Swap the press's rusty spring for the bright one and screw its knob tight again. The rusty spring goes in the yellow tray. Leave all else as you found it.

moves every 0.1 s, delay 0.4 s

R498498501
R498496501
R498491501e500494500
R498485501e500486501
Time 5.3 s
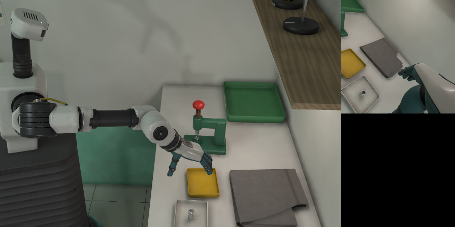C534 R517722494500600500596500527096t515488623i521606624m504606625r487607622l472604602e414661477

R497479500500500499500e500478503
R497475501e501473505
R498471501e501469508
R499472501e502470508
R499474501e502472507
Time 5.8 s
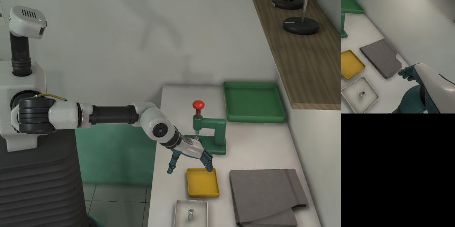C534 R516717494500600500596500527096t515488623i521606624m504606625r487607622l472604602e413656477

R499478501e502475504
R499478501e502476504
R498477500e502476504
R498476501e502476504
R498476501e502476503
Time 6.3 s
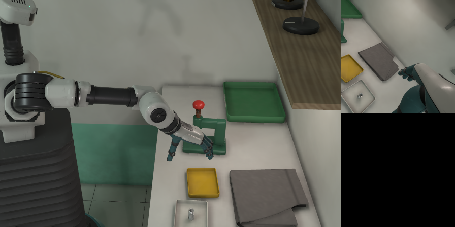C534 R516704494500600501596499527096t515488623i521606624m504606625r487607622l472604602e414640481

R499478501e502477503
R499477501e502477503
R499479501e502478503
R499478501e502478502
R499477501e502477502
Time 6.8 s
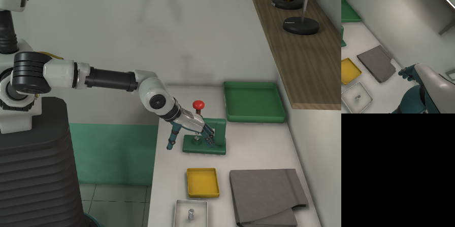C534 R516693494500600501596499527096t515488623i521606624m504606625r487607622l472604602e414627484

R498477502e502477502
R498478502e502478501
R498478501e502478501
R499478501e503478501
R499480501e503479500
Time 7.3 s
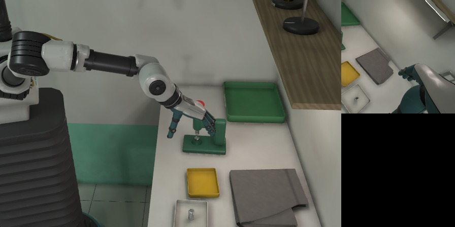C534 R516683494500600501596499527096t515488623i521606624m504606625r487607622l472604602e415617485

R499485501e503484499
R498491501e502491499
hold
hold
R498498501500500500500
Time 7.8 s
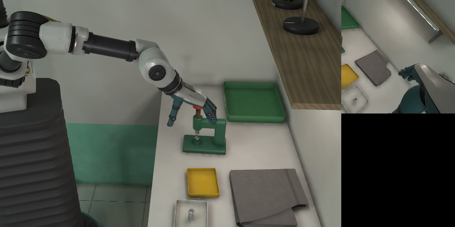C534 R517673494500600501596500527096t515488623i521606624m504606625r487607622l472604602e415605486

hold
hold
hold
R498498501
R496498498500501501500
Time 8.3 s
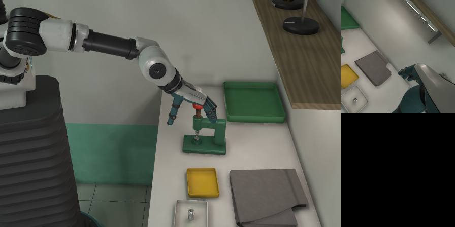C534 R517672494500600501596500527096t515488623i521606624m504606625r487607622l472604602e416603486

R494500495502502501500
R492501491503504502500
R489503488504505503500
R487503486505506503500
R486506485506507503500
R485509484507508504500
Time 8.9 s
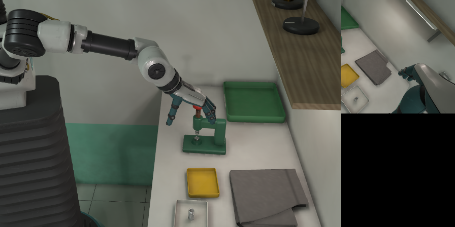C534 R515673492498600503597501524096t515488623i521606624m504606625r487607622l472604602e414604483

R485511485507508505500
R485513486507509505500
R486516489508510505500
R487518492509510504500
R489519494508510504500
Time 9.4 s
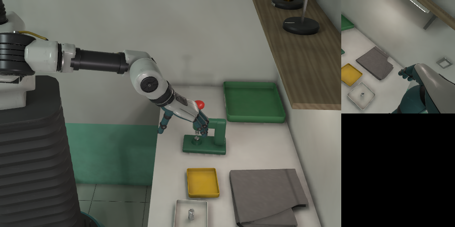C534 R509677484493599514599505512096t515488623i521606624m504606625r487607622l472604602e408615472

R491520498508510505500
R494520503508511505500
R497519508508511504500e500551492
R500518512508511503500e503553497
R503516513507510503500e504550500
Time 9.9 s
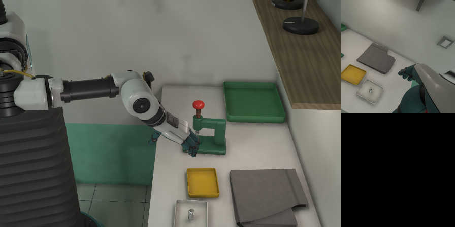C534 R504686480489595529599512497096t515488623i521606624m504606625r487607622l472604602e403632462

R504513516507510503500e507548505
R506509518507510502500
R507510520506509502500
R508505520506508501500
R508502520505507500500
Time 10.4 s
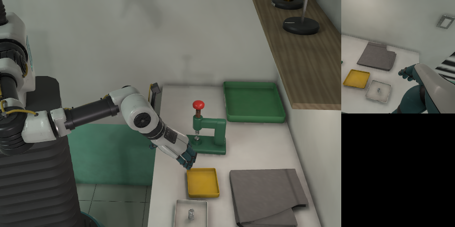C534 R504695485491589545596521479096t515488623i521606624m504606625r487607622l472604602e405661460

R507501518504507500500
R506500516504506501500
R505499513503505501500
R504499510502504500500
R502498507
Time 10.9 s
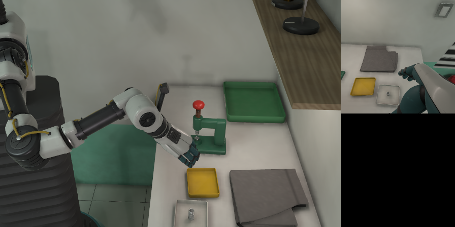C534 R508699495496584555591525468096t515488623i521606624m504606625r487607622l472604602e410678465

hold
hold
hold
hold
hold
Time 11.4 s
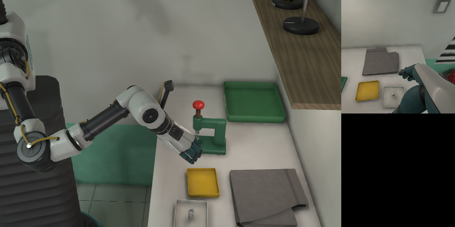C534 R510699499499582557589527464096t515488623i521606624m504606625r487607622l472604602e413683469

R499498502
R499497502
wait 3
B501500502
B505503511
B511507527
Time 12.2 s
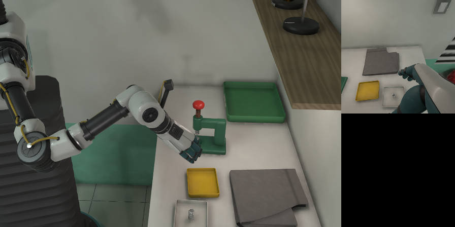C534 R510699499499582557589527464096t515488623i521606624m504606625r487607622l472604602e413683469

B519513545
R503499506 B525517559
R504500506500500501500 B528519567
B527519567
B525517562
B521514550
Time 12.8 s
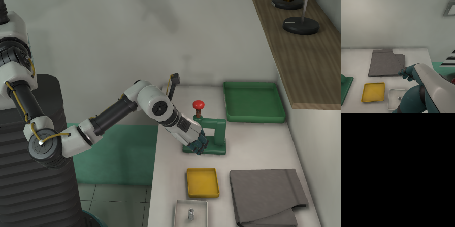C534 R517698512495582558592526470096t515488623i521606624m504606625r487607622l472604602e424684477

B514509534
R496497496 B506504516
hold
hold
hold
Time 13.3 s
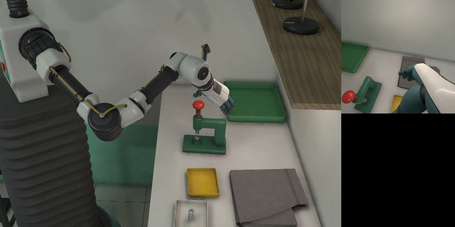C534 R540699566481582555596527492096t515488623i521606624m504606625r487607622l472604602e456683509

hold
hold
hold
hold
hold
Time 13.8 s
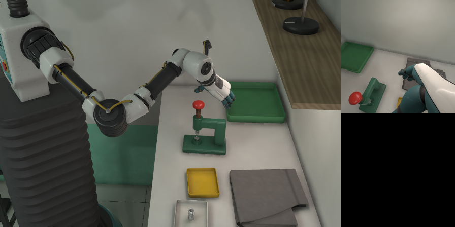C534 R540698568481581555596527494096t515488623i521606624m504606625r487607622l472604602e457683510

hold
Rm500499500
Ri498500500m500485500r500492501l500499501
R499498502i496500500m500453485r500462496l502480507
Ri495500500m501444465r502437471l505448499
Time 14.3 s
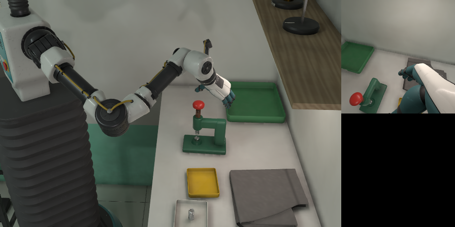C534 R540699569481582555596527494096t515488623i521606624m504606625r487607622l472604602e457683510

Rm502457453r502445450l507437471
Ri498500500m502481463r502472451l505457452
Rr501495472
Rl501500484
Rr500501497l501500498
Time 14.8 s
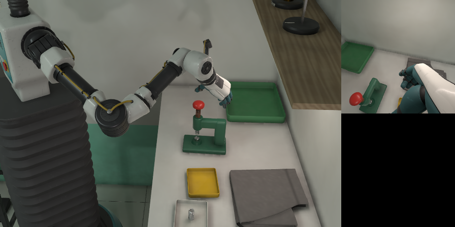C534 R540698569481582554596527494077t515488623i517605624m505554602r488554607l475567608e457683510

R498500504499502500500t500511501i500489501r500500498l500501497
R496504511498505500500l500501497
R493510520496509500500t500514501i500487501
R491516528493515499500t500505501i500495501
R491518532491519499500t500515501i500484501m500500497r500500498l500500498
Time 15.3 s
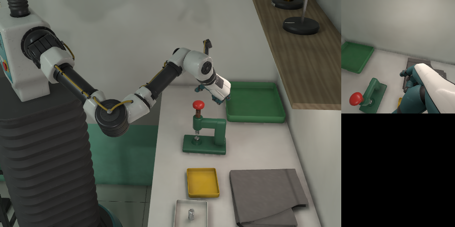C534 R540698569481582555596527494072t515488623i516605624m506543575r490540568l479538563e457683510

R491516533490521500500t500505500i500495500m500500499r500500499l500500499
R491515532490522500500t500516499i500486499m500500498r500500498l500500498
R490516531489523500500t500496499i500506499m500500502r500500501l501500501
R490516530489523500500
R490516530489523500500
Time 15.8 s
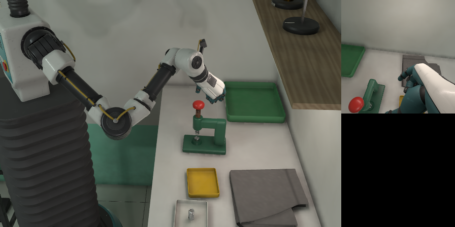C534 R538705578492586550593525472048t515503625i516589626m506543574r490540566l479539560e458700526

R490516530489523500500
R490517531488523500500i499501500
R490518533489522500500
R490519534489521500500
R491517531491518499500
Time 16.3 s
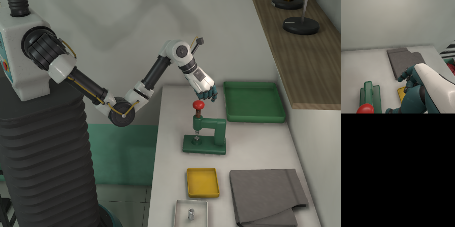C534 R534715594510594532572516432045t515506624i516588625m506543575r490540566l479539560e451717577

R493512524494512499500
R495507514497507500500
R497502506498503500500
hold
hold
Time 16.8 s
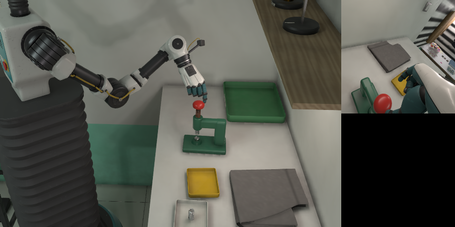C534 R530724608518598511545502411047t515505624i515589625m506543575r490540566l479539560e445714597

hold
R500500500500503503500t500503500i501497500
R501502501499507506500t500508500i501492500m500500499l500500499
R503504501498512509500t500503500i500497500l500499500
R504507502497515511500t500510500i500490500m500500498r500500499l500500499
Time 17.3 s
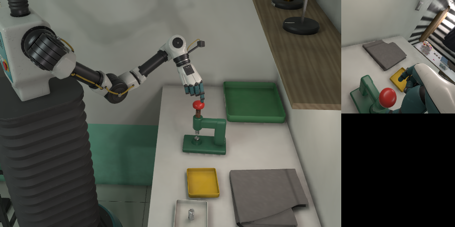C534 R529726612519598507539499408047t515505624i515589625m506543575r490540566l479539560e444712601

R504513501497514511500t500498500i500502500m500501500r500500501l500500501
R502519501498511508500m500500501l500501500
R500519500499506505500r500500501l500500501
R499515500
R498507500
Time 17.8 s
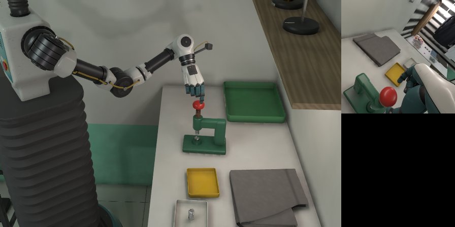C534 R530729612506600501522500403035t515512624i515581625m506543573r490540565l479539559e453701604

R498502500l501500500
hold
hold
hold
R498498500500499499500t500505500i500495500
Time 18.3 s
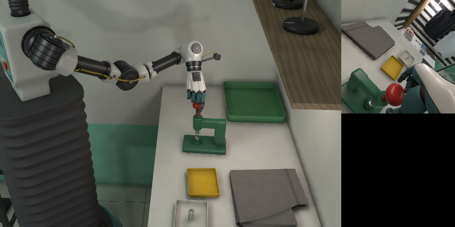C534 R531737612499600500515500401041t515508624i515585625m506543575r490540566l478539560e455699604

R498498500500498499500
R498498500500497500500i500495500
R498498501500496500500t500504500i500495500
R498498501500494500500i500495500
R498498500500490500500t500504500i500495500
R499498500500481500500t500504500i499500500
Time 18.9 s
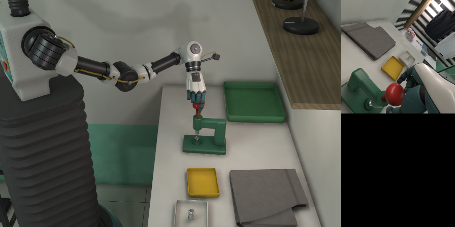C534 R531737612500600500517500402035t515512624i515580625m506543575r490540566l479539560e454700604

R499498501500472500500t499500500i500499500
R498499501500458500500t500511498i501488498m500500498r500500498l500500498
R498498500500447500500t501522496i503476495m500500497r500500497l500500497
R498499499500440500500t502531492i504468491m500500497
R498498499500438499500m500500497r500500497l501500497
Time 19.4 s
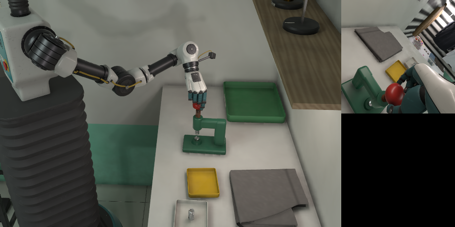C534 R531737612500600500543500410031t515515624i515578625m506543575r490540566l479539560e449707601

R498498500500437499500t498531491i505468490m500500497r500500497
R499498500500438500500m500500497l501501498
R499498500500440500500m500500497r500500497l500500498
R499498500501441500500m500500497l500500498
R499498500501441500500
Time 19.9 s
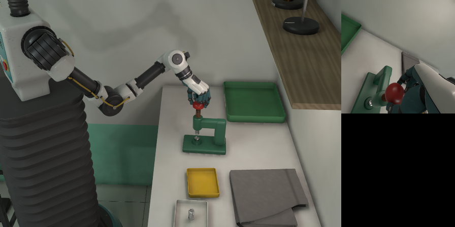C534 R531737612500600500597500477027t518518624i515576625m506543571r490540563l479539556e440720591

R499498500500441500500m500500497r500501497l500501498
R499497500500440501500
R499497500500441501500
R499497500501444501500m500501498r500501499l500501499
R499496499501448501500
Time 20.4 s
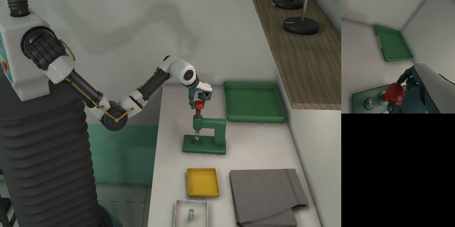C534 R531737612500600500569500573027t516518624i516576625m506543566r490540559l479540554e447722568

R499496499500452501500
R499496500500458501500m500501499r499501499l500501499
R499496500500465500500
R499496500500471500500
R499496500500477500500
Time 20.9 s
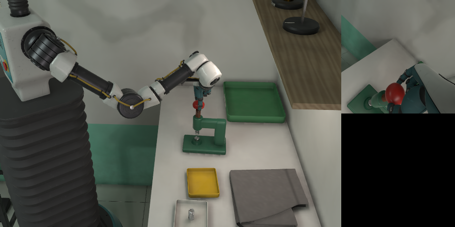C534 R531737612501600500471500596028t516518624i516576625m506544563r490541557l478541552e466703570

R499496500499486501500
hold
R498496500
hold
hold
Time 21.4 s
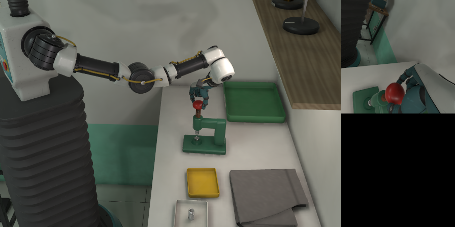C534 R531737612500600501432500574028t516518624i516576625m506545562r490542556l478542551e472688580

R498497500500502500500t500526494i502472493r500501500
R498497500500504500500t500511498i501488498
R499498500500511500500t500499500i500501500r500499500
R499499500500520500500t500497500i500503500r500499500
R499499499500530501500t500496500i500504500
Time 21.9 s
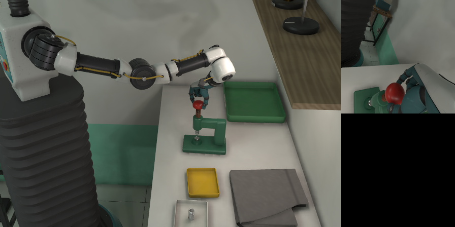C534 R531737612500600500431500572028t516518624i516576625m506545562r490542556l478542551e473685582

R497498499500536501500t499494500i499505500m500499504r500500503l501498502
R497497499500541501500t499496500m500498507r500499504l500499502
R497498500500548500500t499498500i499501500m500499508r500499507l500499504
R498498501500555500500t499501500i499499500m500499507l500499503
R498498501500557500500m500500505r500500504l501497504
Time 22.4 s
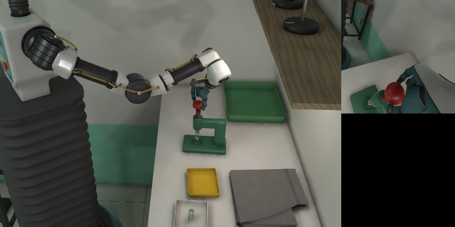C534 R531737612500600500463500593035t516513624i516581626m506545563r490541557l478542551e467700572

R498497502500558500500r500500502l501498503
R499498501500558500500r500500502l501499504
R499498501500559500500m500500501r500500502
R499498501500559500500
R498498501499559500500
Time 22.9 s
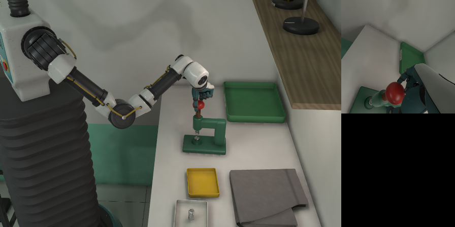C534 R531737612500600500552500585036t515512624i515582626m506543573r490540564l479538557e452718563

R499498501499559500500
R499499501498558500500
R499499501498558500500
R498498501499559501500
R498497501499559501500
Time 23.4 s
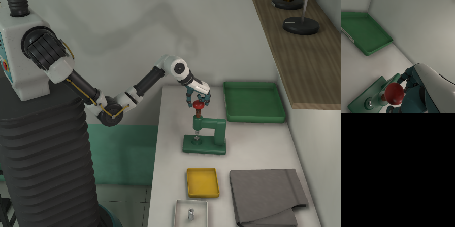C534 R531737612500600501600500499036t515512624i515582626m506543574r490540566l479539560e440723583

R499497501499558501500
R499498501499552500500
R498497501499543500500
R497497500500525500500
hold
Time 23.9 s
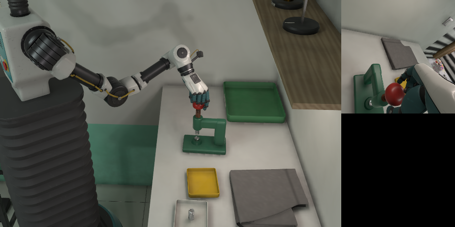C534 R531737612500600501561501420036t515512624i515582626m506543574r490540566l479539560e444714597

R498498499500501500500
hold
Rt500501500i500499500
R499498501500499500500t500505500i500495500
R499498501500498500500
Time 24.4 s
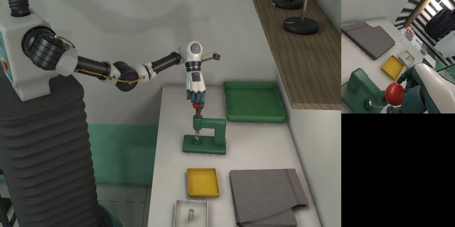C534 R531737612500600500515500401036t515512624i515582626m506543574r490540566l479539560e454700604

R498498501500495500500t500505500i500495500
R498498500500491500500t500499500i500495500
R498498500500482500500t500503500
R499498500500470500500t500512499i501488498m500500498r500500498l500501498
R498499501500457500500t501521497i503481496m500500497r500500497l501500497
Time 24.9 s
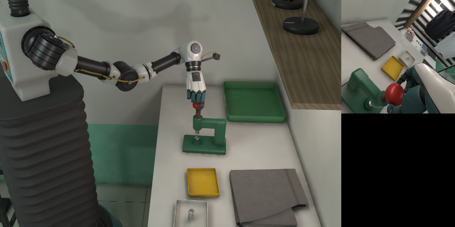C534 R531737612500600500518500402030t515515624i515578626m506543574r490540566l479539560e454700604

R498499501500447499500t501522496i503479495m500500497
R498499500500440499500t501523495i503477495m500500497r500500497l501500497
R499499500500437500500m500500497r500500497
R499498500500438500500m500500497l500500498
R499498500500439500500m500500497r500500497l500500498
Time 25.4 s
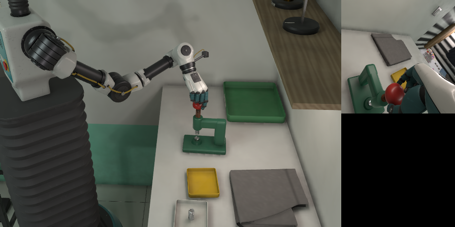C534 R531737612499600500562500421028t515517625i515576625m506543572r490540564l479539557e447710600

R499498500500441500500
R499498500500442500500m500500497r500501497l500501498
R498498500501442500500
R498498500501441500500m500500497r500501498l500501498
R499498500500441501500
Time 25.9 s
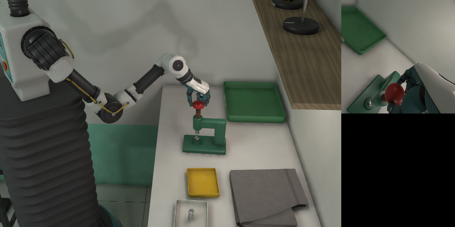C534 R531737612500600500599500517028t516517624i515576626m506543567r490540560l479539554e440723582

R499497500500441501500
R499497500500442501500m500501499r500501499l500501499
R499497500501447501500
R499496499500452501500
R498496499500457501500t500522495m500501499r499501499l500501500
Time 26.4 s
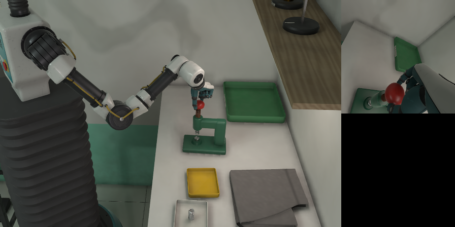C534 R531737612501600499537501593028t515517624i515576626m506543564r490541557l479540551e453717563

R498496499500464500500
R499496499500469500500
R498496500499475500500
R498496500499484500500
hold
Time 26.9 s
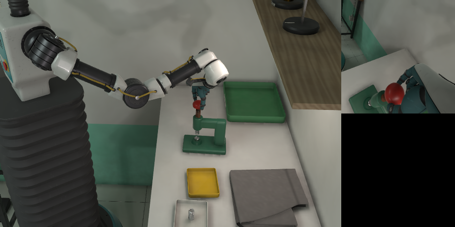C534 R531736612500600500455500589028t516517624i515576626m506545563r490542556l478542551e468700572

hold
Rt499520496i503477495r500501500
R498497499499502500500t499510498i501489498
R498498499499504500500t500499500i499500500r500499500
R498498499500511500500t500498500i499502500r500499500
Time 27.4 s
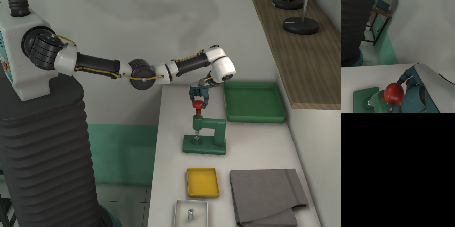C534 R531736612500600501431500572028t516518624i515576626m506545562r490542556l478542551e473685582

R498499500500519500500t501496500i500504500
R498499499500529500500t500495500i500504500m500499503r500499502l500499502
R498499500500536500500t500496500m500498507r500499504l501498503
R497498500500541500500t499498500m500499508l501498506
R497498501500548500500m500499507r500499506l501499503
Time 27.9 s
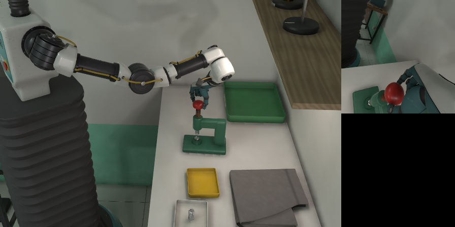C534 R531736612500600500442500581032t516515624i515579626m506545562r490542556l478542551e471692578

R498498501501554500500i500499499m500500505
R498498501501557500500m500500504r500499505l500500502
R498498501501558500500r500500502
R499498501500558500500r500500502
R499499501500559500500t500501500l500500502
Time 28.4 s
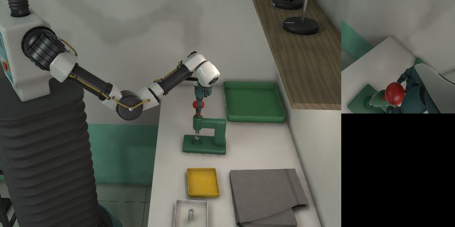C534 R531737612500600499505501600036t515512624i515582626m506543571r490540562l479540556e462708566

R499498501500559500500
R498499501499559500500
R498498501499559501500
R498499501499558501500l501499501
R499498501499559500500
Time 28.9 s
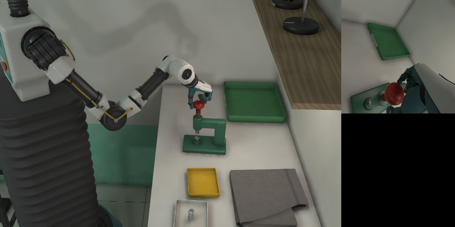C534 R531737612500600501592500540035t515512624i515581625m506543574r490540566l478540559e443723573

R499498502498558501500
R499498502499558501500
R499498501499558501500
R498498500499552500500
R498496500499543500500
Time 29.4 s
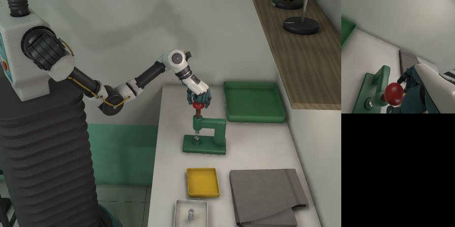C534 R531737612500600501582501443035t515512624i515581625m506543574r490540566l479539560e442717594

R498497500500525500500
R498497500
R497498500500501500500
R498498500
hold
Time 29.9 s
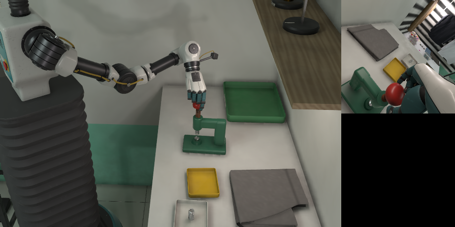C534 R531737612500600500518500402035t515512624i515581625m506543574r490540566l479539560e453702603

Rt500501500i500499500
Rt500505500i500495500
R499498500500498500500
R499498500500495500500t500505500i500495500
R498498500500491500500t500501500i500499500
R498498501500481500500t500509499i501491499m500500498r500500498l500501498
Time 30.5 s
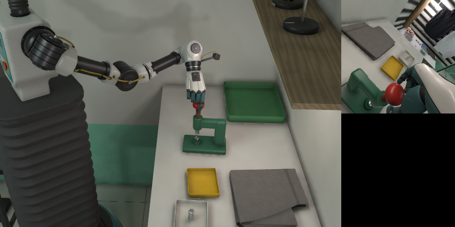C534 R531737612500600500515500401034t515513624i515580625m506543574r490540566l479539560e454700604

R498499501500470500500t500518497i502483497m500500497r500500497l501500497
R498499500500457500500t501522496i503479496m500500497
R498499500500447500500m500500497r500500497l501500497
R499499500500440500500t500522496i502478496m500500497r500500497
R499499500500438499500m500500497l500500498
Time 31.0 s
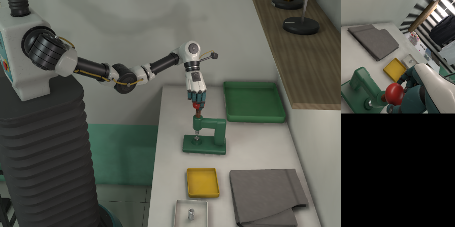C534 R531736612500600500529500404030t516515624i515577625m506543574r490540566l479539559e452703603

R499499500500439499500i502478495m500500497r500500497l500500498
R499499500500439500500t500522495m500500497l500500498
R499499499500440500500
R499499499500441500500m500500497r500501498l500501498
R498498500500442500500
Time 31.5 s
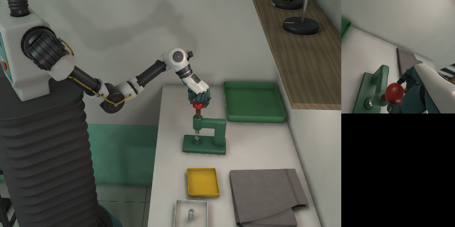C534 R531737612500600500593500464028t516517624i515576625m506543569r490540561l479539555e440720591

R499498500500441501500
R499498500500441501500m500501498r500501499l500501499
R499498499501441501500
R499497499501443501500
R499497499500447501500t499522495r499501499l500501499
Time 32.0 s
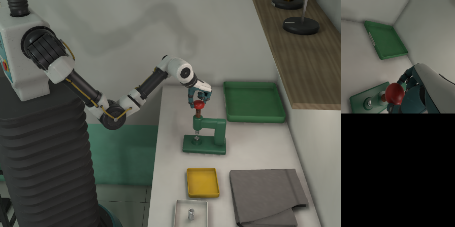C534 R531736612501600499578500563028t516517624i515576625m506544565r490540558l479540552e446722569

R499497500500452501500
R499496500500457501500
R499496500500464501500r500502499
R499496500500469500500
R499496500499475500500
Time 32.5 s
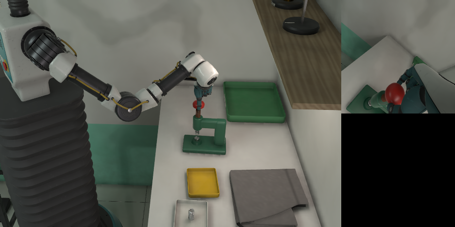C534 R531736612501600500490500599028t516517624i515576625m506545563r490541557l478541551e463707566

R498496500499484500500
R498496500
hold
hold
R498497500500502501500t498515497i502484497
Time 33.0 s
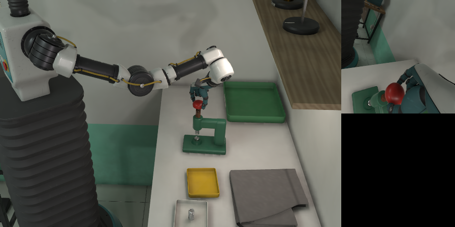C534 R531736612500600501435500576028t516518624i515576625m506545563r490543556l478542551e472688580

R499498500500504501500t499504500i500495500
R499498500499511500500t500499500i500501500
R498499500499519500500t500497500i499503500
R498499500499529500500t500496500i500504500
R498498499500536501500i500503500
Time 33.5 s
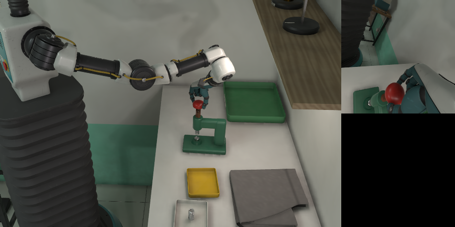C534 R531736612500600501432499573029t516517624i515577625m506545563r490543556l478542551e473686582

R497498499500541501500t500497500i500501500m500500502r500499501l500499501
R497498500500548500500m500499506r500499502
R497498501500554500500t499499500r500498506l501498505
R498497501501558499500m500500506r500499504l501499504
R498497501501559499500m500500506r500498507l501499506
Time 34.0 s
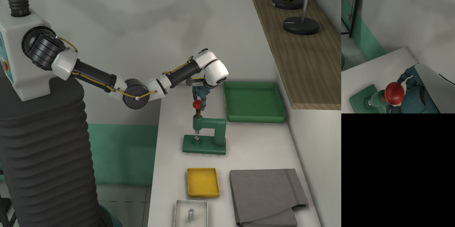C534 R531737612500600500470500595035t516513624i515581625m506545563r490543556l478542551e468700572

R499498502500558500500m500500505r500499505
R499498501500558500500l500499504
R499498501500559500500r500500502l500500502
R499499501499559500500m500500501
R499499501499559501500
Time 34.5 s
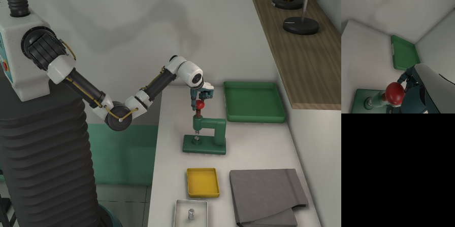C534 R531736612500600500568500573036t515512624i515581625m506544573r490540564l479540557e449720565

R498498501499559501500
R498498501499559500500
R499498502498558500500i500501500
R499498502499559501500
R499497501499557501500
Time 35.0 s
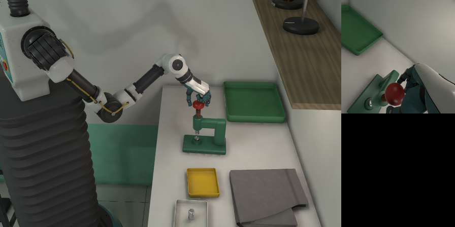C534 R531737612500600502598501479036t515512624i515581625m506544574r490540566l478539559e440722587

R498497500499551500500
R498497500499542500500
R498497500500525500500
R498497500
hold
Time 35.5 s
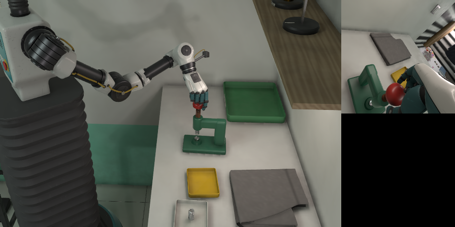C534 R531737612500600500537500407036t515512624i515582625m506544574r490540566l478539559e450706602

R498498500500500500500
hold
Rt500501500i500499500
R499498500500499500500t500505500i500495500
R499498500500498500500
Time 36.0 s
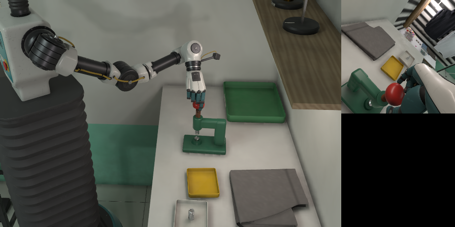C534 R531736612500600500515500401036t515512624i515582625m506544574r490540566l478539559e454700604

R499498500500495500500i500495500
R498498501500491500500t499499500i500495500
R498498501500482500500t500504500
R498498500500470500500t500513498i501488498m500500497r500500498l501500498
R499499501500457500500t501521496i503480496r500500497
R499499501500446499500t501521496i503478495m500500497l501500497
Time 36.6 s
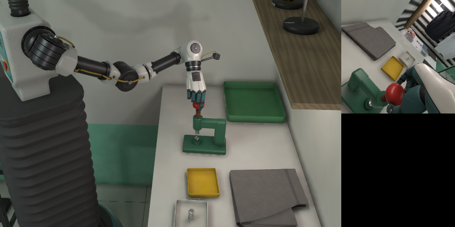C534 R531736612500600500520500402031t516515625i515577625m506544574r490540566l478539559e453701603

R498498500500440499500t501522495i503477494m500500497r500500497
R498498500500437500500m500500497r500500497l500500498
R499498500500439500500m500500497l500500498
R499498500500440500500i503477495m500500497r500500497l500500498
R498498500500441500500
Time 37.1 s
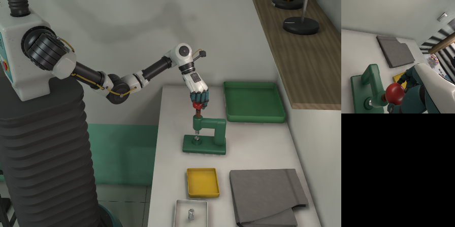C534 R531736612500600500577500436028t515517624i515576625m506544571r490540563l479539557e442717595

R498498500500442500500t501523495m500500497r500501497l500501498
R499498500501442500500
R499498500501441500500t501522496m500500497r500501498l500501498
R499497500500440501500
R499497500500441501500
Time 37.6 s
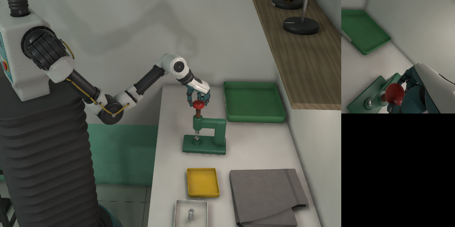C534 R531736612500600499597500526028t516517624i514576625m506544567r490540560l479540554e442723578

R499497500500442501500m500501499r499501499l500501499
R499496499501447501500
R499496499501451501500
R498496499500457501500t499522495r500502499
R498496500500464500500
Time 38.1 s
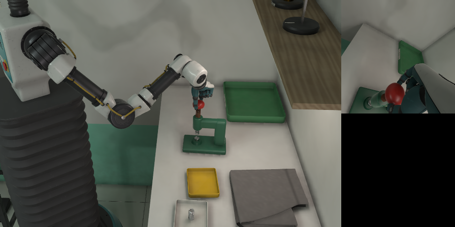C534 R531736612501600499518501598028t516517624i514575625m506544563r490541557l478541552e460711564

R499496499499470500500
R499496499499475501500
R498496499499484501500
hold
hold
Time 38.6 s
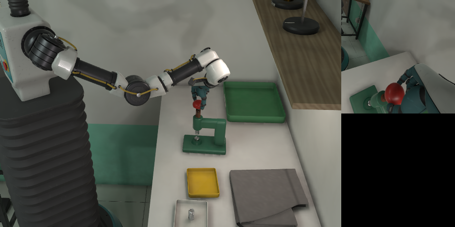C534 R531736612501600501450500586028t517517624i515576625m506545563r490543556l478542551e470696575

Rt498520496i503478495
Rt499510499i501489499
R498497500499504500500t500499500i500501500
R498498500499511500500t501498500i500502500
R498499499500520501500t500496500i499504500
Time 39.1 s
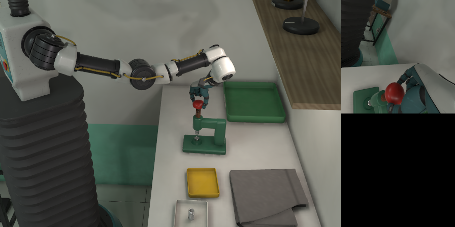C534 R531736612500600501431500572028t517518624i515576625m506545563r490543556l478542551e473685582

R498499499500529501500t500495500i500504500m500499503r500498502l500499502
R498498499500536500500t499496500m500499507r500499504l501498503
R497497500500541500500t499498500m500498507r500498507l501498506
R497498500500548500500t499500500i500500499m500500506l500500504
R498498501500554500500i500499500m500500505r500500504l500500503
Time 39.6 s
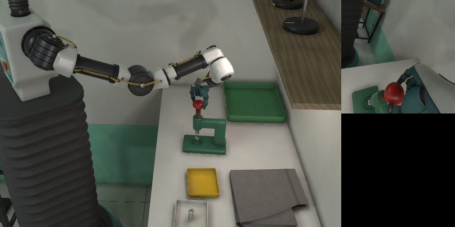C534 R531736612500600500442500581032t517515624i515579626m506545563r490543556l478542551e471692578

R498498501500557500500r500500502l500500502
R498497502501558500500r500500502
R498498502501558500500
R499498501500558500500l500500501
R499498501499558500500m500500501r500499501
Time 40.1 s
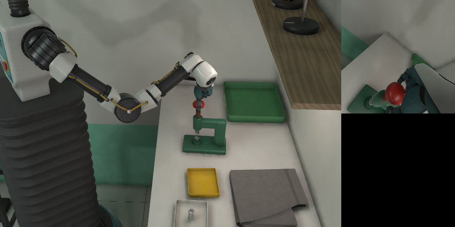C534 R531737612500600499515501599036t516512624i515582625m506543572r490541563l478540557e459712563

R499499501499558500500
R498499501499559500500r500499501
R498499501499559500500l501499501
R499498501498559501500
R499498501499558501500
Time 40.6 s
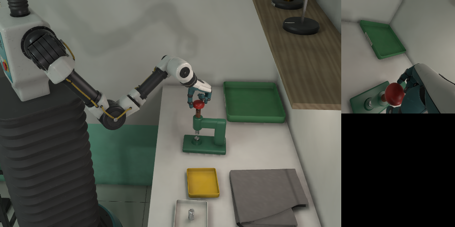C534 R531736612500600501592500540036t515512624i515581626m506543574r490541565l478540559e444723574

R499497501499558501500
R498498501499557501500
R499497501499552500500
R498497500499543500500
R498497500499526500500
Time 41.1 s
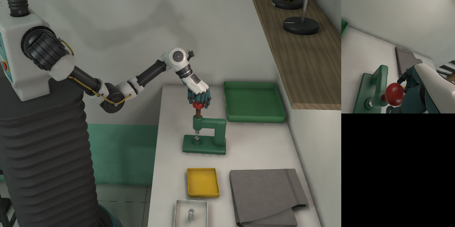C534 R531736612500600501582501443036t515512624i515581626m506543574r490540566l479539560e442717595

hold
R498498500
hold
Rt499501500i500499500
Rt499505500i500495500
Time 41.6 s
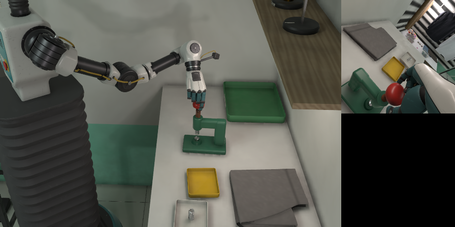C534 R531736612500600500517500401036t515512624i515581626m506543574r490540566l479539560e454700604

R499498500500498500500t500505500
R499498500500495500500i500495500
R498498500500491500500t501500500i500498500
R498498501500482500500t500509499i501491499m500500498r500501499l500500499
R498498500500470500500t500517497i502483496m500500497r500500497l500500497
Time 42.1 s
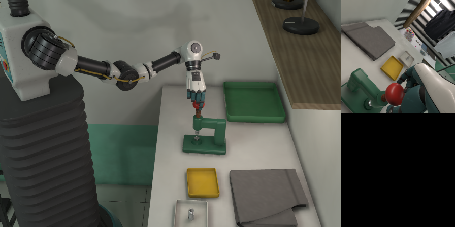C534 R531736612500600500516500401031t515515625i515578626m506543574r490540566l479539560e454699604

R498498500501457500500t501522496i503478495m500500497l501500497
R498498500501446499500m500500497r500500497
R498498500500440499500t500522495i503477495m500500497r500500497l501501497
R498498500500438499500m500500497r500500497
R499498500500438500500m500500497r500500497
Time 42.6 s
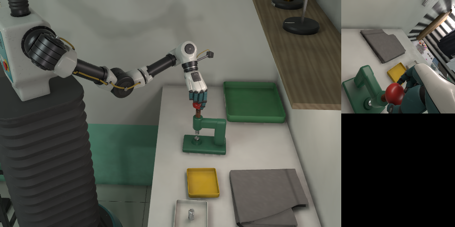C534 R531736612499600500547500412028t516517624i515576625m506543572r490540564l479539558e450706602

R499498500500439500500m500500497r500500497l500500498
R499498500500441499500
R499498500500441500500m500500497r500501497l500500498
R499497500500442500500
R499497500500442501500
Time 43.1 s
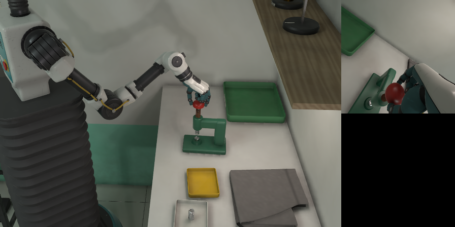C534 R531736612499600500600501496027t516517624i515576625m506543568r490540560l479540554e440722587

R498497500501441501500m500501498r499501499l500501499
R499497500501440501500
R499496500501441501500
R499496500500445501500m500501499r500502499l500501499
R499496499500450501500
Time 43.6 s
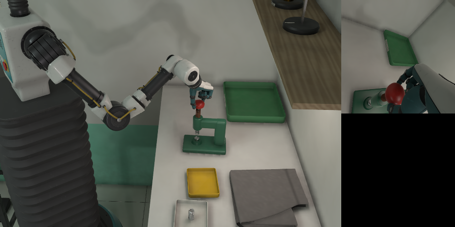C534 R531736612500600499556501583027t516517624i515576625m506543564r490541557l479540552e450720565

R499495499500457500500
R499495500500464500500
R499496499500470500500
R498495500500475501500
R498495500499486501500
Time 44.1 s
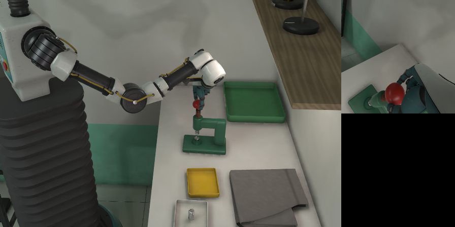C534 R531736612501600500459500591028t516517624i516576625m506545562r490543556l478542551e468699573

hold
hold
R498496499500501500500t499518497i502480496
R498497499500503500500t499508499i500492499
R498497499499511500500t500499500i500501500
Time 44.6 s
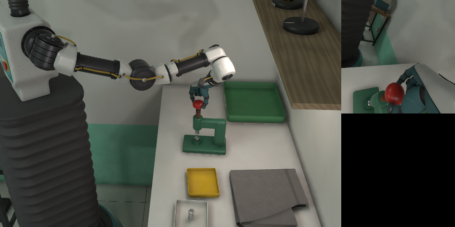C534 R531736612500600500431500572028t517518624i516576626m506545562r490543556l478542551e473685582

R499498500499520500500t500497500i500503500
R499498500500529501500t500495500i500504500
R498498499500536501500i500503500
R497498499500541501500m500500501r500499501l500500501
R497498500500548500500m500499505r500498504l500499504
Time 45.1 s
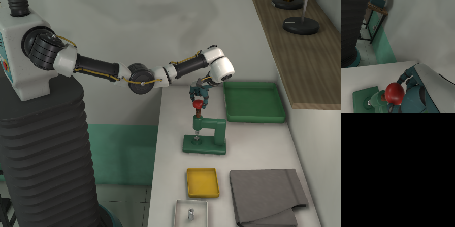C534 R531736612501600500442501581031t516516624i516579626m506545562r490543556l478542551e471692578

R497498501500554500500t499500500i499500500m500498507l501497504
R498498501500558500500m500498508r500499507l500499504
R498497502501558499500m500500506r500499505l500500502
R499498502500558499500m500500505r500500504l500500502
R499498501500559500500r500500502
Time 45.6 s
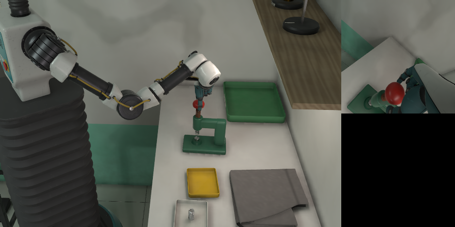C534 R531736612500600499504501600036t516512624i516581626m506544565r490541558l478541553e463707566

R499498501500559500500m500500502r500500502l501500502
R498499500499558500500
R498499501499558501500l500500502
R499498501499558501500
R499498501499560500500
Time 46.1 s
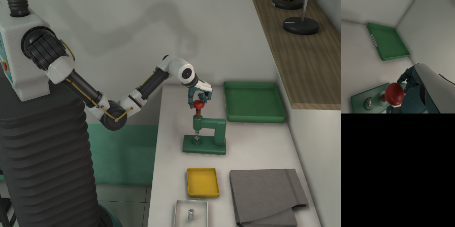C534 R531736612500600501587500549035t515512624i515581626m506543574r490541564l478539557e446722569

R498498501498559500500l501500501
R498498502499559501500
R499497502499556501500
R499497501499552500500
R498497500499543500500
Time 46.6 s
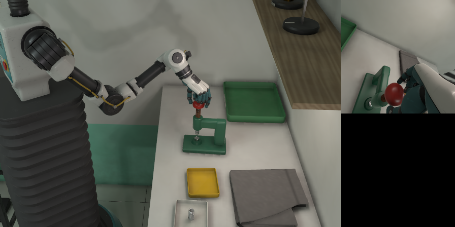C534 R531736612501600501587500451035t515512624i515581626m506543574r490540566l478539559e441720591

R498498499500525500500
R498497499
hold
R498497500500500500500
hold
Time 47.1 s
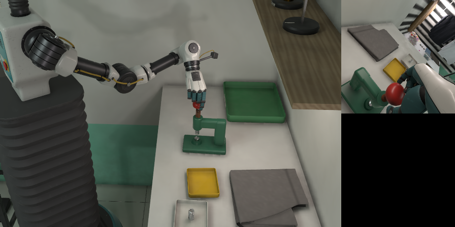C534 R531736612500600500517500401035t515512624i515581626m506543574r490540566l479539559e454700604

Rt500501500i500499500
R499499501500499500500t500505500i500495500
R499499501500498500500
R498499501500495500500t500505500i500495500
R498498500500491500500t499500500i501498500
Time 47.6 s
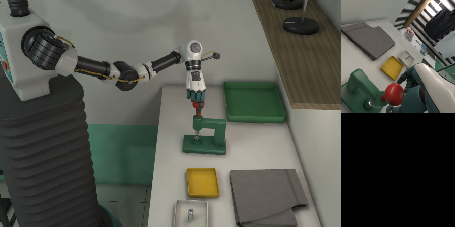C534 R531736612500600500515500401035t515512624i515581626m506543574r490540566l479539559e454699604

R498498500500482500500t500508499i501490498m500500499r500500499l500500499
R499498500500470500500t500516497i502482496m500500497r500500497l500500497
R498499501500457500500t501522496i502478495
R498498501500446499500m500500497r500500497
R498498500500440499500t501522495i503478495m500500497r500500497l501501498
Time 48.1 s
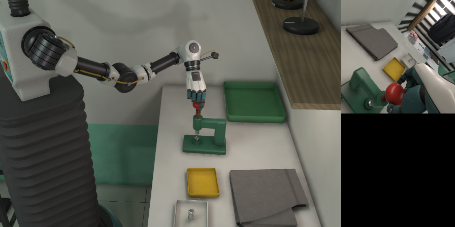C534 R531736612500600500524500403031t515515624i515578626m506543574r490540566l479539559e453701603

R498498500500438500500m500500497l501501498
R499498500500438500500m500500497r500500497l500501498
R499498500500439500500
R499498500500440500500t500521496m500500497r500501497l500500498
R499498500501442500500
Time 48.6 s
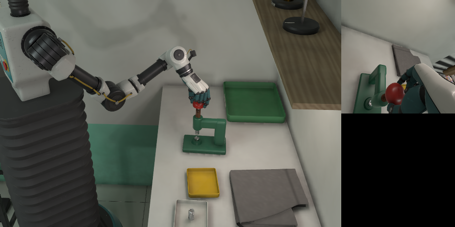C534 R531736612500600500589500454028t516517624i515576625m506543570r490540561l479540556e442717595

R499498500501442500500m500500497r500501498l500501498
R498498500501441500500
R498497500500441501500m500501498r499501498l500501498
R499497500500440501500
R499497500501442501500
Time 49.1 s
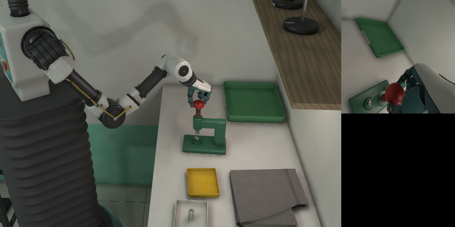C534 R531736612500600499578500562028t516517624i515576625m506543565r490541558l479541553e447722569

R499496500501446501500
R499496499501451501500
R499496500500457501500
R499496500500464501500
R499496500500469500500
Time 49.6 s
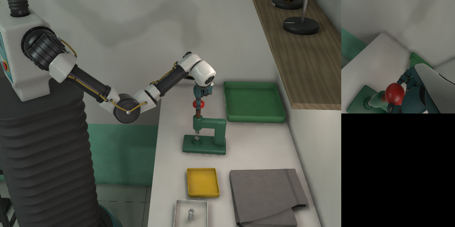C534 R531736612501600500498500600028t516517624i515576625m506544564r490542556l478542551e460711564

R498496499500474500500
R498496499500485500500
hold
hold
R498496500499501501500t499519496i502480496m500501499r500501500
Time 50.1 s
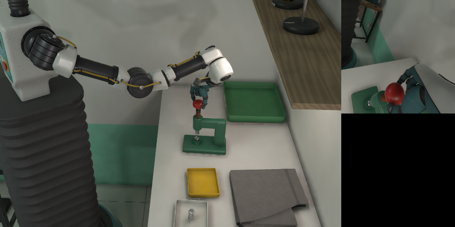C534 R531736612501600501434500575028t517517624i515576625m506544563r490542556l478542551e472688580

R498497500499503501500t500509499i501491499
R499498500500511500500t500499500i500501500m500499500r500499500
R499498499500520500500t500497500i500503500m500499501r500499500
R498499499500530500500t500496500i500504500
R497499499500536501500t500496500i500503500
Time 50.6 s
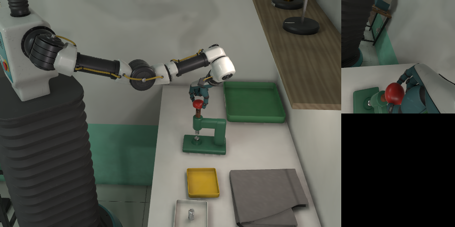C534 R531736612500600500432500573029t516517624i515576625m506545563r490542556l478542551e473686582

R497498500500541501500
R498497500500548500500m500500503r500500503l500499501
R498498501500554500500t499499500m500500506r500499503l501498505
R498498501501558500500t499500500m500500506r500499507l500499504
R498497502501558500500m500500506l500500504
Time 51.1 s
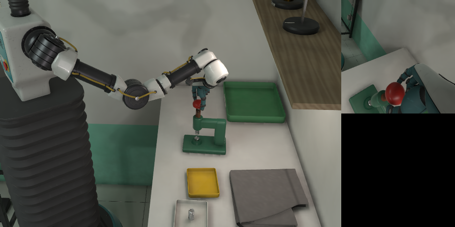C534 R531736612500600500470500595035t516513624i516581625m506544564r490541556l478542551e467700572

R498498501500558500500m500499505l500499504
R499499501500559500500i499500500r500500502l501499504
R499499501499559500500m500500502r500500502l501499503
R498498501499558500500r500500502
R498498501499558500500r500500502
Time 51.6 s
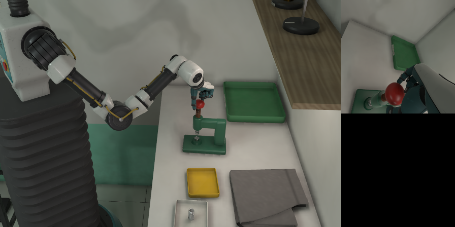C534 R531736612499600500568500573036t515512624i516581625m506544572r490540563l478540556e449720565

R499499501499558500500
R499499501499559501500
R499498501499559501500
R499498501499559501500
R498498501499557501500
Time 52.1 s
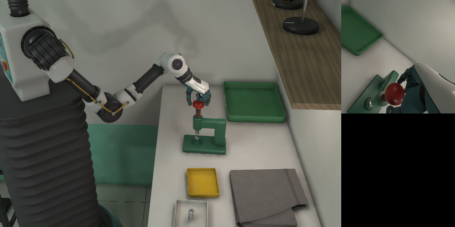C534 R531736612500600501598500480036t515512624i515581625m506544574r490540566l479539559e440722587

R498497501499552500500
R498496500499542500500
R498497500499525500500
R498497500500510500500
hold
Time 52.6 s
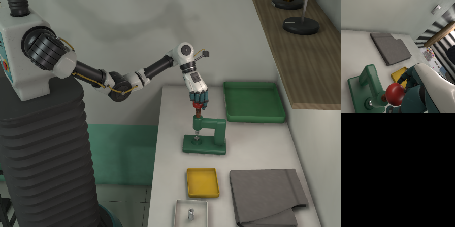C534 R531736612500600501544501410036t515512624i515581625m506544574r490540566l479539559e448710600

hold
Rt499501500i500499500
R499499500500499500500t499505500i500495500
R499499500500497500500t500505500
R498499500500493500500t500505500i500495500
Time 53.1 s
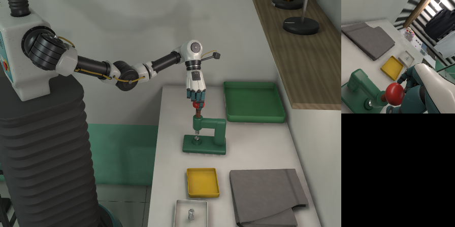C534 R531736612500600500515500401036t515512624i515581625m506544574r490540566l479539559e454699604

R498498500500488500500t501500500i500499500
R498498500500477500500t500508499i501491499m500500499r500500499l500500499
R499498500500465500500t500516497i502483497m500500497r500500497l500500497
R498499501500452500500t500522496i503478496l501500497
R498499500500444500500m500500497r500500497
R498499500500439499500t501522496i503477495m500500497r500500497l501501498
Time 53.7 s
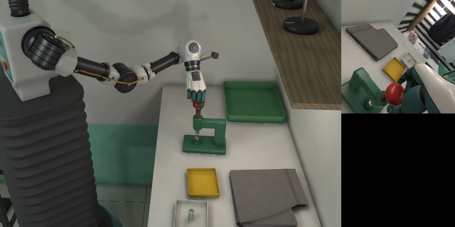C534 R531736612500600500524500403031t515515625i514578625m506544574r490540566l479539559e453702603

R499499500500438499500m500500497l500500498
R499499500500439500500m500500497r500500497l500500498
R499499500500439500500m500500497r500500497l500500498
R499499500500441500500
R498499500500442500500t500522495i503478495m500500497r500501497l500501498
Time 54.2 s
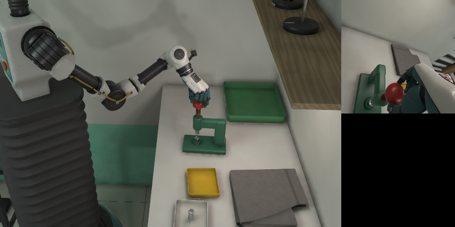C534 R531736612500600500588500453028t515517624i515576625m506544570r490540562l479539556e441718593

R498498500500442500500
R499498500500441501500
R499497500501440501500m500501498r500501499l500501499
R499497500501440501500
R499496500501442501500
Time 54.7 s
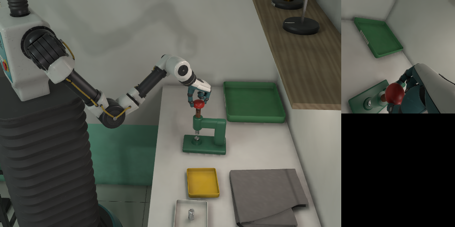C534 R531736612500600499586500552028t516517624i515576625m506544566r490540558l479540553e445722572

R499496500500447501500r499501499
R499496500500451501500
R499496500500459501500
R499496500500466500500
R498496499500472500500
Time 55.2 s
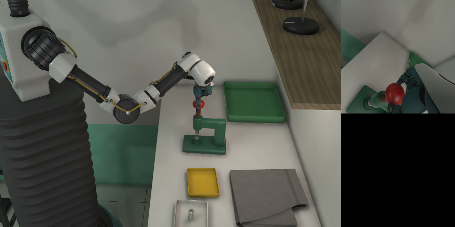C534 R531736612501600500490500600028t516517624i515576625m506545563r490542556l478541551e464705568

R498495499499480500500
R498495500499491501500
hold
hold
R498496499500501500500t498518497i502481496r500501500
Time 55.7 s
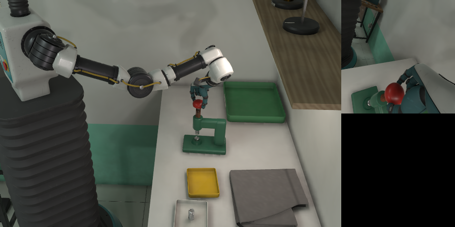C534 R531735612501600501434500575028t517518624i515576625m506545563r490542556l478541551e473687581

R498497500500504500500t499508499i501492499
R498498500499511500500t500499500i500501500r500499500
R498499499499519500500t501497500i500503500r500499500
R498500499500530500500t500495500i499504500
R498499499500538501500i500504500
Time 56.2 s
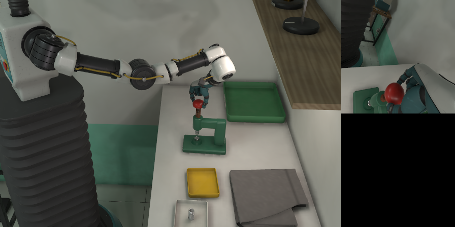C534 R531735612500600501431499573028t516517624i516576626m506545563r490542556l478541551e473686581

R498498500500543501500t500497500
R498497500500549500500t500499500i500501500m500499504r500500503l500499501
R497498501500555500500t499500500m500498507r500499504l501498505
R498498501501557500500m500498508r500499507
R498498502501558500500m500500506l500499503
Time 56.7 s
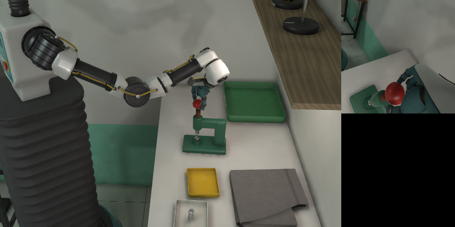C534 R531736612500600500464500593035t516513624i515581626m506545563r490542556l478541551e467700572

R499498501500558500500m500501505r500500504l500500502
R499498501500558500500r500500502l500500502
R499498501499559500500r500500502
R498498501499558500500r500500502l501500502
R498498501499559500500
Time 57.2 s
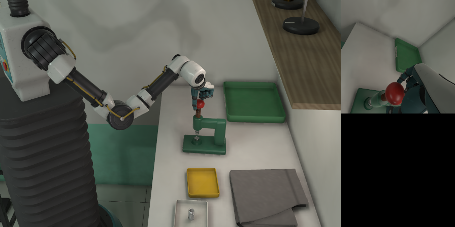C534 R531736612500600500554500584035t515512624i516582626m506543571r490540563l479539556e452718563

R499499501499559500500l500500502
R499498501499559501500l500500501
R499498501499558501500
R499498501499558501500
R498498502499557501500
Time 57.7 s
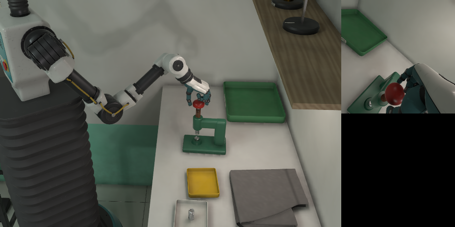C534 R531736612500600502599500487036t515512624i515582626m506544574r490541566l479539559e440721588

R498497501499551501500
R498497500499540500500
R498497499499524500500
hold
hold
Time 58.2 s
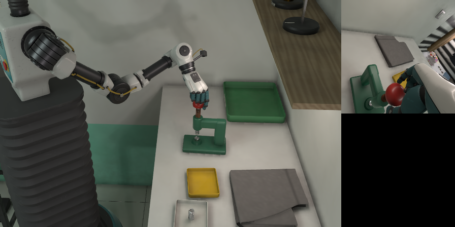C534 R531736612500600501543501410036t515512624i515582626m506544574r490541566l479539560e451705602

R498497501500498500500t500502500i500498500
R499498501500497500500t500505500i500495500
R499498501500493500500
R499498500500488500500t499504500i499495500
R498498500500477500500t500501500i500499500
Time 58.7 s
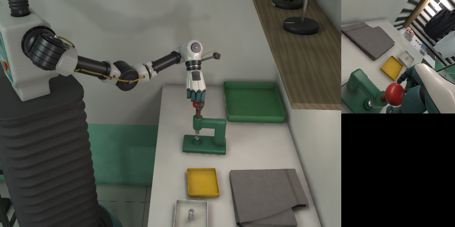C534 R531736612500600500515500401036t515512624i515582626m506544574r490541566l479539560e454699604

R498499500500465500500t500508499i501491499m500500499r500500499l500500499
R498499500501452500500t501517497i502484497m500500497r500500497l501500497
R498498500501443499500t501522495i503478495
R498498500500438499500i502479495m500500497r500500497
R499498500499438499500t500522495i502477495m500500497r500500497l501500498
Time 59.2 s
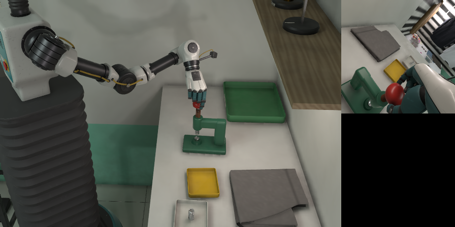C534 R531736612499600500539500408031t516515625i515578626m506544574r490541566l479539560e449707601

R499498500500439500500m500500497l500500498
R499498500500440500500m500500497r500500497l500500498
R499498500500441500500m500500497r500500497l500500498
R499498500500443500500
R499497500501443500500m500500497r500501497l500501498
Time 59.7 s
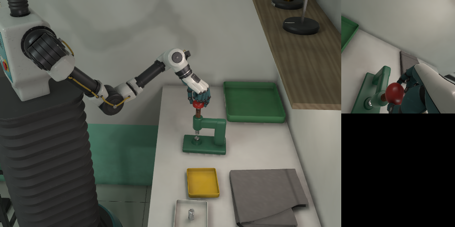C534 R531736612500600500596500473028t516518624i515576625m506544570r490540562l479539556e440721590

R499496500501442500500
R499496500501440501500
R499496500500440501500m500501498r500501499l500501499
R499495500500443501500
R499495500501447501500
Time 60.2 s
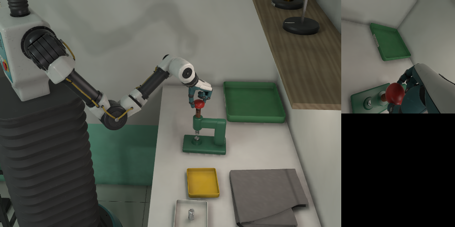C534 R531736612501600499566500575028t515518624i515576625m507544565r490541558l479540553e451719564

R499495500501451501500r499501499l500501499
R499496500500459500500
R498496500500465500500
R498497500499472500500
R498496500499481500500
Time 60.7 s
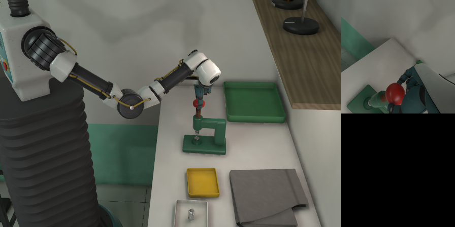C534 R531735612500600500474500596028t515518624i515576625m507545563r490542557l478541552e467701571

hold
hold
R497498499500500500500
hold
R498498500
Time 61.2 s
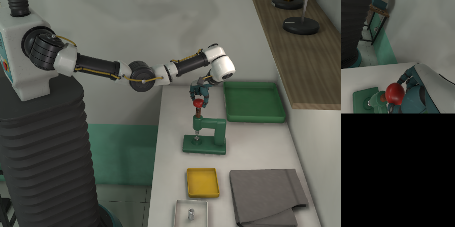C534 R531735612500600500432500573028t515518624i515576625m507545563r490542556l478542551e473686582

hold
hold
R498492500500510500500
R498486500500520500500
R499484495500522500500
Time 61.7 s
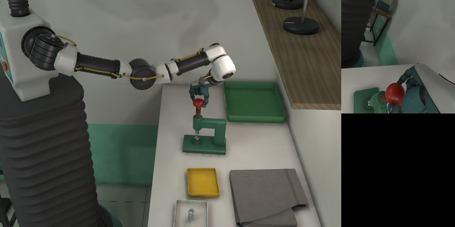C534 R531735612500600500431500572028t515518624i515576625m507545563r490542556l478542551e474685582

R501485487500514500500
R501491477500508500500
R494507468500505500500
R484523462500505500500
R473536461
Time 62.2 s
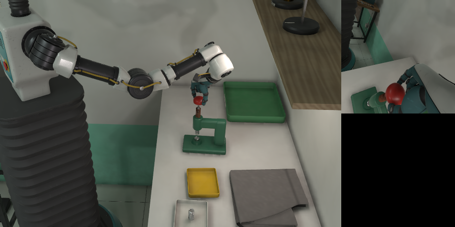C534 R531730611500600500449500586028t515518624i515576625m507545563r490542556l478542551e471694574

R466543465501500500500
R462548472
R463551477500498500500
R466554482
R472554486
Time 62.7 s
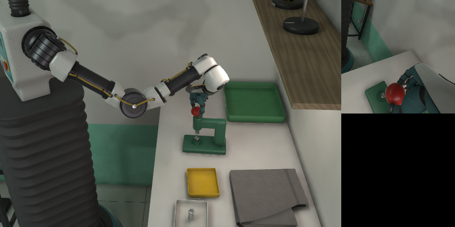C534 R527737596500600500456500590028t515518624i515576625m507545563r490542556l478542551e465704557

R478552490500502500500
R484546493500504500500
R490538496500504500500
R494531498500503500500
R497523500500502500500
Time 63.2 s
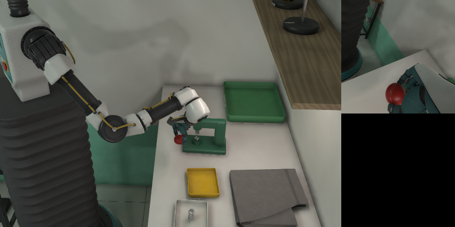C534 R509767583500600500454500589028t515518624i515576625m507545563r490542556l478542551e447718539

R499518500
R499513501
R499509501
hold
hold
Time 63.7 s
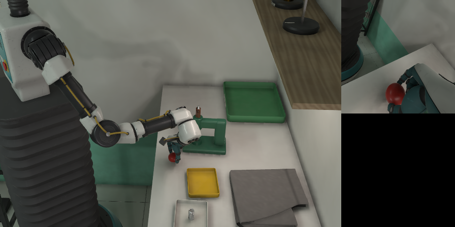C534 R505784582499600500459500591028t515518624i515576625m507545563r490542556l478542551e444721541

hold
R499500500500502500500t501514498i502485498
Rt500503500i500496500
R499498500500502500500t500498500i500502500
R499496501t500497500i500503500
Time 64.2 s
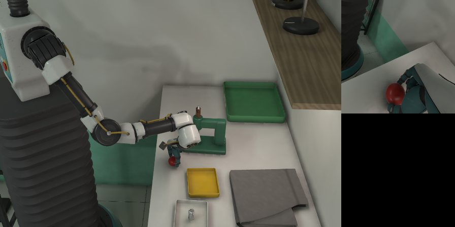C534 R506788582500600500459500591028t515518624i515576625m507545563r490542556l478542551e444721543

R499489501t500495500i500506500m500500501r500500501l500500501
R500480501500500499500t500495500i500505500m500499505r500500503l500498504
R500468500500500498500t500497500i500503500m500500506r500499503l500499503
R500458502501500496500m500500506r500498507l501498505
R503448506502500494500m500500506l500500503
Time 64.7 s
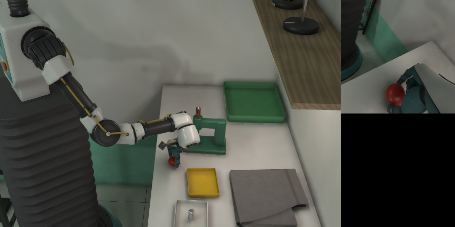C534 R505788582500600501461499592032t515515624i515578625m507545563r490542556l478542551e444721542

R506443511503501492500m500499505r500500504
R511439516504501490500r500500502l501500502
R513441519505501489500r500500502l501500502
R517443524505501489500m500500501
R519447527505501489500l500500501
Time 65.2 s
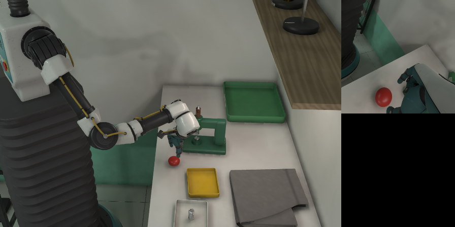C534 R507768583507600502461500592038t515511624i515583626m507544571r490540563l478540556e443717531

R523451531505500488500l500499501
R526455534504501489500
R527464536504501490500
R526474534503501492500
R520486526502500495500l501500500
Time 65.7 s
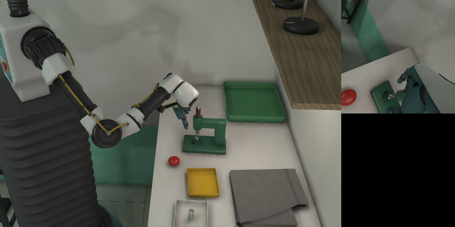C534 R516740595526596510463500593037t515511624i515583626m506544574r490540566l478540559e450713532

R514493519501500497500
R506497510
R501498503
R499498499500500499500
hold
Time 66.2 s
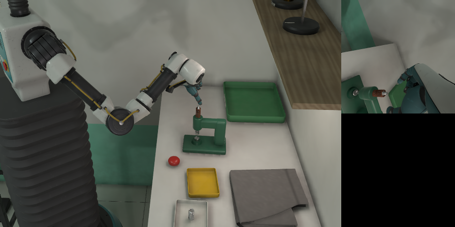C534 R529727611538591515464500593037t515511624i515583626m506544574r490540566l478539559e457713553

hold
R498507501t500512500i500488500
R498517501t501504500i501496500
R498530501t501511499i501490499m500500498r500500498l500500499
R499536500t500503500i500495500m499500500r500500501l500500501
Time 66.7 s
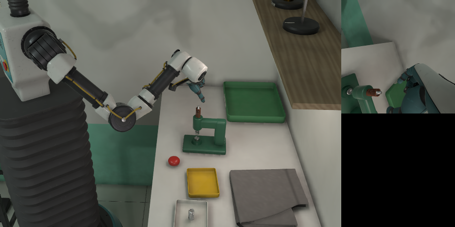C534 R530726612539591515464500593037t515511624i515583626m506544574r490540566l479539559e457713554

R498533500r500500501l500500501
R499522500t500502500m500500501
R499510501t501506499i501493498r500500499l500500499
Rt500502500i500499500r500500499l501500500
hold
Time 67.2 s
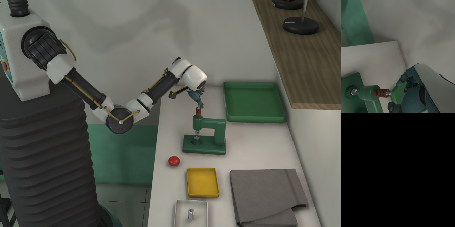C534 R530738612539591515464500593023t515521624i515573625m506544573r490540565l479539559e454716554

R498498500
hold
Rt500504500i500494500
hold
Rt500504500i500493499
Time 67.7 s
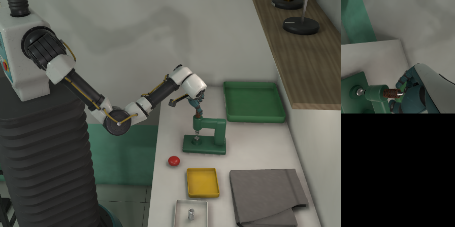C534 R530744612539591515464500593019t515523624i515570626m506543574r490540566l479539560e452718555

Rt500504500i501493500
Rt500504500
Ri500495500
Rt500501500i500497499
Rt500506498i501492497m500500499r500500499l500500499
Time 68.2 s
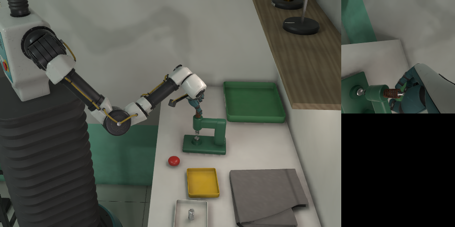C534 R530744612539591515464500593011t515527624i515563625m506544574r490540566l479539560e452718554

Rt501511497i502488496m500500497r500500497l500500497
Rt501513496i502487495
R499493500i502487496m500500497r500500497l501500497
R499484500t501513497m500500497r500500497l501501498
R499472500m500500497l501501498
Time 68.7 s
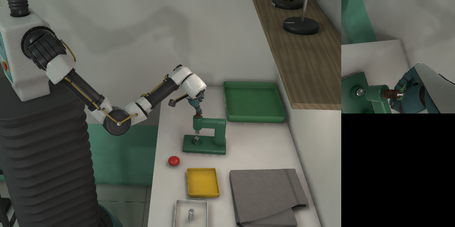C534 R530744612539591515464500593008t515529624i516560625m506544574r490540565l479539559e452718555

R499464500m500500497r500500497l500500498
R499464499m500500497l500500498
R499471497m500500497r500501497l500500498
R498482489500501500500
R499493476500503500500m500500497r500501498l500501498
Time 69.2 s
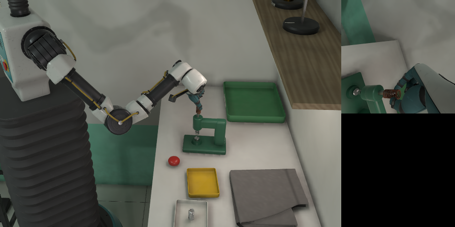C534 R530735612539591515464500593007t515530624i516560626m507544568r490540561l479540555e454716554

R500506462500505500500
R500520451500508500500
R500531447500510500500m500501498r500501499l500501499
R500539448500511500500
R501543452500511500500
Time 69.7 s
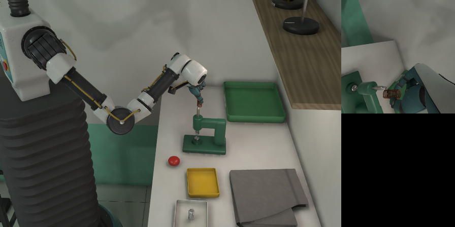C534 R531729603540591513468500595008t515530624i516560625m507544564r490541557l478541552e456712543

R501546456500512500500r499501499
R501548457500512500500
R500550457500512500500
R501547459500511499500
R500544464500509499500
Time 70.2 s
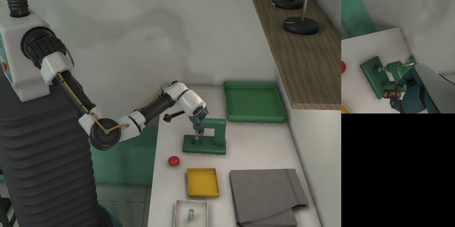C534 R532746579541591507484500599008t515530624i516560625m507545562r490542556l478542551e448708521

R500537470499507500500
R500529476499505500500
R500522482500504500500
R499517489
R499514495500501500500
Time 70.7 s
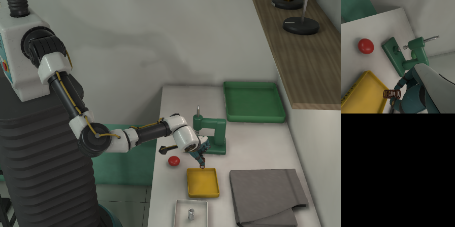C534 R533771558542591500503499600008t515530624i516560625m507545562r489543556l478542551e440707513

R500511499
R499507500t503513496
R499502501
hold
hold
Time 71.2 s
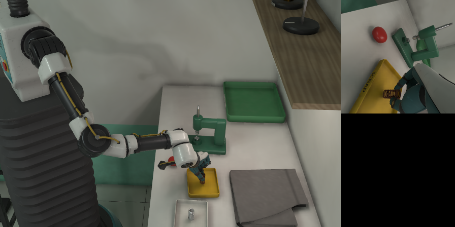C534 R533782551542591498507499600008t515530624i516560625m507545562r489543556l478542551e440710516

R499498501499501500500t501506498i501494498
R500498501499502500500t499500500i500499500
R499498501500502500500t500498500i500502500
R499496501t500496500i500504500
R499490501t500490500i499513500m500500502r500499502l500499501
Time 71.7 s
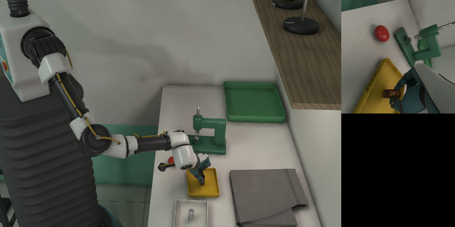C534 R533783551542591497508500600008t516529624i516560625m507545562r489543556l478542551e440711517

R500482501i499512500m500497504r501497503l501497503
R500472500t499496500i499508500m500499508r500498506l500499504
R501465500m500499509r500499504l501499503
R506461501500499500500t500501500r500500503l500501504
R509462501m500500504r500500502l501499504
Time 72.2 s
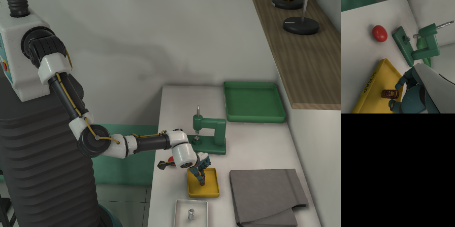C534 R533780551542591496510500600022t515521624i515571626m507544564r490541557l478541552e439710515

R509469501r500500502l501499504
R506479501r500500502
R503489501r500500502
Rr500500502
Rr500500502
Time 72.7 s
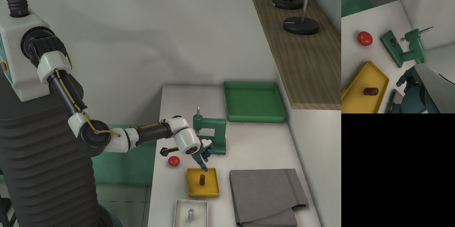C534 R536764551542591496509500600023t515520624i515573626m507543573r490540562l478540558e441701508

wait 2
B498498495
B492493481
B485487462
B479482448
B477480443
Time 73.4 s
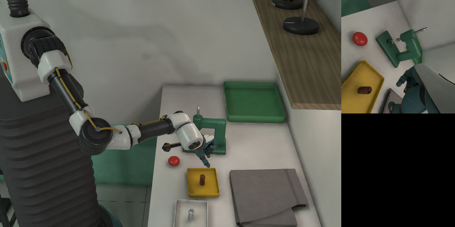C534 R538761551542591497509500600023t515520624i515573626m507543574r490540566l479539559e443699507

B479482450
B486488466
B494495486
hold
hold
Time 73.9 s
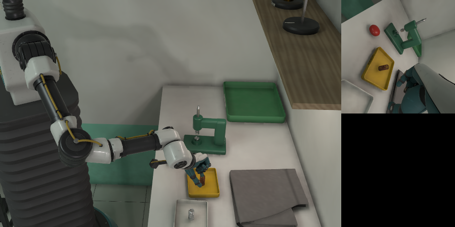C534 R525761515540591491524500597023t515520624i515573626m507543574r490540566l479539559e423698484

R501500501
hold
hold
hold
hold
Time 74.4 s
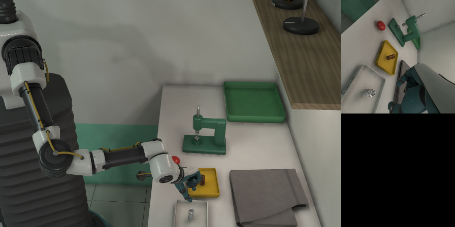C534 R521760507540591489528500596023t515520624i515573626m507543574r490540566l479539559e419699482

hold
hold
R500506502t500502500i500498500
R499515501t500503500i501495499
R499528501t500508499i501491498m500500498r500501498l500500498
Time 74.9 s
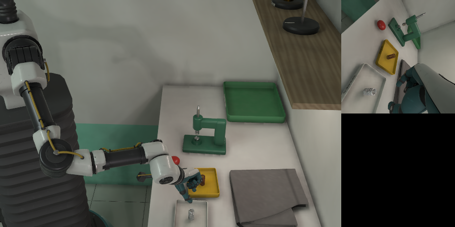C534 R521761506540591489528500596023t515520624i515573626m507543574r490540566l479539559e419699481

R500534502t500502500i500497500m499500501r500501500l500501500
R500535503t500499500i500502500r500500501l500500501
R500531503r500500501
R499525501
R499518501
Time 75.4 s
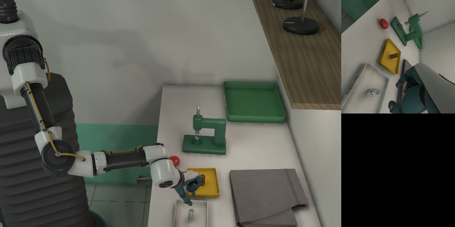C534 R521769506540591489528500596015t515525624i516567624m507543573r490540565l479539558e420706487

R499508501
R499501501
hold
hold
hold
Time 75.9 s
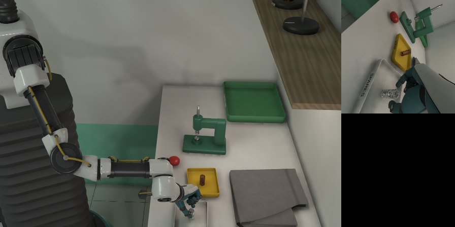C534 R521782507540591489527500596019t515523624i516570625m506543574r490540566l479539560e422711495

Rt500505500i499497500
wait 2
Rt500504500i500497500
Rt500503500i500497500
Rt500503500i500497500
Rt500503500i500497500
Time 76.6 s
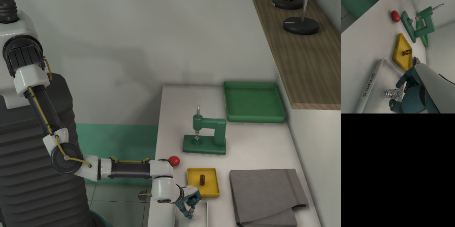C534 R521783507540591489528500596014t515527624i515569625m506543574r490540566l479539560e422712495

Rt500503500i500497500
Rt500503500i500496500
Rt500501500i500496500
Rt500503499i500498499l500500499
Rt500508498i501494498m500500498r500500498l500500498
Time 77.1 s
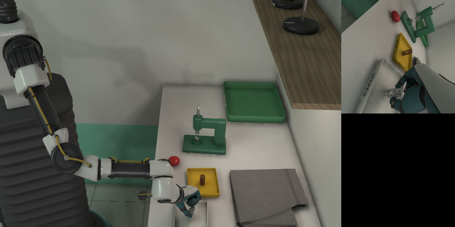C534 R521783507540591489528500596009t515531624i515565625m506543574r490540566l479539560e422712495

Rt501513496i502489497m501500497r500500497l501500497
Rr500500497
R499497501i501489497m500500497r500500497l501501497
R499490501i501488496m500500497r500500497
R499480501m500500497r500500497l500500498
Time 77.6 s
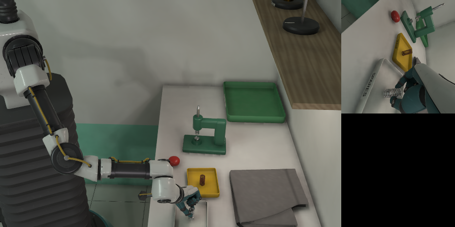C534 R521783507540591489528500596006t515532624i516564625m506543573r490540565l478539559e422712495

R499468502500499500500m500500497r500500497l500500498
R500459505500497500500
R500452515500494500500t501512497i502489497m500500497r500501497l500501498
R501448526500492500500
R502450537500491500500m500500497l500501498
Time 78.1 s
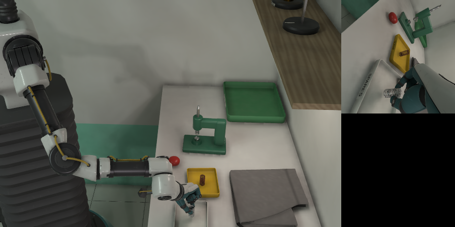C534 R521778507540591489528500596006t515533624i515563625m507543569r490540560l479540555e421710493

R504453545500490500500
R504460550500489500500t501512496m500501498r499501499l500501499
R504463552500488500500
R504466554500488501500
R505467555500489501500m500501499r500501499
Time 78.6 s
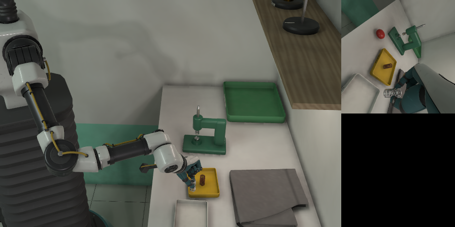C534 R522752521542591494514500599006t515533624i516563625m507543564r490541557l478541552e423702486

R505468556501489500500
R504467555501490500500
R503468550500491500500
R503471542500493500500
R502477530500496500500
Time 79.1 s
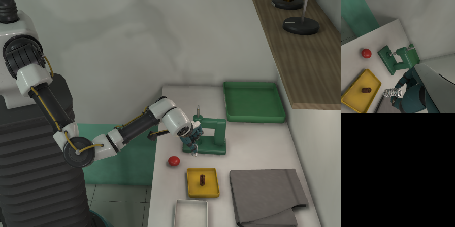C534 R524736548542591503494500600006t515533624i516563625m507545563r490542556l478542551e434711505

R500483519500498500500
R499491509
hold
hold
hold
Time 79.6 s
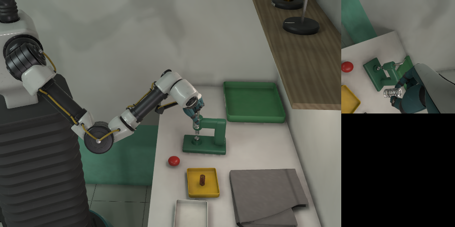C534 R526724567541591507484500599006t515533624i516563625m507545563r490543556l478542551e443712523

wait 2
B502502505
B507507519
B514515538
B519521552
B521523556
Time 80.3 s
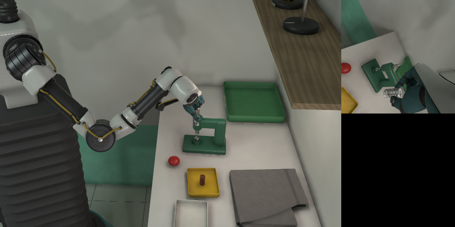C534 R526723568541591507483500599006t515533624i516563625m507545563r490543556l478542551e444712525

R501499505 B519520549
B513514534
hold
hold
hold
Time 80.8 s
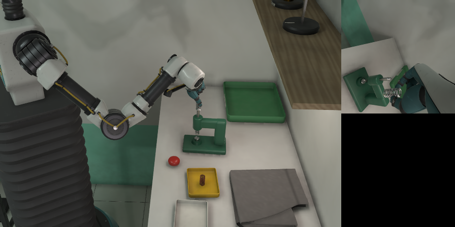C534 R530723604539591513468500595006t515533624i516563625m507545563r490543556l478542551e457712552

hold
hold
Rt502511496
hold
hold
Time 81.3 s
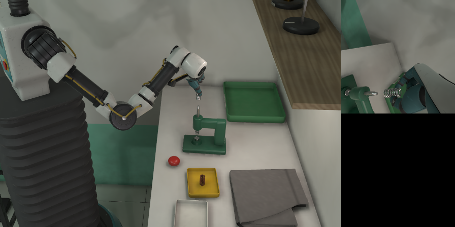C534 R530722611539591515465499594006t515533624i516563625m507545563r490543556l478542551e458712554

hold
R498504497
R498510498
R498515499
R498514500
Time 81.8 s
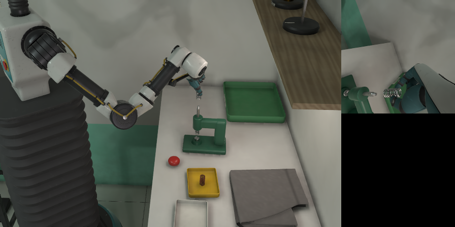C534 R530723613539591515465500594006t516533624i516563625m507545563r490543556l478542551e458712555

R498514500
R498513500
R499514500
R498516500
R498519501
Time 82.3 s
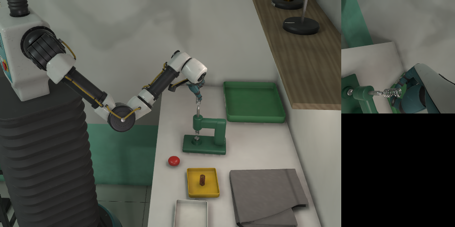C534 R530728612539591515465499594006t516533624i516563625m507545563r490543556l478542551e456713554

R498520501
R499519501
R499515500
R498509500
hold
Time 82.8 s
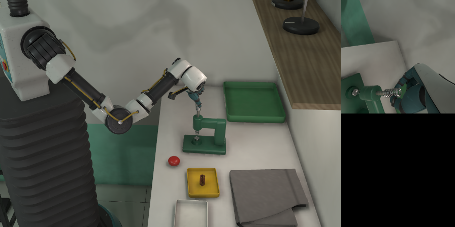C534 R530737612539591515465500594006t516533624i516563625m507545563r490543556l478542551e453716554

hold
hold
R498498501500501500500t501506499i501494499
R498498501500502500500t500501500i500500501
R498497501t500498500i500502500
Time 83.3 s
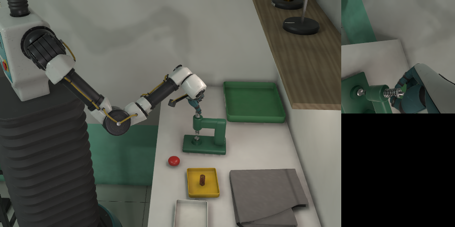C534 R530744612539591515465500594007t516533624i516563625m507545563r490543556l478542551e451718554

R498495500t500496500i500504500
R499488500t500489500i500511499m500500502r500499502l500499501
R499480500t500478500i500520500m500499507r500497503l500499504
R498477499t500482500i500516500m500498507r500498506l500499503
R495479496m500499508r500499504l501499505
R489482488499500502500r500500503l501499504
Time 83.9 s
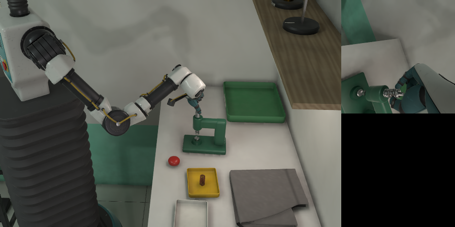C534 R530743612539591514466499594012t516529624i516566626m507545563r490543556l478542551e451718554

R481483479499499504500m500500504r500500502l501499504
R472485466498499506500t499499500i499501500r500500502
R465490458497499508500r500500502
R463505456496498510500r500500502l500500501
R466522459495497511500r500500502
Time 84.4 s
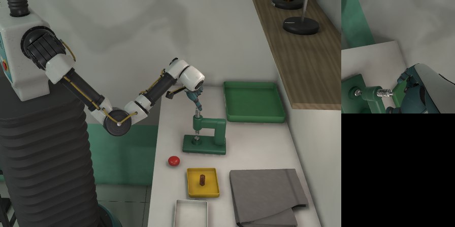C534 R526733607537592514466499594039t516510624i516584626m507543573r490540562l479539558e453715547

R473540468495497512500
R481552478496498512500
R488561486496498512500
R493562491495498511500
R496558496496498510500
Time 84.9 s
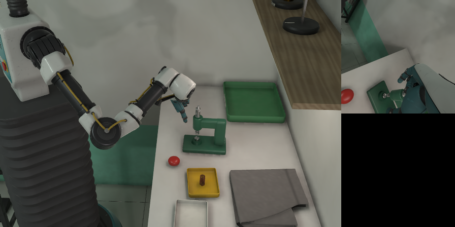C534 R511737588523597508463501593040t515509624i515585626m507543574r490540565l479539559e448707521

R498551498497499508500
R498538500497499505500
R498525500
R499511500
R499503500500500500500
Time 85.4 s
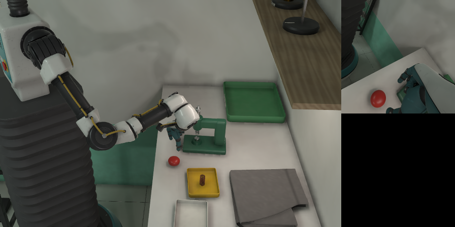C534 R506770582502600502460499592040t515509624i515585626m507543574r490540566l479539559e443718532

hold
hold
hold
hold
R499504501t500501500
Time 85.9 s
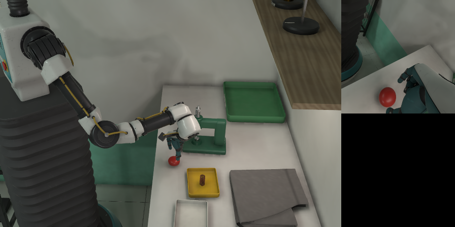C534 R505777581500600501459499591040t515509624i515585626m507543574r490540566l479539559e443720537

R500511501t501506500i501495500m500500499l500500499
R499518501t500501500i501500500m499500500l501500500
R499520501t501505500i501495500
R499519501t500499500i500501500m500500501l500500501
R499514501t500499500
R499507501
hold
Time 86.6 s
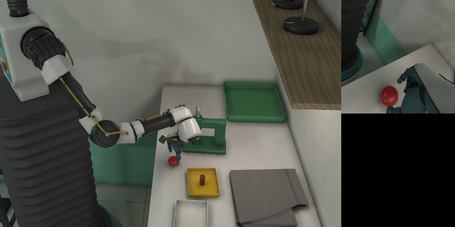C534 R505783582500600501460499591036t515512624i515582626m506543574r490540566l479539559e443721541

hold
hold
Rt500505500i500495500
hold
hold
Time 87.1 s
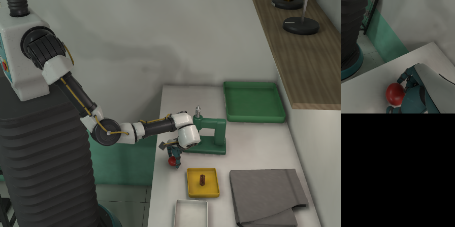C534 R506788582500600501460499591037t515511624i515583626m506543574r490540566l478539560e444721543

Rt500504500i500495500
Ri500495500
Ri500496500
Rt501511498i501489498m500500498r500501498l501500498
Rt502519497i502482496m500500497r500500497
R499493501t502522496i502479495m500500497l501500497
R499484501t501523495i502478495m500500497r500500497l501500497
R500472500m500500497r500500497
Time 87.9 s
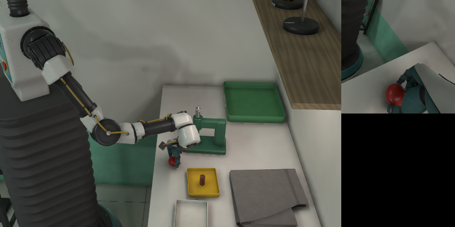C534 R505788582500600501460499591030t515516624i515577626m506543574r490540566l478539560e444721543

R502460500500498500500m500500497r500500497l500500498
R506450504500497500500m500500497r500500497l500500498
R513442507500496500500
R521439511500496500500m500500497r500501497l500501498
R527439516500497500500
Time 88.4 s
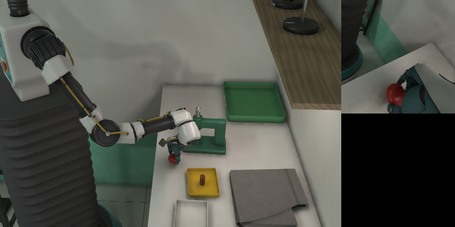C534 R506783582500600500460500591028t515517624i515575625m506543570r490540562l479539556e443721541

R531443520499498501500m500500497l500501498
R534447525499498501500
R534451530500498500500m500501498r499501499l500501498
R533453536
R525460539500498499500
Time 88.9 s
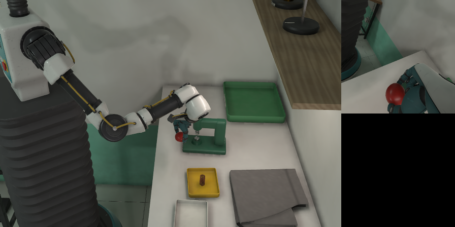C534 R515752587501600501454500589028t515517624i515576625m506543565r490541558l479540553e457711545

R513470542500497500500m500501499r500502499l500501500
R502486535500494500500
R496500523500490499500
R495506510500490499500
R496504503500494499500
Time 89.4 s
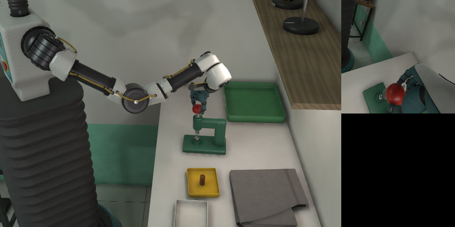C534 R531731604500600500451499587028t515517624i515576625m506544563r490542557l478541551e471694571

hold
hold
hold
R498501500
R498504500
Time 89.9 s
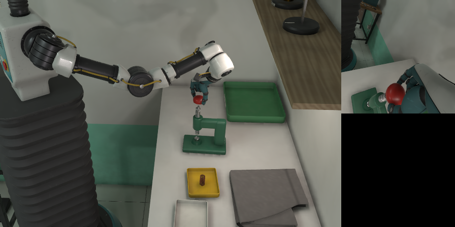C534 R531731612500600500440500580028t515517624i515576625m506545562r490543556l478542551e471691578

R497505500
R498504500
R498504500
R498504500
R498504501
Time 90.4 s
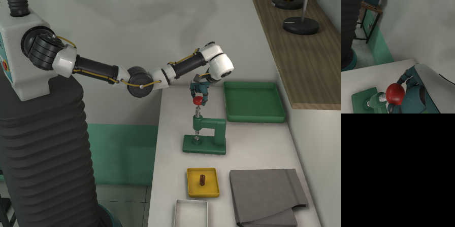C534 R531732612500600500440500580028t515517624i515576625m506545562r490543556l478542551e471691578

R498503500
R498501500
hold
hold
R498498500500508500500
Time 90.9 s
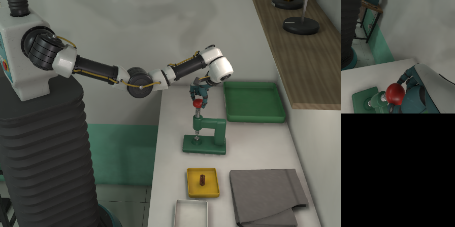C534 R531735612500600500440500580028t515517624i515576625m506545562r490543556l478542551e471691578

R498499500500518500500
R499499500500531500500
R499499500500541500500
R499499500500549500500
R499499500500554500500
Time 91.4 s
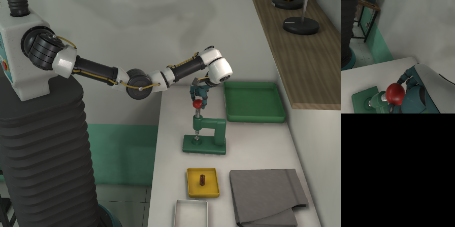C534 R530736612500600500446500584028t515517624i515576625m506545562r490543556l478542551e470693577

R499499500500557500500
R499499501500558500500
R499499500500557499500
R500499500500557499500
R500499500500557500500
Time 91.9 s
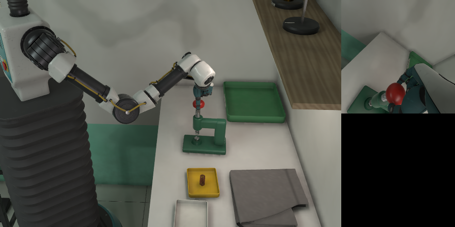C534 R530736612500600500531500595028t514518624i515576625m506545562r490543556l478542551e456714563

R499499500499557500500
R499499499499556500500
R499499499499557500500
R499499499499557500500
R499499499499558500500
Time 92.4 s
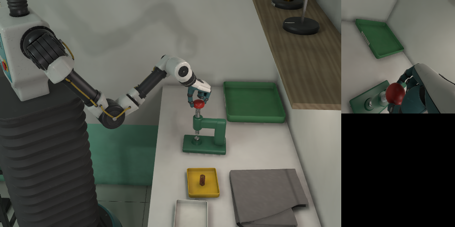C534 R531736612500600501597500526028t515518624i515576625m506545562r490543556l478542551e442723577

R499499498499558501500
R499499498499557501500
R499499498499553500500
R498498499500548500500
R498498498500534500500
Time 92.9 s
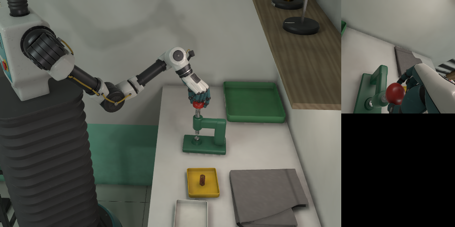C534 R531736612500600501574501433028t515518624i515576625m506545562r490543556l478542551e443715597

R498498498500517500500
hold
hold
R498498500500500500500
hold
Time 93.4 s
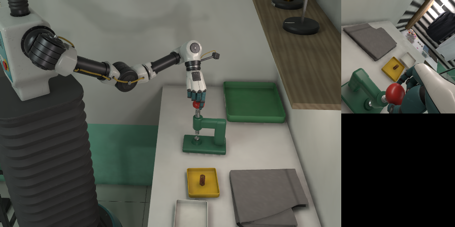C534 R531736612500600500515500401029t515516624i515575625m506545562r490543556l478542551e454699604

hold
hold
hold
R498498500500498500500t500513498i501488498
R498498500501496500500t500501500i500499500
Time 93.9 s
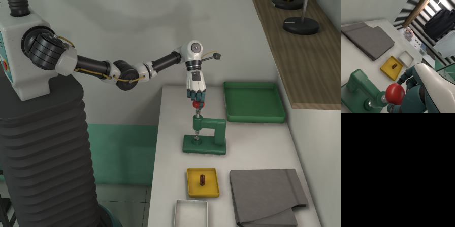C534 R531736612500600500514500401029t515517624i515575625m506545562r490543556l478542551e454699604

R498498500501489500500t500498500i500502500
R498498500501479500500t499496500i500504500
R498498501500464500500t499496500i500504500
R498498501500451500500
R498499500500444499500t500499500i500502500m500499504r500499502l500499501
R499498499500442499500m500499506r500500504l501498505
R499498500500442499500t500501500i500501500r500499504l500499503
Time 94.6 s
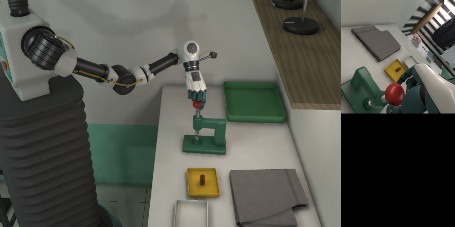C534 R531736612500600500534501406034t515513624i515578625m506545562r490543556l478542551e452703603

R499498500500442499500m500500506r500497504l501498505
R499499500500442500500m500500506r500497504l500500503
R499498500500443500500r500498504
R498498501500443500500r500500502l500500502
R498498501500442500500r500500502
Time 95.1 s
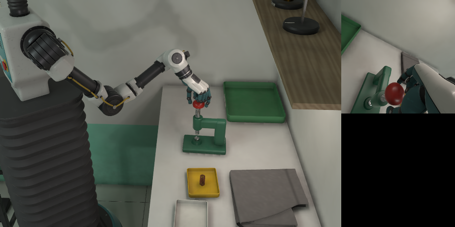C534 R531736612500600500599500486036t515512624i515581625m506544569r490542560l478540555e440722587

R498499500500442500500r500500502
R499498500501442501500m500499501l501500501
R499498500501443501500
R499497500501443501500r500501501
R499498501501446501500l500499501
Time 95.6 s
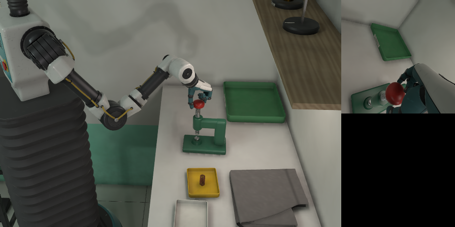C534 R531736612501600499565500576036t515512624i515581625m506544574r490540565l478540558e449720565

R499497501500451501500
R498498501500456500500
R498497500500463500500
R498498499500468500500
R498497500500478500500
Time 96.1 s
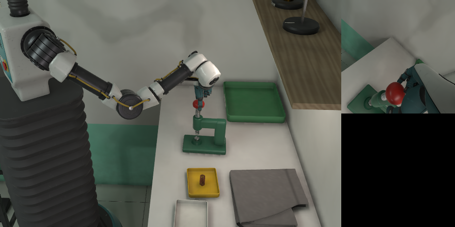C534 R531736612500600500483500599035t515512624i515581625m506543575r490540566l479539560e462707566

R497498500500490499500
hold
hold
hold
hold
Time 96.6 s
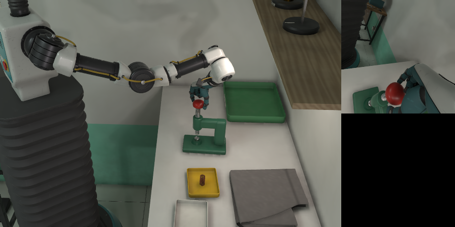C534 R531736612500600500434499575035t515512624i515581625m506543575r490540566l479539560e473687581

hold
R497498501
hold
R497498500
hold
hold
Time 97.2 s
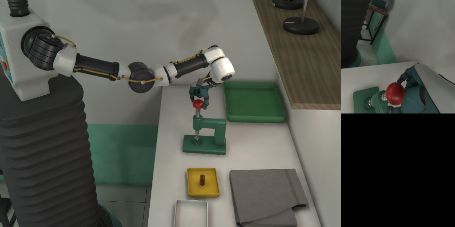C534 R531736612500600500434500575035t515512624i515581625m506543575r490540566l479539560e472687581

R498498500500501500500t500505500i500495500
R498497500500503500500
R497497500500507500500t500505500i500495500
R498498500500512500500t500499500i500500499
R498498499500523500500t501507499i501492499m500500499r500500499l500500499
R499498499500534500500t502516498i502484498m500500497r500500497l501500497
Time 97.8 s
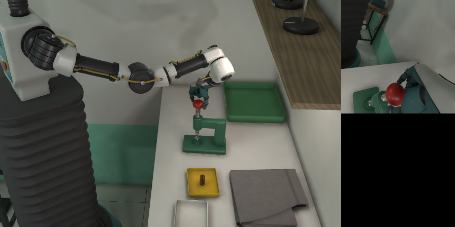C534 R531736612500600500435500576032t515514624i515579625m506543575r490540566l479539560e472688580

R498498499500543500500t502522496i502478496
R498498500500548500500m500500497r500500497l501501497
R498499500500553500500t502521496i502476495m500500497r500500497l501501497
R498499500500556500500m500500497r500500497
R498499500500558500500m500500497r500500497l500500498
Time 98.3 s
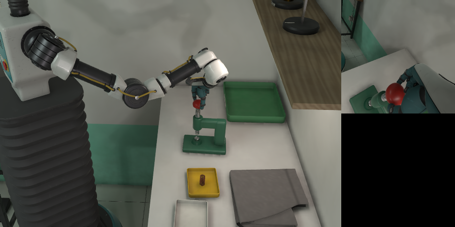C534 R531736612500600500476500597027t515518624i516577625m506543572r490540564l479539558e465703569

R499499500500559500500t503520496i502477495m500500497r500500497l500500498
R499499500499559499500
R499499499499559499500m500500497r500501497l500501498
R498499499499559500500
R498499499499561500500
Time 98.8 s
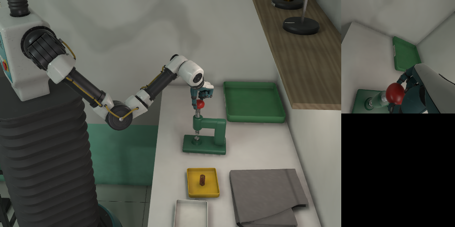C534 R530736612499600501566500575027t514518624i515577626m506543568r490540560l479540554e449720565

R498499499498562501500m500501498r499501499l500501499
R498499499498563501500
R498499500499562501500
R498499500499561500500m500501499r500501499
R498499500499559500500
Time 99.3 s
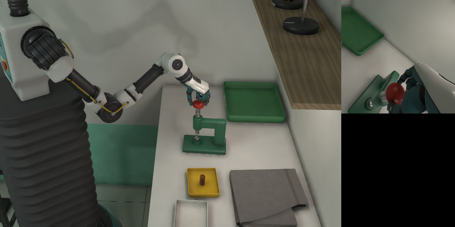C534 R531736612500600502598501480027t517518624i515577625m507544565r490541557l479541552e440721588

R498498499499553500500
R497498499499540500500
R497498499500521500500t499521496r500501499
R497498499500507500500
hold
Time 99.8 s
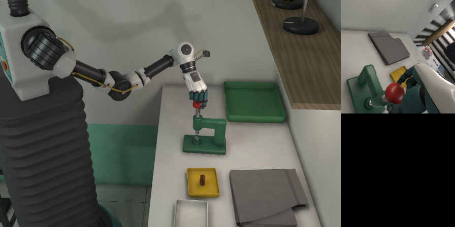C534 R531736612500600500533500406028t517518624i515576625m506545563r490542556l478541551e451705602

hold
R498498500500500500500
hold
hold
hold
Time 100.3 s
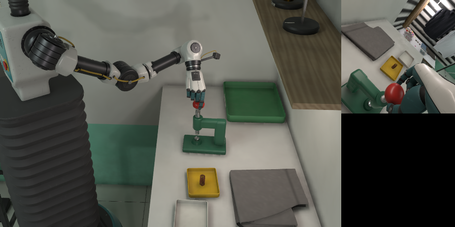C534 R531736612501600500515500401029t517516625i515575625m506545563r490543556l478541551e454700604

Ri502480495
R497498500500498500500t499510498i501490498
R497499500501496500500t500499500i500501500
R497499500501489500500t500498500i500502500
R498499500500479500500t499496500i500504500
R498499501500463500500t499496500i500505500m500499503r500498502l500499502
R499498501500450500500t498497500m500499506r500499504l501497503
R499498500500444500500t498499500r500498507l500498505
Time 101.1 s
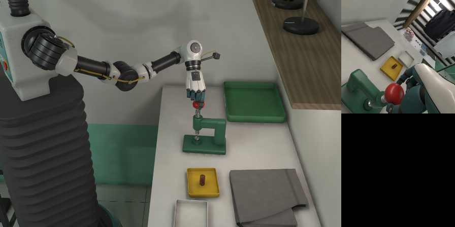C534 R531736612500600500517500401031t518515625i516576625m506545563r490543556l478541551e453701603

R499498500500443499500t499501500m500500506r500499506l500499503
R499499500500442499500t499501500m500500506r500500504l500500502
R499498500500443499500r500500502l501500502
R499498500500443500500r500500502
R499498500500442500500
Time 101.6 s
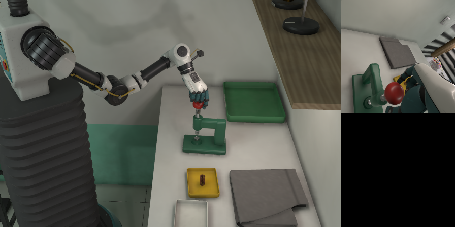C534 R530736612499600500580501440037t516511625i516582625m506544568r490541561l478539555e441718594

R499498501500442500500r500500502l500500502
R499498501501442500500r500499501
R498498501501442500500
R498498500501442501500
R499498500500442501500
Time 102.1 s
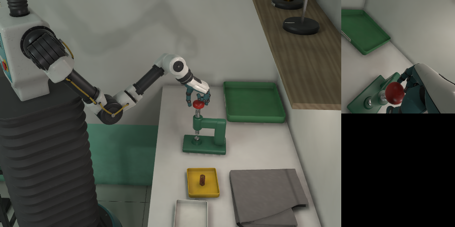C534 R530736612500600499597500525036t515512625i516582625m506544574r490541565l479539557e441723578

R499498500500443501500
R499497500501446501500
R499497500501449500500
R498497501501455500500
R498498501500462500500
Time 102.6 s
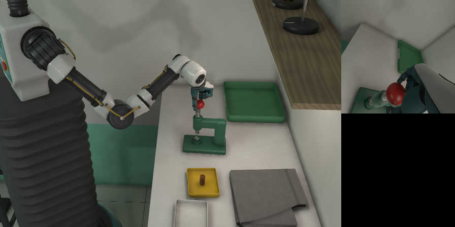C534 R530736612500600499520501598036t515512625i516582625m506544574r490540566l479539559e459711564

R498498500500468500500
R497497500500479500500
hold
hold
hold
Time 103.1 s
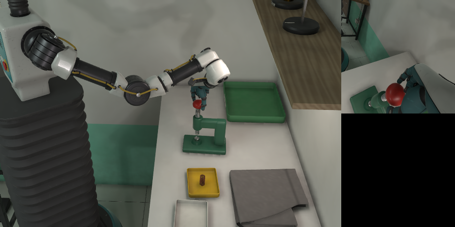C534 R531736612500600500450500586036t515512625i516582625m506544574r490540566l479539559e469695576

hold
R498499500500501499500t500504500i499495500
R498498500500503499500
R498498500500507500500t500504500i500495500
R499498500500512500500t500504500i500495500
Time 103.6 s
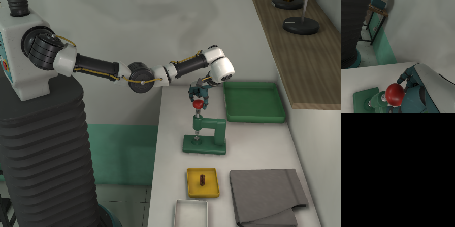C534 R530736612500600501434499576036t515512625i516582625m506544574r490540566l479539559e472688581

R499499500500523500500t500504500i500499500
R499498499500534500500t501507499i501493499
R498498499500543500500t502514497i502484497m500500497r500500497l500501498
R498498500500548500500t502520496i502476495l501500497
R498498500500553500500m500500497r500500497l501501497
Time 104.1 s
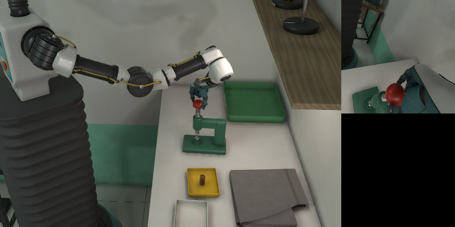C534 R531736612500600500444500583030t515515625i515577626m506544574r490540566l479539559e469695576

R498498500500556500500t502520496i502476495m500500497r500500497l501501498
R498498500500558500500m500500497r500500497l501500498
R498498500500559500500m500500497r500500497l500500498
R498498500500559499500m500500497r500500497l500500498
R499498500499560499500
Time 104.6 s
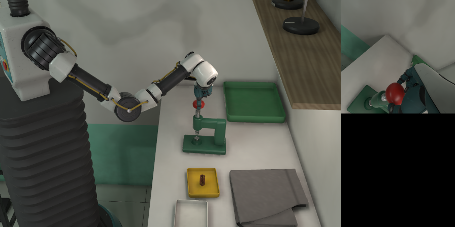C534 R531736612500600500522500598028t515518624i514577625m506544571r490540563l479540556e456714562

R498498499499560500500m500500497r500501498l500501498
R498498499499561501500
R498499499498562501500
R498498500498562501500m500501498r499501499l500501499
R498498500498562501500
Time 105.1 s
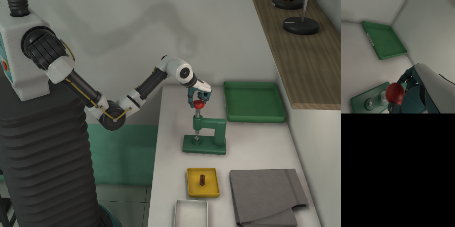C534 R531736612500600501595500532028t515518624i514577625m507544566r490540559l479540553e441723578

R498498500499562500500
R498498500499559500500t499521496r500501499l500500499
R498498500499552500500
R498498500499540501500
R497498499500522500500
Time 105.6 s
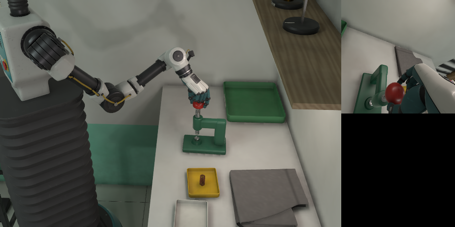C534 R531736612500600501574501432028t517518624i515576626m507545563r490541557l478542552e445713598

hold
hold
R498498500500500500500
hold
hold
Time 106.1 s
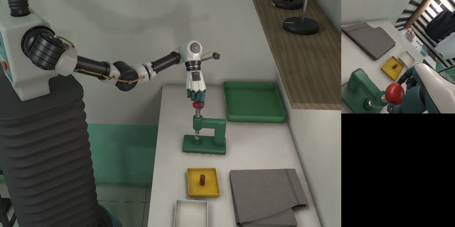C534 R531736612500600500515500401029t515517625i515575626m507545563r490542556l478542551e454699604

hold
Ri503479495r500501500
R497498500500498500500t499510498i501490498
R497498500500495500500t500499500i499500500r500499500
R498498500500488500500t500498500i500502500r500499500
R498498501500479500500t499496500i500504500
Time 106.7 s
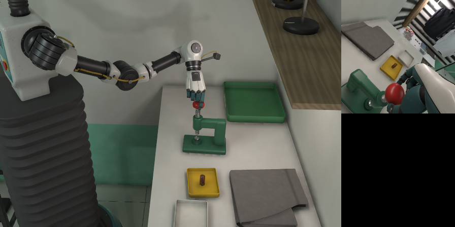C534 R531736612500600500514500401029t516517625i515575626m507545563r490542556l478542551e454699604

R498499501501464500500t499496500i501506500m500499503r500499502l500499502
R499499501501451500500t499497500m500499506r500499504l500499503
R499498500500444499500t499499500i500502500l501497504
R499498499500442499500t499501500m500500506r500500506l501499505
R498498499500442499500m500500506r500500505
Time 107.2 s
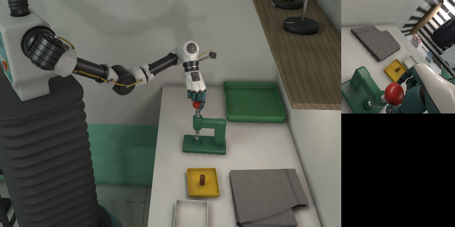C534 R530736612500600500534500406034t516513625i515578626m507545563r490541556l478542551e451703603

R499498500500443499500r500500504l500500503
R499498501500443499500
R499498501500442500500r500500502l500500502
R499498500500443500500
R499498500500443500500
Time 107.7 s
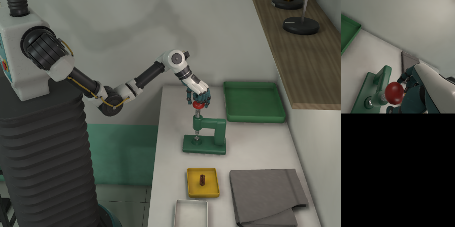C534 R530736612500600501597500475036t515512625i515582626m507544572r490540564l479540557e440720590

R498499500500442500500
R498498500501442500500
R499498500501442501500
R499498500500443501500
R499498501500447501500
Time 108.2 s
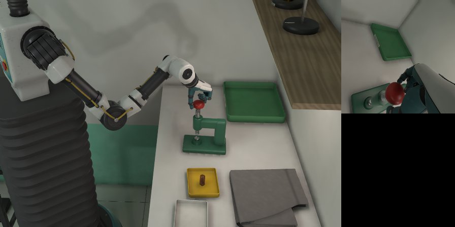C534 R530736612500600499565500576036t515512625i515582626m507544574r490540566l478539559e449720565

R499497501501450500500
R498497501501455500500
R498497500500463500500
R498498500499468500500
R498497500500479500500
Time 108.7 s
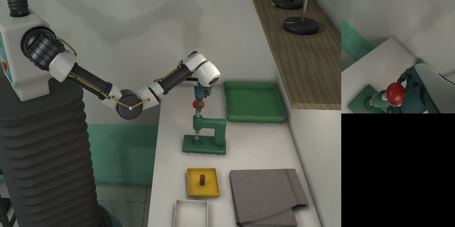C534 R531737612500600500484500599036t515512625i515582626m507544574r490540566l478539559e462707566

R497497500
hold
hold
hold
hold
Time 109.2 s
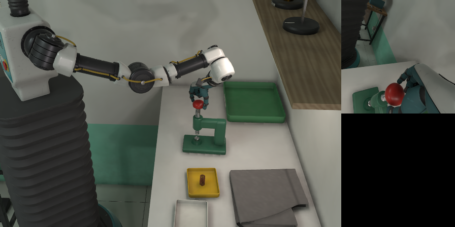C534 R531736612500600501435499576036t515512625i515582626m507544574r490540566l478539559e472688580

Rt500503500i500497500
R498498501500502500500t500505500i500495500
R498498500500507500500i500495500
R498499499500513499500t500504500i500495500
R498499499499523499500t500501500i500498500
R498498500500534500500t501508499i501490499m500500499r500500499l501500499
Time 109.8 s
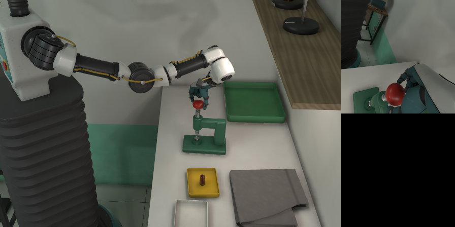C534 R531736612500600500435499576035t515512625i515581626m507544574r490540566l478539559e472688581

R498498500500543500500t502516497i502482497m500500497r500500497l501500497
R498499500500548500500t502521496i502478495
R498499500500552500500i502478495m500500497r500500497
R499499500500556500500t502522495i502476494m500500497r500500497l500500498
R499499500500558500500m500500497l500500498
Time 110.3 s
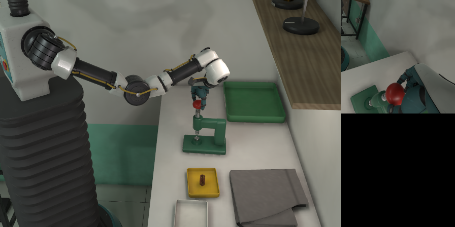C534 R531736612500600500461500592030t515516625i515577626m507544574r490540566l478539559e467699572

R499499500500559500500t503522495m500500497r500500497l501501498
R499499499500559500500m500500497r500500497l501501498
R499499499500560500500
R498499499499559500500t502521496m500500497r500501497l500500498
R498499500498561500500
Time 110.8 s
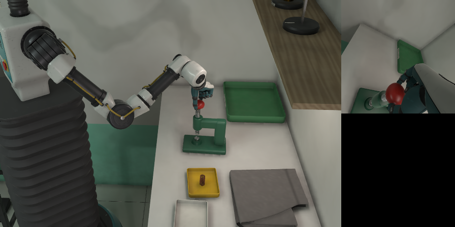C534 R530736612500600500558500581027t515518624i515576625m507544568r490540561l479540555e449720565

R498499500498561501500
R498499500499561501500t500521495m500501498r499501499l500501499
R498499499499562500500
R498499500499562500500
R497499500499559501500r500501499l500501499
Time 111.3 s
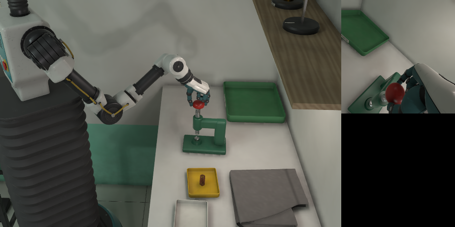C534 R531736612500600501600500490027t516518624i515576625m507544564r491541557l479540552e440721588

R497498500499552501500
R497498499499540500500
R497498499500522500500
hold
hold
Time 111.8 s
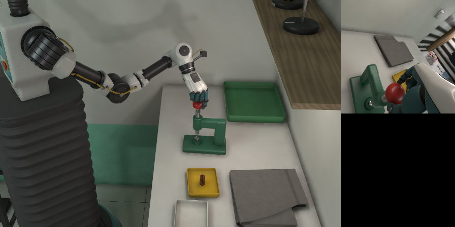C534 R531736612500600500541500409028t516518624i515576625m507545563r490542556l478542551e451705602

R498498500500500500500t499523495r500501500
hold
hold
hold
Rt498521495i502479495
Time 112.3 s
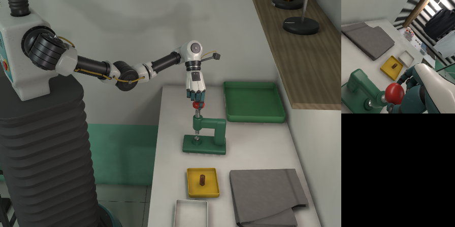C534 R531736612500600500514500401029t517517624i515575625m507545563r490542556l478542551e454699604

R497498500501498500500t499510499i501490499
R497498500501496500500t500499500i500501500
R497498500500489501500t500498500i500502500
R498499500500479501500t499496500i500504500
R499499501501464500500t499496500i500504500
R499499501501451500500
R499498500500443499500t499499500m500499505r500500503l500499501
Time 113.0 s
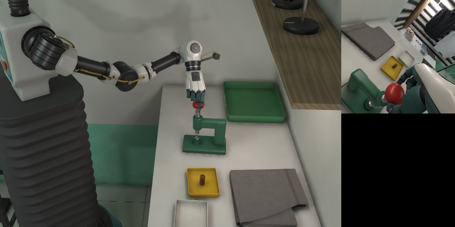C534 R531736612501600500517500401031t517515625i515577626m507545563r490543556l478542551e453701603

R499498499500442499500m500499506r500500504l501498505
R499498499500442499500m500500506r500498504l500498504
R499498500500442500500m500500506r500497506l501498506
R499498500500442499500m500500505r500498505l500499504
R499498501500442499500m500499504r500499505l501499504
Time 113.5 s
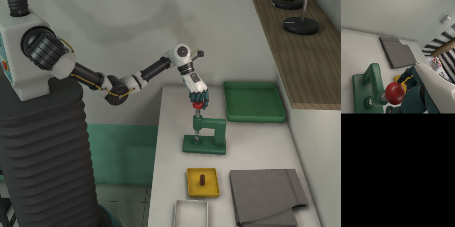C534 R530736612500600500580500440037t516511625i515581625m507544565r490543557l478542551e441718594

R498499501500443500500r500500502l500500502
R498498501500442500500m500500501r500500501
R498499500500443501500r500500501
R499498500501443501500m500500501
R499498500501443501500
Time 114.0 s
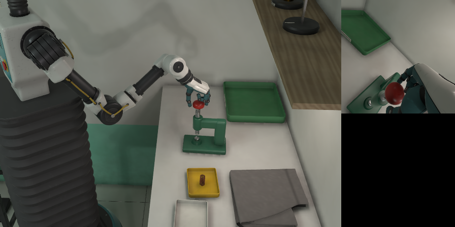C534 R531736612500600500597500526036t516512625i515581625m507544573r490540565l479539558e441723578

R499497500501442501500
R499498500500445501500
R499497500500450500500
R498498501500456500500
R498497501500463500500
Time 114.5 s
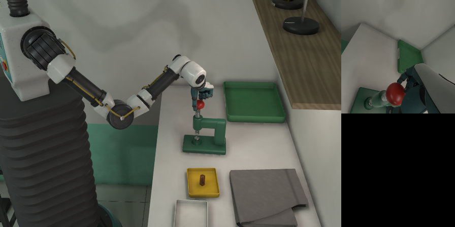C534 R530737612500600500520500598036t516512625i515581625m507544574r490540566l479539559e459711564

R498497500500469500500
R498497500500479500500
R497498499500490500500
hold
hold
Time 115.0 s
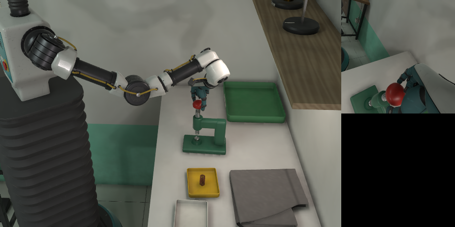C534 R531737612500600500450500587036t516512625i515581625m507544574r490540566l479539559e469695576

R498498500
hold
hold
R498498501500501500500t500505500i500495500
R498497501500503500500
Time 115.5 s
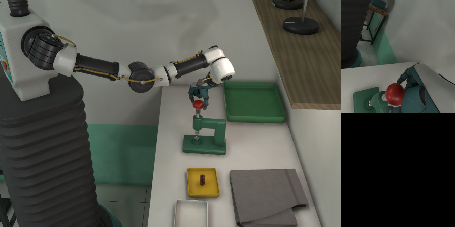C534 R531736612500600500434500575036t516512625i515581625m507544574r490540566l479539559e472687581

R498497500500507499500i500495500
R498498500500512499500t500504500i500498500
R498499499500523500500t500507499i500493499m500500499r500500499
R498499499500534500500t501515497i501484497m500500497r500500497l500500498
R498499499500544500500t502521496i502478495l501500497
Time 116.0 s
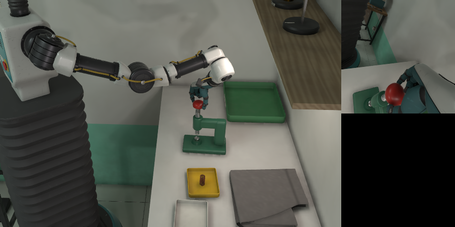C534 R531736612500600500438500578031t515515625i515577626m507544574r490540566l479539559e472689580

R498498500500549500500t503520496m500500497r500500497
R498498500500553500500t503521496i503476495m500500497r500500497l501501497
R498498500500556500500m500500497r500500497
R498498500500558500500m500500497r500500497l500500498
R498498500500559499500i502477495m500500497r500500497l500500498
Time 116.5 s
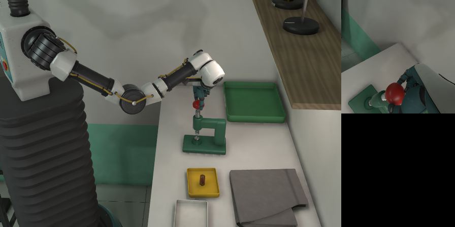C534 R531736612500600500485500599028t514518624i515576625m507544572r490540564l479539557e465704569

R498499500500559499500
R498498500499560500500m500500497r500501497l500501498
R498498500499560500500
R498499500499561500500
R498499500499562500500m500501498r499501499l500501499
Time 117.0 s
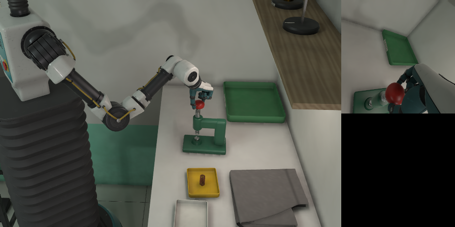C534 R531736612500600501580500560027t515518624i514577625m507544567r491540559l479540553e446722568

R498498500498562501500
R498498501498562501500
R498498501499562501500r500501499
R498498501499558500500
R498498500499553500500
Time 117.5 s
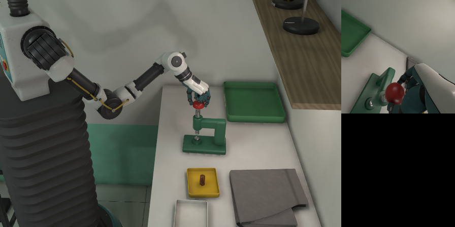C534 R531736612500600502595501470028t516518624i514577625m507544564r490541557l478541552e440722587

R498498500499540500500
R498498500500522500500
hold
Rt500521496r500501500
hold
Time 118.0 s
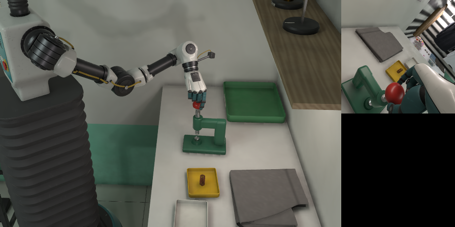C534 R531736612500600500526500403028t516518624i514576625m507545563r490542556l478541551e451705602

R498498500t499518497i503480496
R498498500500499500500t499508499i501492499
R498498500500498500500t500499500i500501500r500499500
R498498500500491500500t500498500i499503500
R498498501500482500500t500496500i500505500
R499499501500467499500t499496500i500505500m500499504r500498502l500499501
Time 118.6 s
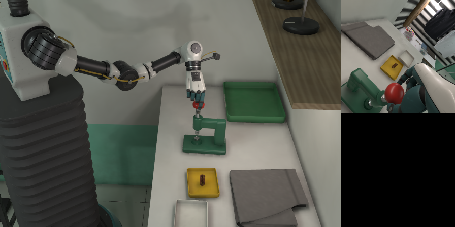C534 R531736612500600500515500401029t516517625i515576625m507545563r490543556l478541551e454699604

R499499500500453499500i501503500m500500506r500498506l501498505
R498499499500445500500t499499500i501501500m500500506r500499506
R498497499500443500500i501499500m500500506r500500504l500499503
R499498500500443499500m500499505r500500502l500500502
R499498500500442499500r500500502l500500502
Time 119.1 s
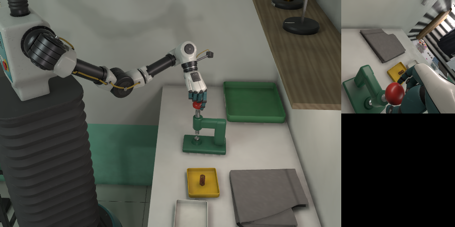C534 R531737612500600500547500412036t516513625i514582625m507544565r490541557l478541552e450706602

R499498500500443499500m500500502
R499498501500442500500r500500502l500500502
R499498501500442500500r500500502
R499498501500442500500
R498498500500442500500l501500501
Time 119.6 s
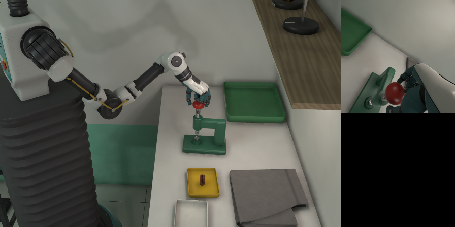C534 R530737612500600500600500492035t516512625i515581625m507543573r490540563l478539557e439722588

R498498500501443501500
R499498500501443501500
R499498500501443501500
R499498500500446501500
R499497500500450500500
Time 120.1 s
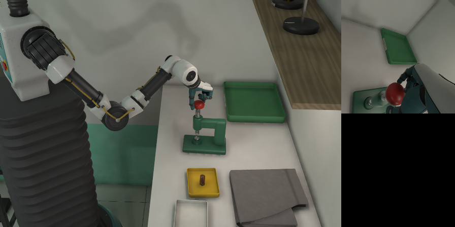C534 R530737612501600499560500580036t516512625i515581625m507544574r490540566l479539559e448720566

R498497501501455500500
R498497500500462500500
R498498500500467500500
R498497500500476500500
R497497501500487500500
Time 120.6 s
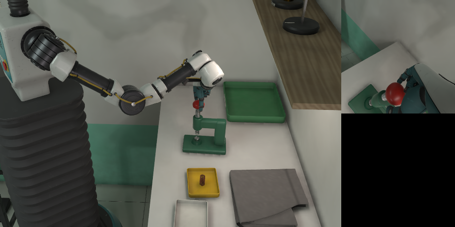C534 R531737612500600500464500593036t516512625i515581625m507544574r490540566l479539559e467700572

hold
hold
R498498499
hold
hold
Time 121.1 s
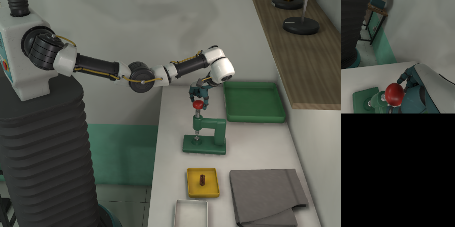C534 R531736612500600500434499576036t516512625i515581625m507544574r490540566l479539559e472687581

hold
R498498500
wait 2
R498498500500501500500t500505500i500495500
R498498500500503500500
R498498500500507500500i500495500
R498498500500512499500t500504500i500501500
R498498499500523499500t500504499i500495499
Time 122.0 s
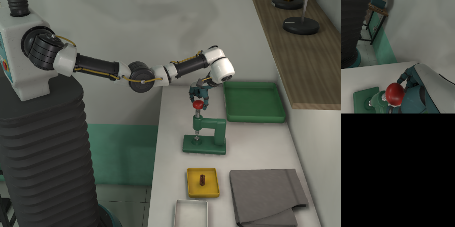C534 R531737612500600500435500576036t516512625i515581625m507544574r490540566l479539559e472687581

R498499499500534500500t501512498i501487498m500500498r500500498l500500498
R498499499500543500500t502519496i502478496m500500497r500500497
R498498500500548500500t502520496i502478496m500500497l500500497
R498498500500553500500t502520496i502476495m500500497r500500497
R498498500500556500500i502477495m500500497r500500497l501500498
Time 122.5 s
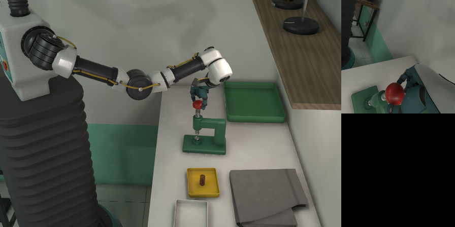C534 R531736612500600500449500586030t515517625i515579625m507544574r490540566l479539559e469695576

R498498500500559500500m500500497l501501498
R499498500500560500500m500500497r500500497l501501498
R499498500500560499500
R499498500499559499500m500500497r500500497l500500498
R499498500499560500500
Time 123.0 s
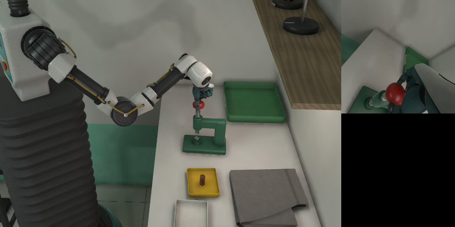C534 R531737612500600500531500595027t515518624i515577625m507544569r490540562l479539556e456714562

R499498499499560500500m500500497r499501498l500500498
R498498499498561500500
R498498500498562500500
R498498500499562500500m500501499r500501499l500501499
R499498500500561500500
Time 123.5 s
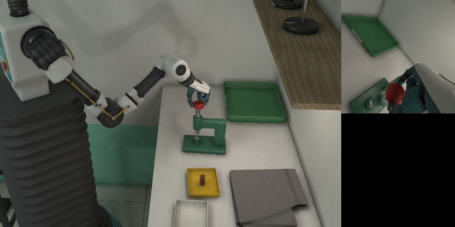C534 R531737612500600501598500522027t516518624i515577625m507544565r491540558l479540553e441723578

R499498500499558500500
R498498500499552500500t500521495r500502499
R498498500500540500500
R498498499500522500500
hold
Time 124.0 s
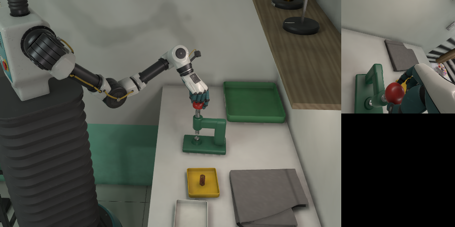C534 R531737612500600501565501424028t517518624i515576625m507545563r490541557l478541551e445713598

hold
R498498500500498500500t500519496i502483496
R498498500500496500500t500508499i501493499
R498498500500489500500t500499500i500501500
R498498500500479500500t500497500i500503500
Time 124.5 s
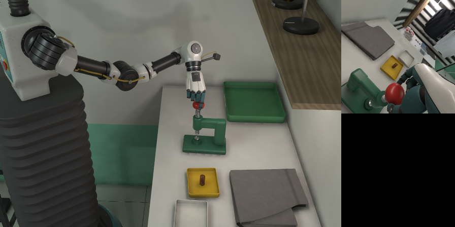C534 R531737612500600500514500401028t516517624i515575625m507545563r490543556l478541551e454699604

R498498500501464500500t499496500i500505500
R498498500501451500500
R498499500500444499500m500500501
R499499500500442499500m500499505r500499502l501498502
R499498500500442499500m500498507r500498506l500498505
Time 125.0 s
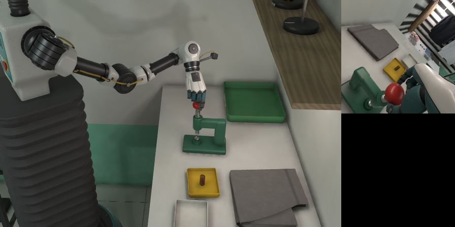C534 R531737612500600500529500404032t517515624i515577625m507545563r490543556l478541551e452703603

R499498500500443499500t499500500m500498508r500498504l500499504
R499498500500443499500m500500506r500498506l500499503
R499498501500443500500m500501504r500499505l500500502
R499498501500442500500
R499499501500442500500m500500502l500500502
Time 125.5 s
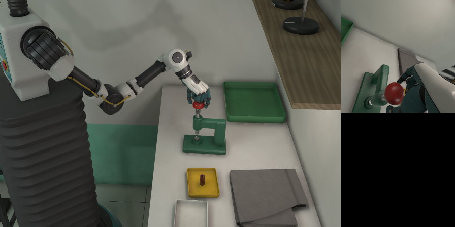C534 R530737612499600501594501466036t516512624i515581625m507544567r490542558l479540553e440720590

R498499500500442500500r500500501
R498498500501442501500l501500502
R499498500501442501500
R499498500501443501500
R499497500500446501500l500500501
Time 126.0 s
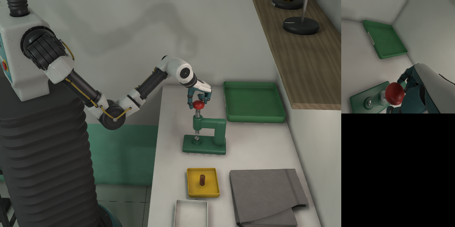C534 R531737612500600499579500561036t515512624i515581625m507544574r490540565l478539557e446722569

R499497500500451500500
R498497501501457500500
R498498501500463500500
R498498500500467500500
R498497500500477500500
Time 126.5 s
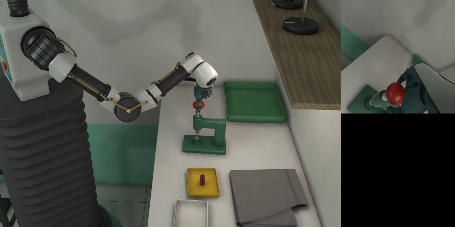C534 R531737612500600500493501600036t515512624i515581625m507543574r490540566l479539559e462707566

R497497500
hold
hold
hold
Rt500505500i500495500
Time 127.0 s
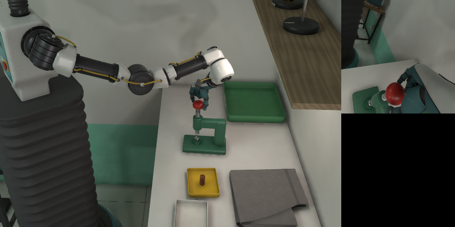C534 R531737612500600501435499576036t515512624i515581625m507543574r490540566l479539560e472687581

R498498500500502500500
R498498501500507500500t500505500i500495500
R498498500500513499500t500504500i500501500
R498498499500523499500t500505500i500495500m500500499
R498499499500534500500t502516497i502484497m500500497r500501498l500500498
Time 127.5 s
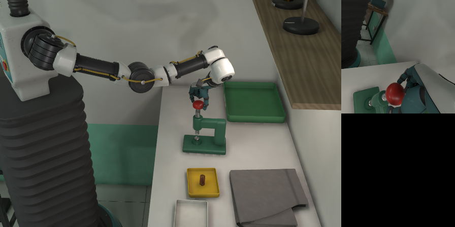C534 R531737612500600500435499576033t515514624i515579625m507543574r490540566l479539560e472688580

R498499500500543500500t503525494i503473493r500500497
R498498500500549500500t503527493i503471492m500500497l501500497
R498498500500553500500t503528493i503470492m500500497r500500497
R498498500500556500500m500500497r500500497l501501497
R498498500500556500500m500500497
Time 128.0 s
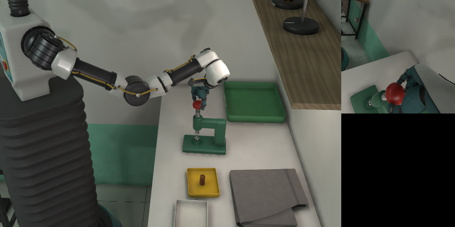C534 R531737612500600500469500595028t514518624i515577625m507543573r490541565l479539559e465704569

R499498500500557500500m500500497r499500497l500500498
R499498500500557500500m500500497l500500498
R499498500500558499500m500500497r500501497l500500498
R499498500499558499500
R498498499498558500500m500501498r500501498l500501498
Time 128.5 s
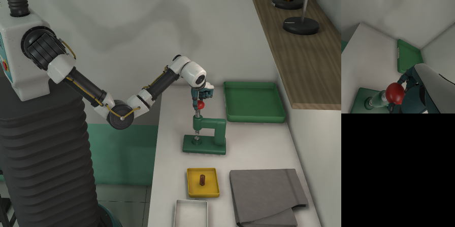C534 R530737612500600500550500587027t514519624i514577625m507543569r491540561l479540555e452718563

R498498499498558501500
R499498500499558500500
R498498500499558500500m500501499r500501499l500501499
R498498500499557500500
R498498500499555501500
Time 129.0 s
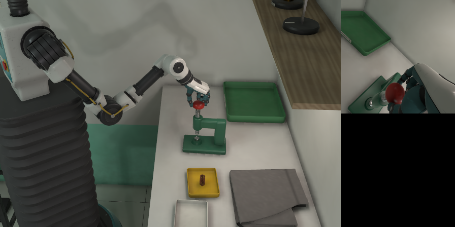C534 R531737612500600501600500495027t516519624i514577625m507544564r490541557l479540552e440722586

R499498500499552500500
R498498500499543500500
R498498499500532500500t500528492r499501500
R498498499500518500500
R498498499500508500500
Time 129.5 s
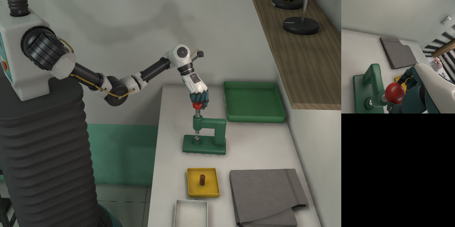C534 R531737612500600501552501414028t516518624i515576625m507545563r490542556l478542551e449707601

hold
hold
R498498500500498500500t500525494i503476494
R498498500500496500500t500511499i501490499
R498498500500489500500t500499500i500501500
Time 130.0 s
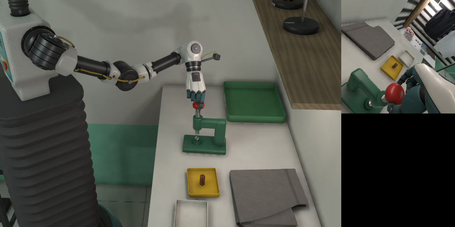C534 R531737612500600500514500401028t515517624i515575625m507545563r490543556l478542551e454699604

R498498500500479500500t500497500i500503500
R498499500501463500500t499496500i500505500
R498499500501450499500t499495500i501505500m500499504r500500503l500499503
R498499500500444499500t499497500m500500506r500499504
R499498500500443499500t499499500i500501500m500500506r501497505l501498506
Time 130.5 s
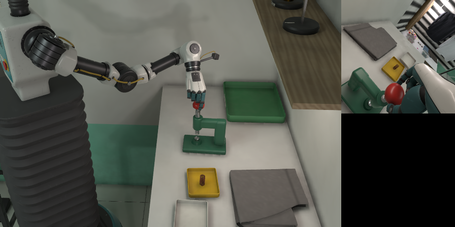C534 R531737612500600500523500403031t516515625i514576625m507545563r490543556l478542551e453701603

R499498500500442499500t500501500m500500506r500498505
R499498500500443499500m500499505r500500504l500500503
R499498501500443499500t500501500r500501503l500500502
R499498501500443500500m500499502r500500502l500500502
R499498501500442500500r500500502l501499502
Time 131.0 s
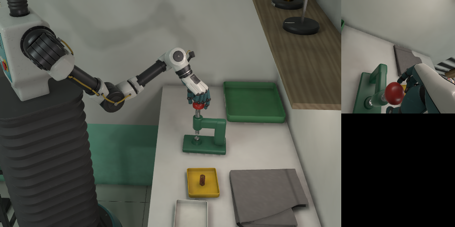C534 R530737612500600501590501457038t515511624i515582625m507545569r490541561l478540555e441718594

R498498500500442500500
R498499500500443500500r500500501
R499498500501442501500
R499498500501443501500
R499497500501443501500
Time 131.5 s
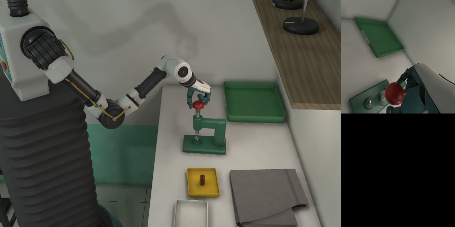C534 R531737612500600500585500553036t515512624i515581625m507543574r490541565l478539559e443723573

R498498501500447501500
R499497501500451500500
R498497501501456500500
R498497500500462500500
R498498500500468500500
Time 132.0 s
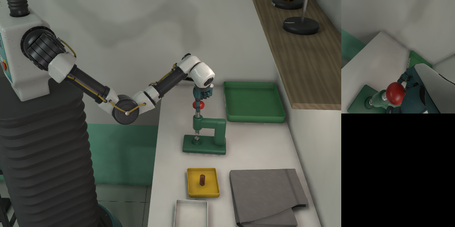C534 R531737612500600500501500600036t515512624i515581625m507543574r490541566l479539559e459711564

R498498500500478500500
hold
hold
R497498500
hold
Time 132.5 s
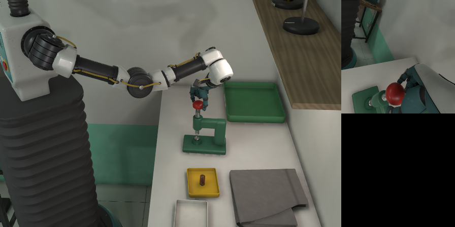C534 R531737612500600501438499579036t515512624i515581625m507543574r490541566l479539559e471691578

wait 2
Rt500502500i501497500
R498498500500502500500t500505500i501495500
R498497500500506500500i500495500
R498498500500512499500t500504500i500495500
R499498499500521499500t500501500i500499500
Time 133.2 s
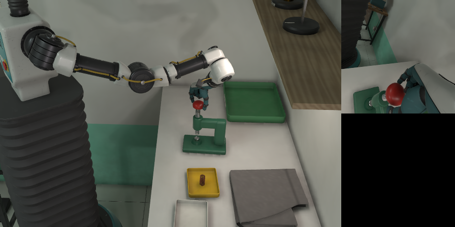C534 R531737612500600500435500576036t515512624i515581625m507543574r490541566l479539559e472688581

R498499499500530500500t501511498i501489498m500500499r500500499l500500499
R498498499500534500500t502522496i502479496m500500497r500500497l500500497
R498498500500534500500t502528493i503471492l501500497
R498498500500533500500m500500497r500500497
R498498500500533500500t503528493i503470492m500500497r500500497l501501497
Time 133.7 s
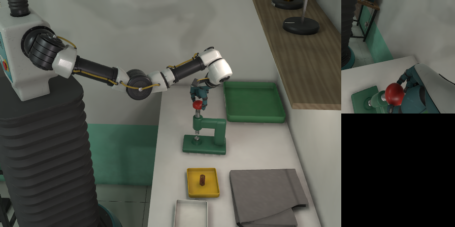C534 R531737612500600500448500586030t515515625i515577625m507543574r490541566l479539559e469695576

R499498500500533500500m500500497
R499498500500532500500i504470492m500500497r500500497
R499498500500532500500m500500497r500501497l500500498
R499498500500533500500
R499498500500533499500m500500497r500501497l500500498
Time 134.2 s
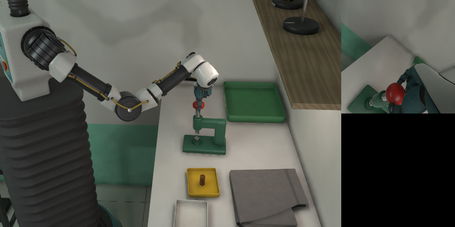C534 R530737612500600500504500600027t514518624i515576625m507543570r490540562l479539556e460710564

R498498500500532499500
R499498499500533500500t507528493m500501498r499501498l500501499
R499498499500532500500
R499498499499525500500t511528493m500501499r499501499l500501499
R499498499499517500500
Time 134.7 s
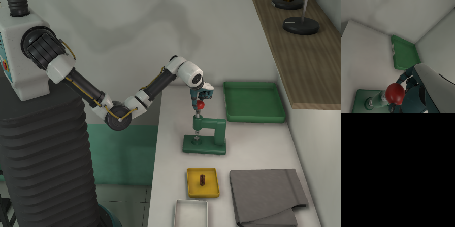C534 R531737612500600500557500582027t512518624i517576625m507543566r490541558l479540553e451719563

R499498499500494500500
Rt514529493r500501500l500501500
hold
R498498500500500500500
hold
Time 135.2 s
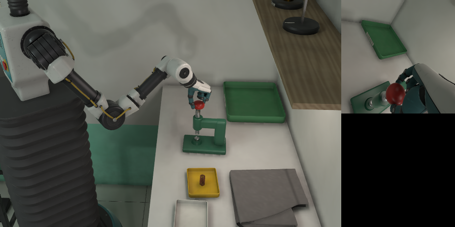C534 R530737613500600501587500549027t509519624i519576626m507545563r490542556l478541551e444723571

R498498501500501500500t506516497i500483497
R498498500500502500500t501502500i500498500
R498498500500503500500t500498500i500502500
R498497500t500496500i500504500
R498497501t501489500i499508500m500499502r500499502l500499501
R499496501t502479499i498520499m500499506r500498503l501498503
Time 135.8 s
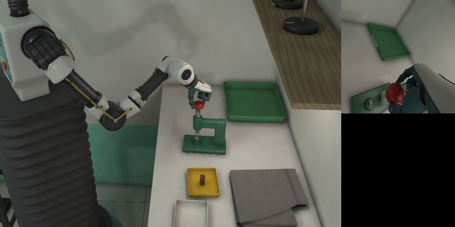C534 R531737612500600501582499557028t513518624i518577626m507545563r490543556l478542551e445722569

R499492501t502483500i498517500r501497505l501498506
R499485500i498509499m500500506r500499506l501499503
R496477499500500498500t501498500i499500500m500500505r500500504l500500502
R492469498501501496500m500500504r500500504l500500502
R484467496503502492500m500500503r500500502
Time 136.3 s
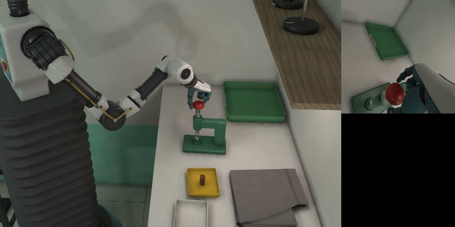C534 R530736612500600501583499555044t513507624i517587626m507544565r490542558l478541552e445722569

R476472493505503488500r500500502
R470478490506503485500r500500502l500500502
R469480489506503484500
R471481491506503484500l501500501
R476485493505503487500l501499501
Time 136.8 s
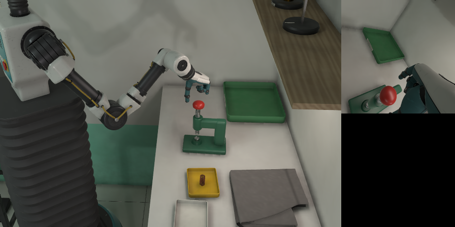C534 R528725611506600503584494554058t515497624i516596626m507543573r490540564l478540557e446722569

R483490496503502492500
R492495499501501496500
hold
R500499501
hold
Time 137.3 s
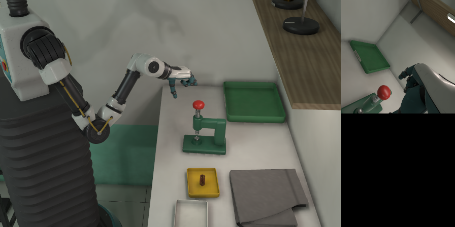C534 R515715606532594512581466547058t515497624i516596626m507544574r490540566l479540559e429731560

hold
hold
R499499502
R500499503
hold
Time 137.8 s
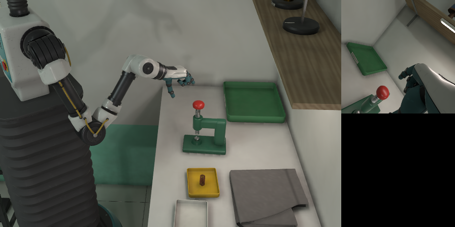C534 R514714606535593513581463546058t515497624i516596626m507544574r490540566l479539560e427732559

hold
hold
hold
hold
hold
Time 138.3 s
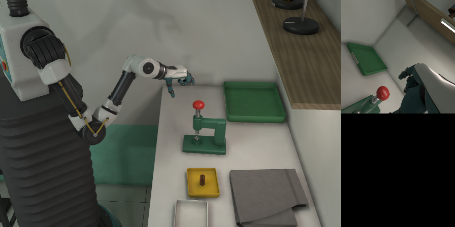C534 R514714606535593513581463546058t515497624i516596626m507544574r490540566l479539560e427732560

hold
hold
hold
hold
hold
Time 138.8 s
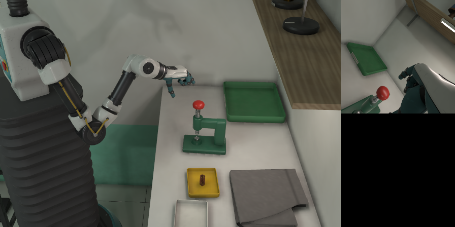C534 R514714606535593513581463546058t515497624i516596626m507544574r490540566l479539560e427732560

hold
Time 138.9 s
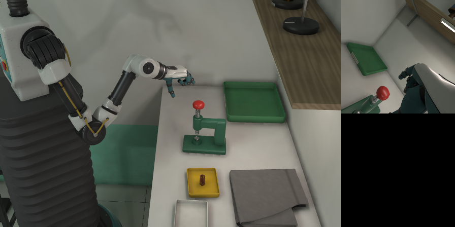C534 R514714606535593513581463546058t515497624i516596626m507544574r490540566l479539560e427732560

hold
hold
R499499501
done
